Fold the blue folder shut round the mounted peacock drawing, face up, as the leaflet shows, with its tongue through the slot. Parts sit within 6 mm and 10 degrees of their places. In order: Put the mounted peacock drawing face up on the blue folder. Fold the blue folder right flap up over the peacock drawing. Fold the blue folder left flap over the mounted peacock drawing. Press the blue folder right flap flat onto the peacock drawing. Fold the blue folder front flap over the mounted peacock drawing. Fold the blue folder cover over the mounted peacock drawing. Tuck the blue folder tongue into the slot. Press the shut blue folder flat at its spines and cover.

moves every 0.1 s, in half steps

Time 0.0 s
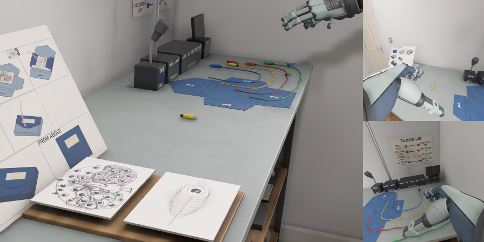C518 R622557730440556443431501573081t513490603i518589604m503590605r489590602e727561735 L576538590454567558584512553081t513510603i518411604m503411605r489410602e641495518

R501498498 L501500498
R501492498 L501494498
R503478499e500482500 L503478497e500482500
R503462497e500464500 L503462497e500464500
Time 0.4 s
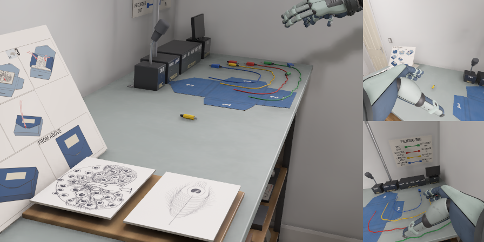C518 R622553730440556443432501573081t513490603i518589604m503590605r489590602e726559735 L576535590454567558584512553081t513510603i518411604m503411605r489410602e641494518

R503454497e500456500 L503456497e500456500
R503460497e501460498 L503462497e497458501
R501472498e503470499 L501472498e497468501
hold
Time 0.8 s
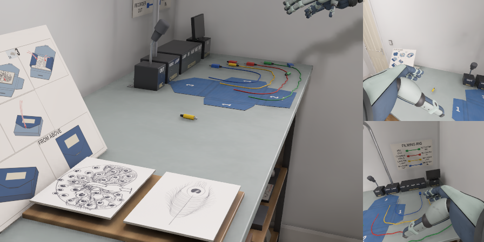C518 R622547730440556443431501573081t513490603i518589604m503590605r489590602e727551735 L576528590454567558584512553081t513510603i518411604m503411605r489410602e641486518

hold
hold
hold
R479510461504496500500 L489516485498506499500
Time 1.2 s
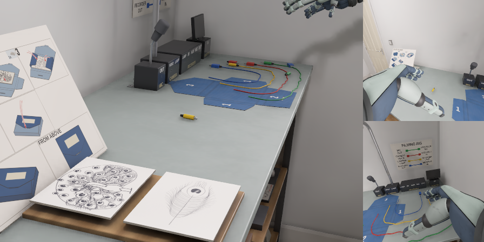C518 R621547729440556443431501573081t513490603i518589604m503590605r489590602e727551735 L576529590454567558585512552081t513510603i518411604m503411605r489410602e641485519

R454522426507490499500 L475536471496512499500e476578447
R440528407510488497500 L464548460496516499500
R440528407510488497500 L461550458496516499500
R446528409509488499500 L467546465496514499500
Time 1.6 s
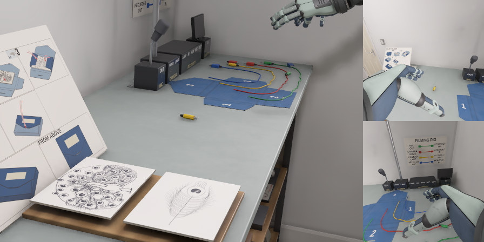C518 R609553710447561442425498566081t513490603i518589604m503590605r489590602e719543739 L568539583462569561590512542081t513510603i518411604m503411605r489410602e638503507

R449530413507490499500 L471544469494514498500
R448530415507490499500 L471544469494516498500
R446530414507488499500 L468546466494516498500
R443530411509488499500 L467546465494516498500
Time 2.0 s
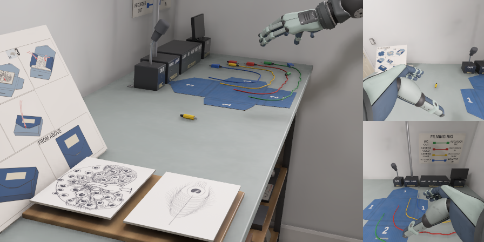C518 R597560692452565441420496560081t513490603i518589604m503590605r489590602e702528743 L562548577470572562594512531081t513510603i518411604m503411605r489410602e640517501

R443530411509488499500 L466546467496516499500
R444528413507490499500 L468546468496516499500
R446528414508490497500 L469544468494516498500
R447528412510488497500e377468451 L469544468494516498500
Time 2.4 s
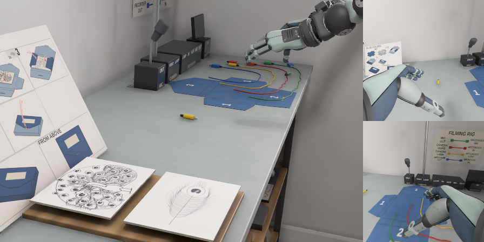C518 R585567673459570442415494553081t513490603i518589604m503590605r489590602e676515737 L554558570479575563598512518081t513510603i518411604m503411605r489410602e641524499

R447528412509488499500e388484447 L469544470496516499500
R446528414507490499500 L469544470496516499500
R446528414507490499500 L469542470496516500500
R444528413507488499500 L469544470496516499500
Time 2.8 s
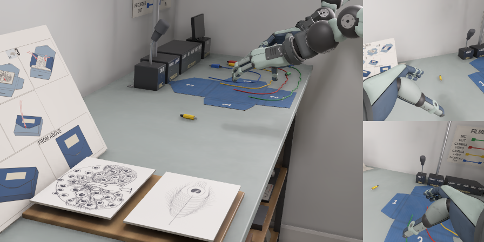C518 R573574654465574443411493545081t513490603i518589604m503590605r489590602e652512724 L547568564487577563599512506081t513510603i518411604m503411605r489410602e639524500

R446528414509488499500 L470544473496514499500
R446530414509488499500 L470544473494514498500
R446530414507490499500e434522418 L468542472494516498500
R445528416508490497500e440528414 L468544472496516499500
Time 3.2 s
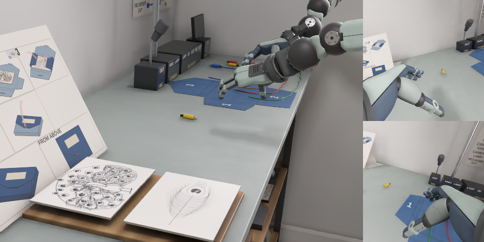C518 R561581636471578444407492537081t513490603i518589604m503590605r489590602e636514707 L540578557496579561599510494081t513510603i518411604m503411605r489410602e632523503

R445530416510488497500 L470544473496516499500
R446528414509488499500 L470544473496516499500
R450526420507490499500 L471540476496514500500
R472516452 L484524487496508500500
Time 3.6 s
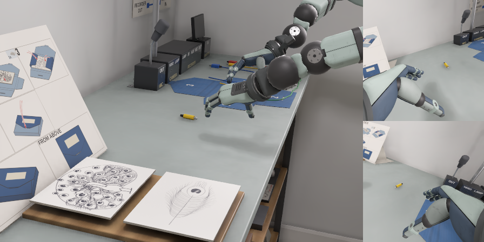C518 R550587620477581447405492529081t513490603i518589604m503590605r489590602e626520687 L534587552502581559598509484081t513510603i518411604m503411605r489410602e623524510

R493504484
R505496504499500502500
hold
hold
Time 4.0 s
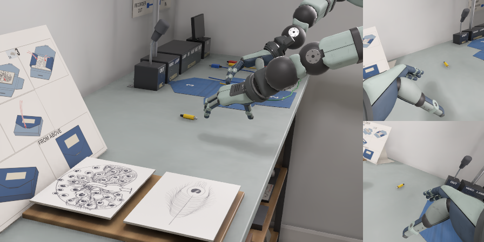C518 R549587618477581447405491529081t513490603i518589604m503590605r489590602e626521685 L533587552503582558598509483081t513510603i518411604m503411605r489410602e622525511

L501500498
R500500500 Lm500501500
Li498500500m500513500r500507501
Li497500500m500540488r500532497
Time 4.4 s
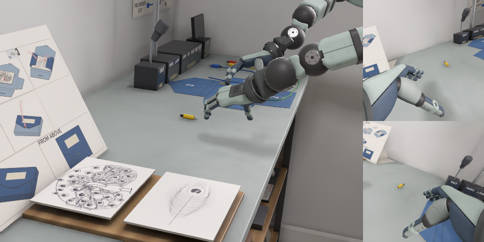C518 R549587617477581447405491529081t513490603i518589604m503590605r489590602e625521685 L533588551503581558598508483081t513510603i517411604m503414605r489411602e622525511

Li496500500m501546471r501553476
Li497500500m502535460r502546460
Lm502516469r501523459
Li499500500
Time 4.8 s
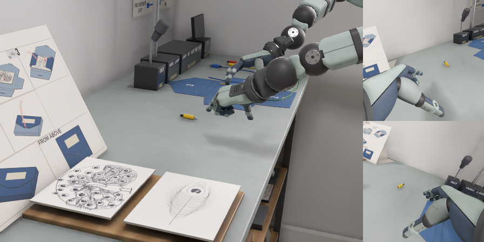C518 R549587617477581447405491529081t513490603i518589604m503590605r489590602e625521685 L533588551503581558598509483061t513510603i513411604m505463565r491466562e622525511

Lr501500490
hold
Rm500499500 Lm500500499r500500498
Ri498500500m500487500r500493501 Lr500500499
Ri497500500m500460488r500468497
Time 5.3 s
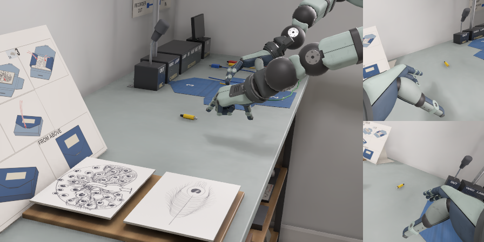C518 R549587617477581447405491529081t513490603i517589604m503586605r489589602e625521685 L533588551503581558598509483061t513511603i513411604m505464562r492466556e622525511

Ri496500500m501454471r501447475
Ri497500500m502464460r502455458
Rm502484469r502477462
Ri499500500r501495479
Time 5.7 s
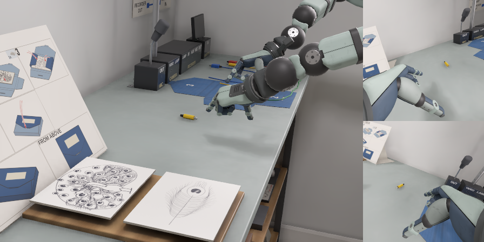C518 R549587617477581447405491529061t513490603i513589604m505538568r491534566e625521685 L533588551503581558598509483061t513511603i513411604m505464562r492466556e622525511

hold
Rr500500495
B500501500
B501505500
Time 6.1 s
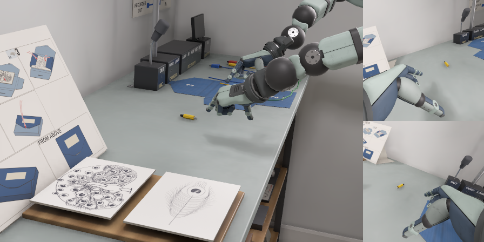C518 R549587617477581447405491529061t513489603i513589604m505536563r492534557e625521685 L533588551503581558598509483061t513511603i513411604m505464562r492466556e622525511

Rr500500499 B502511499
B504518498
B505524498
B506529498
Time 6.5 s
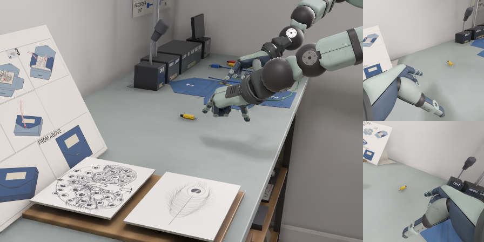C518 R546587612476581447405491529061t513489603i513589604m505536563r492534556e623521678 L530587546503582558598509483061t513511603i513411604m505464562r492466556e619525505

B507534497
R504498501 B508539496
B509544496
B510549496
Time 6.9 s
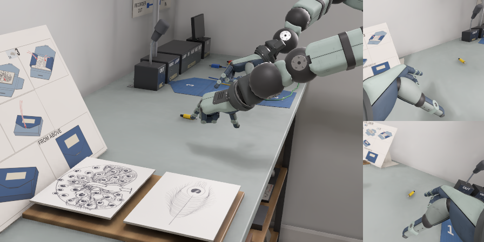C518 R539587599476581447405491530061t513489603i513589604m505536563r492534556e616521664 L522587533504582558598509482061t513511603i513411604m505464562r492466556e611525491

B510552496
B511555496
B512558495
B513561495
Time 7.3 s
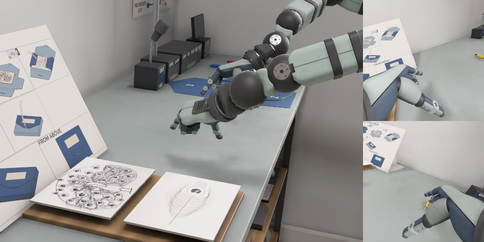C518 R529587579475581447405491531061t513489603i513589604m505536563r492534556e607521644 L511588513505581558598509480061t513511603i513411604m505464562r492466556e599525471

B513562495
B513563495
B513563494
B513563495
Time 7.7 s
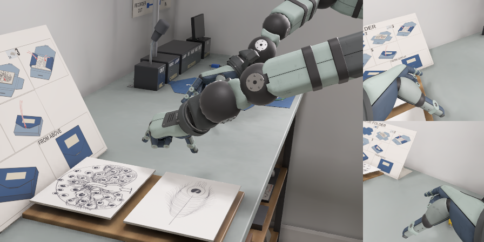C518 R516587557475581448406491533061t513489603i513589604m505536563r492534556e596521621 L498588491506581558597508479061t513511603i513411604m505464562r492466556e585525448

B513563495
B512562495
B512560495
B512558495
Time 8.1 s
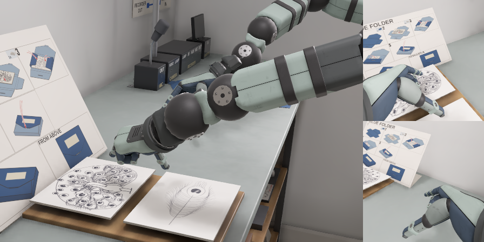C518 R505587538474581448406491534061t513489603i513589604m505536563r492534556e584521598 L486588473506581558597508477061t513511603i513411604m505464562r492466556e571525425

B512555495
B510551496
L505496504500500500500 B510548496
B509544496
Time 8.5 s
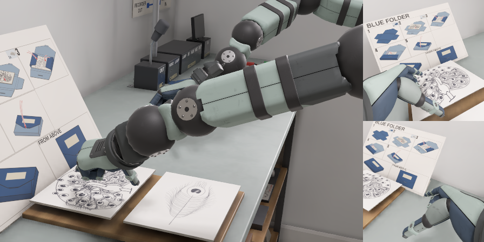C518 R493587517473581449407491535061t513489603i513589604m505536563r492534556e575521579 L473588452507581558597508476061t513511603i513411604m505464562r492466556e559525406

B508539497
B507534497
B506529497
B504522498
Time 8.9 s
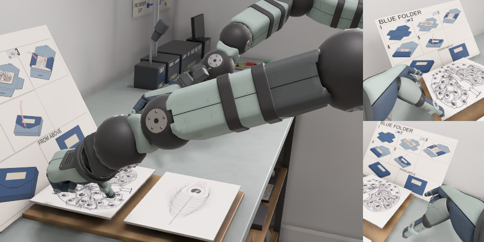C518 R486587505473582449407491536061t513489603i513589604m505536563r492534556e568521567 L465588441508581558596508475061t513511603i513411604m505464562r492466556e550525393

B503517499
B502511499
hold
hold
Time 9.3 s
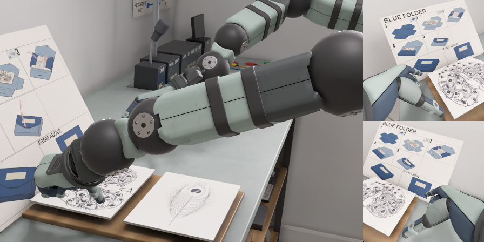C518 R483587501472581449407491536061t513489603i513589604m505536563r492534556e566521562 L462588436508581558596508475061t513511603i513411604m505464562r492466556e548525389

hold
hold
hold
hold
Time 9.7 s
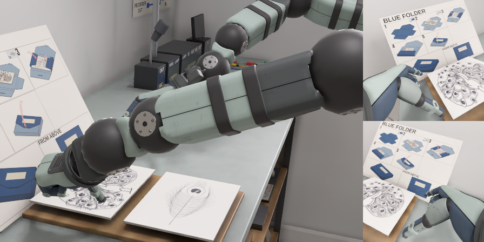C518 R483587502472581449407491536061t513489603i513589604m505536563r492534556e566521562 L462588437508581558596508475061t513511603i513411604m505464562r492466556e548525389

hold
hold
hold
R488516493498494495500 L494516504498506495500
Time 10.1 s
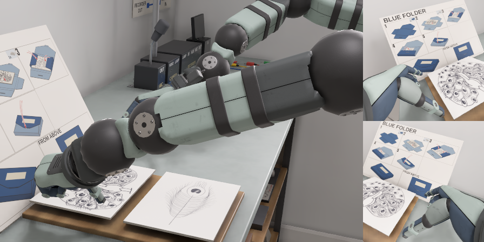C518 R483587502472581449407491536061t513489603i513589604m505536563r492534556e566521562 L462588437508581558596508475061t513511603i513411604m505464562r492466556e548525389

R474534485496490488500 L484536507496510488500
R471544482496488488500 L485544511496510488500
R475540486497490490500 L493538512497506492500
R488532487 L503528510
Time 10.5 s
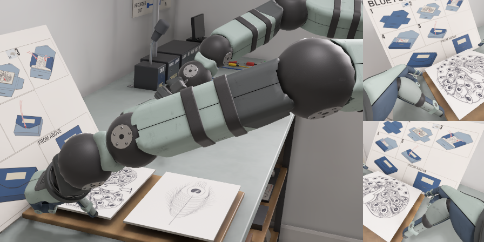C518 R477596498483582445404500529061t513489603i513589604m505536563r492534556e563528555 L459596438518582555595500469061t513511603i513411604m505464562r492466556e541529397

R498524488 L507518509
R502520490 L509516510
R501518492 L506516511500500500500
R499512491 L506512513
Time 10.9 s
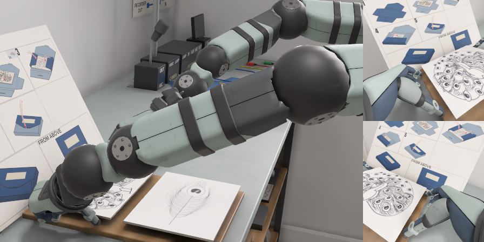C518 R477601495484582445404500529061t513489603i513589604m505536563r492534556e562532552 L460600440518582554595500468061t513511603i513411604m505464562r492466556e540531399

R498506488 L507504516
R500498485 L510498517
R500494485 L509494514
L508492512
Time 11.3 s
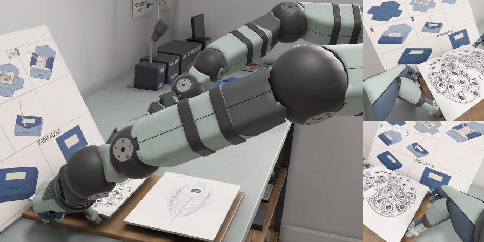C518 R476601493484582445404500529061t512489603i512589604m505536563r492534556e562533549 L461601443518582554595500469061t512511603i512411604m505464562r492466556e540531398

hold
Rt502500500
Ri502500500 Li502500500
R504494495 L504494506t502500500i503500500
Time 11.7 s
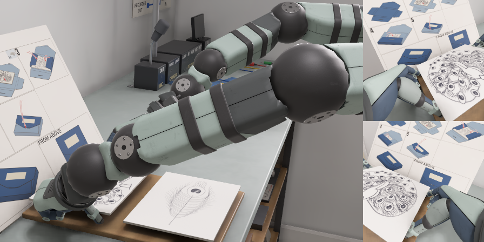C518 R475601493483582445404500529060t512489603i511588604m505536563r492534556e561533549 L461601443518582554595500469061t512511603i511411604m505464562r492466556e540531398

R507480494t502500500i503500500 L507480505
R510462497i503501500 L510464508i503499500
R517452511 L519454523
R526454532i503503499 L528454543i504498499
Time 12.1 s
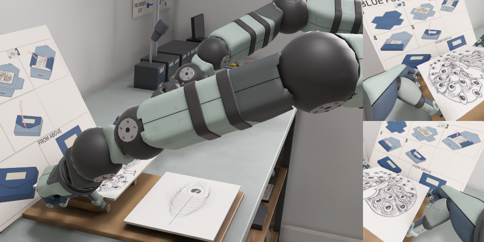C518 R477596494483582446405500530060t513489603i512587604m505536563r492534556e562529551 L462595444518582555595500469060t513511603i512413604m505464562r492466556e542527396

R537472558 L537470570
R543486582 L542484594i504498499
R545496591498498499500i503503499e533490591 L547494605500504500500
R547496594i504503499 L548496605i503496499
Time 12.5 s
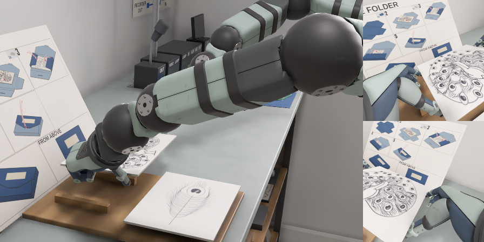C518 R486592513483582445405500530060t513489603i512588604m505536563r492534556e568523569 L471592463518582555595500469060t513511603i513413604m505464562r492466556e542522397

R547496592 L548496605t500499500
R548494590 L548494605500504500500t499500500e478496534
R550496591i504503499 L548496605
R547498592t499500500i504503499 L548496605t500501500
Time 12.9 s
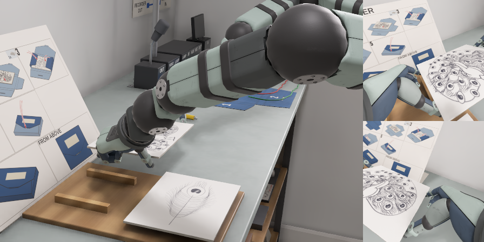C518 R495592533483582446405500531060t514489603i513588604m505536563r492534556e578520586 L480592483518582554595499469062t512510603i513409603m505464562r492466556e539520402

R547498594 L550498606
R547496592498498499500e564506562 L548496605501504503500i503501501
R548496590i503503499e566506556 L548496605t502500500
R547496592500498500500e566504550 L550496608i503502501
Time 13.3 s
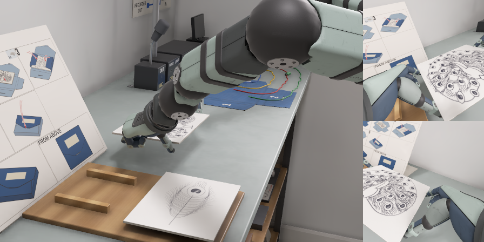C518 R503592551483582445405501531061t513489603i513589604m505536563r492534556e592520599 L488592501518582554595500468062t512511603i513409603m505464562r492466556e534519413

R547496592 L550496606t502500500
R548498590 L550496606501504498500i503502501
R546498589 L549496604i503502501
R544494589 L549496604502504501500
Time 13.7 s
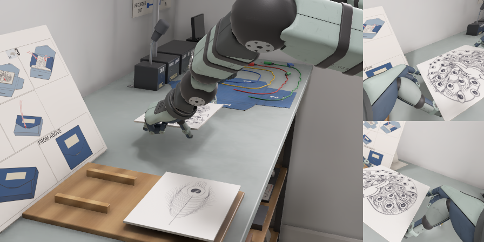C518 R513592572482582445405501531061t512489603i513590603m505536563r492534556e607521608 L497591522519582554595499468061t513510603i513410603m505464562r492466556e530517430

R546496589500498500500 L551496604e492510590
R547496588i503501500 L549496604
R546496589 L551496604
R544496589i503500500 L551496604t501500499i503502501
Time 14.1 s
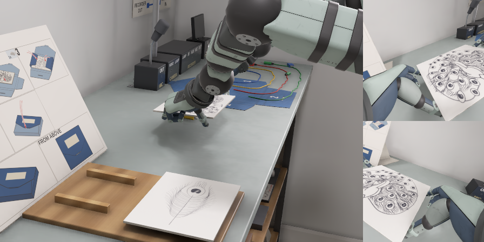C518 R524592595482582446405501532062t512489603i512592603m505536563r492534556e620522612 L507591545518582554595500467061t513510603i513410604m505464562r492466556e530518448

R544496589500498500500i504498500 L551496604
R545496587 L549496604503504499500t501500499
R545496587i504499500 L550496602i504502501
R545496587 L552496602t499499500
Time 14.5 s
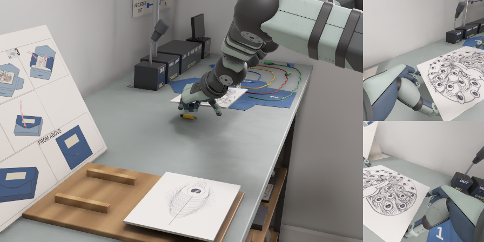C518 R533592616482582446406501533060t512489603i512588604m505536563r492534556e628524613 L516591566519582554594500467060t513510602i512411604m505464562r492466556e534520467

R543494586 L552496602500504500500t499498500
R543494586499498502500 L551496600t500498500
R539496576i505503499 L548496590t502498501
R534496561i505503498 L542498577t505499501
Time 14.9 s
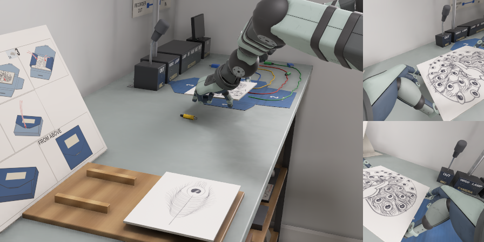C518 R542592635481582446406500534060t512489603i512588604m505536563r492534556e629526614 L525591585519582553594500466058t512507603i512411604m505464562r492466556e544524485

R524494542i505504498 L534496556
R516494526i505504498 L525496540t503499500
R508496507 L516496524
Li504503501
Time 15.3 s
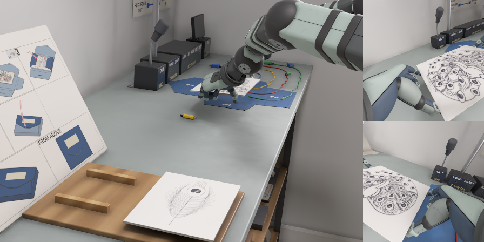C518 R545592642481582446406500534062t512489603i512591603m505536563r492534556e628527614 L528591592519582554594500466057t515507603i513411604m505464562r492466556e551527493

Ri505502499
Ri505502499 L508498501t501499500i504504501
Ri505502499 Li504504502
Lt500499500i504505502
Li504506502
L507498503501504498500i504506502 B500499500
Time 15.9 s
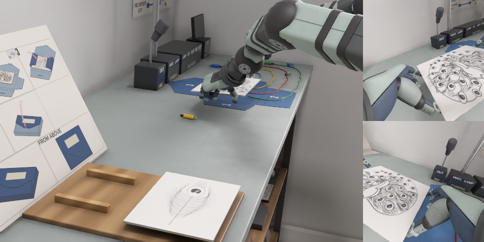C518 R545592642481582446406500534062t512489603i513591603m505536563r492534556e628527614 L528591592519582554594500467054t514506603i513415605m505464562r492466556e551527493

Li504505501 B500497500
Rt501500500 Li504505501 B500495500
Lt499502501i504504501 B500494500
Lt499504501 B500493500
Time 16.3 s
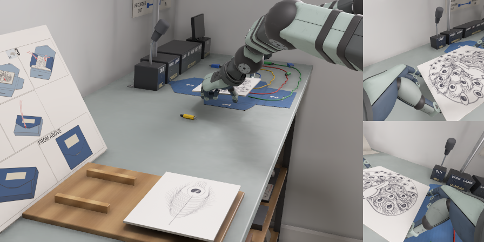C518 R546592644481582446406500534062t512489603i513591603m505536563r492534556e628527615 L528591594519582554594500467053t514507603i513419605m505464562r492466556e552527495

Li504503501 B500492500
Lt499502500 B500491500
Ri505501499 Li504504502 B500490500
L509496504 B500490500
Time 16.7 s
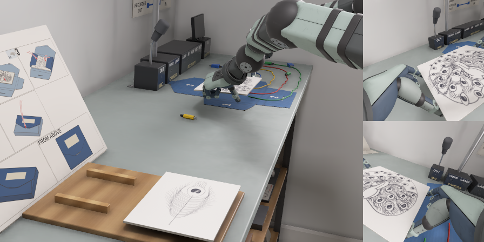C518 R547592647481582446406500534062t512489603i513591603m505536563r492534556e630527619 L529591597519582554594500467056t513510603i513419605m505464562r492466556e553527498

Rt502501500 Li504504501 B500489500
Ri505502499 B500489500
Li504502500 B500490501
Ri505502499 B500490500
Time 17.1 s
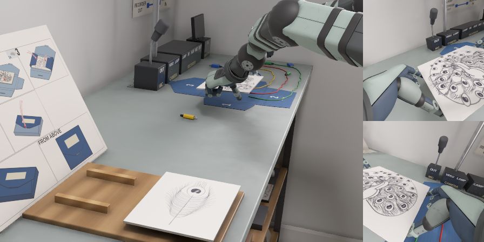C518 R548592652481582446406500533060t513490603i513590603m505536563r492534556e631527623 L531591602519582554594500467056t513510603i513421606m505464562r492466556e554527502

Ri505502499 Li504500501 B500490500
Rt502501500i505502499 Li504501501 B500491500
Rt502502500i505502499 B500493500
Rt502503500i505502499 B500494500
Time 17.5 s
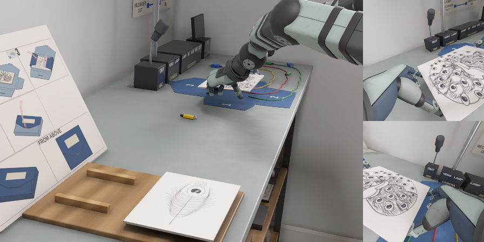C518 R549592655481582446406500534060t513491603i513590603m505536563r492534556e632527627 L532591605519582554594500467057t513510603i513419606m505464562r492466556e555527506

Rt501503501i505502499 B500495500
Ri505502499 Li504501500 B500496500
Ri505502499 B500497500
Ri505502499
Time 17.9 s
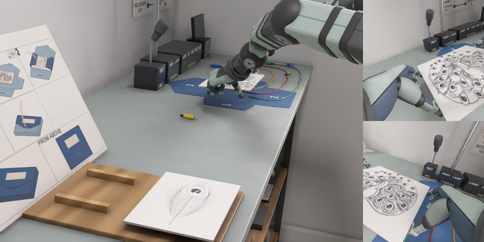C518 R550592657481582446406500533057t513494604i513590603m505536563r492534556e633527629 L532591607519582554594500467057t513510603i513419605m505464562r492466556e556527508

Rt501501500 B500494500
Ri504502499 B499484500
Ri504502499 Li504503501 B499472501
Rt501500500i504502499 Li504504502 B500463501
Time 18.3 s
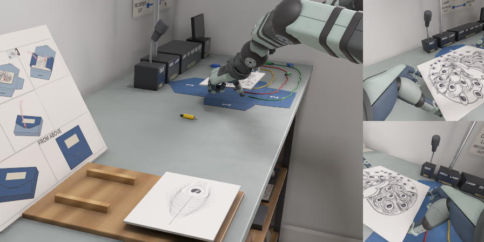C518 R551591661481582446406500533056t514494604i513590603m505536563r492534556e635527634 L534591611519582554594500467057t513510603i513418605m505464562r492466556e558527514

Ri504503499 B500456500
Li504505501 B500451500
Li505504501 B500451500
Ri504502499 B500452501
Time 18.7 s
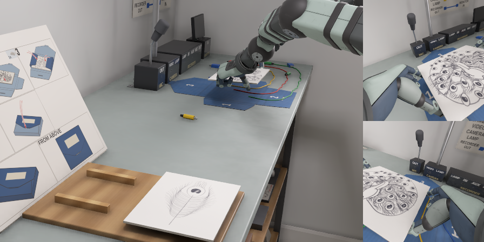C518 R558592682481582446406500533057t513494604i513591603m505536563r492534556e641527653 L541591632519582554594500467056t513510603i513420606m505464562r492466556e564527532

Ri504501499 B499458501
Ri504501499 B499466500
B500476500
Li504502501 B500488500
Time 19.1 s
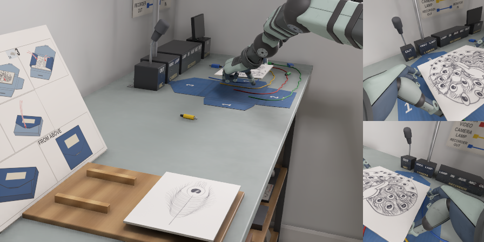C518 R563592695481582446406500533057t513494604i513591603m505536563r492534556e646527667 L545591645519582553594500467056t513510603i513420606m505464562r492466556e569527546

hold
hold
R500494485
Li504502500
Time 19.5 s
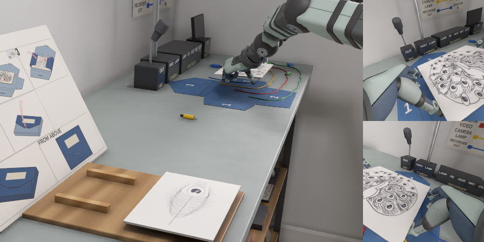C518 R563591695481582446406500533057t513494604i513591603m505536563r492534556e646527668 L545591645519582554594500467057t513510603i513419606m505464562r492466556e569527547

Rt502500500
hold
hold
Li503503501
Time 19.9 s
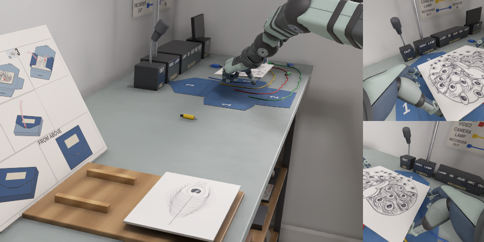C518 R563592696481582446406500533057t514494603i513591603m505536563r492534556e646527668 L546591646519582554594500467057t513510603i513419605m505464562r492466556e569527547

hold
Li503504502
Le502516501
R498500488 L509502504
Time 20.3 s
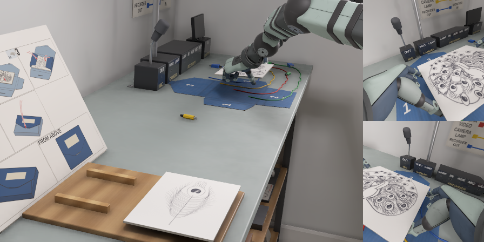C518 R563592696481582446406500533057t513494603i513591603m505536563r492534556e646527668 L546591646519582554594500467057t513510603i513419606m505464562r492466556e569528547

R499512487i504501499 L510514502
R499520487i504501499 L510522502i504502500
R498524488i504502499 L511524504i504501500
R498520488i504502499 L509522504i504500500
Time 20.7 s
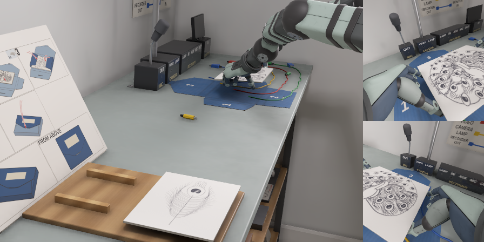C518 R563596696481582446406500533057t513494603i513590603m505536563r492534556e645529668 L546595646519582554594500467056t513510603i513420606m505464562r492466556e569531547

R499510487i504502499 L509512504
Ri504502499 Le505516504
Ri504502499
Ri504503499
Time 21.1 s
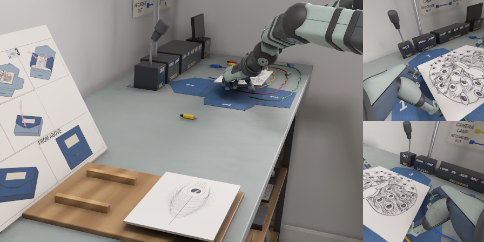C518 R563598696481582446406500533057t514494603i513590603m505536563r492534556e644530668 L546597646519582554594500467057t513510603i513418606m505464562r492466556e569533547

hold
R498498488
Rt501500500i504502499 Li503503501
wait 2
Rt500501500
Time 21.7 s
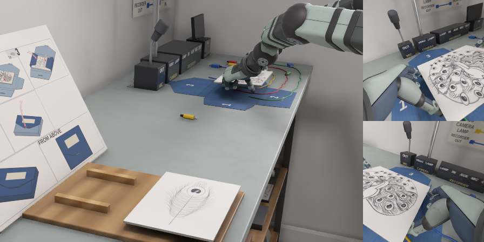C518 R563598696481582446406500533056t513494603i513591603m505536563r492534556e644530668 L546597646519582554594500467057t513510603i513419606m505464562r492466556e569534547

hold
hold
Rt501500500
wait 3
Li504502501
hold
Ri503502499
hold
hold
Ri504502499
Ri504502499 Li504502500
Ri504502499
Ri504502499 Li504501500
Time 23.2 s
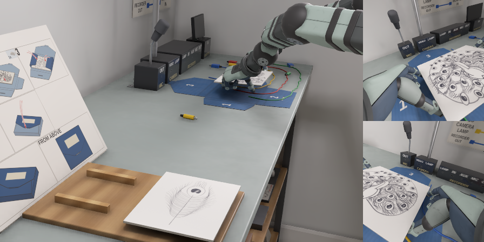C518 R563598696481582446406500533056t513495603i512590603m505536563r492534556e644530668 L546597646519582554594500467057t513510603i513419605m505464562r492466556e569534547

Ri504502499
Ri504502499 Li503503501
Ri504502499 Li503504502
Rt502500500
Ri504502499
hold
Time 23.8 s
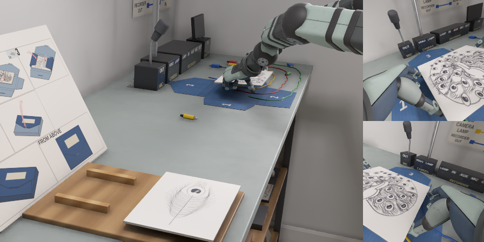C518 R563598696481582446406500533056t513495603i512590603m505536563r492534556e644530668 L546597646519582554594500467056t513510603i513420606m505464562r492466556e569534547

Li503502500
hold
Li504500500
Ri505503499
Rt502500500
hold
Li504502501
hold
Li504503501
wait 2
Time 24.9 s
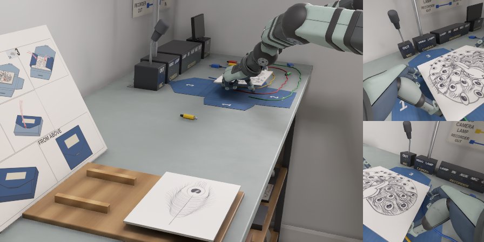C518 R563598696481582446406500533056t514495603i513591603m505536563r492534556e644530668 L546597646519582554594500467057t513510603i513419606m505464562r492466556e569534547

Ri504503499 Li504503501
hold
hold
Ri504502499
Rt502499500i504502499
Ri504502499
hold
Li503503501
hold
hold
Li504503501
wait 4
Li504502501
hold
hold
hold
R488502482500496500500 L499504497500502500500i504502500
R477508478500494500500 L490510492
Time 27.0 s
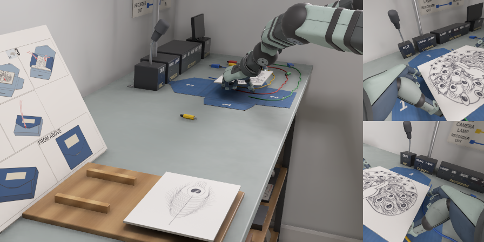C518 R563598696481582446406500533057t514494603i513591603m505536563r492534556e643531668 L546597646519582554594500467057t513510603i513419606m505464562r492466556e569534547

R473512476t501500500 L487516490502502501500i504501500
R477514476500494500500i503502499 L488518493502500501500i504501501
R486514481i503502499 L495518496i504503501
R495516485 L504516500i504503501
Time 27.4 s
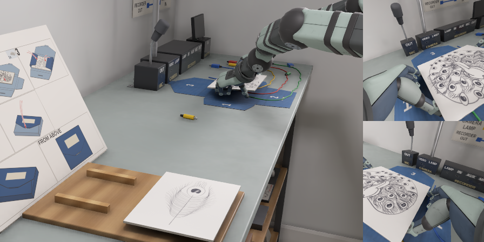C518 R558602694483582445405501531057t515494603i513591603m505536563r492534556e639533667 L541602644517582554595500469057t512510603i513418605m505464562r492466556e568536546

R498512488i504502499 L508512501500504500500
R499506493i504502499 L507508499i503502501
R501502496i504502499 L505504493i503503501
R503500499 L503500488
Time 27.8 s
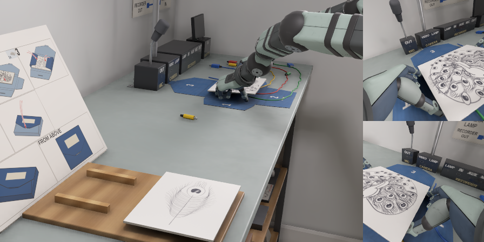C518 R558604694483582445405501531057t515494603i514590603m505536563r492534556e638535667 L541604643518582554595501468056t512510603i515420606m505464562r492466556e567538545

R503498503t499499501 L503500488
R503496503t498497500i501503498 L500498489
R505496504t498497500i501503498 L498498488
R505494504t499497499i498501499 L498496488
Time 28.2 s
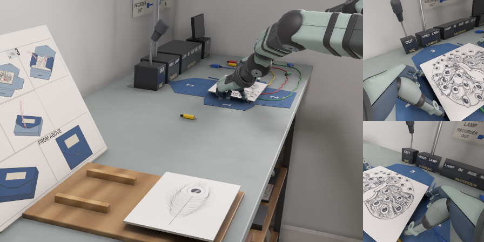C518 R559604696483582445405501530059t513492604i516590604m505536563r492534556e637536667 L541604641518582554595500468055t513510603i517422606m505464562r492466556e566537543

R504490506i498500500 L498492488i499500500
R504486506i497500500 L497486486i498499500
R506474507 L496476483i496493499
R508464507 L498468484i497490498
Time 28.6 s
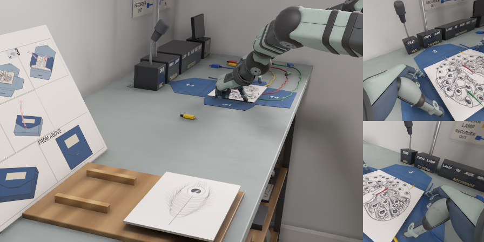C518 R559602698483582445404501530060t513490603i513589604m505536563r492534556e636536667 L540602639518582554595500467056t513510603i515420606m505464562r492466556e564534541

R505472504 L500474489i498492498
Li499496499
Li500498499
L501498498
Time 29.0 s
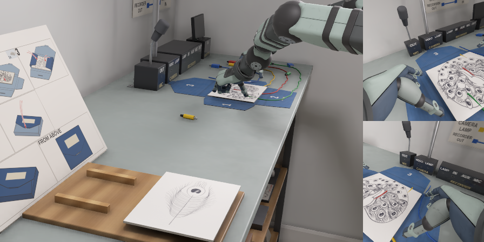C518 R559599699483582445405501530060t513490603i513589604m505536563r492534556e637534667 L540599638518582554595500468060t513510603i513413604m505464562r492466556e563532540

hold
R504496495
L502496494
L502496494
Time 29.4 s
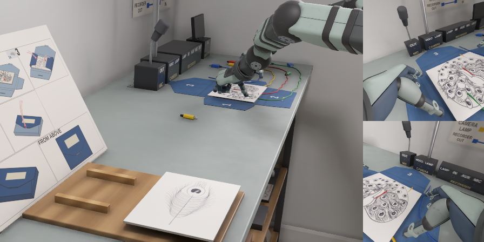C518 R560599699483582445404501530060t513490603i513589604m505536563r492534556e637534667 L540598638518582554595500467059t513510603i513415605m505464562r492466556e562532540

L502496494
hold
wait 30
R500496494 L501498496
R501496492 L500498494 B500498500
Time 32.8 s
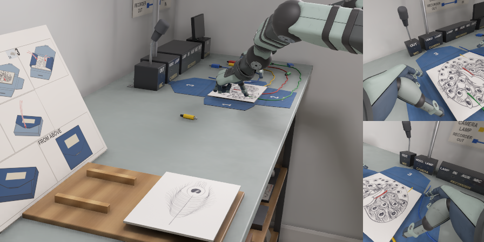C518 R559599699483582445404501530060t513490603i513589604m505536563r492534556e637534667 L540598638518582554595500467059t513510603i513415605m505464562r492466556e562532540

R500496489 L500498489 B500496500
R503498488 L498498488 B500495500
R501498486 L498498488 B500494500
R500498483 L498498484 B501492501
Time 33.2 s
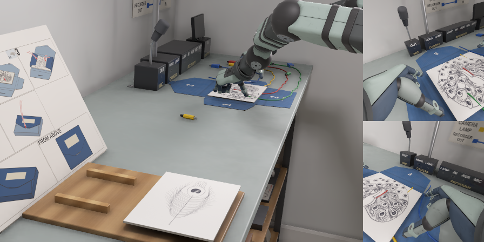C518 R560599699483582445404501530060t513490603i513589604m505536563r492534556e638533669 L540598638518582554595500467059t513510603i513415605m505464562r492466556e562531540

R497496480 L497498480 B501491501
R498498478 L496498479 B500490500
R497496475 L496498477 B500488500
R500496474 L497496475 B500487501
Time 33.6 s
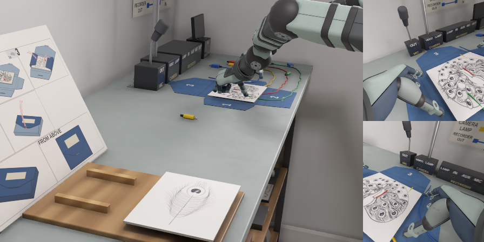C518 R560599699483582445404501530060t513490603i513589604m505536563r492534556e641531674 L540598638518582554595500468059t513510603i513415605m505464562r492466556e560530541

R498496473 L497498475 B501487501
R497498471 L494500472500502500500 B501486501
R495498468 L493498469 B501485501
R495498470 L493498469 B500484501
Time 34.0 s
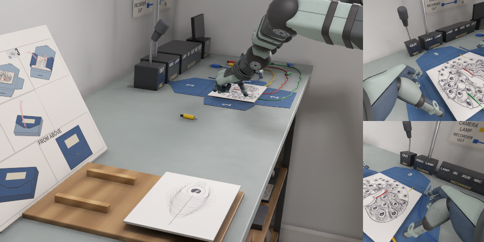C518 R559599699484582445404500529060t513490603i513589604m505536563r492534556e644529680 L540598638519582554594500467059t513510603i513415605m505464562r492466556e559528541

R497496469 L495498468 B501484500
R498496467 L495498468 B501483500
R495498468 L495498468 B501483501
R494498467 L494500467 B500483501
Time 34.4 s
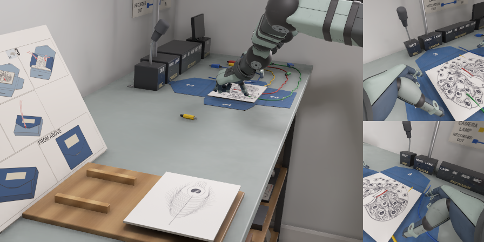C518 R560599699483582445404500529060t513490603i513589604m505536563r492534556e648528687 L540598638519582554594500467059t513510603i513415605m505464562r492466556e558527542

R496496466 L494498467 B500483501
R496496466500502500500 L492498467 B501483501
R495498468 L495498468e491500473 B501483501
R495498470 L495498470500502500500e491502475 B501484501
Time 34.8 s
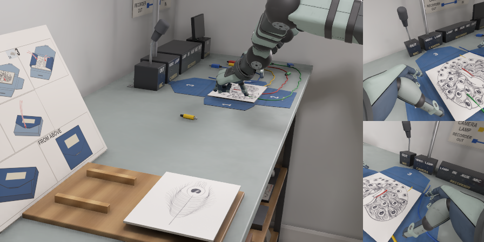C518 R560599699483582445405501530060t513490603i513589604m505536563r492534556e651527694 L540598638518582554595500468059t513510603i513415605m505464562r492466556e558526543

R495496470 L494498472e492502477 B500485501
R497496469 L494498472 B501485500
R497496469 L495500470 B501485500
R497498475 L495498474 B501487501
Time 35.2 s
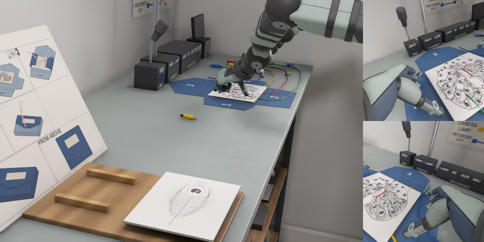C518 R560599700483582445405501530060t513490603i513589604m505536563r492534556e653526700 L540598639519582554594500467059t513510603i513415605m505464562r492466556e558525544

R496500477 L496498477 B500488501
R497498475 L494498476 B500489501
R497496480 L498498478 B500490500
R498496482e500504500 L498498482 B500491500
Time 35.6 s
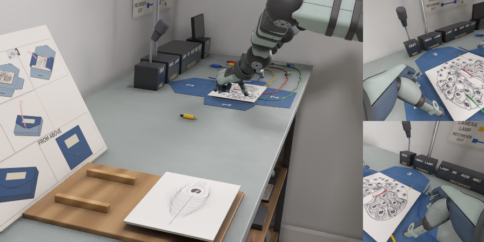C518 R560599700484582445404501529060t513490603i513589604m505536563r492534556e654526704 L541598639519582554595500467059t513510603i513415605m505464562r492466556e559524544

R500498485 L497498486 B500492500
R501498487 L498498488 B501494501
R500496489 L500498489 B501495500
R499496491 L499500491
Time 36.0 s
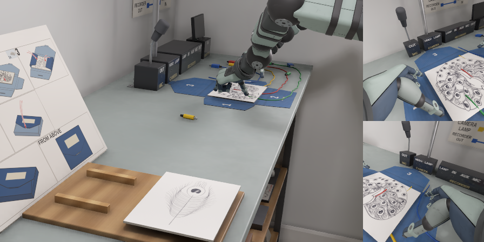C518 R561599700484582445404501529060t513490603i513589604m505536563r492534556e654526707 L541598639519582554595500467059t513510603i513415605m505464562r492466556e559524545

R500498494 L500498494 B500498500
hold
hold
hold
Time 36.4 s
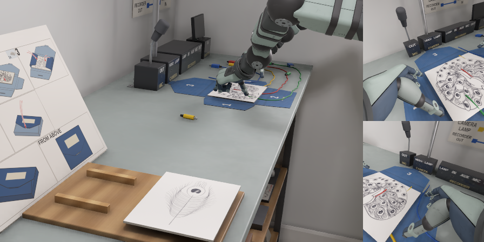C518 R561599700484582445404501529060t513490603i513589604m505536563r492534556e655526708 L541598639519582554595500467059t513510603i513415605m505464562r492466556e559524545

L501500498
hold
hold
hold
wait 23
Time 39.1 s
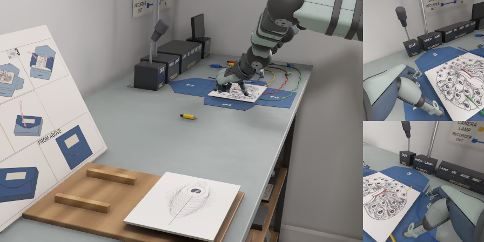C518 R561599700484582445404501529060t513490603i513589604m505536563r492534556e655526708 L541598639519582554595500467059t513510603i513415605m505464562r492466556e559524545

R492496503511500494500t500508502i500498501 L491498496488500502500t500494501i500501500
R482496508522498489500t500510498i500495501 L479496494475502503500t500491500i499505499
R477494510527496487500t500513493i500492500 L474496494471502503500t500489495i500508494
R477494510529498486500t500512488i500491495 L473498493470502505500t500489490i500509490
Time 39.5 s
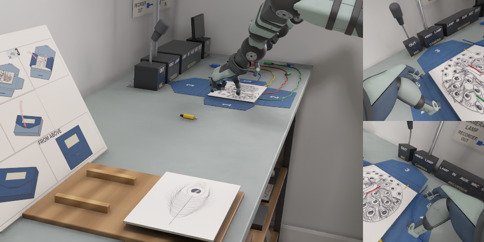C518 R557599703491590457404504528044t513502600i513581605m505536563r492534556e649522706 L536598638517590539594496467043t513499602i513424603m505464562r492466556e561520550

R477492510529498486500t500511489i500490491 L475498492468502505500t500490488i500508487
R477492510529498488500t500506493i500491488 L475494492468500505500t500490491i500508491
R478496511527498487500t500504497i500491491 L477496493471500503500t500495495i500503495
R478496511527498485500t500503499i500496495 L474498494470502505500t500497498i500504499
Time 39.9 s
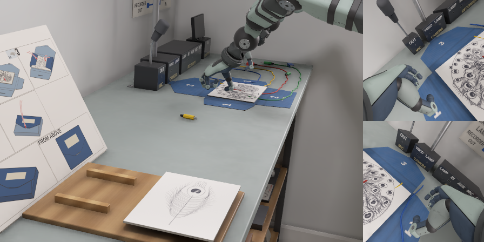C518 R552598706501597476404508528029t513511591i513569592m505536563r492534556e639516702 L530598637514597518594492468029t513489591i513432592m505464562r492466556e565517561

R477498510529498486500i500496499 L475502492470502505500t500498499i500501500
R477500510529498488500t500504499i500499499m500500499 L477504493471500503500t500495499i500503499
R484508507522498489500t500506499i500496499m500500498r500500498 L483510493478500502500t500499500i500501500
R490514504516498493500t500501500i500499500m500501500r500500499 L491514496484502502500t500498500i500503500
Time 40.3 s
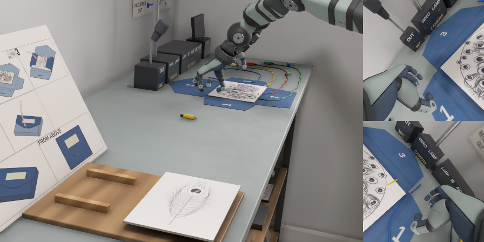C518 R548599709509599492405511528024t513515590i513566591m505536562r492534555e628513696 L525599635512599501594488469024t513486590i513434591m505464562r492466556e571518572

R495516502508500497500t500502500i500496500m500500499 L495516496490500503500t500501500i500501500
R499516497503500497500t500497500i500500501m500500501r500500501 L499516497
R501516496t500498500i500501500 L501518496i500499500
R501516496 L501516496
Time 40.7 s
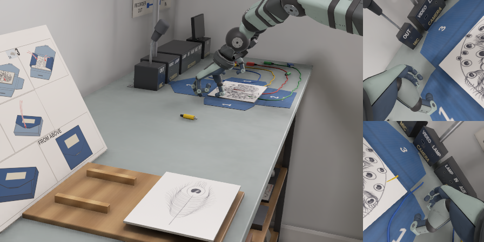C518 R547604709512599496405512529024t513514590i513565592m505536562r492534555e625514694 L524604635511599496594488469025t513487590i513435591m505464562r492466556e572522575

R501516496i500501500 L501516496
R503516499 L503516497
R503508499 L503510497
hold
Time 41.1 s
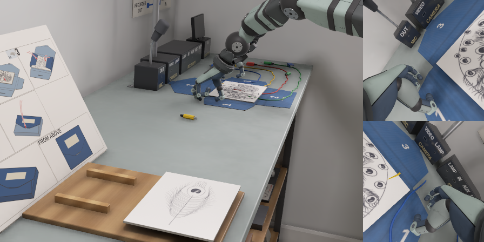C518 R547607709512599496405512529025t513514590i513566592m505536562r492534556e624516694 L524606635511599496594488469025t513487590i513435591m505464562r492466556e572524575

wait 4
R501496496
hold
hold
hold
R503500497
R503502497
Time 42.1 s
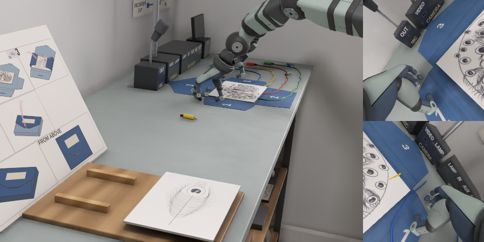C518 R547607709512599496405512529025t513514590i513566592m505536562r492534556e624516695 L524606635511599496594488469025t513487590i513435591m505464562r492466556e572524575

hold
R501500498
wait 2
R501500496 Li499499501
R501502496
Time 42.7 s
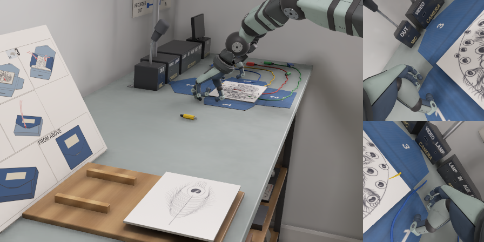C518 R547607709512599496405512529025t513514590i513566591m505536562r492534556e624516695 L524606635511599496594488469025t513487590i513435591m505464562r492466556e572524575

hold
R503502497
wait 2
R510500496 L506502496
R516498491500500500500 L513504494
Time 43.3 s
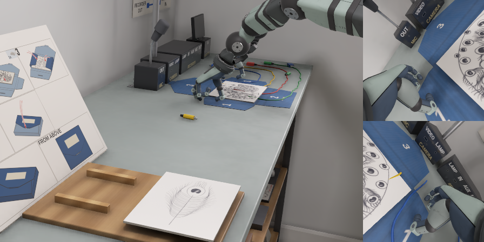C518 R548607709511599496405512529025t513514590i513565591m505536562r492534556e624516695 L525606635511599496594489469025t513487590i513434592m505464562r492466556e572523575

R521498491 L518504492
R522498494 L523504492
R524498493 L525504491
R525500491 L530504490i500501501
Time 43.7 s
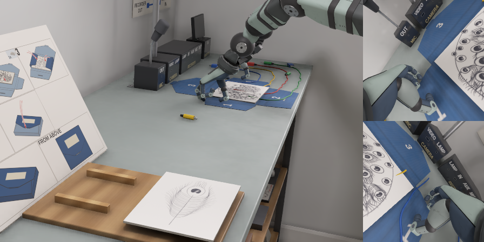C518 R552607708511599496405512529025t513514590i513566591m505536562r492534556e628515697 L528606634511599497595489469026t513487590i513434591m505464562r492466556e571522574

R528500490e521502513 L535502488
R530500488 L535502488
R532500489 L532502489
R530498490 L530502488
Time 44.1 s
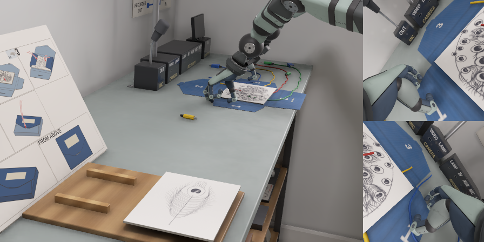C518 R558607706511599496405512529025t513514590i513566591m505536562r492534556e633514699 L534607632511599496595489469025t513487590i513434592m505464562r492466556e571519572

R525498491 L528502490
R521500491 L523502492
R516500493 L518502492e496506494
R510500496 L513502494i500501500
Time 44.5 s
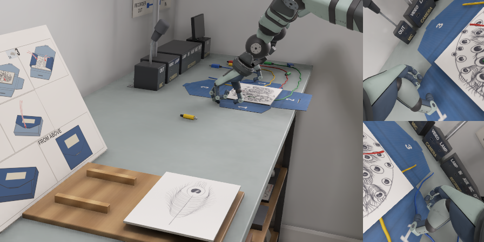C518 R562607704511599496405512529025t513514590i513566591m505536562r492534556e637514701 L538607631511599497595489469025t513487590i513434592m505464562r492466556e570518571

Ri500499501
L505502498
L505502498500502500500
hold
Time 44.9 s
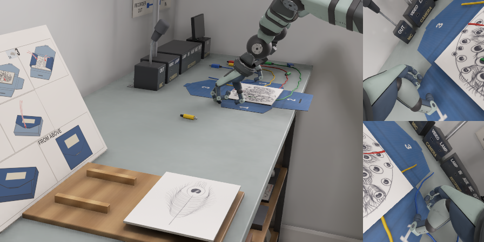C518 R562607704511599496405512529025t513514590i513565592m505536562r492534556e637514701 L539607630511599496594489469025t513487590i513435591m505464562r492466556e570518570

R503500497
R503498499 L501500498t500502500i499498500
R496492499 L496494500t500505502i499493502
R489484500 L490486503t500509505i499490505
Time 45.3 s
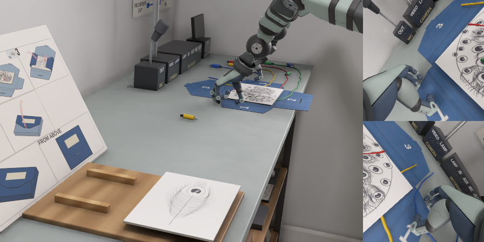C518 R562607705511599496405512529025t513514590i513565592m505536562r492534556e637513701 L539606630511599496594488469028t513488591i513433592m505464562r492466556e570518570

R482468502i500501499 L488470504t500511509i500485509
R479460498 L493460508503500499500t500511511i500489511
R456470480501496503500 L520456532516498498500t501510509i500491508
R429486463501490503500 L550462559530496495500t502510504i501494503
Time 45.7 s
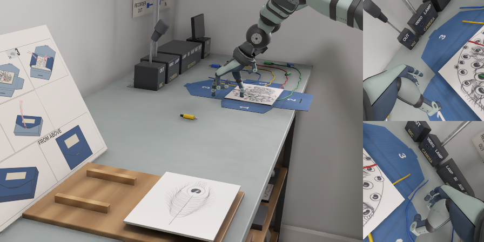C518 R554601703510599497404511527025t513514590i513566591m505536562r492534556e634511698 L540598636512599504594490469052t513504604i512415604m505464562r492466556e570514570

R413496454501488503500 L562474572537496493500t501507501i501495500
R411498454501490503500 L560486571537496493500t499505499
R409498453500490504500 L563500570535498493500
R413496453500490504500 L558512564533498494500
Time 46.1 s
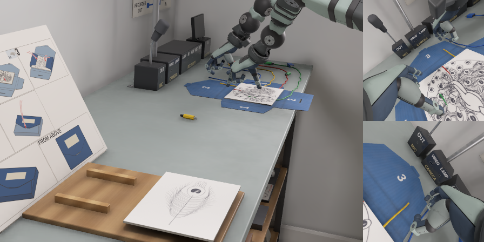C518 R535601693509600498402509519025t513514590i513566591m505536562r492534556e618513689 L553597653517594529595493468060t513510603i513411604m505464562r492466556e571516571

R413496453500488504500 L544522546525498497500
R415496453502488505500 L525530525516498498500
R416500456502490505500 L512528509
R422502458501492503500 L504522500
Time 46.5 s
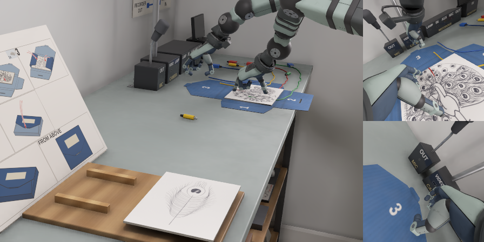C518 R518600685507600499401507512025t513514590i513566591m505536562r492534556e604520676 L558602658518590538595494469061t513510603i513411604m505464562r492466556e571522573

R446512468501494503500 L501518496
R471520480501496503500 L501518496
R491522494 L503518497
R497522501 Li498501500
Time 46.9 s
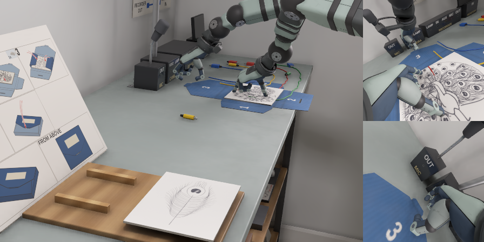C518 R510604681506600500401506509025t513514590i513566591m505536562r492534556e597529668 L558604658516590540595496469061t513510603i515409603m505464562r492466556e571524574

R499522502
R500520500 Li497503501
R500512500
R500504500 Li497504501
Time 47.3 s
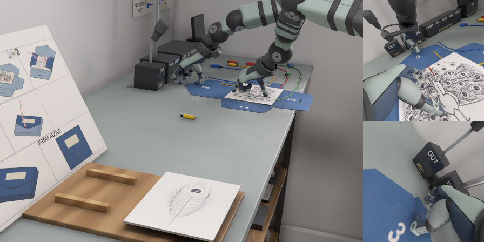C518 R510608681506600500401506509025t513514590i513566591m505536562r492534556e597532667 L558604658516590540595497469061t513510603i514409603m505464562r492466556e571524574

Li497504501
hold
Li496505501
Ri500500501
R502502501
R501504503
Li497506501
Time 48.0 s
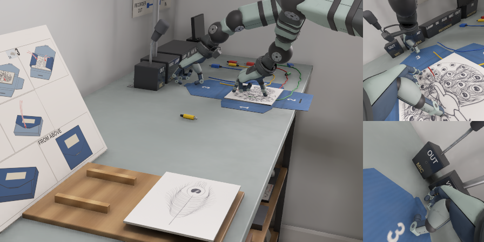C518 R510608681505600500401505509025t513513590i514565591m505536562r492534556e597533667 L558604659516590540595498469061t513510603i513410603m505464562r492466556e571524574

hold
Li496506502
Ri499501501
Li496507502
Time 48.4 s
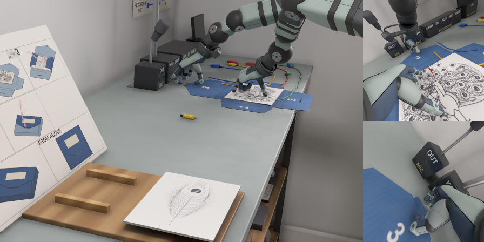C518 R510608681505600500401505509024t513513590i513565591m505536562r492534556e597533667 L558604659516590540595498469061t513510603i513410603m505464562r492466556e571524574

R504504500 L500518496
R509504499500500500500 L497522497
R513504499500502500500 L497526497e496524499
R515504500500502500500
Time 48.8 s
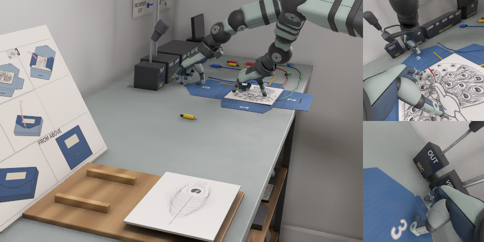C518 R512607681504600500401504509025t513514590i513566592m505536562r492534556e598531669 L557604659515590541595499469060t513510603i513412604m505464562r492466556e571525574

R515504500500502500500
R516504498
R514504497500500500500 L500526496
Li497504500
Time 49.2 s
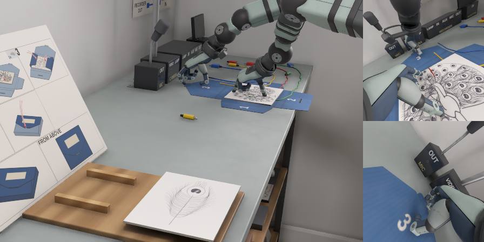C518 R514607680503600500401503510027t513514590i513569592m505536562r492534556e600528672 L557604659514590541595499469060t513510603i513412604m505464562r492466556e571525574

Ri500496499 L500526496
R503504499i500495499
Ri501494498
Ri501493498
Ri501492498 Li497505501
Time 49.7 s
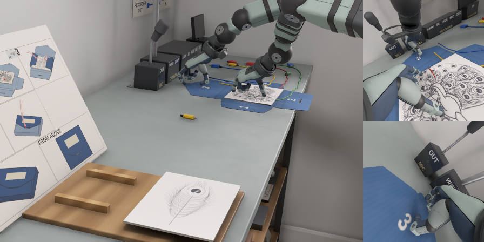C518 R514607680504600500401504510027t513513590i513570592m505536562r492534556e600527672 L557604659514590541595500469060t513510603i513413604m505464562r492466556e571525574

R504504500i501491498 Li497507501
R508504497501498503500i501490498 Li497508502
R512504496501498509500 Li497509502
R514502497501500513500i501489498e523492533 L504526495i497510502
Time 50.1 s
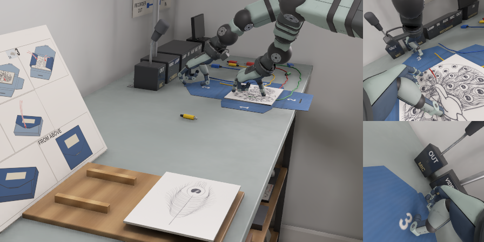C518 R515607680499600501401499510028t513513590i512571592m505536562r492534556e602526674 L556603659514590542595500469059t513510603i513415605m505464562r492466556e571525574

R515502495500500515500i502487497 Li497510502
R515502495500498515500i501492499 Li497511502
R517502494501498513500t501506499i502489498m500500498r500500499
R521502491t501513498i503483496m500500497r500500497
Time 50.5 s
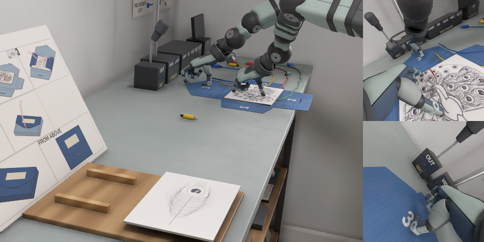C518 R516606680487599502401487511026t514516590i512574593m505536561r492534555e606524681 L556603659514590541595500469058t513510603i513416605m505464562r492466556e571525574

R521504491499498502500t501516496i504477493
R523512492500498496500t501510498i503480495m500500497
R517510496500498494500t499489502i499504501m500500503r500500502
R508500497500500494500m500500503
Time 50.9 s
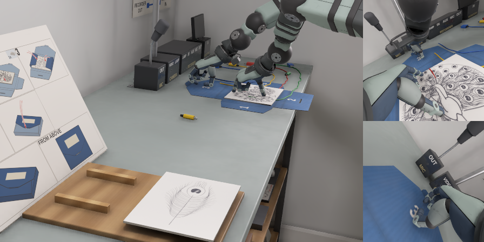C518 R520607679489599501401489510008t514526588i515556589m505536559r492534553e608523682 L556603659514590541595500469059t513510603i513415605m505464562r492466556e571525574

R505494498499500502500
R498484499500500515500r500500501
R490480504503500520500
R477486508500500515500
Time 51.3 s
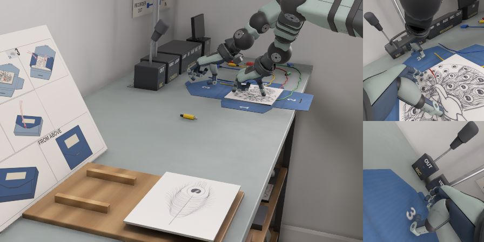C518 R519604679480598502402480510025t513513590i513566591m505536562r492534555e610522685 L556603659514590541595500469059t513510603i513415605m505464562r492466556e571525574

R466496510
R463506511499500497500
R469512507499500487500
R483518504499500476500
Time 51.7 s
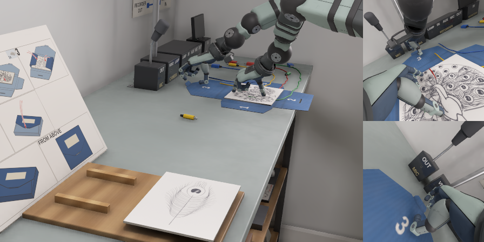C518 R513605681483599501402483510025t513513590i513566591m505536562r492534555e606525680 L556603659514590541595500469059t513510603i513415605m505464562r492466556e571525574

R496518500498500471500
R504514500498500473500
R508506497498500482500
R514502497
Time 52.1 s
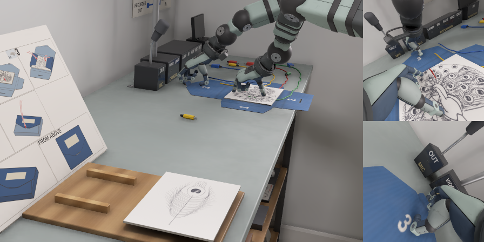C518 R514608680501600500400501509025t513513590i513566591m505536562r492534555e601527674 L556603659514590541595500469059t513510603i513415605m505464562r492466556e571525574

R514500497500500504500
R512500498502500512500i500499500
R510500497500500515500
R510500497500500515500i500498500
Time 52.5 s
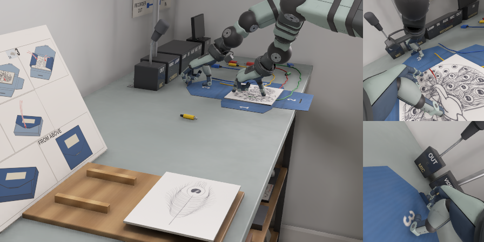C518 R516607680493600501401493510026t513514590i513567592m505536562r492534555e604525678 L556603659514590541595500469059t513510603i513415605m505464562r492466556e571525574

R510500497501500513500i500497500
R512500496501500509500
R514502497i501496500
R515502495499500497500e509500510
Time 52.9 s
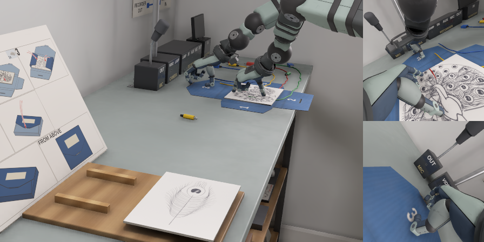C518 R518607679487599501401487510026t513514590i513567592m505536562r492534555e607523682 L556603659514590541595500469059t513510603i513415605m505464562r492466556e571525574

R515504495500500494500
R512504496499500491500
R510502497499500491500
R507502499i499500500
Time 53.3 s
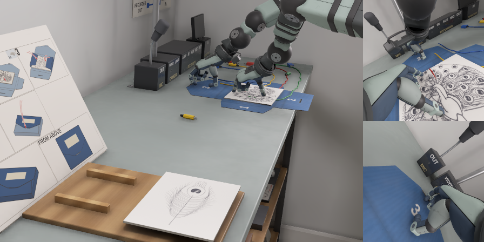C518 R521607678493600501401493510024t513513590i514563592m505536562r492534555e608522682 L556603659514590541595500469059t513510603i513415605m505464562r492466556e571525574

R505500498i499501499
R505500498
R508498518499498502500i499501500
R515496560499494508500
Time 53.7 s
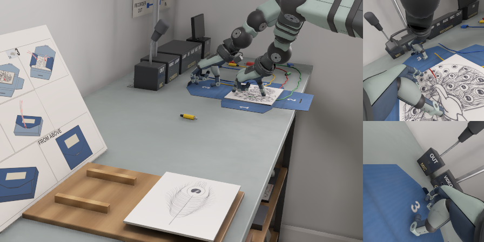C518 R523607681492600501401492509025t513513590i513565591m505536562r492534555e609522683 L556603659514590541595500469059t513510603i513415605m505464562r492466556e571525574

R516496573501494509500i500501500
R510500545500496506500i500501500
R501500513
hold
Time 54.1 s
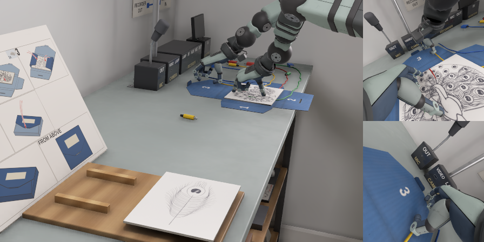C518 R525607689488599500401488506025t513513590i513565591m505536562r492534555e614523688 L556603659514590541595500469059t513510603i513415605m505464562r492466556e571525574

hold
hold
hold
R498502499
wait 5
R497500501
hold
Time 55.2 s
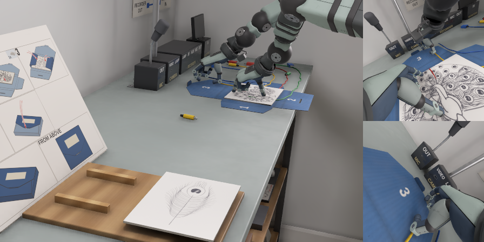C518 R525606689488599500401488506025t513513590i513566591m505536562r492534555e614523688 L556603659514590541595500469059t513510603i513415605m505464562r492466556e571525574

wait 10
Li496511501
hold
hold
hold
hold
Li497511502
hold
hold
hold
hold
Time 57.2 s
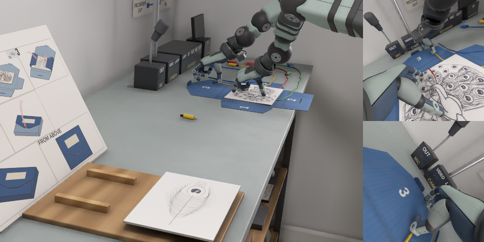C518 R525606689488599500401488506025t513513590i513566591m505536562r492534555e614523688 L556603659514590541595500469059t513510603i513415605m505464562r492466556e571525574

R502492505503486503500t500497500i500503500
R502482512506470507500t500495500i500504500
R502480516508464507500
R503482514508464507500
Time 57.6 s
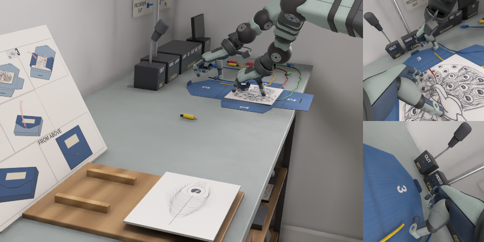C518 R525603691483599502402484485031t513509591i513569591m505536562r492534555e616522690 L556603659514590541595500469059t513510603i513415605m505464562r492466556e571525574

R503488514508466507500t499499500
R503490514505466509500
R503496514505464509500
R503496514507464509500
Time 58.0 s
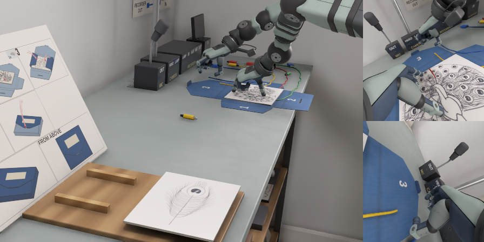C518 R526601694476597502411479460032t512509591i513569591m505536562r492534555e618524692 L556603659514590541595500469059t513510603i513415605m505464562r492466556e571525574

R503496514507466509500
R503498514506466507500
R500500515506464507500
R501502513505464509500
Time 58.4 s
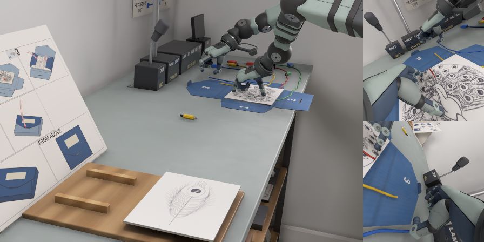C518 R526600697470596500426477437032t512509591i513569591m505536562r492534555e617529692 L556603659514590541595500469059t513510603i513415605m505464562r492466556e571525574

R501504513507466509500
R501506513507466509500
R501514509504474506500
R502524505503484503500
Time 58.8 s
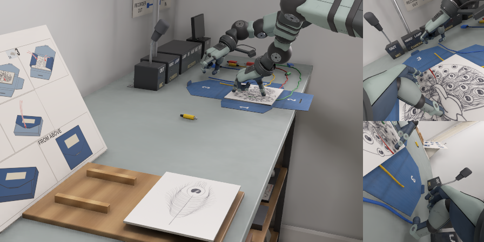C518 R527602700466594497441476423032t512509591i513569591m505536562r492534555e614541689 L556603659514590541595500469059t513510603i513415605m505464562r492466556e571525574

R500526500502492501500
R499524497
R499516497500500500500 Li498511501
R501506498
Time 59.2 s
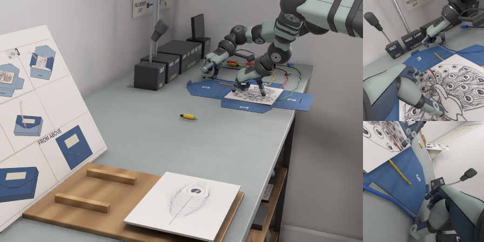C518 R527606700465594497444477420031t512509591i513569591m505536562r492534555e612548686 L556603659514590541595500469059t513510603i513415605m505464562r492466556e571525574

hold
Rt501500500 Li497511502
hold
hold
R500500496
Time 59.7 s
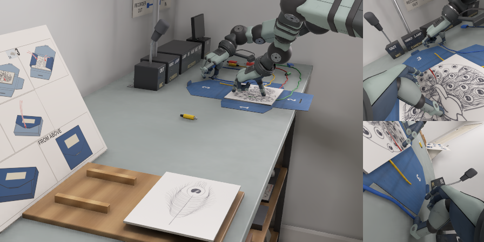C518 R527606700465594497444477420031t512509591i513569591m505536562r492534555e613548686 L556603659514590541595500469059t513510603i513415605m505464562r492466556e571525574

R502500490 L507530494
R503500488
R501500487 L507532494
R496500488
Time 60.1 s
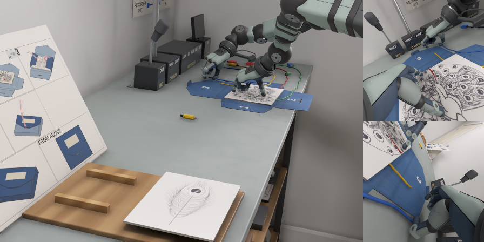C518 R527606698465594497444477421031t513509591i513569591m505536562r492534555e614545688 L556603659513590542595500469059t513510603i513415605m505464562r492466556e571525574

R496500490
hold
Rt501501500
R496502494
Rt502502500
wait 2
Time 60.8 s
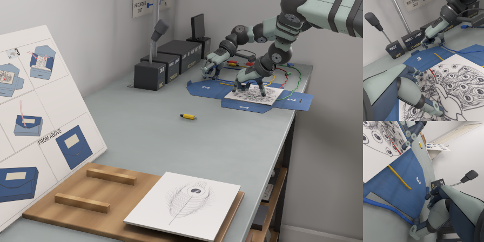C518 R527606697465594497444477421032t512508592i513569591m505536562r492534555e614544688 L556604659513590542595500469059t513510603i513415605m505464562r492466556e571525574

Rt502503499
hold
hold
Rt502503499
hold
hold
Rt502503498
hold
Rt502503498
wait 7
Li496511501
hold
hold
R494496487499500502500t503502499 Li497511502
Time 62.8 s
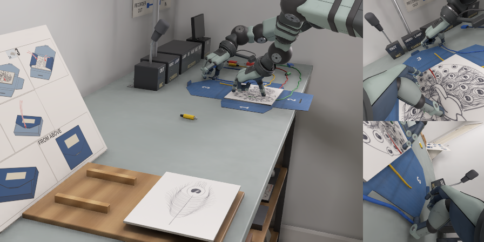C518 R527606698465594497444477421031t512509591i513569591m505536562r492534555e614544688 L556603659513590542595500469059t513510603i513415604m505464562r492466556e571525574

R495490485499500504500
R495486485498498506500
R497482486499498508500
R499474487499498513500
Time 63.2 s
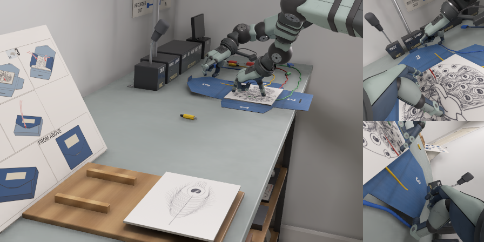C518 R527602697460592497445474420032t512508592i513569591m505536562r492534555e615541690 L556603659513590542595500469059t513510603i512414605m505464562r492466556e571525574

R503468486498496516500
R508462486499494519500t504504498
R517458494500496522500t500500499 L505530493
R524458494499494523500t498498500
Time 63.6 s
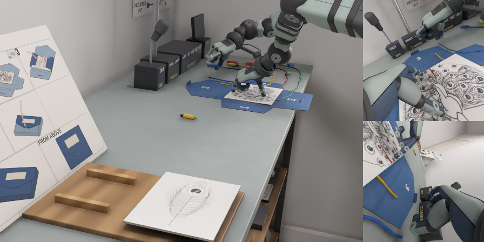C518 R529595694449586495452467419029t515512590i513569591m505536562r492534555e620533695 L556604659513590542595500469059t513511603i514414605m505464562r492466556e571525574

R526462495498494521500t497497501
R515476495499496513500
hold
hold
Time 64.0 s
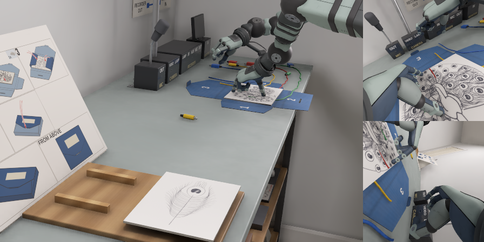C518 R532589694441580494458462418031t512509591i513569591m505536562r492534555e625529698 L556604659513590542595500469059t513511603i513414605m505464562r492466556e571525574

hold
hold
Li496512502
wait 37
R490522513501502487500 L507532494494502493500
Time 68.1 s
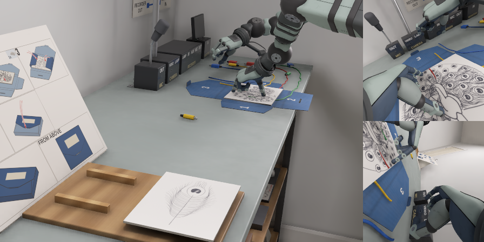C518 R532589694441581493458462418031t512509591i513569591m505536562r492534555e625529698 L556604659513590542595500469059t513511603i513414605m505464562r492466556e571525574

R480544524500506474500 L507534494495502496500
R474556526500508468500 L509534495495502496500i496511501
R479552522501508470500
R487542512502506479500 Lt498497501i496510501
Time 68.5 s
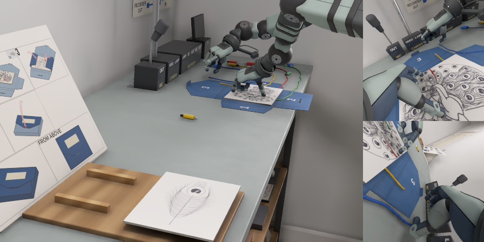C518 R528601699460592496446473420031t512509591i513569591m505536562r492534555e617540692 L556604659511590542595503469061t514513602i513416605m505464562r492466556e571525574

R494530504501504487500
R496524499500502494500 Lt497496501
R498522495500502496500
R497514492 Lt496496501
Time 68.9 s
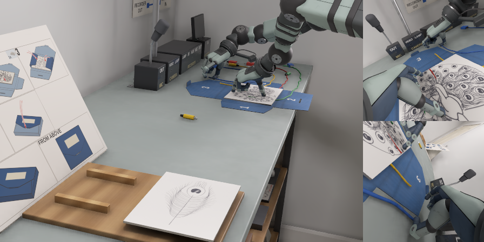C518 R527606699465594497444476421031t512509591i513569591m505536562r492534555e614546688 L556604659512590542595502469060t514512603i513415605m505464562r492466556e571525574

R496506490501500498500
R495504485
R495502485t501500500 Lt496495501
R495502485
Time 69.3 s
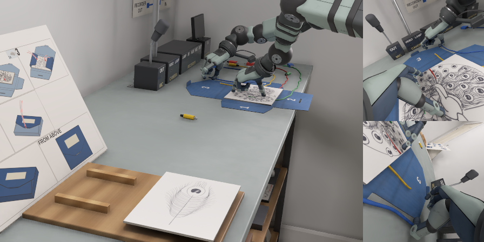C518 R527606697465594497443477421032t511509591i513569591m505536562r492534555e613544688 L556604659512590542595502469060t514512603i512415605m505464562r492466556e571525574

R495502485
Lt496494501
Rt503502499 L509534493t496494501
Li498511502
hold
Rt504503499 Lt496494501
hold
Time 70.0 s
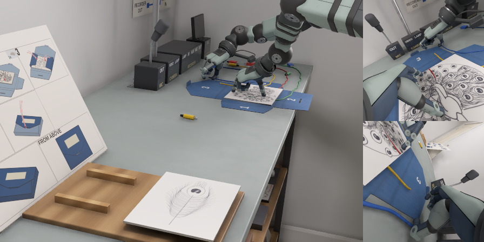C518 R527606697465594498443477421033t511507591i513569591m505536562r492534555e613543688 L556604659512590542595501469060t513511603i512414604m505464562r492466556e570525574

R496502488t504504499 Lt495494500
R495502485 Li498512502
R496498483t505504499
R496496483499498502500
R497492486499498504500t506505498 Lt494494501i499512502
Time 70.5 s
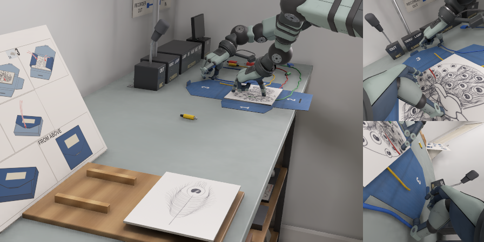C518 R527605696465594498444477421033t511507592i513569591m505536562r492534555e613542688 L556604659513590542595501469060t514511602i512413604m505464562r492466556e570525574

R496492488 Lt494493501
R496492488499500504500t506505497
R497492486499498504500t506505497
Lt493493501
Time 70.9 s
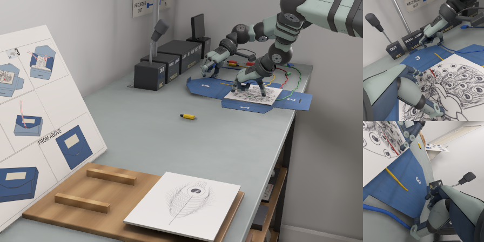C518 R526604696463593498445476420032t511508592i513569591m505536562r492534555e614541689 L556604659512590542595501469060t514511602i512414604m505464562r492466556e570525574

R497498486
Rt507504496 Li500512503
hold
hold
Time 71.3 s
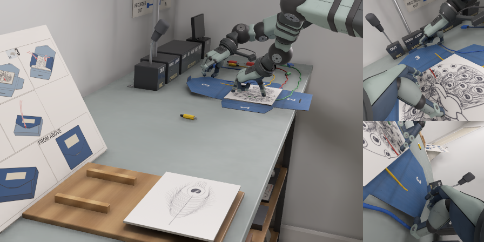C518 R527603697462593497445475420030t512510591i513569591m505536562r492534555e614541689 L556604659512590542595501470060t513511602i512414605m505464562r492466556e570525574

Rt507503497
hold
Li501511502
Rt508502497 Lt492494500
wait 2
Rt508501497 Lt492493500
Lt492493501
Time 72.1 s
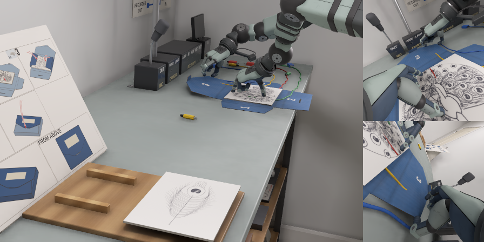C518 R526603697462593497445475420030t512510591i513569591m505536562r492534555e614541689 L556604659512590542595501470060t513511602i512413604m505464562r492466556e570525574

Lt491493501
hold
Rt506500497
Li501511502
Lt491493500
hold
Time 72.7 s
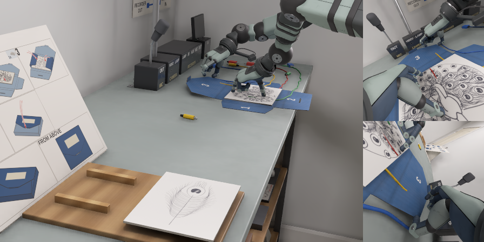C518 R526603696462593497445475420031t514510591i513569591m505536562r492534555e614541689 L556604659512590542596501470060t514511602i512414604m505464562r492466556e571525574

Lt490493500i501511503
Rt505500498 Lt489493500i502512503
Lt491494500
hold
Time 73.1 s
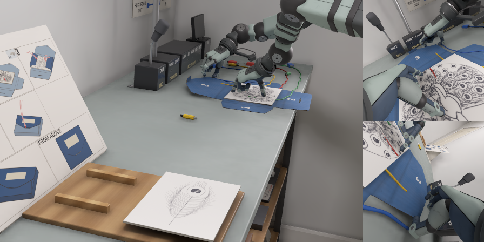C518 R526604695462593497446475420030t516510591i513569591m505536562r492534555e614541689 L556604659512590542596501470060t514511602i513414605m505464562r492466556e571525574

Rt504500498 Lt491494500
Rt497498500 Lt492494500
Rt495498500 Lt492494500
Rt495499500 Lt493494500i499512502
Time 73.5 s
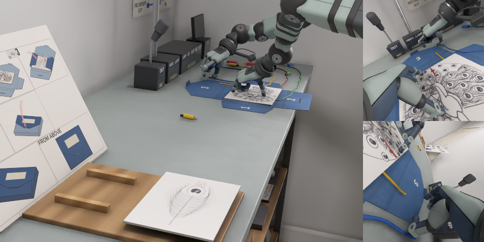C518 R526603694462593497445475420031t515509591i513569591m505536562r492534555e614541689 L556604658512590542595501470060t515511602i515413605m505464562r492466556e571525574

hold
Lt494494501i499512502
hold
Rt500499500 Lt494494501i498512502
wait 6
Li498512502
hold
hold
Lt494494501
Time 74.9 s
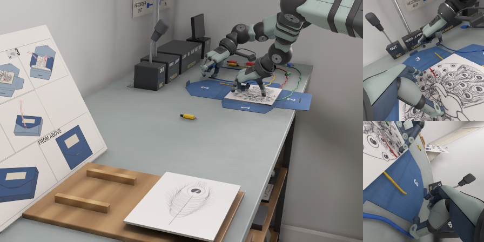C518 R526603694462593497445475420032t513509591i513569591m505536562r492534555e614541689 L556604659513590542595501469060t515511602i513413604m505464562r492466556e571525574

hold
hold
hold
hold
Lt493493500
hold
hold
Lt494494501
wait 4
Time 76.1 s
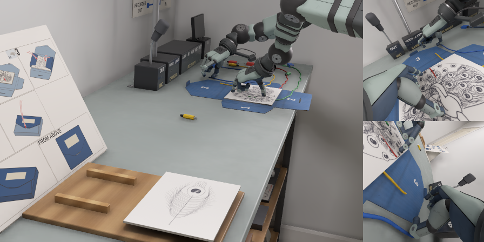C518 R526603694462593497445475420032t513509591i513569591m505536562r492534555e614541689 L556604659513590542595501469060t514511602i513413604m505464562r492466556e571525574

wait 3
R497496501499500504500
R497490503500500506500
R499484502499500508500
R503480499501498509500
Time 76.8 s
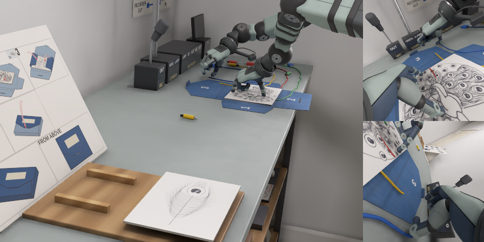C518 R526601695459591496446472420032t513509591i513569591m505536562r492534555e615539690 L556604659513590542595501469060t514511602i513413604m505464562r492466556e571525574

R507480499500496511500
R507478499500496511500
R504488500500498506500
hold
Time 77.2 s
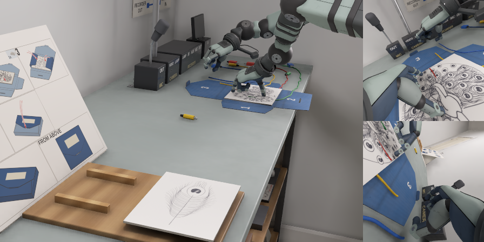C518 R527597694453588496450469419032t513509591i513569591m505536562r492534555e618535693 L556604659513590542595501469060t514511602i513413604m505464562r492466556e571525574

hold
hold
R498500499
hold
hold
Lt493494501
hold
hold
Li498512502
Lt493494500
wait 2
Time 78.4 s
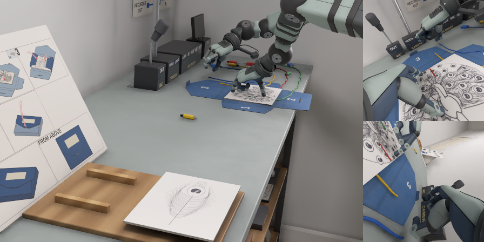C518 R527597694453588496450469419032t513509591i513569591m505536562r492534555e618535693 L556604659512590542595501469060t514511602i512413604m505464562r492466556e571525574

Lt494494500
hold
Lt495495501
Li499513503
Lt495494501
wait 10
Lt494495500
hold
hold
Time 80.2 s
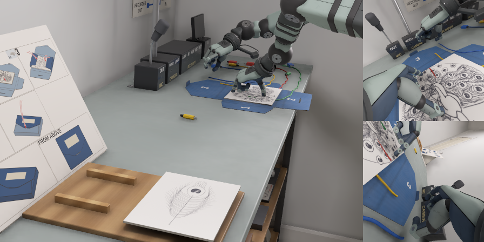C518 R527597694453588496450469419032t513509591i513569591m505536562r492534555e618535693 L556604659513590542595501469060t514511602i513413604m505464562r492466556e571525574

hold
hold
hold
Lt494494501
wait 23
R493502495493512495500t500504499i500497500
R487502489485524488500t501507499i500493500
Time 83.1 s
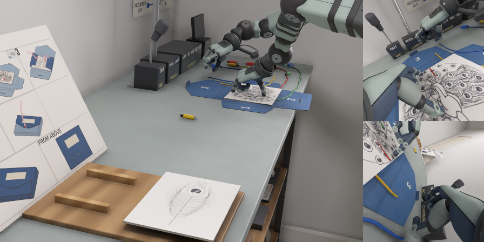C518 R526597694453588495447468421031t513509591i513569591m505536562r492534555e618535693 L556604659513590542595501469060t514511602i513413604m505464562r492466556e571525574

R482502486483530484500t501510500i501490500
R482502486484530485500t500503500i500498500 Lt493495500
R482500486484530485500t500507499i501494498m500500498r500500498
R484502487483530483500t500498500i500498500m499500500r500500501e500486496
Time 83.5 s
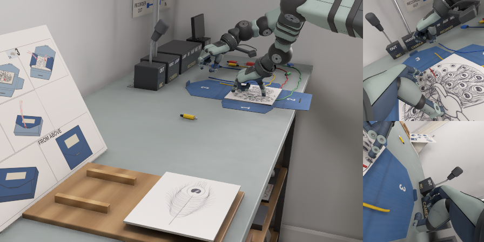C518 R523597691462592493428466439019t513517590i514562591m505536562r492534555e617530692 L556604659513590542595501469060t514511602i513413604m505464562r492466556e571525574

R482500486483530483500t501500500i500496500m500500501r500500501
R482502486484530485500t501500500i500499501r500500501
R483502484484530485500t501503500
R483502484484530485500t500505499i501494499m500500499r500500499
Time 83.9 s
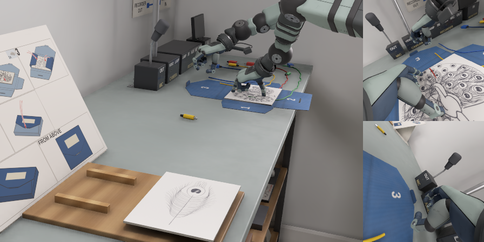C518 R520597687472595489413470461016t514519590i514558591m505536563r492534556e615528691 L556604659513590542595501469060t514511602i513413604m505464562r492466556e571525574

R482500486484530485500t500501500i500499500m499500500r500501500
R484502487483530484500t500501500i500499500m500500499r500501500 Lt493494500
R484502487483528484500i500503501m500500501r500500501 Lt493494501
R483502489484530485500
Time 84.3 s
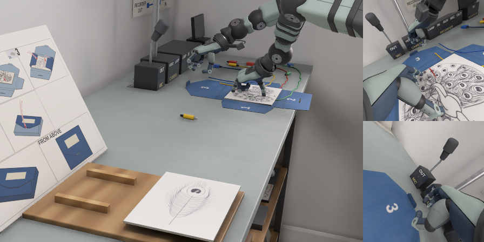C518 R517597685478596483405475482013t514521590i514556591m505536562r492534555e613527688 L556604659513590542595501469060t514511602i513413604m505464562r492466556e571525574

R483502489485530483500r500499500
R482500486484530485500 Li499512502
R482504486484530485500
R484508487484530485500m500500499
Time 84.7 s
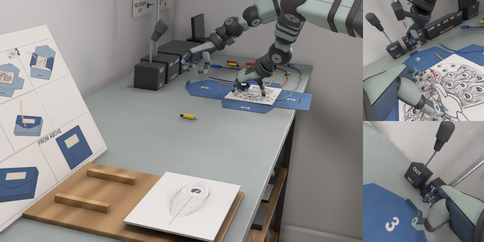C518 R513597681485596475401487508014t514521590i515558592m505536563r492533556e609526684 L556604659512590542595501469060t514511602i513414604m505464562r492466556e571525574

R485516488484528485500
R487524490486524486500
R491528494490516492500 Lt493494500
R496530499
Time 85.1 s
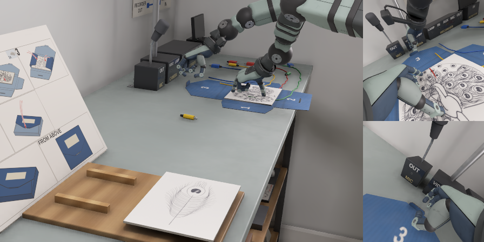C518 R511601678489594467403498526014t514521590i515558592m505536562r492533556e605529680 L556604659513590542595501469060t514511602i513413604m505464562r492466556e571525574

R499528502
R499526502
R499518502
hold
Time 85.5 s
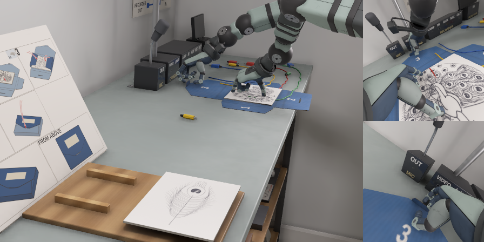C518 R511606679489594467404498527014t514521590i515558592m505536562r492533556e604533679 L556604659513590542595501469060t514511602i513413604m505464562r492466556e571525574

hold
hold
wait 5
R497504501t500503501i500496500
R495506502t500504501i500495500
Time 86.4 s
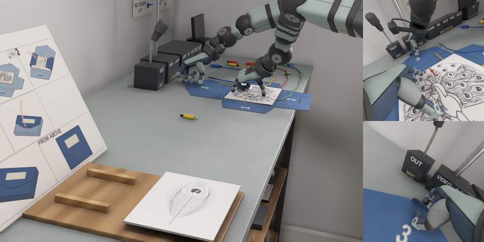C518 R510606679489594467404498526012t514522591i515556592m505536562r492533556e604533679 L556604659513590542595501469060t514511602i513413604m505464562r492466556e571525574

Rt500504500i500495500 Li498513502
Rt500503500i500495500
R499502502i500495500
Rt500502500i501495500
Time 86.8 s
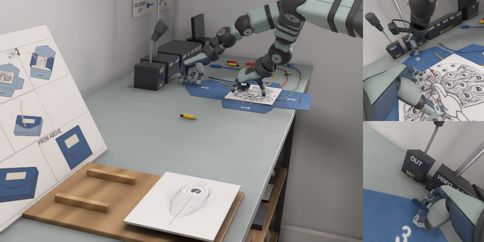C518 R510607679489594467404498526005t514526591i515550592m505536562r492533556e604534678 L556604659513590542595501469060t514511602i513413604m505464562r492466556e571525574

Rt500502500i501495500
Rt500503500i501495500
Rt500503500i500495500
Rt500504500i500499500
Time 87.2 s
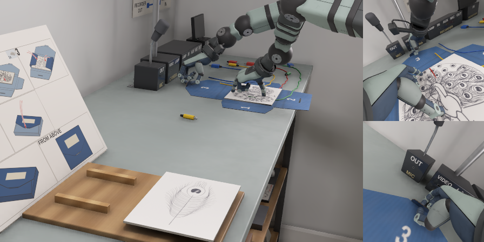C518 R510607679489594467404498526000t514529591i516545593m505536562r492533556e604534678 L556604659513590542595501469060t514511602i513413604m505464562r492466556e571525574

Rt500504499i500501499
Rt500504499
Rt500504500
Rt500504500
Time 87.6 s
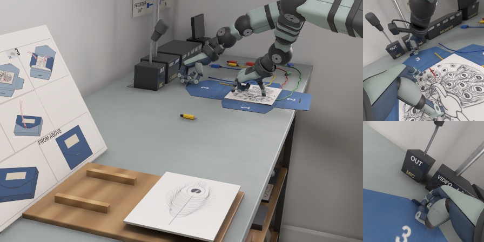C518 R510607679489594467404498526000t514534590i516547592m505536562r492533556e604534678 L556604659513590542595501469060t514511602i513413604m505464562r492466556e571525574

Rt500504500
Rt501503498i501495498r500500499
Rt502509493i502489493m500500498r500500498
Rt503514489i504484489m500500497r500500497
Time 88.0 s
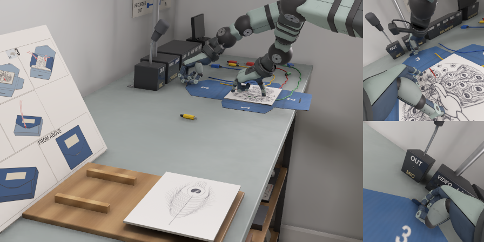C518 R510607679489594467404498526000t515535590i516545591m505536562r492533555e604534678 L556604659513590542595501469060t514511602i513413604m505464562r492466556e571525574

Rt503515489i503485489
Rt503516489i503484489m500500497r500500498
Rr500500498
Rm500500497r500500498
Rr500500498
hold
Rm500500498r500500498
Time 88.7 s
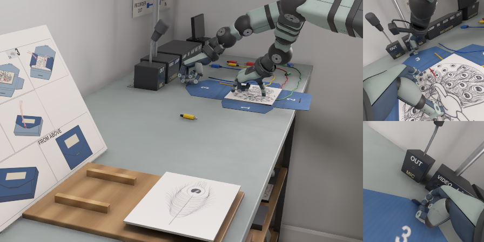C518 R510607679489594467404498526000t515535590i516545591m505536555r492533549e604534678 L556604659513590542595501469060t514511602i513413604m505464562r492466556e571525574

hold
hold
Rm500501498r500501499
hold
hold
Lt494494501
Rr500501499
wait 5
R499496502501500503500 Lt493494500
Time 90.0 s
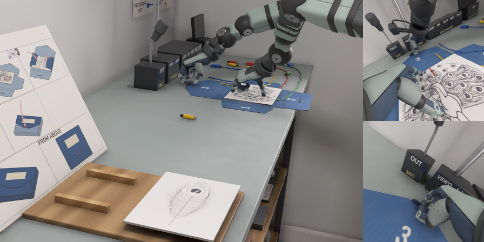C518 R510607679489594467404498526000t515535590i516545591m505537553r492535547e604534678 L556604659513590542595501469060t514511602i513413604m505464562r492466556e571525574

R500492500501500507500
R502484501504500512500
R502478501505500519500
R504472500507500524500
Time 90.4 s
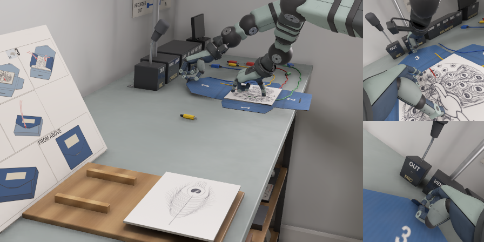C518 R510603679478593471405486526000t515535590i516545591m505537553r492535547e607531682 L556604659513590542595501469060t514511602i513413604m505464562r492466556e571525574

R507466499507500526500
R509464499507498531500e539488537
R510466497508498529500e538496534
R506478500505500519500
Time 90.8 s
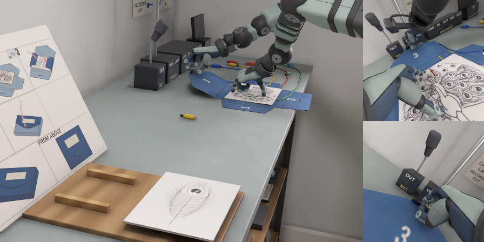C518 R512595678460588476409465525000t515535590i516545591m505537553r492535547e614528690 L556604659513590542595501469060t514511602i513413604m505464562r492466556e571525574

hold
R497500501
Lt494494501
hold
Lt494493501
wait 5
Lt493494501
hold
hold
hold
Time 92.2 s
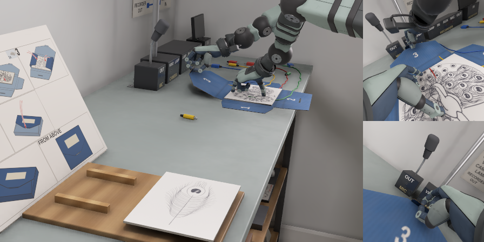C518 R512595678458588476410464525000t515534590i516544592m505537553r492535547e616528691 L556604659513590542595501469060t514511602i513413604m505464562r492466556e571525574

hold
Lt493494500
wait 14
Lt494494501
hold
hold
hold
hold
hold
hold
hold
hold
hold
Lt493495500
hold
hold
hold
hold
R497498501499500502500
R504486500503500510500
R510476497504500521500
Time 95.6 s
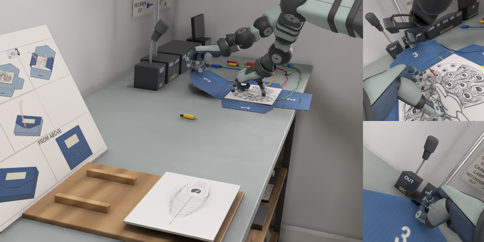C518 R512594678455586477411461525000t515534590i516544592m505537553r492535547e617528692 L556604659513590542595501469060t514511602i513413604m505464562r492466556e571525574

R514470497506498528500
R517468496509498532500
R517468494510500530500
R517472496507500526500
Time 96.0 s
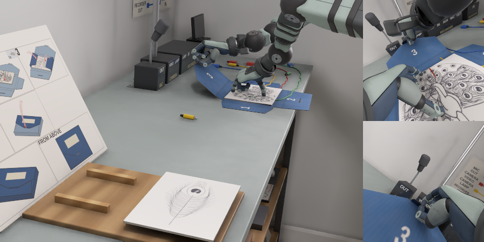C518 R516587677438577482422442521000t515534591i516544592m505537553r492535547e622529696 L556604659513590542595501469060t514511602i513413604m505464562r492466556e571525574

R510482497502500516500 Lt494494501
R500492500501500507500
hold
hold
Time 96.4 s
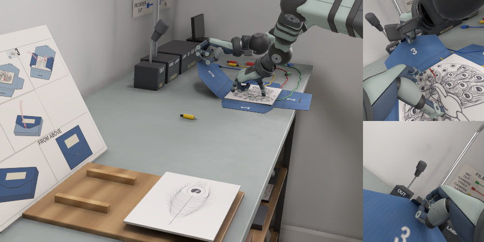C518 R517585677433572483426436520000t515534591i516544592m505537553r492535547e624530697 L556604659513590542595501469060t514511602i513413604m505464562r492466556e571525574

hold
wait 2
R488506504497500492500t501509495i501492495 L508528497
R483516506494500483500t500499500i500499500 L508522497
R481520503494500478500i499501500
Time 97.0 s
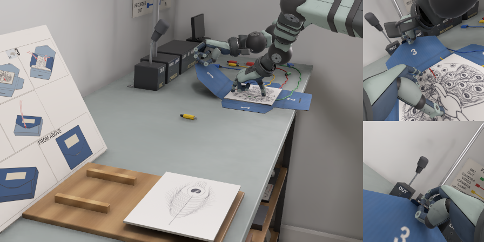C518 R515587678439577481421442522000t515533591i517544592m505537553r492535547e622529696 L556604659513590541595501469060t514511602i512413604m505464562r492466556e571525574

R486518503495500481500 Lt494495500i498513503
R493510501498500488500t500499500i500502500 Lt494495500
R498500499i500502500
R503490499500500500500t500495499i500506499
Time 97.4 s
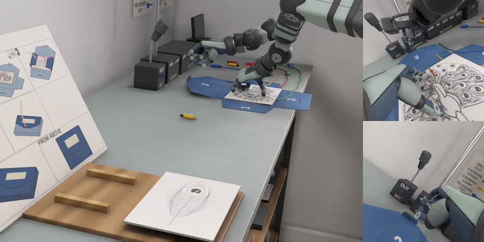C518 R514588678444580480418448523000t515532591i516547592m505537553r492535547e620527694 L557604659513590541595500469060t513510602i512413604m505464562r492466556e571525574

R506488500501496503500t500492500i499508500m500499504r500499504
R521496513507486499500t499489501i498510500m500500505
R536506527511474494500t499489500i498511500m500500505r500499505
R546512536514468493500t498488500i498511500m500500505r500499505 Li499513502
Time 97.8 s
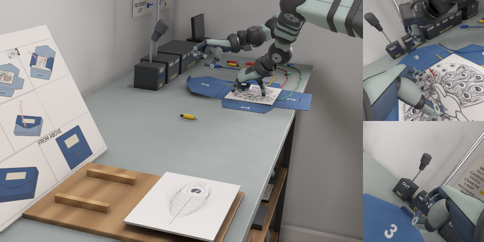C518 R520588682448583477414449509016t514520591i514559592m505537558r492534552e624526697 L557604659513590541595500469060t513510602i512413604m505464562r492466556e571525574

R546514536514466493500t498490500i498511499m500500504
R545514533514466493500t499491500i499509500m500500503
R545512533514466493500t499494500m500500502
R546512536514466491500t500497500 Li500513503
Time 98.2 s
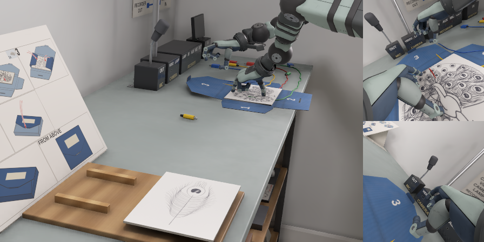C518 R529591688457587475413453485030t513510591i513569592m505537562r492533555e629525700 L557604659513590541595500469060t513510602i512412604m505464562r492466556e571525574

R546512536514468491500 Lt495495500
R545512533514468493500
R545512533512466492500
R545514533513466490500
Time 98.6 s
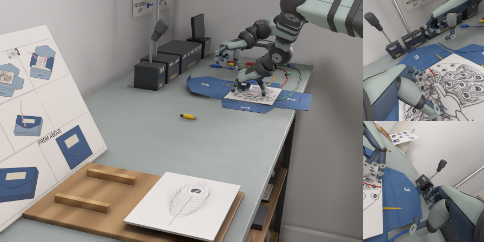C518 R539594695469592475417461460031t513509591i513570592m505537562r492533555e631525701 L557604659513590541595500469060t514510602i513412604m505464562r492466556e571525574

R545514533514466491500
R546512531514468493500
R545512533514468493500
R545512533514466491500
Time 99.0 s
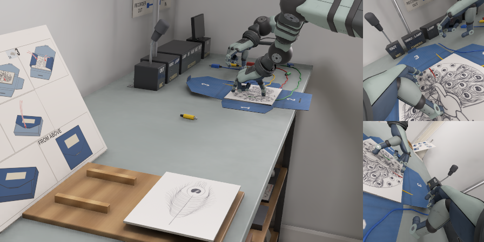C518 R551597704481596480429472435031t513509591i513570592m505537562r492533555e631527701 L557604659513590541595500469059t514510602i513412604m505464562r492466556e571525574

R544514530514466491500
R539522526512470492500
R532530521509476493500
R521530513506486496500
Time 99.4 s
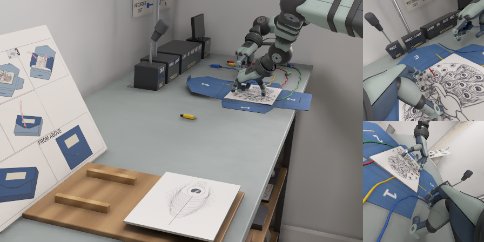C518 R559602710490598485443482420031t513509591i513570592m505537562r492533555e629532700 L557604659513590541595500469059t514510602i513413604m505464562r492466556e571525574

R509528504
R501524498
R499522497
R499514497 Lt495495501
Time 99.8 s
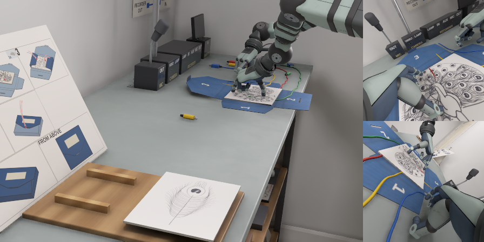C518 R559607710490598486444482419031t513509591i513570592m505537562r492533555e628537699 L557604659513590541595500469059t514510602i513413604m505464562r492466556e571525574

hold
R501504498
hold
hold
Rt499499500 Lt494495500
Lt494496500
hold
hold
hold
hold
hold
Rt500498500
Rt499498500
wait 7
Li499513502
hold
Li498513502
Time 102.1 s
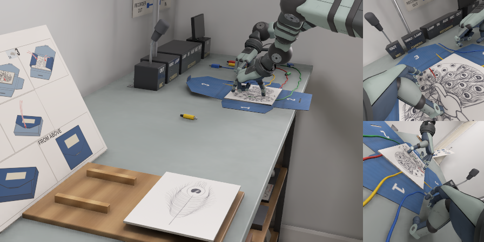C518 R559607710490599486444483419032t513509591i513570592m505537562r492533555e627537699 L557604659513590541595500469059t514510602i513413604m505464562r492466556e571525574

Li498513503
hold
Lt494496500
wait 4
Rt500498501
hold
hold
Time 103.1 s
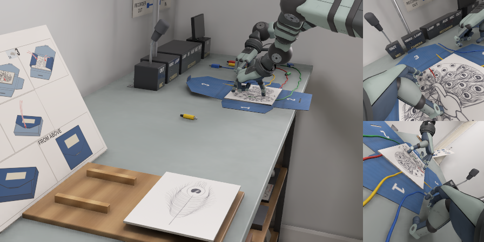C518 R559607710490599486444483419032t513509591i513570592m505537562r492533555e627537699 L557604659513590541595500469059t514510602i513413604m505464562r492466556e571525574

hold
Rt499498500
Li499513502
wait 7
Li499513503
hold
hold
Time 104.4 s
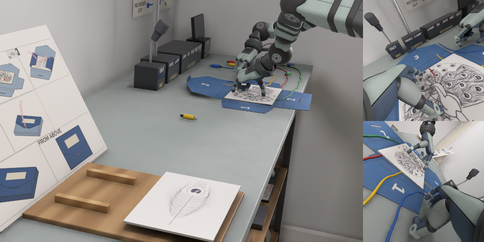C518 R559607710490599486444483419032t513509591i513570592m505537562r492533555e627537699 L557604659513590541595500469059t514510602i513413604m505464562r492466556e571525574

R500504494
R500502489
R498502484t499498499 L506520496
R497502480t500500499
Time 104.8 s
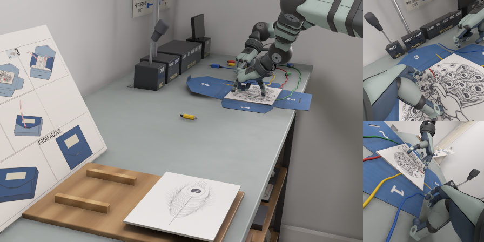C518 R559607708490599486443483419033t512507591i513570592m505537562r492533555e627535699 L557604659513590541595500469059t514510602i513413604m505464562r492466556e571525574

R498502484
R499502491
hold
Rt501501500
hold
Rt502501499
R500498494t502502499
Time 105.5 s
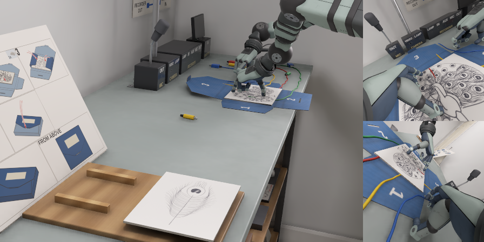C518 R558607707490599486443483419033t512508591i513570592m505537562r492533555e627534699 L557604659513590541595500469059t513510602i512413604m505464562r492466556e571525574

R499492493
R499484491 Li500513502
R498474488
R496464483497500503500t503503499
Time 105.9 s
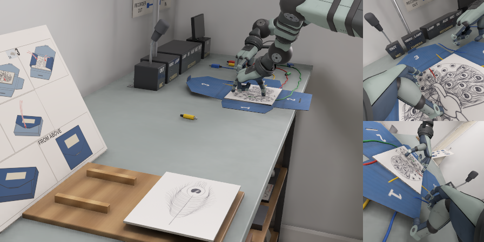C518 R558604707490599486443483419033t511508591i513570592m505537562r492533555e628531699 L557604659513590541595500469059t513510602i512413604m505464562r492466556e571525574

R494458476494500504500 Li500513503
R494458467486500509500
R490460460477500515500t503503499
R492468456471500519500
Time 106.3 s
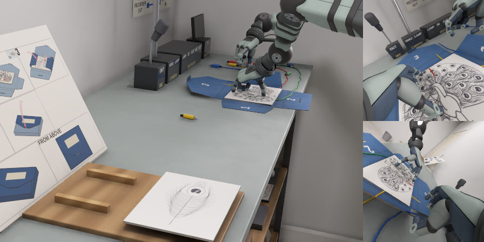C518 R557594701483596477445472421031t513510591i513570592m505537562r492533555e631527701 L557604659513590541595500469059t513510602i513413604m505464562r492466556e571525574

R491478453468500520500
R492490454468500520500
R491498458471502519500t501498500
R495508474t500498501
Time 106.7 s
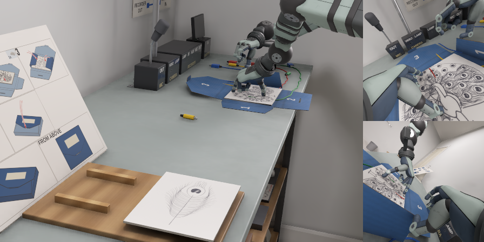C518 R554591691470585456451447431029t514511590i513570592m505537562r492533555e635535703 L557604659513590541595500469059t513510602i513413604m505464562r492466556e571525574

R499518497500502500500t500497501
R496530511514500491500t499498501
R490542513524500484500t499498500
R487546512527500481500
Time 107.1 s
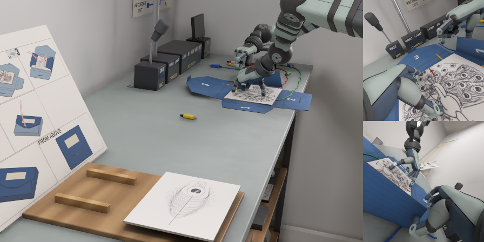C518 R553597693476590464448457426032t514509591i513570592m505537562r492533555e632535701 L557604659513590541595500469059t513510602i513413604m505464562r492466556e571525574

R486544509527500481500t499499500
R488540504526500482500
R492530499526500484500t499500500
R495518496517500490500
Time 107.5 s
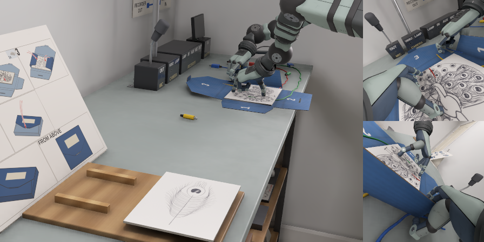C518 R551606695489598484444480420033t513508591i513570592m505537562r492533555e624531697 L557604659513590541595500469059t513510602i513413604m505464562r492466556e571525574

R498508495509500495500t500501500
R499502491
R498500488 Lt494496500
R497494490
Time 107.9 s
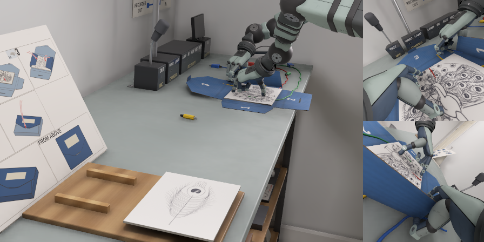C518 R551607694490599486443483419032t512508591i513570592m505537562r492533555e622529696 L557604659513590541595500469059t513510602i513413604m505464562r492466556e571525574

R497488490
R498484488
R497482486t501502499
R496482483
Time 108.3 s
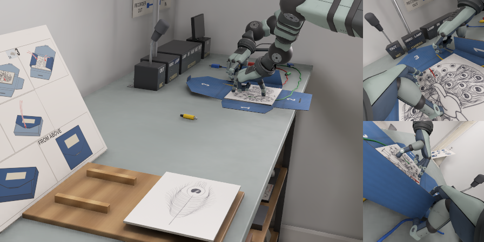C518 R551604693490599486443483419033t512508592i513570592m505537562r492533555e622526696 L557604659513590541595500469059t513510602i513413604m505464562r492466556e571525574

R496486479 Lt494495501
R494492478t502502499
R494496478t502502499e499496502
R501494492495500502500
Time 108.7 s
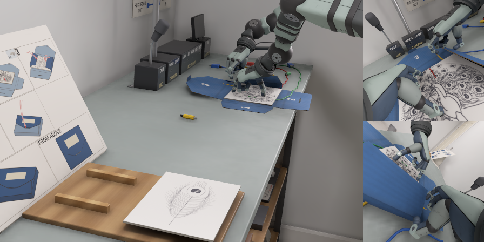C518 R550602689490598486443483419032t512509591i513570592m505537562r492533555e622523695 L556604659513590541595500470059t513510602i513414605m505464562r492466556e571525574

R511486511491500507500 L506522496
R519472523485498511500
R526462527480494513500t501500500
R523470524484494509500t500499500 Lt494496500
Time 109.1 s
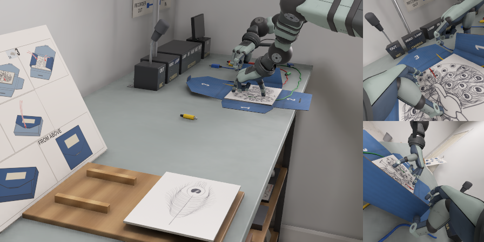C518 R554596694483595474448469421030t514510591i513570592m505537562r492533555e628527699 L556604659513590541595500469058t513510603i513414605m505464562r492466556e571525574

hold
hold
R500500496499500502500t499499500
hold
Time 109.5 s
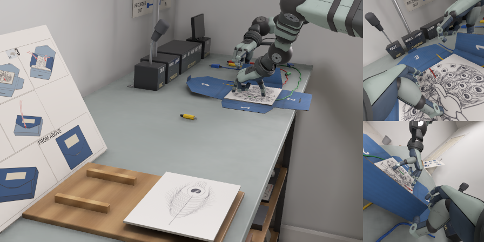C518 R554595694482594473448467421031t513509591i513570592m505537562r492533555e630528700 L556604659513590541595500469059t513510602i513414605m505464562r492466556e571525574

R500500500500500500500
Lt495496500
hold
hold
Rt500498502i500504501m500500502r500500501
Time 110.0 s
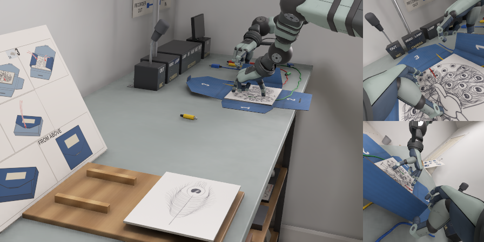C518 R554595695482595473448467421032t513509591i513570592m505537562r492533555e630528701 L556604659513590541595501469059t513510602i513414605m505464562r492466556e571525574

Rt501489508i500515504m499505514r500501510
Rt501477508i502527502m498530532r498515532
Rt500468501i504533497m498559530r496552540
Rt499471491i505523495m499568512r496567525
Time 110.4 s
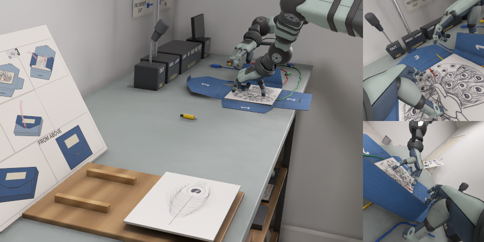C518 R554595695482595473448467421081t513482599i515602593m503576598r489562596e630528701 L556604659513590541595501469059t513510602i513414605m505464562r492466556e571525574

Ri503513496r500562501
Ri501505498
Rt500497497
Rt500499499i500501499r500505496
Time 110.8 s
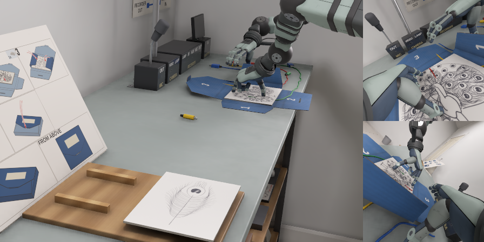C518 R554595695482595473448467421081t513469589i517609590m503610591r489608590e630528701 L556604659513590541595501469059t513510602i513414605m505464562r492466556e571525574

hold
hold
Rr500501500
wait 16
Lt495496500
hold
hold
hold
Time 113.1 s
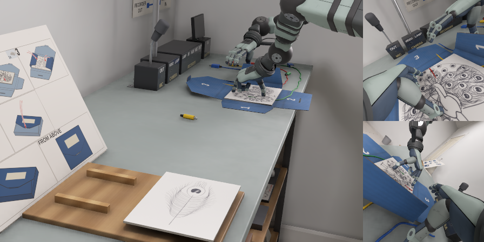C518 R554595695482595473448467421081t513469589i517610590m503610591r489611588e630528701 L556604659513590541595501469059t513510602i513414605m505464562r492466556e571525574

R500484478494496504500
R501466460489492506500
R500458452486490507500
R500462452484490509500
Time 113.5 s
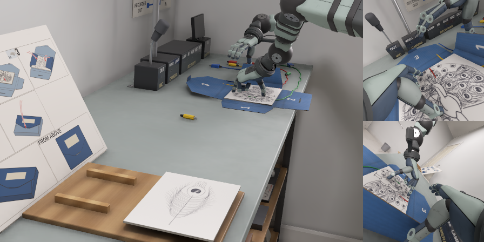C518 R554588686480591464455459421081t513469589i517610590m503610591r489611588e632526701 L556604659513590541595501469059t513510602i513414605m505464562r492466556e571525574

R500470452480488512500
R500480452478484513500
R499490454477478510500
R502500458477476508500
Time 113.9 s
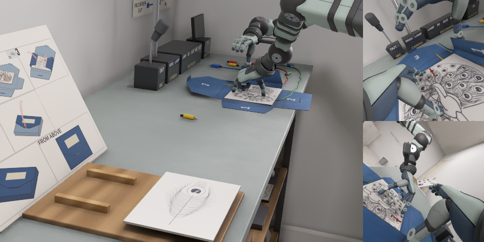C518 R554584676479582448469443424081t513469589i517610590m503610591r489611588e631532701 L556604659513590541595501469059t513510602i513414605m505464562r492466556e571525574

R503512460480476507500
R503520465483478504500
R504528474488480504500
R505528483490480503500
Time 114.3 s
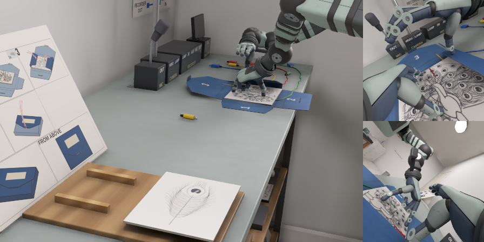C518 R555589670485575436483434426081t512469589i517610590m503610591r489611588e627545698 L556604659513590541595501469059t513510602i513414605m505464562r492466556e571525574

R505526487494480500500
R506518491498482499500
R504510500500490500500e489510489
R504506506t501500500e499502497 L506518496
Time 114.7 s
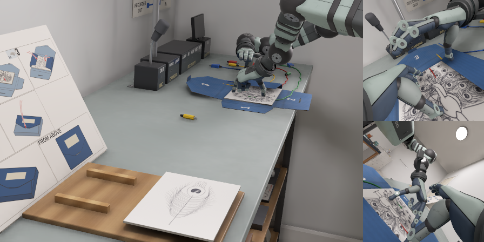C518 R556592669492574434491433426081t512469589i517610590m503610591r489611588e623552694 L556604659513590541595501469059t513510602i513414605m505464562r492466556e571525574

R503510508e499506497 L506502496
R501512503 L506486496t495495501
R501508496 L506484496
R504504495t499499499 Lt502502501i500499500
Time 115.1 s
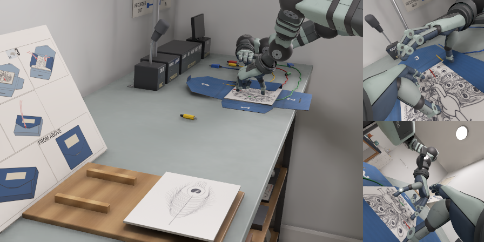C518 R556594670492575434491434426081t514470589i517610590m503610591r489611588e623552694 L557602659514591540595499469049t509505603i512425607m505464562r492466556e571523573

L501496496t504504501i500489498
Rt499498499 Lt504504500i501487497
Lt502502500i500491498
Lt501501500i500496499
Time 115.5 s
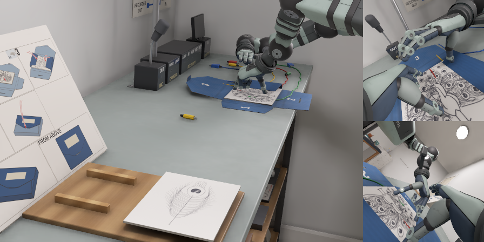C518 R556594670492575434491434426081t514469590i517610590m503610591r489611588e623552694 L557601658514591540595499469060t512510603i513413604m505464562r492466556e571522573

Rt497498499 L500502500
Rt497498498
Rt498498498 L500502500
hold
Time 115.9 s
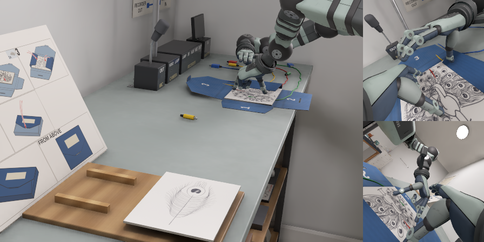C518 R556594670492575435490434425081t513469589i517610590m503610591r489611588e623552694 L557602659514591540595499468060t513511603i513412604m505464562r492466556e571523574

Rt497498498
Rt497498498
L497490492499504502500t500497501i500504501
R503508497 L490476483500514506500t500494501i500507500
Rt497498498 L482474474498524510500t500491499i500509495
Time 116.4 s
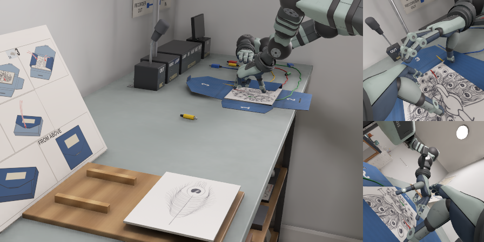C518 R556594670492575434490434426081t513469589i517610590m503610591r489611588e623552694 L557600658514591539594500466057t513509604i513415605m505464562r492466556e570521571

L478488468497532514500t500490494i500510490
R501508496t498498497 L477498467496534516500t500489489i500509487
L475502466496534516500t500490488i500503494
Rt497497498 L475502464497536514500t500496493i500502495
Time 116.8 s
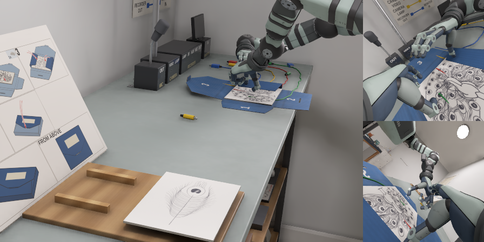C518 R556594670492575435490434425081t513470589i517610590m503610591r489611588e623552694 L551598650513594533582509443035t513494595i513429594m505464562r492466556e566516563

L476502463497536514500t500498498i500501500
Rt499497498 L476502463496536516500t499497500i500505498m500500499r500500499
Rt498497497 L477502465496536516500t500500499i500501499m500499500r499500500e488500465
Rt496497497 L477502465495536513500t500500499r500500501e488504465
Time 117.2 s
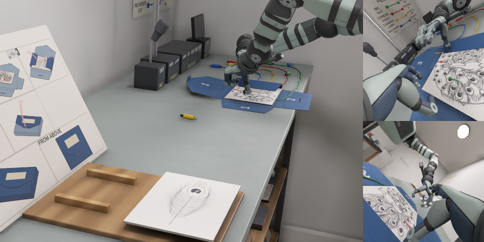C518 R556594670492576435490435425081t513469589i517610590m503610591r489611588e623552694 L547598643511596528565514425031t513491593i513432592m505464562r492466555e563515554

Rt497497497 L477502465497534514500m500500501r500500501
Rt495497497 L475502464496534516500t500500499i500499500
L475502464496536516500
Rt497497497 L477502465496536516500
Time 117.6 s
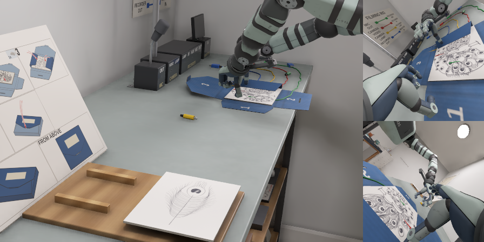C518 R556594670492576435490435425081t513469589i517610590m503610591r489611588e623552694 L541599635506597522538518409032t513491591i513431592m505463563r491466556e562515548

Rt497497497 L477502465497534514500
L477506465497534514500
L478516468497534514500
Rt498497498 L484524474496526511500
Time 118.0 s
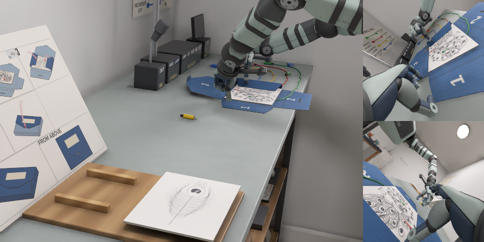C518 R556594670492576435490435425081t513469588i517610590m503610591r489611588e623552694 L536601628500598519512518402032t513491591i513431592m505463563r491466556e561515545

Rt499497498 L493526486498512506500
L499526497499504502500
L502526501
L502520501
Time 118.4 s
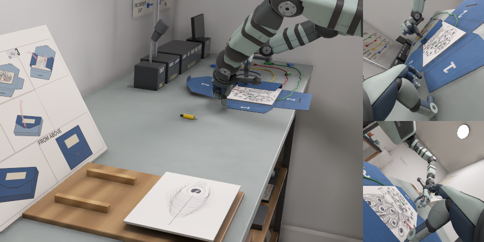C518 R556594670492576435490435425081t513469588i517610590m503610591r489611588e623552694 L535606626499598518505518402032t513491591i513431592m505463563r491466556e560519546

hold
Rt499497499
hold
hold
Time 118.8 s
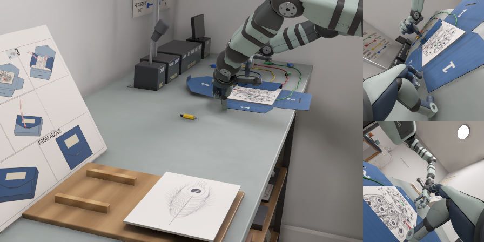C518 R556594670491576435491435425081t513468589i517610590m503610591r489611588e623552694 L535606626499598517505517402031t513490591i513430592m505463563r491466556e560519546

R502512494t500498498 L507508505t500501501
R501514492t498498498 L513506510
Rt500498498 L514506514t500501501
Rt498498498 L510506517
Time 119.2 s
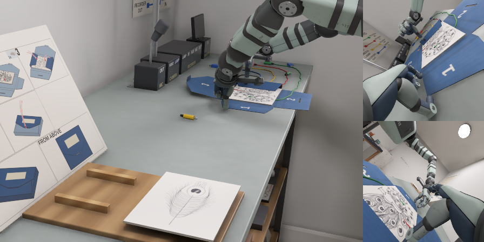C518 R556594670491576436490436424081t514468589i517610590m503610591r489611588e623551694 L536606628498598517506517402031t511491591i513430592m505463563r491466556e561519547

Rt499498498
Rt497499498 Lt502501500
Rt498499498
Rt496499498
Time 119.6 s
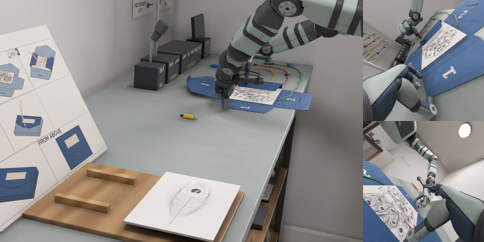C518 R556594670492577436490436424081t514468588i517610590m503610591r489611588e623551694 L537606629498599517506517402032t511492591i513430592m505463563r491466556e561519548

Rt495499498 L503506503t503500500
L505500504
Rt496499499 L505494504
L504482506t504499500
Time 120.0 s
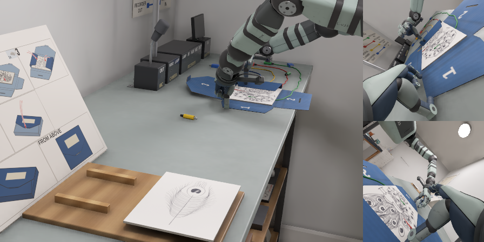C518 R556594670491576436490435424081t512469588i517610590m503610591r489611588e623552694 L537606629499599517505517402033t512493591i513430592m505463563r491466556e561519548

Rt498499499 L503474508
L503480508
Rt497499499
Rt498499500 Lt502497499
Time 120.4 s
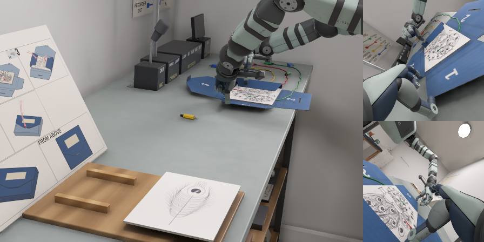C518 R556594670491576436490435424081t512469588i517610590m503610591r489611588e623551694 L537602629499599517506517402034t513493592i513430592m505463563r491466556e561516548

hold
L506496507
Rt497499500 L507480514504500500500t501497499
L510464523511500500500
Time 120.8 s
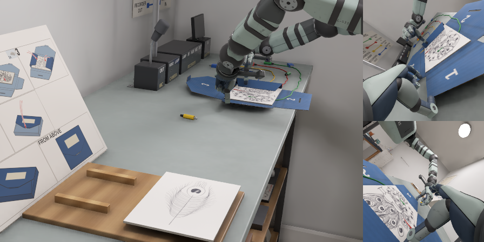C518 R556594670491576436490436424081t513468588i517610590m503610591r489611588e623551694 L537602629499599517506517402033t513492591i513430592m505463563r491466556e562515548

L513456533522498500500
L513458537530498501500t501497499
L516466541536500501500e488532480
L515476543536500501500e488546482
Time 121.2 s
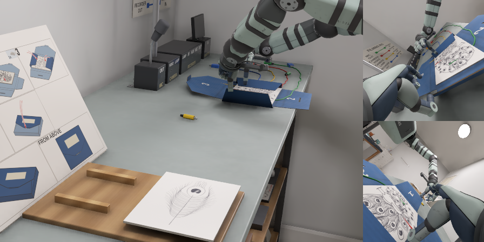C518 R556594670491576436490435425081t511469589i517610590m503610591r489611588e623552694 L539592637498593536505536407030t514489591i513430592m505463563r491466556e561517544

L515490543536498501500e489556496
L513500537532498502500t500501500
Rt500499499 L506514517513500501500
L496526499494500500500t499503501
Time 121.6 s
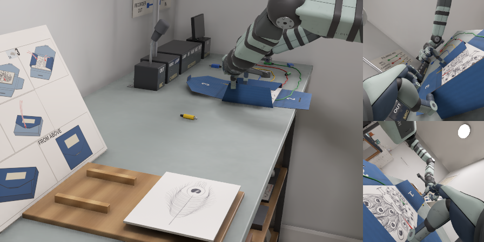C518 R556594670491576436490435425081t511468589i517610590m503610591r489611588e623552694 L541591644497585553505553415029t514489590i513430592m505463563r491466556e559525544

L488536491479500498500t499503501
L486542492471500497500
Rt501500499 L484546496468500498500
L486544499468500498500t500501500
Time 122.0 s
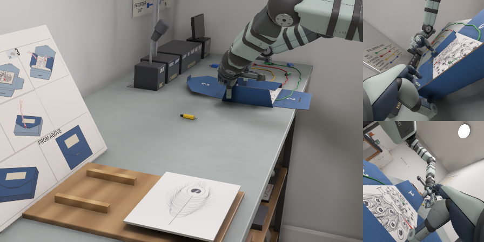C518 R556595670491576436491435425081t511469589i517610590m503610591r489611588e623552694 L539599642498592539505539408032t513491591i513430592m505463563r491466556e560524550

L491536501468500498500
Rt502499499 L495526502471500497500
Rt503499499 L500514506483500500500
L501506507
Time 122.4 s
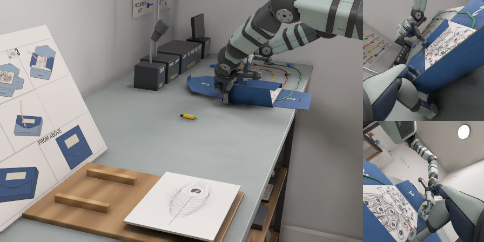C518 R556595670491576435491435425081t511469588i517610590m503610591r489611588e623552694 L537606642499598518506518402033t513492591i513430592m505463563r491466556e563524558

Rt504499500 L503504508t500499500
L503502508
Rt504499500 L504496506
Rt503499500 L503490503
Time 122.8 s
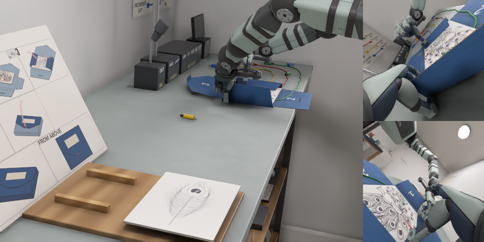C518 R556595670491576435491435425081t513469588i517610590m503610591r489611588e623552694 L537606644499599517506517402032t513491591i513430592m505463563r491466556e563524560

L504484506
L505482509
L506484513
Rt501499499 L506486517
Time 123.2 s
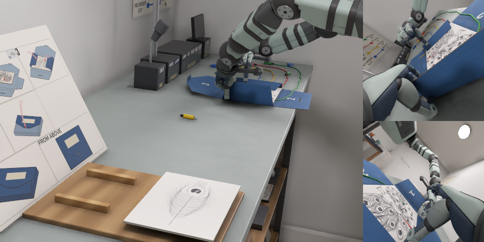C518 R556594670491576436491435424081t513468589i517610590m503610591r489611588e623552694 L538603645499599517506517402033t512492592i513430592m505463563r491466556e564522560

L507490520t501498499
Rt501500499 L510494519503500499500
L508492507507500499500
L506484491513500501500t502498499
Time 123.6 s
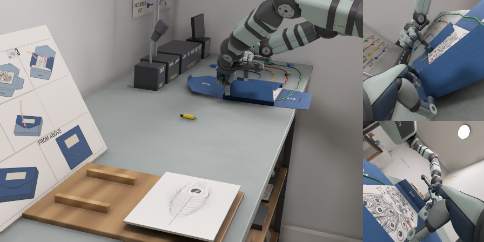C518 R556595670492576435491435425081t513469588i517610590m503610591r489611588e623552694 L539601648499598519506519402032t512491591i513430592m505463563r491466556e564521561

Rt502499500 L508468473519504501500
Rt502499500 L521458463521510502500
Rt501499500 L553466459517516500500e488480439
L585480465513518501500t500501500
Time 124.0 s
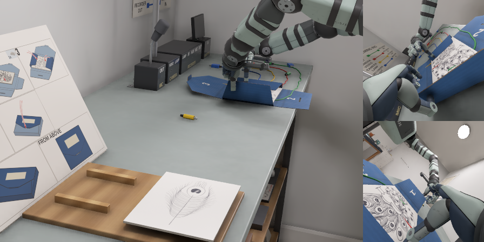C518 R556595670491576435491435425081t514468589i517610590m503610591r489611588e623552694 L544594642500595531499531405030t513490591i513430592m505463563r491466556e562517550

L599490479507518499500
Rt500500499 L595496495503516499500
Rt499500499 L567500516
Rt500500499 L538504530
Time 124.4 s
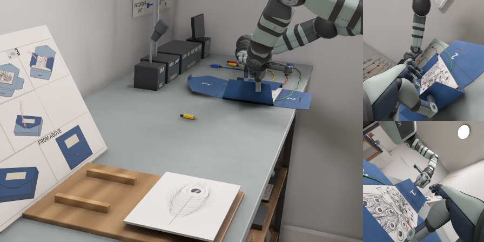C518 R556595670492576435491435425081t513469588i517610590m503610591r489611588e623552694 L563593641504594535489535407031t513491591i513430592m505463563r491466556e562513548

L520510536t499501500
Rt501499500 L512516535
Rt502499500 L512520530
Rt501499500 L509522525
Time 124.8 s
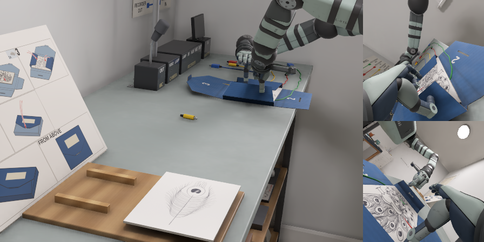C518 R556595670491576435491435425081t513468588i517610590m503610591r489611588e623552694 L566596648504594534489534407032t512492591i513430592m505463563r491466556e563516555

L506522517
L503518510
Rt499500499 L501512503
Rt498500499
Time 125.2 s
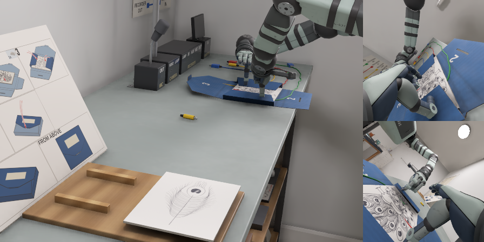C518 R556595670492576435491435425081t513468589i517610590m503610591r489611588e623552694 L567600651504594534489534407032t512492591i513430592m505463563r491466556e564520558

Rt499500499 L501500498
Lt501499501
hold
R504506495t501500500 L499498497
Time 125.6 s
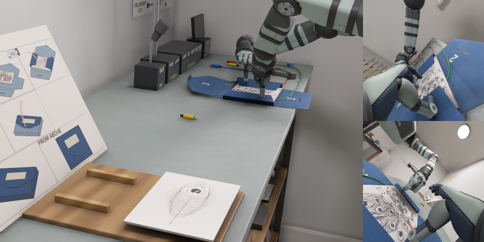C518 R556595670491576435491435425081t513469588i517610590m503610591r489611588e623552694 L567600651504594534489534407032t513491592i513430592m505463563r491466556e564520558

R505506498 L496484490
R506506500t502499500 L493470480
R506506502 L490468470
R507506505t501498499 L490476466t500500499
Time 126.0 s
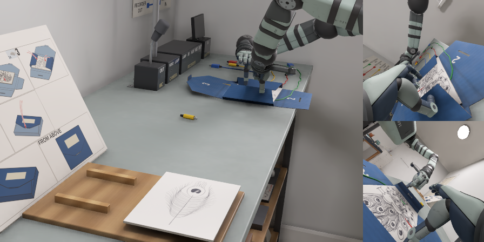C518 R556595671492576435491434425081t513470590i517610590m503610591r489611588e623552694 L565595647504594534490535407031t513491592i513430592m505463563r491466556e563515554

R507508505 L485484466e493490465
R507508505t501496497 L474492468
R506510502 L448498479498494499500
Rt501495496 L419504493498488499500
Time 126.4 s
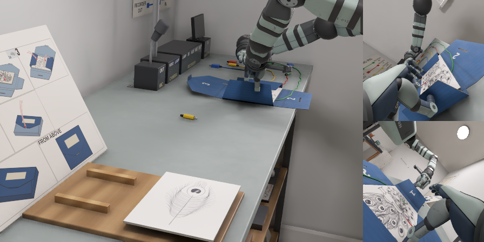C518 R556595672492576435491434425081t513471591i517610590m503610591r489611588e623553693 L559593641503594534491534407031t513491591i513430592m505463563r491466556e562514548

Rt500494495 L403516505494484500500
Rt501494495 L406530510489482500500
Rt500494494 L430538513485484500500
Rt501493494 L457538511483486500500
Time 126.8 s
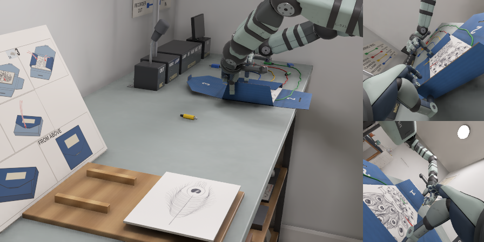C518 R556595672492576435491435425081t513471591i517610590m503610591r489611588e622553693 L540598642500596528502528404031t513491591i513430592m505463563r491466556e562520553

R507510499t499493493 L480524507
Rt498494494 L495506502496496500500
hold
Rt500495496
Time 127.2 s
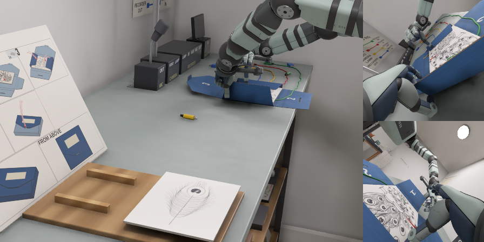C518 R557595672492576435491435425081t512469588i517610590m503610591r489611588e623553693 L537601643499597522506522403031t513491591i513430592m505463563r491466556e562521556

Rt501495496 L502502501
R503510497 L499514504496500500500
R503512497 L500524506489500500500
Rt501495496 L501522507
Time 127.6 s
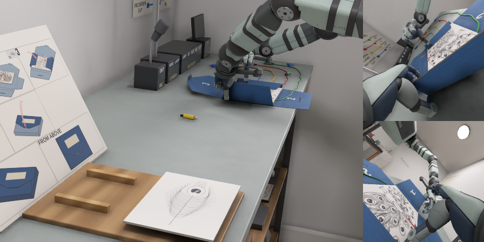C518 R557595672491576435491435425081t513469588i517610590m503610591r489611588e623553693 L537604644499598519506519402031t513491591i513430592m505463563r491466556e563523559

L501514507
L501504507
R504512495t501495496 L503496510
R506512496 L504492512
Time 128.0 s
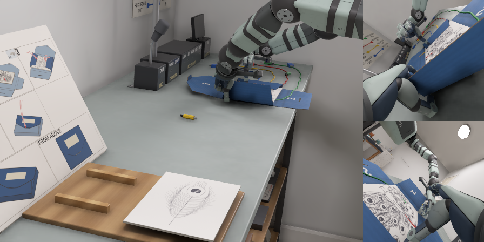C518 R556595672491576436491435424081t514469588i517610590m503610591r489611588e622553693 L538605645499598518506518402031t513491591i513430592m505463563r491466556e564524560

L505490515
Rt501494497 L507488520
L508488523
L508490523
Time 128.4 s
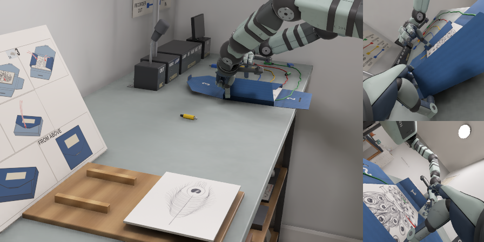C518 R557595672491576436491435424081t513468588i517610590m503610591r489611588e622553693 L538603649499598518506518402032t513491591i513430592m505463563r491466556e565523563

Rt500495496 L507494520
Rt500494496 L506498517
L504500512
Rt499495496
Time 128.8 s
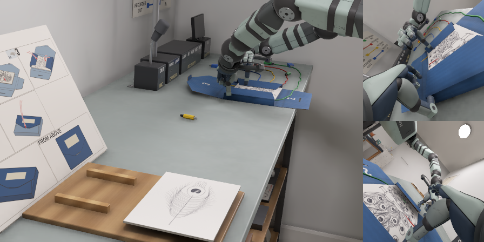C518 R557595672491577436491436424081t514468589i517610590m503610591r489611588e622553693 L539602652499598518506518402032t513491591i513430592m505463563r491466556e566524565

Rt500495496
Rt499495495
Rt501495495
Rt498496495
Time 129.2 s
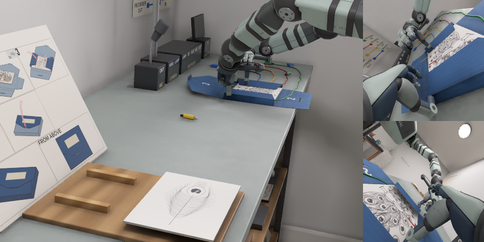C518 R557595672492577436491436424081t513468589i517610590m503610591r489611588e622553693 L539602652499598518506518402032t513491591i513430592m505463563r491466556e566524565

Rt497496495
Lt500499500
Rt499496496 L500490489504500500500
Rt500495496 L498478478511502500500
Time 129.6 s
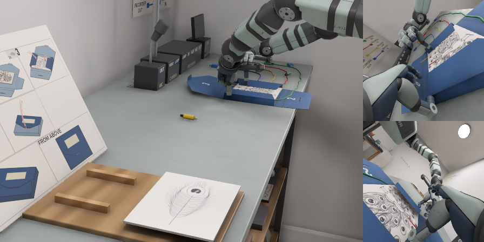C518 R557595672491576436490435424081t512469588i517610590m503610591r489611588e623553693 L540601651499598519506519402032t512491591i513430592m505463563r491466556e565523564

L504464467517506500500
L517458464521510502500e480482436
Rt501495496 L548466465519514501500t500501500
L584482469513518501500
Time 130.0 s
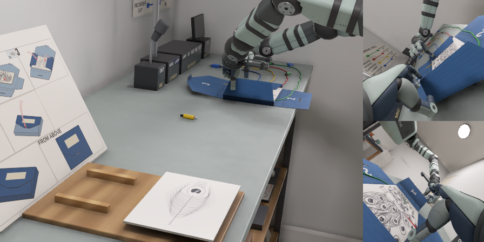C518 R557595672491576436490435424081t513469588i517610590m503610591r489611588e623553693 L544594645500595532499532405031t513491591i513430592m505463563r491466556e562518552

L601492480504518500500
Rt501495497 L597496494501514498500
L570500513501510498500
L536504527
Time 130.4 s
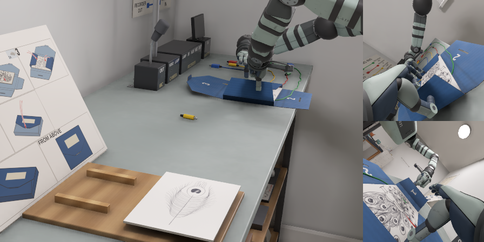C518 R557595672491576436491435424081t513469588i517610590m503610591r489611588e623553693 L562593642504594534490534407032t513491591i513430592m505463563r491466556e563513550

Rt500495497 L517512533
L510516534
Rt501495496 L510518530
Rt502495495 L509520525
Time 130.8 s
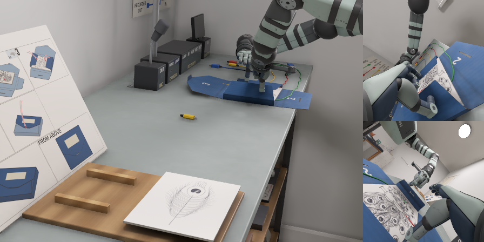C518 R557595672491577436491436424081t514468589i517610590m503610591r489611588e622553693 L566596650504594534489534407032t512492591i513430592m505463563r491466556e564516557

Rt499496495 L506522517
Rt497496495 L503520510
Rt498496495 L500514504t500499500
Rt497496496
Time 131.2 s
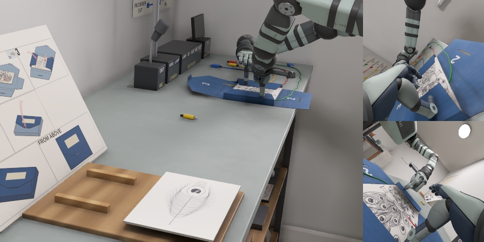C518 R557595672492576436491436424081t513469588i517610590m503610591r489611588e622553693 L567599652504594534489534407032t512491591i513430592m505463563r491466556e564520560

hold
Rt499496496
hold
Rt501496497 L500500500
hold
Rt501495497 L499500502t501501500
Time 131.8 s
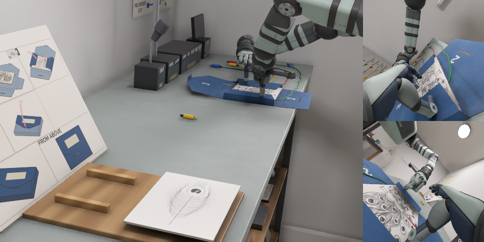C518 R557595672491576436490435424081t512469588i517610590m503610591r489611588e623553693 L567600652504594534489534407031t512491591i513430592m505463563r491466556e564520560

hold
Rt502495497
Rt500495497
Rt498496496
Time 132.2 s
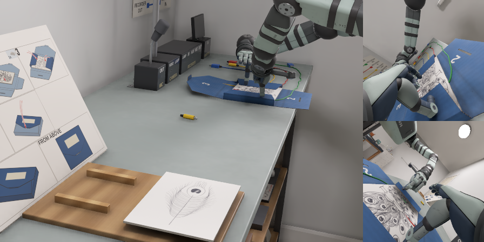C518 R557595672491576436491436424081t513468589i517610590m503610591r489611588e622553693 L567600653504594534489534407032t513491591i513430592m505463563r491466556e564520560

R506506496t500496496
R506494502t498496496
R506480507t500496496
R506470507497502501500t498496496e512482513 L501500498t499500500
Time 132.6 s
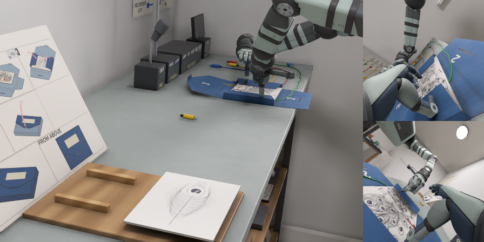C518 R557593674492575434490434426081t512469589i517610590m503610591r489611588e623552694 L567600653504594534489534407032t513491591i513430592m505463563r491466556e564520560

R506470502502504501500t496496496e513472516
R503480497506504500500t499498498
R499492491511504500500t501499499
R496506483514506497500
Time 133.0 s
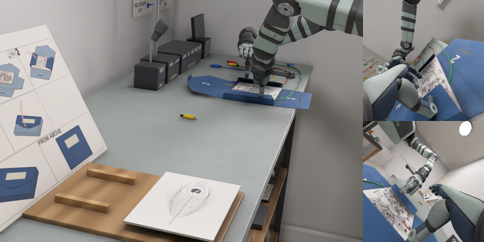C518 R557590674490579439488439422081t511469589i517610590m503610591r489611588e626546697 L567600653504594534489534407032t512491591i513430592m505463563r491466556e564520560

R496514479519506497500
R496518479521504496500t501500500
R498514484519504497500
R500508489
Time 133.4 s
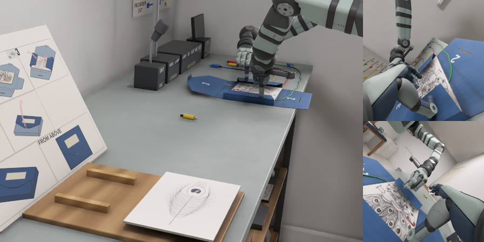C518 R556594671491586450483450415081t512469589i517610590m503610591r489611588e624538697 L567600653504594534489534407032t512491591i513430592m505463563r491466556e564520560

hold
hold
hold
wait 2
R504496495
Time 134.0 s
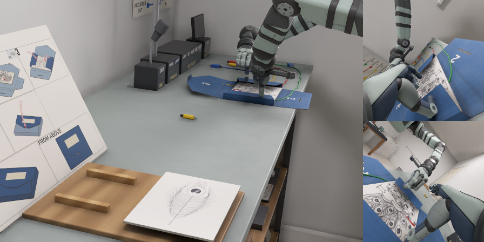C518 R556594671491586450483450415081t513469589i517610590m503610591r489611588e624537697 L567600653504594534489534407032t512491591i513430592m505463563r491466556e564520560

R507496494
hold
Lt501500500
hold
hold
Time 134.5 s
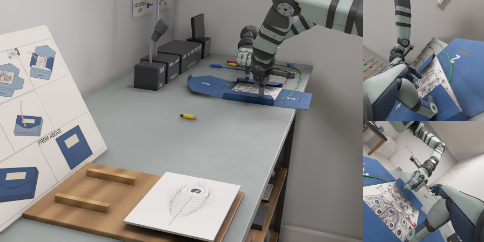C518 R556594671490586450483450415081t513469589i517610590m503610591r489611588e625536698 L567600653504594534489534407032t513491591i513430592m505463563r491466556e564520560

R505488509496500500500 L503502499
R509470527488500502500 L501506503
R514464546483500504500 L500510504
R516470552481500503500 L501512503
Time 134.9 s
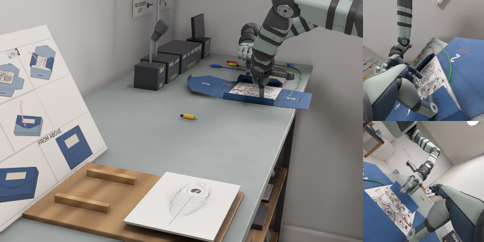C518 R557589676489582444484443419081t513469589i517610590m503610591r489611588e627541699 L567601654504594534489534407032t514491591i513430592m505463563r491466556e564521561

R516484552481500503500 L503512499t499499500
R515498549481500503500 L501516496
R511514537486500503500 L501516496
R506528522490500503500e474536474
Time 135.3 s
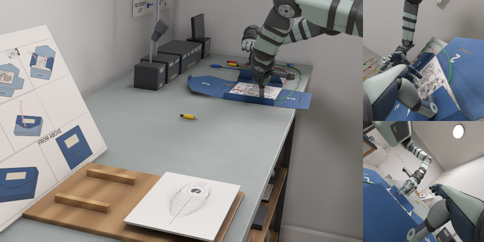C518 R560588686487575435486433427081t513469589i517610590m503610591r489611588e626551696 L567601654504594533489534406031t513491591i513430592m505463563r491466556e564521561

R502528505
R499522493 L500516496
R497512486
R497502481
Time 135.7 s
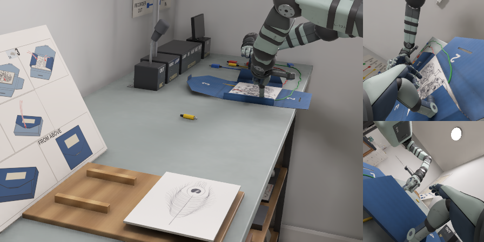C518 R560593687487573433486432428081t513469589i517610590m503610591r489611588e624554694 L567601654504594533489533406031t513491591i513430592m505463563r491466556e565521562

R497496480
R496494477
R496496477 Lt500501499
R497498481
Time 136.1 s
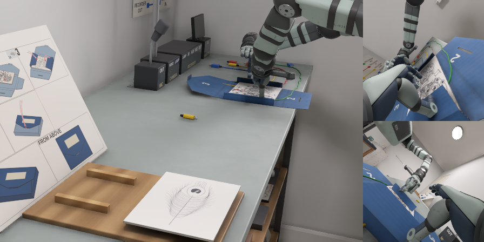C518 R559592683487574434486432428081t513468588i517610590m503610591r489611588e626552696 L567601654504594533489533406031t513490591i513430592m505463563r491466556e565521562

R498500484
R498500484498500499500 Lt499501500
hold
Rt500501501
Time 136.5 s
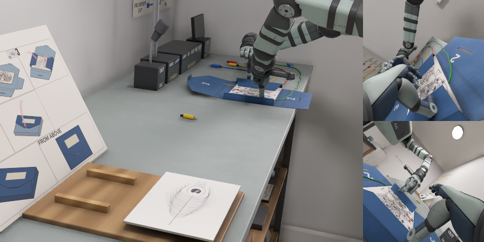C518 R559592681487573433486432428081t513468588i517610590m503610591r489611588e626552696 L567601655504594533489533406031t512491591i513430592m505463563r491466556e565521562

Lt500501500
hold
hold
R499498491
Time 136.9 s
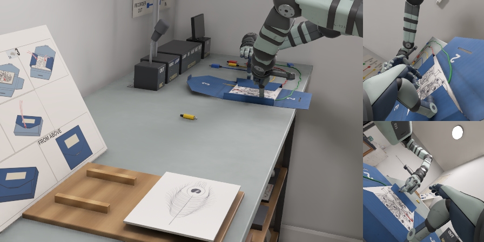C518 R559592681487573433486432428081t513469589i517610590m503610591r489611588e626552696 L567601655504594533489533406032t512491591i513430592m505463563r491466556e565521562

hold
R501494498 Lt500502500
R503488508500500500500
R506476513504500500500
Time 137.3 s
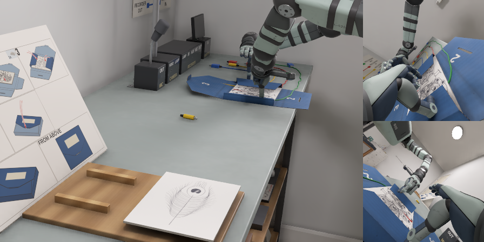C518 R559591681487573433486432428081t513469589i517610590m503610591r489611588e626551696 L567601655504594533489533406032t513491591i513430592m505463563r491466556e565521562

R506468511512500498500
R503466499516500498500
R498470484517500496500
R493486469514500497500
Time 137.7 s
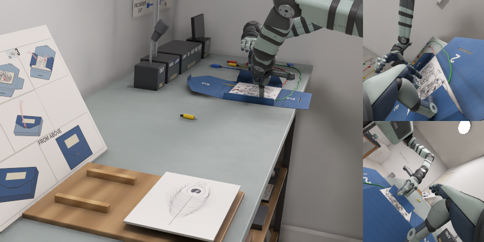C518 R559585682489580441485440422081t513469589i517610590m503610591r489611588e629542699 L567601655504594533489533406032t513491591i513430592m505463563r491466556e565521562

R491500462512500498500t500499499 L499514493
R491512462507500499500 L499512491
R491520462504500500500 L497508490
R494528465507500499500 L497504490
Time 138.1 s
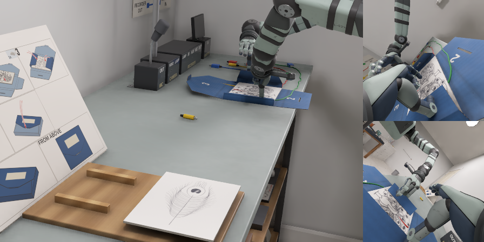C518 R557587676490583446484445418081t513469589i517610590m503610591r489611588e627538699 L567601654504594533489533406031t513490591i513430592m505463563r491466556e565521561

R496526473509500499500 L497500490
R497524480509500499500 L499496491
R500520485 L499492491
R501510492
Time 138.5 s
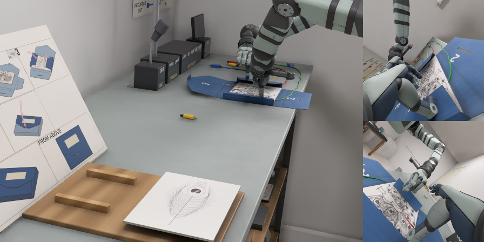C518 R556593671491586450484449415081t513469589i517610590m503610591r489611588e625536698 L566600653504594533489534406033t513492591i513430592m505463563r491466556e564520560

L501496498
R503498497502500501500 L503498499
hold
R501498496 Lt500499500
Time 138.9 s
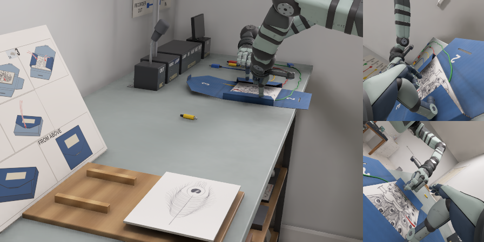C518 R556594671490587451484450415081t513469589i517610590m503610591r489611588e625536698 L566600653504594534489534407033t512493591i513430592m505463563r491466556e564520560

hold
hold
L501498496
L503498497
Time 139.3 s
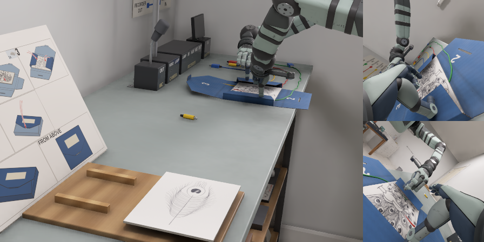C518 R556594671490587451484450415081t513469589i517610590m503610591r489611588e625536698 L567600653504594534489534407032t512492591i513430592m505463563r491466556e564520560

L503498497t500499500
hold
hold
hold
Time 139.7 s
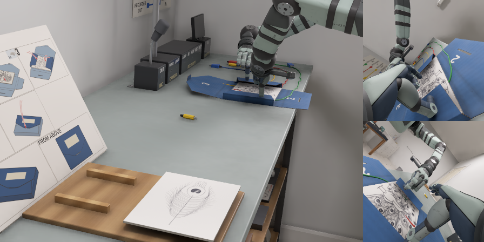C518 R556594671490587451484450415081t513469589i517610590m503610591r489611588e625536698 L567600653504594534489534407031t512491591i513430592m505463563r491466556e564520560

Lt501500500
R500502494503500499500
R496512488514502497500
R494520483523504496500
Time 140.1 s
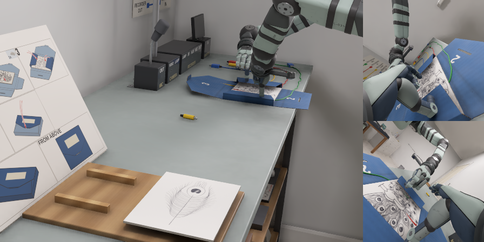C518 R555596670491590457482456412081t513469589i517610590m503610591r489611588e624534697 L567600653504594534489534407032t513491591i513430592m505463563r491466556e564520560

R495524481527506496500
R496526483528506494500
R496524488528504494500
R497524492526504493500
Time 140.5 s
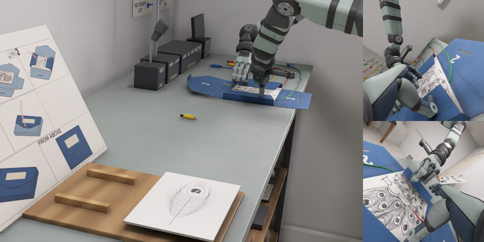C518 R554602668494597476477475406081t513469589i517610590m503610591r489611588e619524693 L567600653504594534489534407031t513491591i513430592m505463563r491466556e564520560

R497522492526504493500 Lt500501500
R499516493524504494500
R500510496t500501500
hold
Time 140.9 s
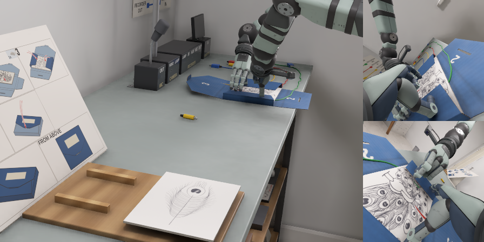C518 R553605667497599489474488404081t513468588i517610590m503610591r489611588e615518688 L567600653504594534489534407032t513491591i513430592m505463563r491466556e564520560

R501500498500500500500
Rt499501501
Rt500501501
R503500497 L506490491
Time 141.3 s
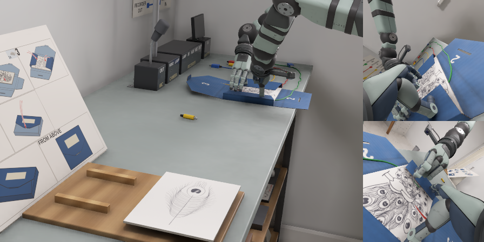C518 R553605667497599489474489404081t513469588i517610590m503610591r489611588e615518688 L567600653504594534489534407032t513491591i513430592m505463563r491466556e564520560

R503504497 L520472478502500501500e496482479
L538462464506500500500
R501504496 L561472445509500499500
Rt500501502 L578488434511500500500
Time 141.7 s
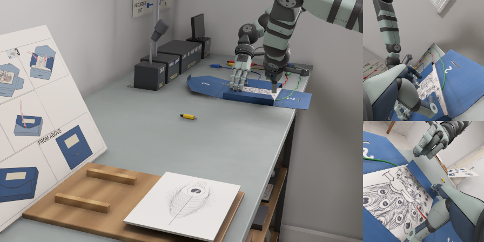C518 R553605667497599489474489404081t513469588i517610590m503611591r489611588e614518688 L577594644504592538490539408032t513492591i513430592m505463563r491466556e563514553

L582500429511500500500
R503504499t499501502 L577510436512500498500
L564528452510500497500e482548474
L548544472e485566488
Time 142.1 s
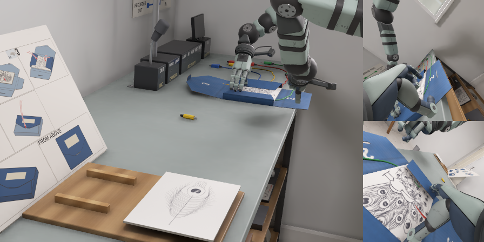C518 R553605667497599490474489404081t513469589i517610590m503611591r489611588e614518688 L590596633505589545490545411032t513492591i513430592m505463563r491466556e560519545

L531552487503500499500e492566503
L522548500503500499500e499558514
L519536516504502500500e498546521
Rm500500501 L519522529504500500500e502538527
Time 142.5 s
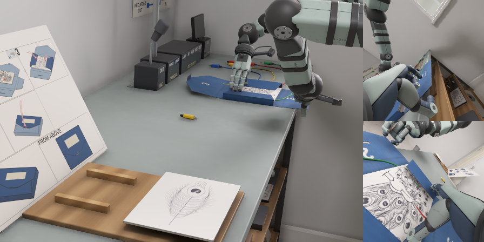C518 R553605667497599490474490404081t513469589i517610590m503611591r489611588e614518688 L596607634506588547490548413032t513492591i513430592m505463563r491466556e559531548

L516508536504500500500
L512500535506500500500
Rt498501501 L508492518509500499500
L501478503509500499500
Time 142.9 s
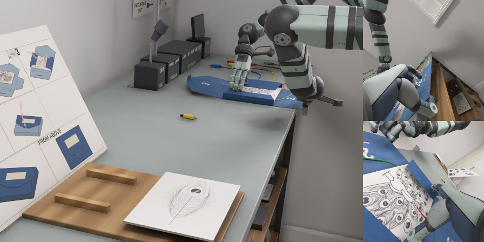C518 R553605668497599490474489404081t513469589i517610590m503611591r489611588e614518687 L598606640506585552490552415032t513492591i513430592m505463563r491466556e560536552

L499464497507500499500
L494450498507500499500
L487442501507500499500
Rm500500499 L479438504506500500500t500499500
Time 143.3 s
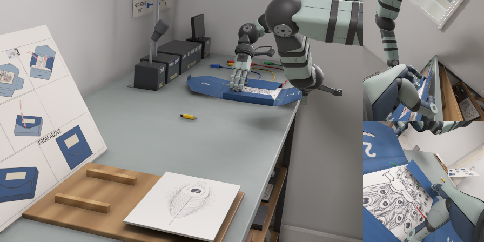C518 R553605668497599490474490404081t513469589i517610590m503611591r489611588e614518688 L596596640507583556491556418033t513492591i513430592m505463563r491466556e560530549

Rt498501500 L467440508
L457444511503500499500
L445452515
Rt499501501 L435462517
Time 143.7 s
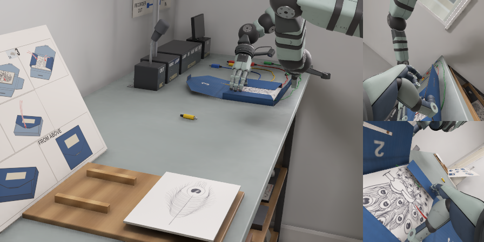C518 R553605667497599490474489404081t512469588i517610590m503611590r489611588e614518688 L586585643507582557491558419032t514491591i513430592m505463563r491466556e560519546

L432476518t499499499
Rm501499501 L435488517
Rt500501502 L449500514500502500500t498500500
L461508510499504502500t498500500
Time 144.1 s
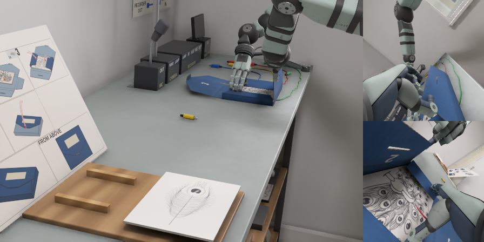C518 R553605667497599490474489404081t512469589i517610590m504611591r489611588e614518688 L574583647507582557490557419031t513491591i513430592m505463563r491466556e561517545

L471518508495508502500e498518510
L480528507491510501500
Rt500501501m500499500 L489534506488510502500
L496536505488508504500t499501500
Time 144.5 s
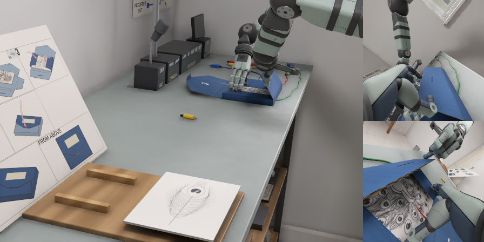C518 R553605668497599490474489404081t512469589i517610590m504611591r489611588e614518688 L570588648510585552484553416031t512490591i513430592m505463563r491466556e561520548

L506536502486508503500
L513534501487510501500
Rm499500501 L515526500490510503500
Rt501501501 L513522499490510503500
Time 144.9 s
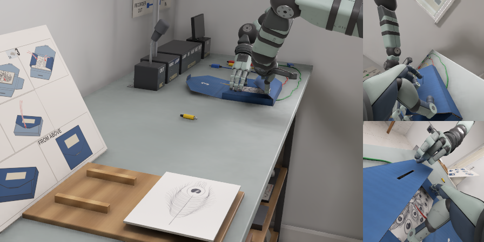C518 R553605668497599490474489404081t512469589i517610590m504610591r489611588e614518688 L572595649511590542477543413032t512491591i513430592m505463563r491466556e562520553

L508516501490510503500
L506514502492510503500
L504512501492508503500t501500500
L504510501493504501500
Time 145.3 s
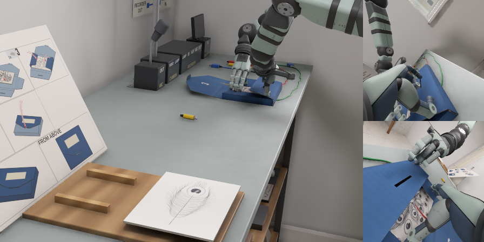C518 R553605668497599490474489404081t513469589i517610590m503611591r489611588e614518688 L573598649511593535471536412032t512491591i513430592m505463563r491466556e563520557

L504508501
hold
L503504499t502501501
hold
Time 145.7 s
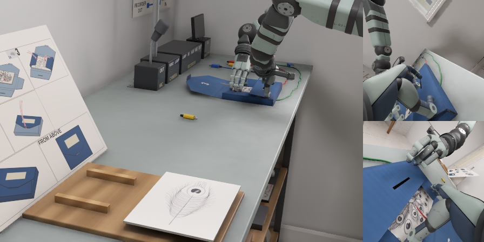C518 R553605668497599490474489404081t513469589i517610590m503611591r489611588e614518688 L573599649511594534471535411032t512491591i513430592m505463563r491466556e564520558

Rm500500499
hold
Rt501501502
Lt501500500
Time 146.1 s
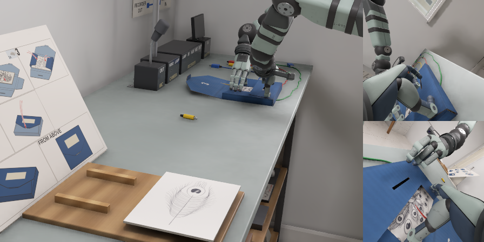C518 R553605668497599490474489404081t513469589i517610590m503611590r489611588e614518688 L573599649511594534471535411032t512491591i513430592m505463563r491466556e564520558

hold
hold
R503498497m500500501 L503502499500500504500
R503490497 L503502499499500508500
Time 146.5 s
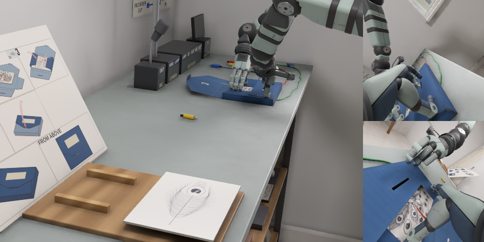C518 R553605668497599490474489404081t513469590i517610590m503611591r489611588e614517688 L573599649509594533470534411032t513491591i513430592m505463563r491466556e564519558

R502486494 L503502499496500509500t501500500
R501484492 L505502498496498509500
R499482491t500500499 L503502497498498510500
R499480491t499499499 L503502497498500510500
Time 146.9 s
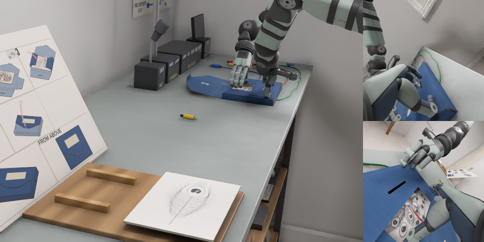C518 R553602667497599489474488404081t514469590i517610590m503611591r489611588e615516688 L573599649503595531469530410031t513491591i513430592m505463563r491466556e565516560

R499466493500502500500t499499499 L503502497498500510500
R498452499500508500500 L503502499498498510500
R492454503500520500500 L503502499498498510500
R486468507500530500500 L503502497498498510500t500501500
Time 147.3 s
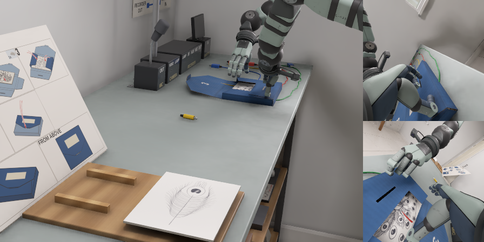C518 R552593667496599489465488407081t513469589i517610590m503611591r489611588e618510688 L572600649495596529467525409031t513490591i513430592m505463563r491466556e567514562

R482482508499536502500 L503502497498498510500
R482486508499538502500 L503504499498500510500t500502500
R482488508500536500500 L503502499498500510500
R482488508500536500500 L503502497498498510500
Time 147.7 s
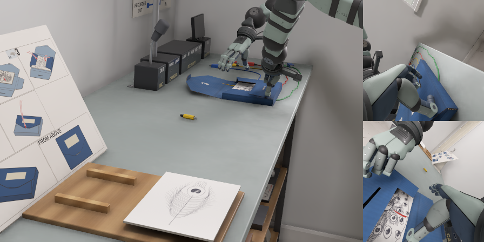C518 R547591669493599490441488420081t512469589i517610590m503611591r489611588e622507689 L573600649488596527466521408032t513491591i513430592m505463563r491466556e568511564

R483488506499536502500 L501504496496498509500
R483490506502538501500 L501504496496498509500
R482490508502538501500 L501504496498498510500t499502500
R480488507500536500500 L501504496498500510500
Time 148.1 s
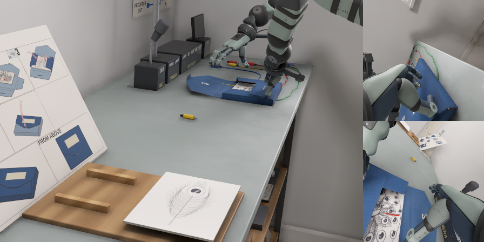C518 R543589671490599492421487439081t513469589i517610590m503611591r489611588e624504690 L572600649481595524466517407031t513490591i513430592m505463563r491466556e570509566

R482488508499536502500 L501504496498500510500
R482490508501536503500 L501504498498498510500t500503500
R482490508502538501500 L501504498498498510500
R481488505500536500500 L501504498498500510500
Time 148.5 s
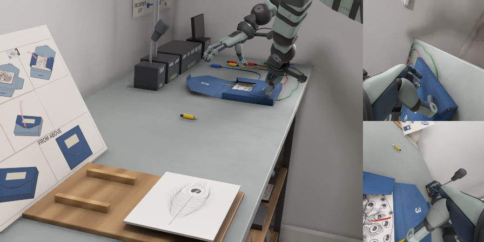C518 R539586674488599495408487463081t513469589i517610590m503611591r489611588e625501689 L572601649474594522466512407031t513491591i513430592m505463563r491466556e572507568

R481488505500536500500e494496493 L501504496498500510500
R483490506500536500500 L500504496497498512500
R482490508502538501500 L499504497496498511500
R480488507501536503500 L501504498496500509500t500503500e503504508
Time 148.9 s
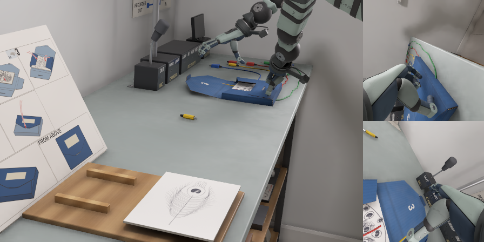C518 R535585675487599498402487486081t513469589i517610590m503611591r489611588e623500687 L572601649467593519466507406032t513491591i513430592m505463563r491466556e575505571

R480488507501536503500 L501504496498500510500e499508504
R483490506500534500500 L500506496498498510500
R490492503500522500500 L500504496
hold
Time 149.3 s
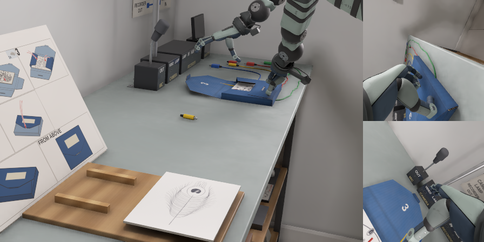C518 R531583677486599501401486509081t513469589i517610590m503611591r489611588e620498683 L572601649462591517467503406032t512491591i513430592m505463563r491466556e576505572

hold
R501500498
hold
Rt515510506i501502499m500501500
Rt540533508i502505497m500503501r500502499
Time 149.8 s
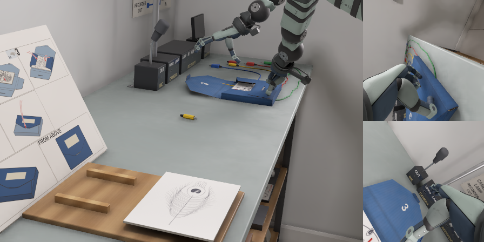C518 R531583677486599501401486509081t520473593i518611589m503612591r489611588e620498683 L572601649461591517467503406033t512492591i513430592m505463563r491466556e576505572

Rt554562498i504506496m500512498r498504498 Lt501501500
Rt541584479i504507494m500515495r497508495
Rt505587465m500513495r496508495
Rt480562472i501504496
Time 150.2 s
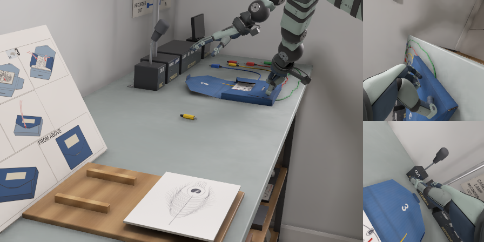C518 R531583677486599501401486509056t574555575i522618583m503627587r486619583e620498683 L572601649461591517467503406032t512492591i513430592m505463563r491466556e576505572

Rt476531486m501500501r499500500 Lt502501500
Rt488509497i500494505m501496504r500498502
Rt496502500i498475513m500481512r501490508
Rt501497503i498459510m500462511r502472513
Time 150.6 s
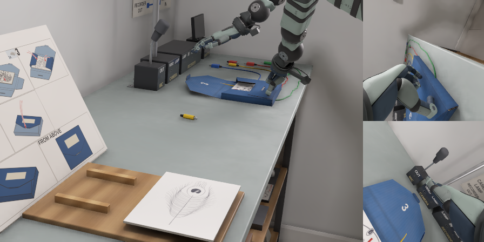C518 R531583677486599501401486509012t552585563i521604592m504616597r486614588e620498683 L572601649461591517467503406032t512492591i513430592m505463563r491466556e576505572

Rt502496505i498459501m500452502r503457508
Ri499472494m500463493r503459498
Rr501475495
hold
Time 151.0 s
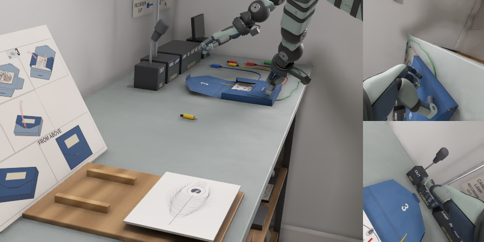C518 R531583677486599501401486509000t554581567i519568588m504571594r489569591e620498683 L572601649461591517467503406032t512492591i513430592m505463563r491466556e576505572

Rr500496498
R496502499500502500500 Lt502500500
R470520499501508498500 L501504498
R444540501500516494500 L500504500
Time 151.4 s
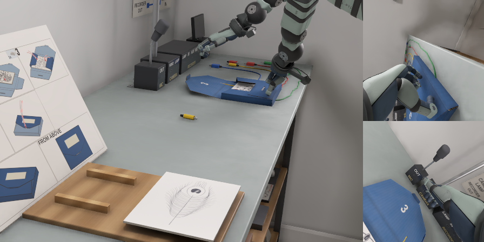C518 R529585678486599501402486511000t554581567i519568588m504571593r489566589e618499681 L572601649461591517467503406032t512491591i513430592m505463563r491466556e576505572

R429552500500522494500 L499504502
R431552501500522494500 L499504502503502499500t502500500
R445552502500516494500 L499504504
R462552502499510493500 L499504504
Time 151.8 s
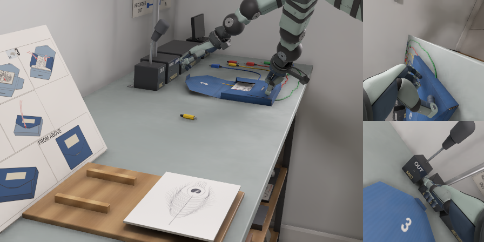C518 R514597678493600502404493526000t554581567i519568588m504571593r489566589e603512672 L571601650462591517466504406032t514491591i513430592m505463563r491466556e576505572

R482550502499506493500 L500504504
R494546500498502495500
R500536500 L501504503
R503526499501500498500 L501504503502502501500
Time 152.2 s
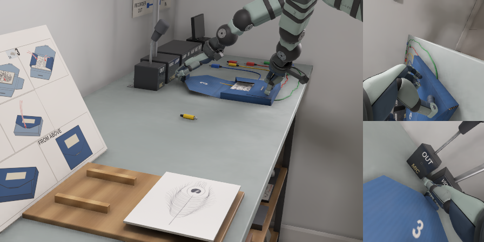C518 R512606678497600501404497527000t554581567i519568588m504571593r489566589e599521668 L571601650462591517466504406032t514491591i513430592m505463563r491466556e576506573

R503512499 Lt500500501
L500504500
L500504500
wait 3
R500500500 Lt500501500
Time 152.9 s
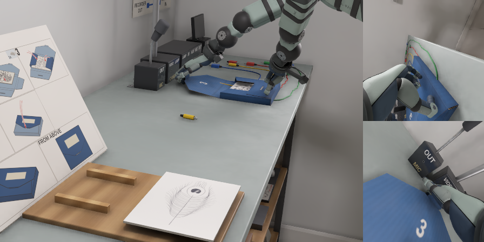C518 R513608678497600502404497527000t554581567i519568588m504571593r489566589e598523668 L571601651461591518465504406032t513491591i513430592m505463563r491466556e576506573

R499500502
hold
hold
hold
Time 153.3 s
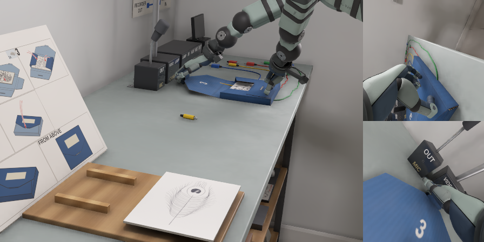C518 R512608679497600501404497527000t554581567i519568588m504571593r489566589e598523668 L571601651461591518465504406032t513491591i513430592m505463563r491466556e576506573

R511498500i500492496m500491496r501492496
R521498502i499489494m500488494r501489494
R523498501i499490494m500488493r501489493 Lt499500500
R519498497i500497498m500497498r500497498
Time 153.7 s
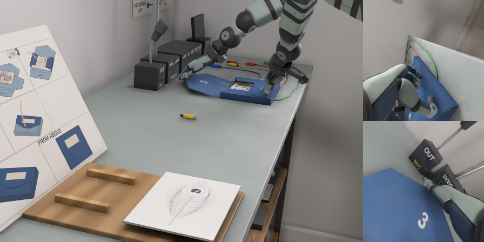C518 R516608679497600501404497527000t554581567i519557582m504558587r490555582e600521670 L571601651461591518465504406032t512491591i513430592m505463563r491466556e576506573

R510496496i500497498m500497498r500497498
R505494498i500497497m500496497r500497497
R498486499t499500500i500496497r500496497
R495474502i500496497m501496497r500496497 Lt501500501
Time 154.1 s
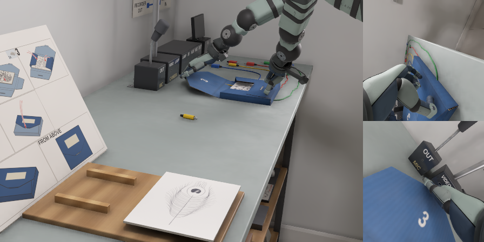C518 R516606679498600501404497527000t553581567i519554579m504555584r490552580e600519670 L571601651461591518465504406032t512491591i513430592m505463563r491466556e576506573

R503456499499496502500i500497497m501497497r500497497
R517442496499492502500t498501499i500499498m500498498r500499498
R533432492500490500500t497501499i500499499r500499499
R541434488501488498500t497502499m500499499
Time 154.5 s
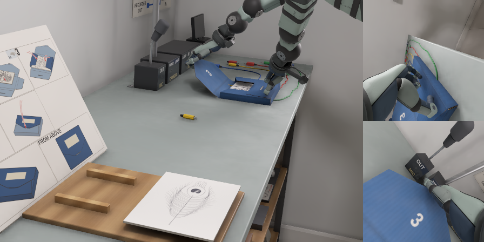C518 R520594678497600501402497522000t551582566i519552577m504552582r490550578e605509673 L571601651461591518465504406031t512491591i513430592m505463563r491466556e576506573

R530456490500492500500t496502499e528466517
R512484496
Rt499500500
Rt502499500
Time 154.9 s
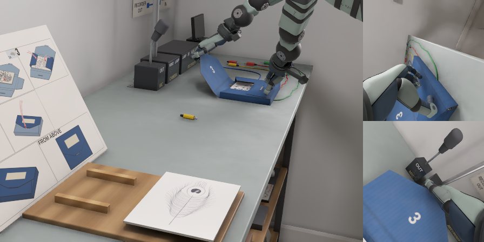C518 R523590678497600501402497520000t548583566i519551577m504552581r490550577e609505675 L571601651461591518465504406031t512491591i513430592m505463563r491466556e576506573

hold
R503496497t503499501
R511484494500508496500t503499501
R523472490499516493500 Lt501501500
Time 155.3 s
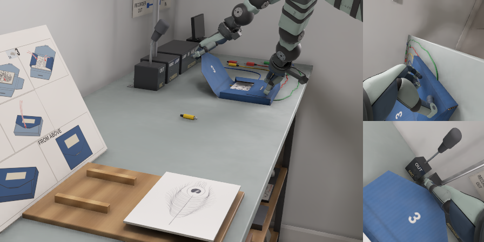C518 R524588677499600501403499523000t552582567i519551577m504552581r490550578e609504675 L571601651461591518465503406031t512491591i513430592m505463563r491466556e576506573

R539464483499506497500t501499500
R554464483502490501500t501499500
R564470485501482503500
R567476484500480504500
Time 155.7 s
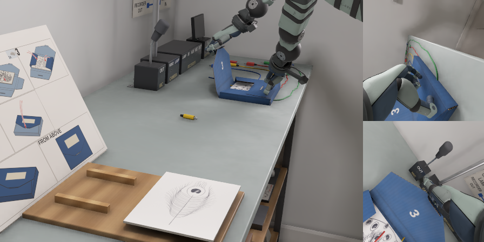C518 R536582674498600501401498517000t553581567i519551577m504552581r490550578e618495678 L571601651461590518465504406032t512491591i513430592m505463563r491466556e576506573

R567486484500478504500 Lt502501501
R568494482500478504500
R562502484500480504500
R558510484499480504500
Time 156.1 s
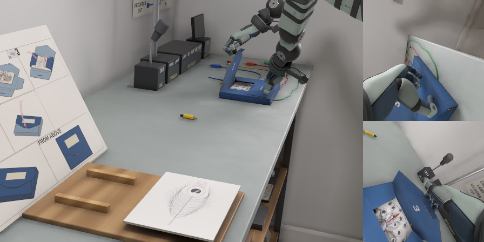C518 R549581671494600501400494502000t553581567i519551577m504552581r490550578e630491685 L571601651461590518465504406032t512491591i513430592m505463563r491466556e576506573

R555518487499480502500e539516537 Lt502502500
R553522487500478504500
R546528486500478504500
R541534488499480504500
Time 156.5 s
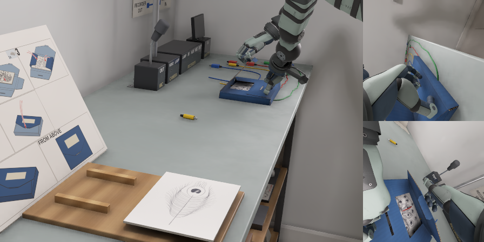C518 R559586668491600499401491486000t553581567i519551577m504552581r490550578e638495692 L571601651461590518465504406032t512492591i513430592m505463563r491466556e576506573

R533538492499480504500
R528540494499480504500
R519542497499480504500
R509540499499480504500
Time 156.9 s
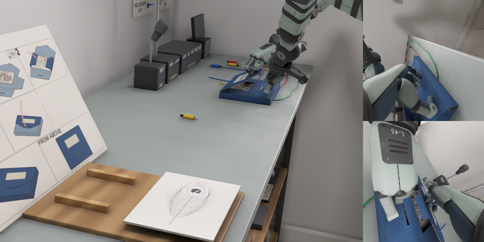C518 R564595667488599497405488472000t553581567i519551577m504552581r490550578e641502697 L571601651461590518465504406032t512492591i513430592m505463563r491466556e576506573

R497536501499486504500 Lt502501501
R490534503
R487526501
R484518502
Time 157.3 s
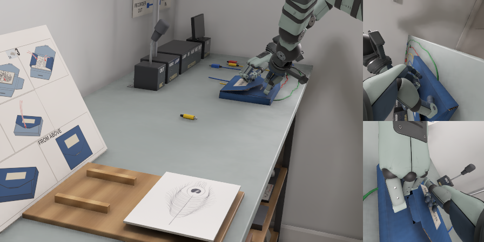C518 R562601668487599496406486468000t553581567i519551577m504551580r490550578e638507699 L571601651461590518465504406032t512491591i513430592m505463563r491466556e576506573

R488510502
R496508499 Lt502501500
R501504498
Rm499500500
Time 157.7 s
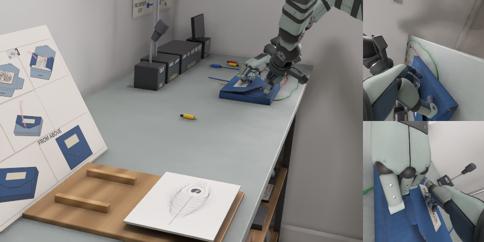C518 R561602668486599495406486468000t553581567i519551577m504551580r490550578e636508698 L571601651461590518465504406032t512491591i513430592m505463563r491466556e576506573

hold
hold
R500502500 L499504497501490498500e497508501
R499502502m501500500 L498504499501478498500t502501500e494514500
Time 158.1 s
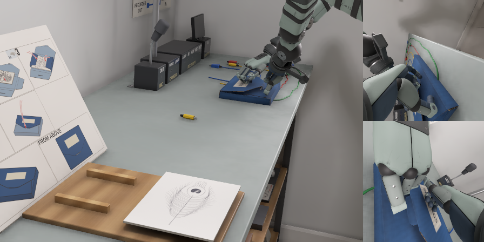C518 R560602668486599495406486468000t553581567i519551577m504551579r490550578e636508698 L570601651461591516470504405032t513491591i513430592m505463563r491466556e576506573

L496504499500472500500e492518499
L496502499500472500500
L497502497502474501500
L499502497502474501500e498518510
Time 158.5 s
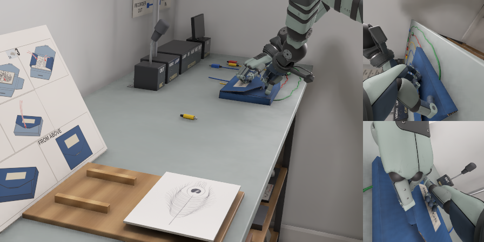C518 R560603669486599495406486468000t553581567i519551577m504551578r490550578e636508698 L569601651458590508489504401032t513491591i513430592m505463563r491466556e576508574

L499502497501476498500
L499502497501480498500e494520504
L499502497502484501500t503500500
L499502497502486501500
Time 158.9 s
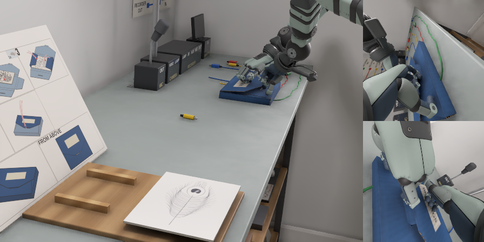C518 R560603669486599496406486468000t553581567i519551577m504551578r490550578e636508698 L568601651458591502503504400032t512491591i513430592m505463563r491466556e575511575

hold
Li499500500
hold
hold
L499502497500494500500
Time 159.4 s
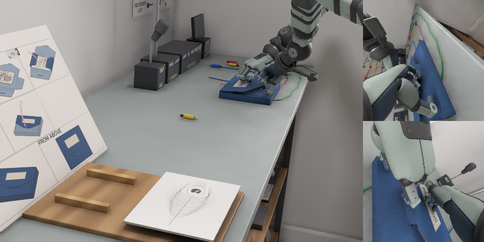C518 R560602669486599496406486468000t553581567i519551577m505551579r490550578e636508698 L568601651457591501505504400032t513491591i513430591m505463563r491466556e576511576

L497502497500490500500e495518502
Lt503501501e494516500
Rm500499499 L497502497i499500501
Li499499501
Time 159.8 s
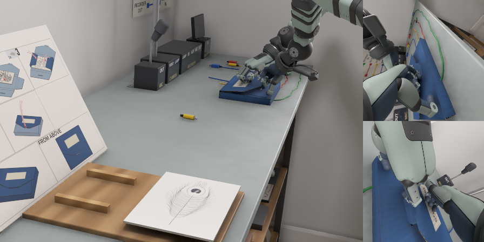C518 R560602669486599496406486468000t553581567i519551577m505551578r490550578e636508698 L568601651458591499509503400031t514491591i513431592m505463563r491466556e576512576

hold
Lt502501500
R503504497 L501504498502504501500
L501504496502510501500t501501500
R503506497501500498500 L503502497500516500500i499498500
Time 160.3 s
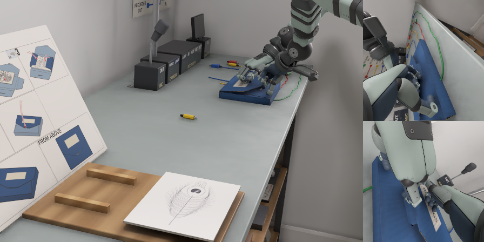C518 R560603669486599496406486468000t553581567i519551577m505551577r490550578e635508698 L568601651457590501506504400031t514491591i513431592m505463563r491466556e575512575

L505502498500520500500
R503508497 L508504497503526499500
Rm499500500 L509502495503530499500t500502501i500501500
L506502496502520501500
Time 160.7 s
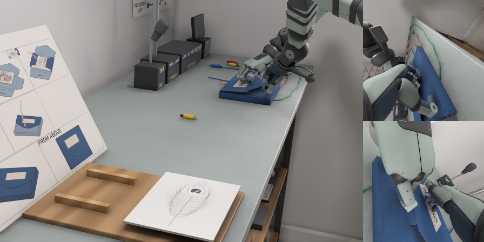C518 R560603668486599496406485468000t553581567i519551577m504551576r490550578e635509698 L570601651459591509488504401032t513491591i512429592m505463563r491466556e573511572

L501502496502508501500
Lt500502500
Rm501500500
R504506501
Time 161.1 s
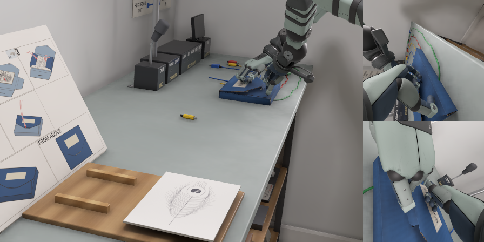C518 R560603668486599496406485468000t553581567i519551577m504552576r490550578e635509698 L570601651459590510485504401032t513491591i513430592m505463563r491466556e573511571

L501502498500502500500
Rm500499500 L500502500500504500500
L499502504500508500500
L500502506500508500500
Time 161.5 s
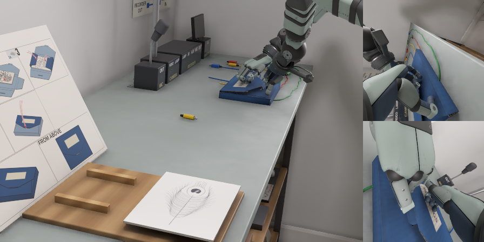C518 R560603669486599496406485468000t553581567i519551577m504551575r490550578e635509698 L570601652459591511482503402033t513493591i513430592m505463563r491466556e573511571

L499502508498506499500t500499500
R504502500 L500502506
R504500500 L499504504500496500500
R503498497 L499502502502490501500
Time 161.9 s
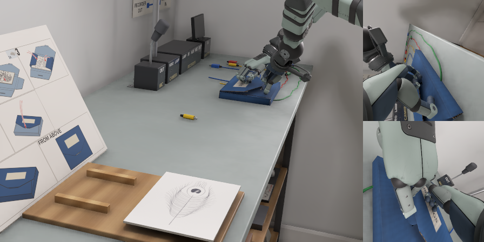C518 R560603669487599496406486468000t553581567i519551577m504551575r490550578e635508698 L569601653459591510481502402033t512492591i513430592m505463563r491466556e573511572

R503496497m500500499 L500502500502488501500
L500502500502488501500t501499500
L498502499502488501500
Lt501499500
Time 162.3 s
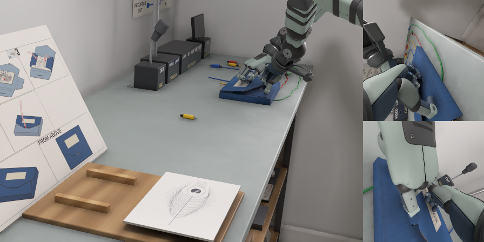C518 R560603669487599496406486468000t553581567i519551577m504551574r490550578e635508698 L568601653458590506490502401032t512491591i513430592m505463563r491466556e574511574

Lt501499500
hold
Lt500499500
L503502499
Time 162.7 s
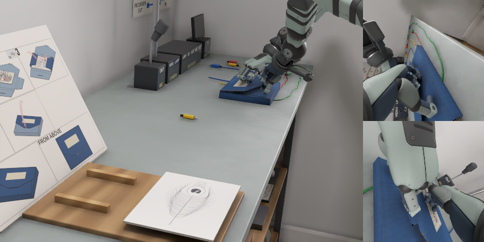C518 R560603669487599496406486468000t553581567i519551577m504551574r490550578e635508698 L568601653458590506490502400031t512491591i513430592m505463563r491466556e574511574

L503502499501498498500
L501502498501496498500
L500502500500494500500
L500502500502494501500i500500499
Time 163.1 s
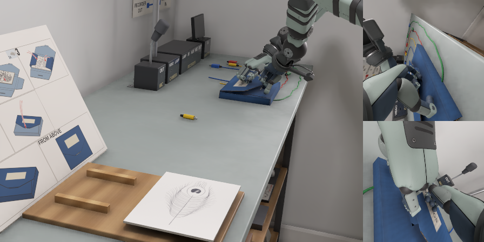C518 R560603669487599496406486468000t553581567i519551577m504551574r490550578e635508698 L568601653458591504493502400031t511490591i513430592m505463563r491466556e575512575

hold
L501502498502498501500
Lt501501500
hold
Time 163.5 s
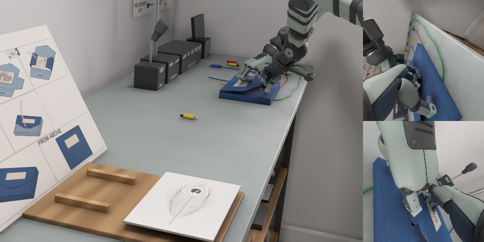C518 R560602669487599496406486468000t553581567i519551577m504551574r490550578e635508698 L568601653458590504495502400031t511490591i513430591m505463563r491466556e575512575

hold
hold
L501500498501496498500i500500501
L501500498501494498500t502501500
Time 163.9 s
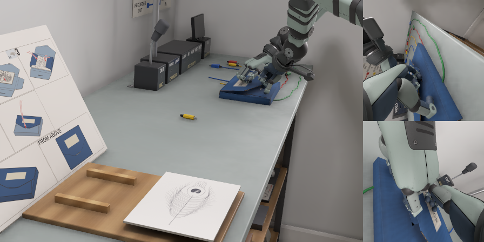C518 R560602669487599496406486468000t553581567i519551577m504551574r490550578e635508698 L568601653458591503497502400031t511491591i513430592m505463563r491466556e575512575

Li500499501
R501502498
L501502496t503501500
R503504499
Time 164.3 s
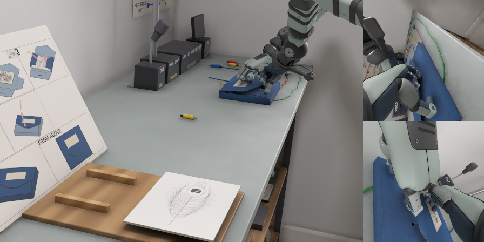C518 R560603669487599496406486468000t553581567i519551577m504551574r490550578e635508698 L568601653458591503498502400032t511491591i513430592m505463563r491466556e575512576

hold
Lt503501501
Li499500499
Lt504502500
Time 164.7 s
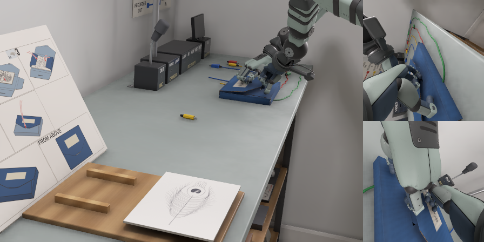C518 R560603669487599496406486468000t553581567i519551577m504551574r490550578e635508698 L568601653458591503498502400032t512491591i513430592m505463563r491466556e575512576

Lt504502500
L501502498502496501500
L501502498502494501500
hold
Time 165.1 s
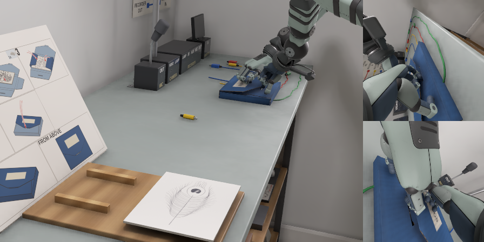C518 R560603669487599496406486468000t553581567i519551577m504552574r490550578e635508698 L568601653458591502500502400032t512491591i513430591m505463563r491466556e576512576

R501502498
R501504498
hold
hold
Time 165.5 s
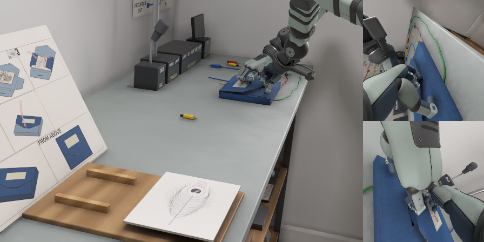C518 R560603669487599496406486468000t553581567i519551577m504552574r490550578e635509698 L568601653458591502500502400032t513492591i513431591m505463563r491466556e576512576

Lt503500500
Li499499501
hold
hold
R503504497 L501502496500504500500e490510492
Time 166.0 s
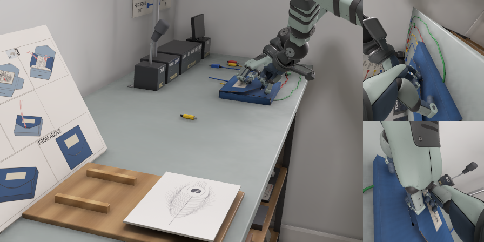C518 R560603669487599496406486468000t553581567i519551577m504552574r490550578e635509698 L568601653458591502500502400032t513491591i513430592m505463563r491466556e576512576

L503502497500510500500e489508489
R501504496m500499500 L505502498503516499500
R499502497 L508502497503522499500
R501504498 L509502495502526501500i500500499
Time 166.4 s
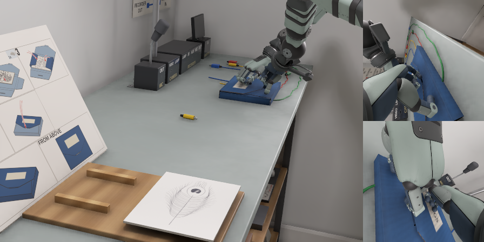C518 R560604669487599496406486468000t553581567i519551577m504551573r490550578e635509698 L569601653459591508487502401032t513491591i512430592m505463563r491466556e574512574

L509502495502528501500
L508502497502518501500
hold
Lt501501500
hold
R501498498 L504500495
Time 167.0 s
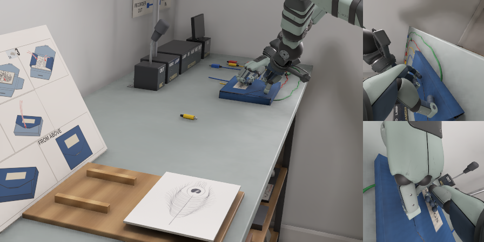C518 R560605669487599496406486468000t553581567i519551577m504551573r490550578e635509698 L569601653459590512476502403032t513491591i513430591m505463563r491466556e573512572

R501484498 L509488495
R504464501 L511474494501500498500
R515444517500502504500t501499500i500501500m500502508 L510460491504492495500t500500501
R528434537499504508500i500502502m500504508r500501502 L505456487507482492500t499500500
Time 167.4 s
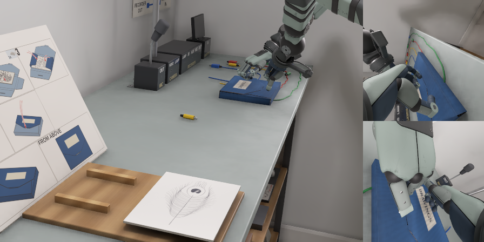C518 R561598670486599496406486468000t553581567i519551577m504551576r490550578e640505699 L571597652461591512478504402033t514492591i513430591m505463563r491466556e573508570

R531442540496502509500 L501466487509480493500
R519470523m500502503r500501501 L500484494
Rm500501502 Lt499500500
R498500499
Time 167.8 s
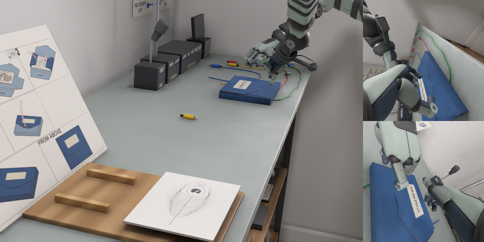C518 R566591676482598494407481469000t554580567i519553579m504555583r490551579e650504701 L571593651462592512487508401033t513491591i513430591m505463563r491466556e573506568

Re501506503
hold
L503496497500500500500
L503498499
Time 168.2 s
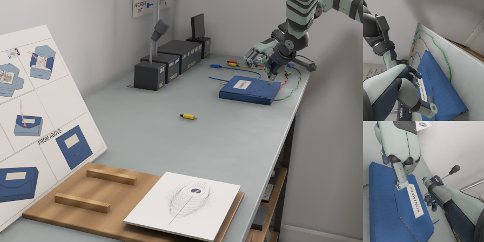C518 R565591676482598494407481469000t554580567i519553579m504555583r490551579e651505701 L571593651462592512487508401032t512491591i513430591m505463563r491466556e573506568

hold
R501498498 L499498497
R513484511499502502500 L496492494503494497500
R527462530497504507500 L493486491507484494500
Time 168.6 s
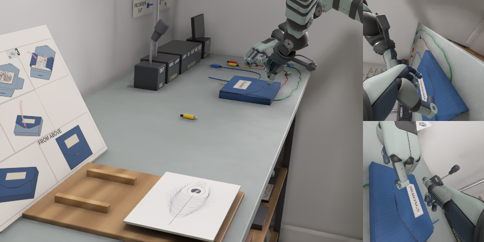C518 R565591676482598494407481470000t554580567i519553579m504555583r490551579e653504702 L570593651463592512488508401032t512491591i513430591m505463563r491466556e572506567

R539444548497506512500 L492480488510476491500
R547436560497504512500e597504504 L488476487511472489500
R536452544496502509500e566496496 L486476486511472487500
R515480517e521496496 L483478484514470486500
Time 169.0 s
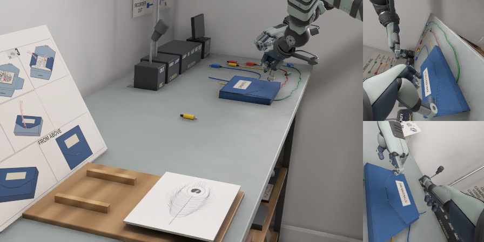C518 R574578688473596493408472473000t554580567i519553579m504555583r490551579e671505703 L568588649468594513509516402032t512491591i513430591m505463563r491466556e571504564

R502496501e501498498 L481480484514470486500
L482480486511470487500
L485476488511470487500
L488476487511470487500
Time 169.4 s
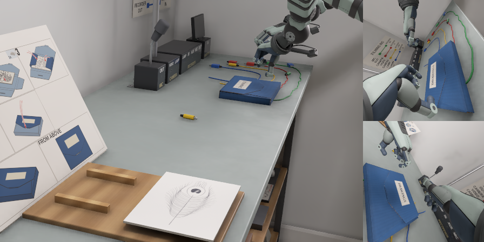C518 R574578688473596492408472474000t554580567i519553579m504555583r490551579e671505702 L564584646475596515532523408032t512491591i513430591m505463563r491466556e570504560

L487478484513470488500
L484480485513470488500
L483478484511470487500
L484478485511470487500
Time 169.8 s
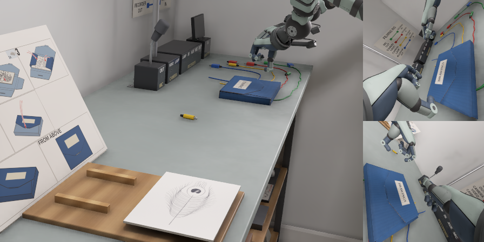C518 R574578688473596492408472474000t554580567i519553579m504555583r490551579e671505702 L561579644480596519554527420032t512491591i513430591m505463563r491466556e570502558

L492484488508478490500
hold
hold
L501500498
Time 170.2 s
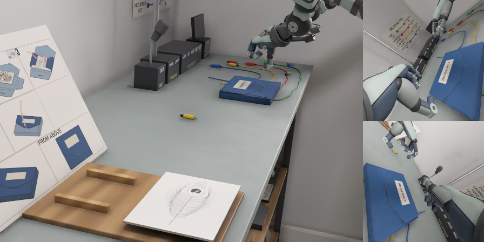C518 R574578688473596492408472474000t554580567i519553579m504555583r490551579e671505702 L560577643482596521563527427032t512491591i513430591m505463563r491466556e570502558

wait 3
R503498497
hold
hold
R501498496
Rt504497503i500501505m500499500
Rt510477516i498507518m500495497r500497498
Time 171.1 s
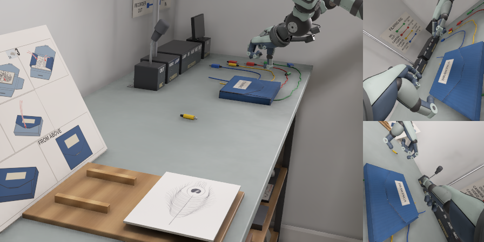C518 R574578688473596492408472474000t554580567i519553579m504555583r490551579e671505702 L560578643482596521563527427032t512491591i513430591m505463563r491466556e570502558

Rt501450531i496522525m500489491r500492493
Rt474429534i495530518m500485484r501485486
Rt452430522i496525507m501486486r501486481
Rt457455508m501493489r501492486
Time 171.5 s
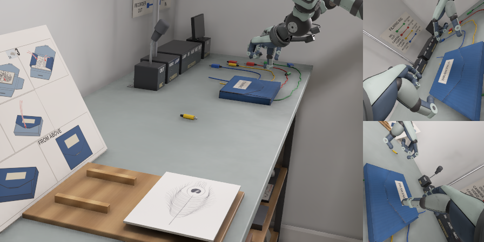C518 R574578688473596492408472474036t540513605i514583605m504540569r490537566e671505702 L560578643482596521563527427032t512491591i513430591m505463563r491466556e570502558

Rt475477498i499506499m501497494
Rt490491497m500499496r501499496
hold
R500502500500496500500t498505501i500498501m500500499 L499502497502504501500
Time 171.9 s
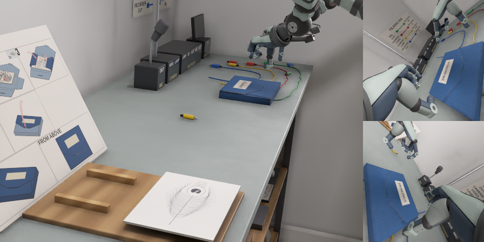C518 R574578688473596492408472474059t514491603i513589604m505537563r491534557e671505702 L560578643482596521563527427032t512491591i513430591m505463563r491466556e570502558

R496512505499484502500t499509499i500494501r500500499 L491512494504516501500
R490520509497474503500t499512495i499491499 L484522491504528501500
R489524513496468505500t500512489i500490494 L480526492504534501500e466540445
R489522513498468506500t500510488i500491490 L480526492506534502500
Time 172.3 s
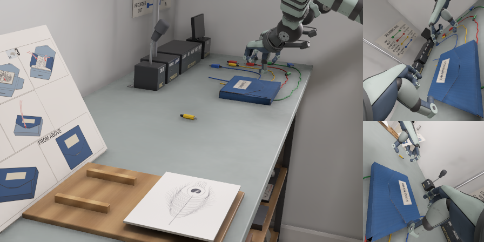C518 R572582690473595486414470459041t513503599i513578603m505537562r492534556e667509704 L557581642485596525549529418032t512491591i513430591m505463563r491466556e565507550

R489522513498468506500t500504494i500494491 L481526493506534502500
R490524513496468505500t500502496i500497494 L481524493506534502500
R490524513496468505500t500501500i500499500 L481524493506534500500
R489524513496468505500t500505499i500495500m500500499r500500499 L481530494506534500500
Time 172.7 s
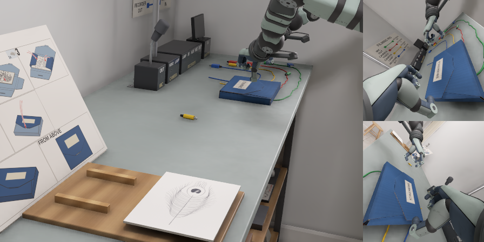C518 R569587693474594478427466441033t513508592i513572594m505537562r491534556e657514706 L553587642492594532527533410032t512491591i513430591m505463563r491466556e561514543

R487530510499468504500t500500499i500498497m499500500 L480536496507536503500
R487536506499470504500t500502499i500498499m500500499 L484542498506532502500
R489542500499476504500t500505499i500496499m500500498r500500498 L492546503504522501500
R494544493499486504500t500499500i500501499m500500501r500500501 L500546506502512501500
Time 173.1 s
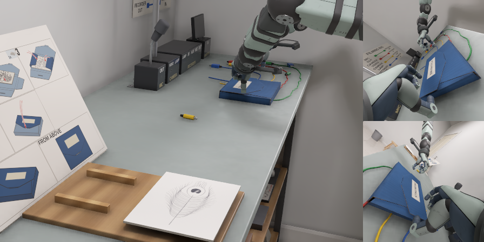C518 R566595695477593471443463427028t513512591i513568593m505537561r492534555e646522705 L549596642498593537506537407032t512491591i513430591m505463563r491466556e559523543

R498542488499494502500m500500501r500500501 L505544509
R500534485 L506538511
R497518481 L509520516
R497504481 L508504518e502520518
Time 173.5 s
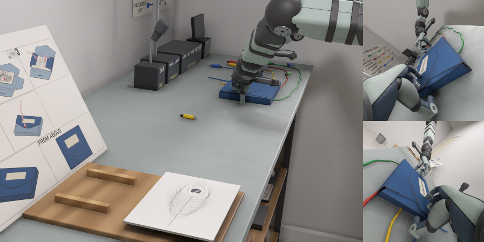C518 R565603693477593470445462426031t513509591i513570592m505537562r492534555e642527705 L550604645499593537504537407032t512491591i513430591m505463563r491466556e559529547

L506498511502500501500e501514509
R502498494
hold
hold
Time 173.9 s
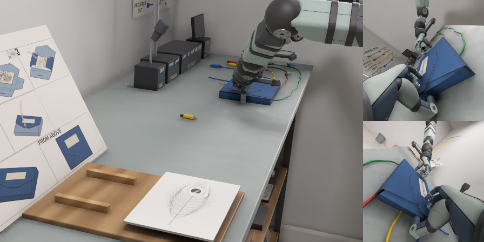C518 R565603691477593470445462426032t513509591i513570592m505537562r492534555e642527705 L551604647498593538504538407032t512491591i513430591m505463563r491466556e559531547

R500498494 L502498501
R499498491 L503498503
R500496489 L505498504
R500496489 L503498503
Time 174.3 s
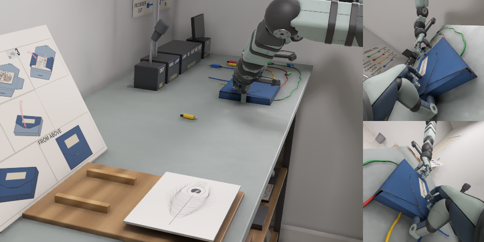C518 R565603690477593470445462426032t513509591i513570592m505537562r492534555e641526705 L551604648498593537504537407033t512492591i513430591m505463563r491466556e559531548

R500498489
R500498489
R499498491
Lt501498499
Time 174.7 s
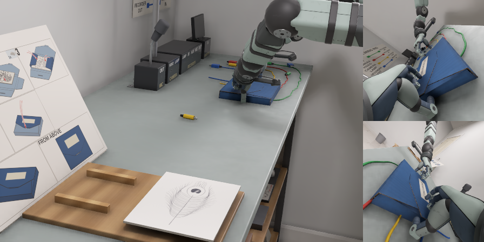C518 R564603689477593470445463425032t513508591i513570592m505537562r492534555e641526705 L551603648498593537504537407033t512492591i513430591m505463563r491466556e559531548

hold
Rt500501500
Lt501499500
hold
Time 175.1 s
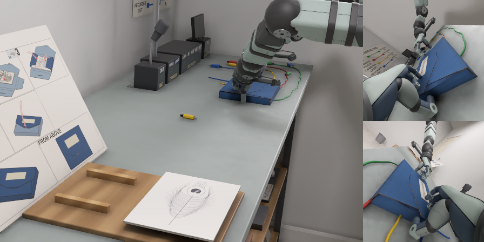C518 R564603689477593470445463425032t512508591i513570592m505537562r491534555e641526705 L551604648498593537504537407032t513491591i513430591m505463563r491466556e559531548

Rt500501499
R503498499 L503498499
R503498503 L501498496
R504498506 L500498494
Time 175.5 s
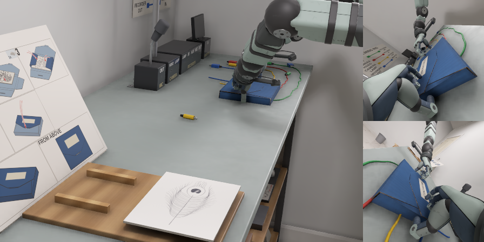C518 R565603690477593470445463426031t512509591i513570592m505537562r491534555e641526705 L551604648499593537504538407032t513491591i513430591m505463563r491466556e559531548

R505498509 L499498491
R507498509 L500498489
R505498509 L500498489
R504498506 Lt499501500
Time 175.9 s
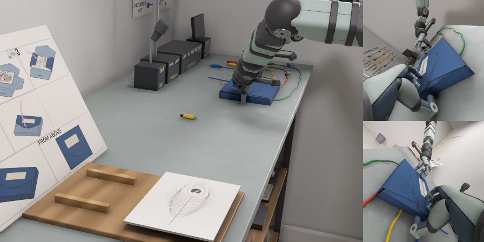C518 R565603692477593470445462426031t512510591i513570592m505537562r492534555e642527705 L551603646498593538504538407032t513490591i513430591m505463563r491466556e559531547

L500500496
hold
hold
R500496489 L504498501503500499500
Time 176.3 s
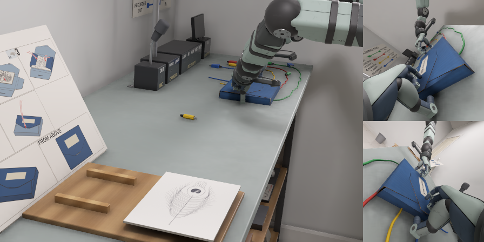C518 R565603692477593470445462426031t512510591i513570592m505537562r492534555e642527705 L550604646498593538504538407033t512491591i513430591m505463563r491466556e559531547

R498494484 L505498504504500500500
R497494481 L505500504
R498496482 L503500503502500501500
R498496484 L503498503
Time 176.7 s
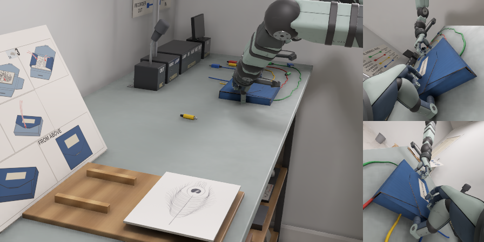C518 R565602689477593470445462426031t512509591i513570592m505537562r491534555e641526705 L551604647499592539504539408033t512492591i513430591m505463563r491466556e559532547

R499498487t501499501
R498498488 Lt501499500
R500498489 L502498501
hold
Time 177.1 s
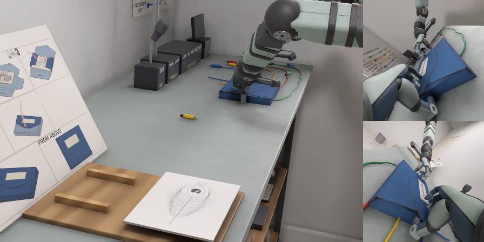C518 R564602688477593470445463426033t512508592i513570592m505537562r492534555e641525705 L551604648498592539504539408033t512492591i513430591m505463563r491466556e559532548

Lt501498500
hold
Rt501501499
hold
hold
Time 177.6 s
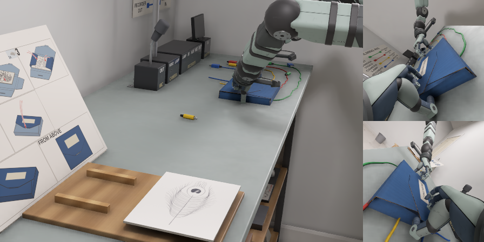C518 R564602688477593470445463426033t512508591i513570592m505537562r491534555e641525705 L551604648499592539504539408033t512492591i513430591m505463563r491466556e559532548

L504498501t501498499
R501498492t501502500
Lt502498499
R501500492
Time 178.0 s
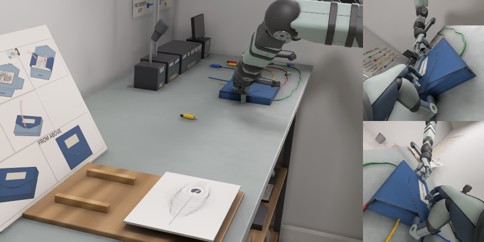C518 R564602687477593470445463426032t512509591i513570592m505537562r491534555e641525705 L551604648498592539504539408032t512491591i513430591m505463563r491466556e559532548

R500500494
Li500501500
Li500501501
hold
hold
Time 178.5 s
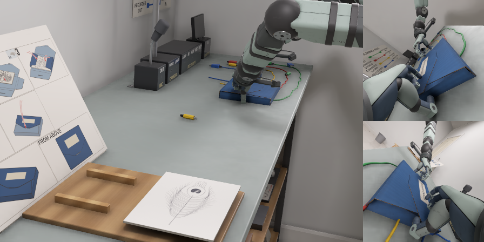C518 R564602687477593470445463425032t512509591i513570592m505537562r491534555e641525704 L551604648498592539503539408032t512491591i513430592m505463563r491466556e559532548

R501500496t501502499 L502498501
R504500501
R504498506 L501498498i500501500
R505498509 L500498496
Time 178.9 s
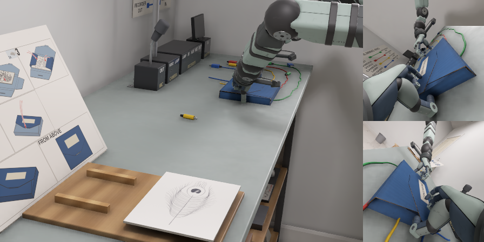C518 R564602688477593470445463425030t513510591i513570592m505537562r491534555e641525705 L551604648499592540503540408031t513490591i513430592m505463563r491466556e559532548

R506498511t501500500 L500498494
R506500511t500499500 L499498491t500501500
R506498511 L498498488
R506498511 L500498489t499502501
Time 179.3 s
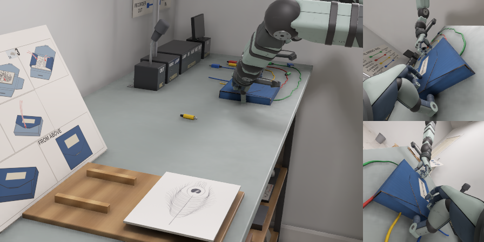C518 R565602691477593470445462426031t514510591i513570592m505537562r491534555e641526705 L550604647499592540504540408031t514490591i513431592m505463563r491466556e559531547

Rt499499501 Li500499500
R502498501
L501500498
Rt500499500
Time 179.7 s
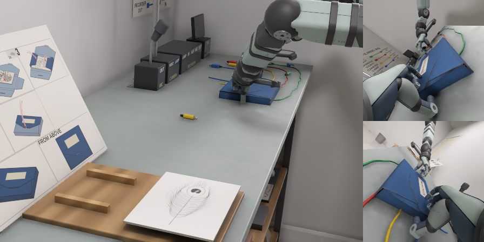C518 R565602692477593470445462426031t513509592i513570592m505537562r492534555e642527705 L550604646499592540504540408032t513491592i513430592m505463563r491466556e559531546

R503492499 L501494496
R504470501500502500500 L499472491
R507446503501506498500 L498446484498498499500
R513440499501516496500 L504434484494486500500
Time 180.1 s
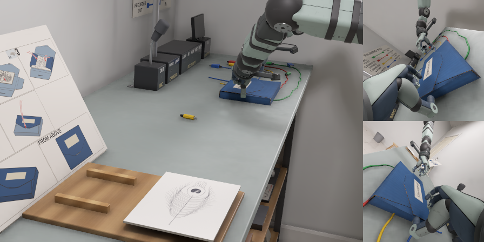C518 R566595693477593471442463427032t513509591i513570592m505537562r491534555e644523705 L550597644498592538506538408032t513491592i513430592m505463563r491466556e559527544

R517446494503528497500e556456505 L511438487492474499500
R519456490503534497500 L518448492493468497500
R518464488504534495500 L520460497494464498500
R516470487504534495500 L520466499494464498500e512466518
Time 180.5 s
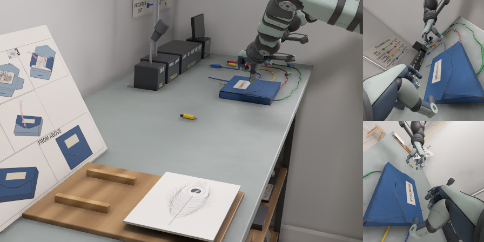C518 R569587692474594479425466443032t513508591i513570592m505537562r492534555e657514706 L553587643491594532528534410032t513491592i513430592m505463563r491466556e561515544

R516472487504534495500 L520468499494464498500e514468525
R517470485504534495500 L520468497494464498500
R517470485504534495500 L522468498494464500500
R517470485504534495500 L522468500494464500500
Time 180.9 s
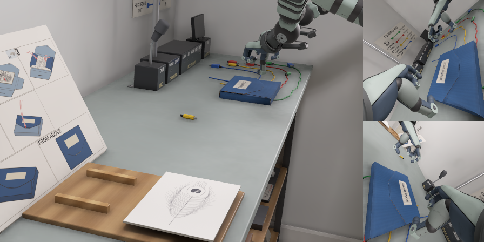C518 R572581689473596488412470464032t513508591i513570592m505537562r492534555e668510704 L557580643485596525552529420032t513491592i513430592m505463563r491466556e565507550

R515472489504532495500 L520470499494466498500
R509480493501520496500e509474488 L513480499496478499500
R504490495501508498500
L499500497500498500500
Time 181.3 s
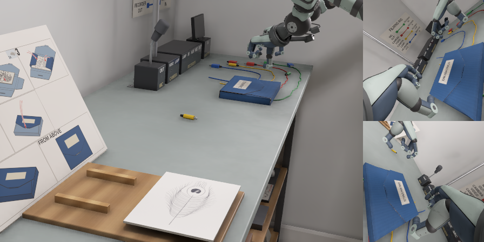C518 R574578689473596493407472475032t513508591i513570592m505537562r492534555e671505702 L559577643482596521562527427032t513491592i513430592m505463563r491466556e569503557

hold
R505498498t500499501i500502502e493492497 L502498494t500501501i500498502
R519492506t500495506i500505506e478442474 L511490478t500505506i500495506
R535482516500502500500t500491510i500508510e471412454 L517482462t500509510i500492510
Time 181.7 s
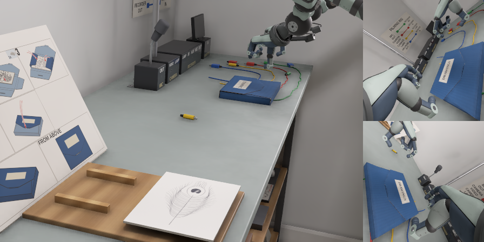C518 R576577690474596493407473475037t513506595i513574596m505537562r491534555e670499700 L560576641482596521562527427037t513494595i512426596m505463563r491466556e569502556

R541476521t499490511i500509511e472418450 L521478452t499510511i500491511
R544476520499502502500t500490507i500509507e479438455 L521476452t500510507i500491507
R543478521499502502500t501492502i500507502e481452462 L520478456t501509502i501493502
R542480523500502500500t501494500i501506499e485462466 L519478458t501506500i501494499
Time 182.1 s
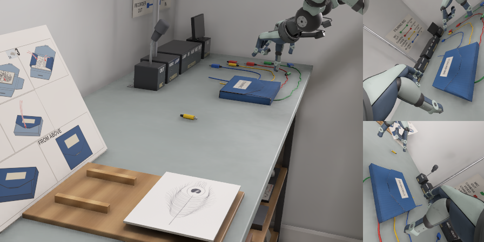C518 R585572695473596493407472477055t513494604i512586605m505537562r491534555e665485690 L564572631482596521562528427056t513507604i513414605m505463563r491466556e570497550

R540478524500502500500t500495499i500503499e486468471 L520478456t500505499
R538478519500502500500e491476475 L520480456i500497499
R526486510e493486484 L514486471
hold
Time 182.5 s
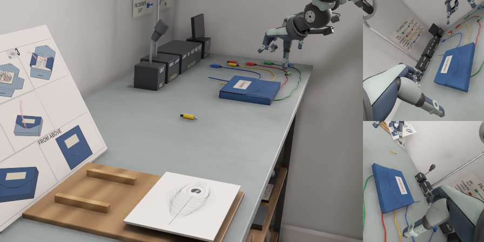C518 R592569698473596493407472477060t513490603i513588604m505537562r491534555e663479684 L567569624482596521562528427061t513511603i513411604m505463563r491466556e571493543

hold
R500500500 L500500500
hold
hold
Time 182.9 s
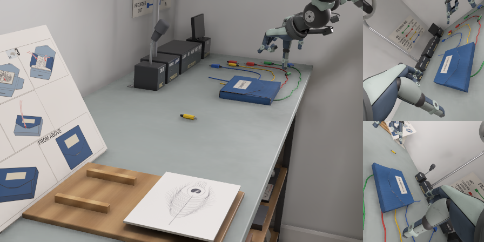C518 R591569699473596493407472477060t513489603i513588604m505537562r491534555e663479684 L567569625482596521563527427061t513511603i513411604m505463563r491466556e571493543

hold
hold
hold
hold
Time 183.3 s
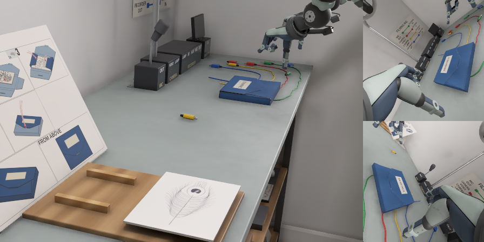C518 R591569699473596493407472477060t513489603i513588604m505537562r491534555e663479684 L567569624482596521563527427061t513511603i513411604m505463563r491466556e571493543

hold
hold
hold
hold
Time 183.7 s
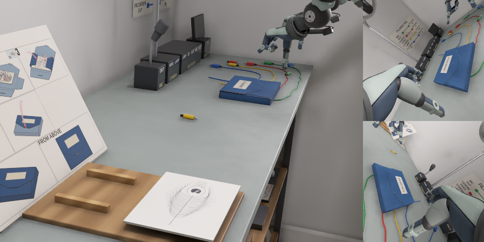C518 R591569699473596493407472477060t513489603i513588604m505537562r491534555e663479684 L567569624482596521563527427061t513511603i513411604m505463563r491466556e571493543

hold
hold
hold
hold
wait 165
done
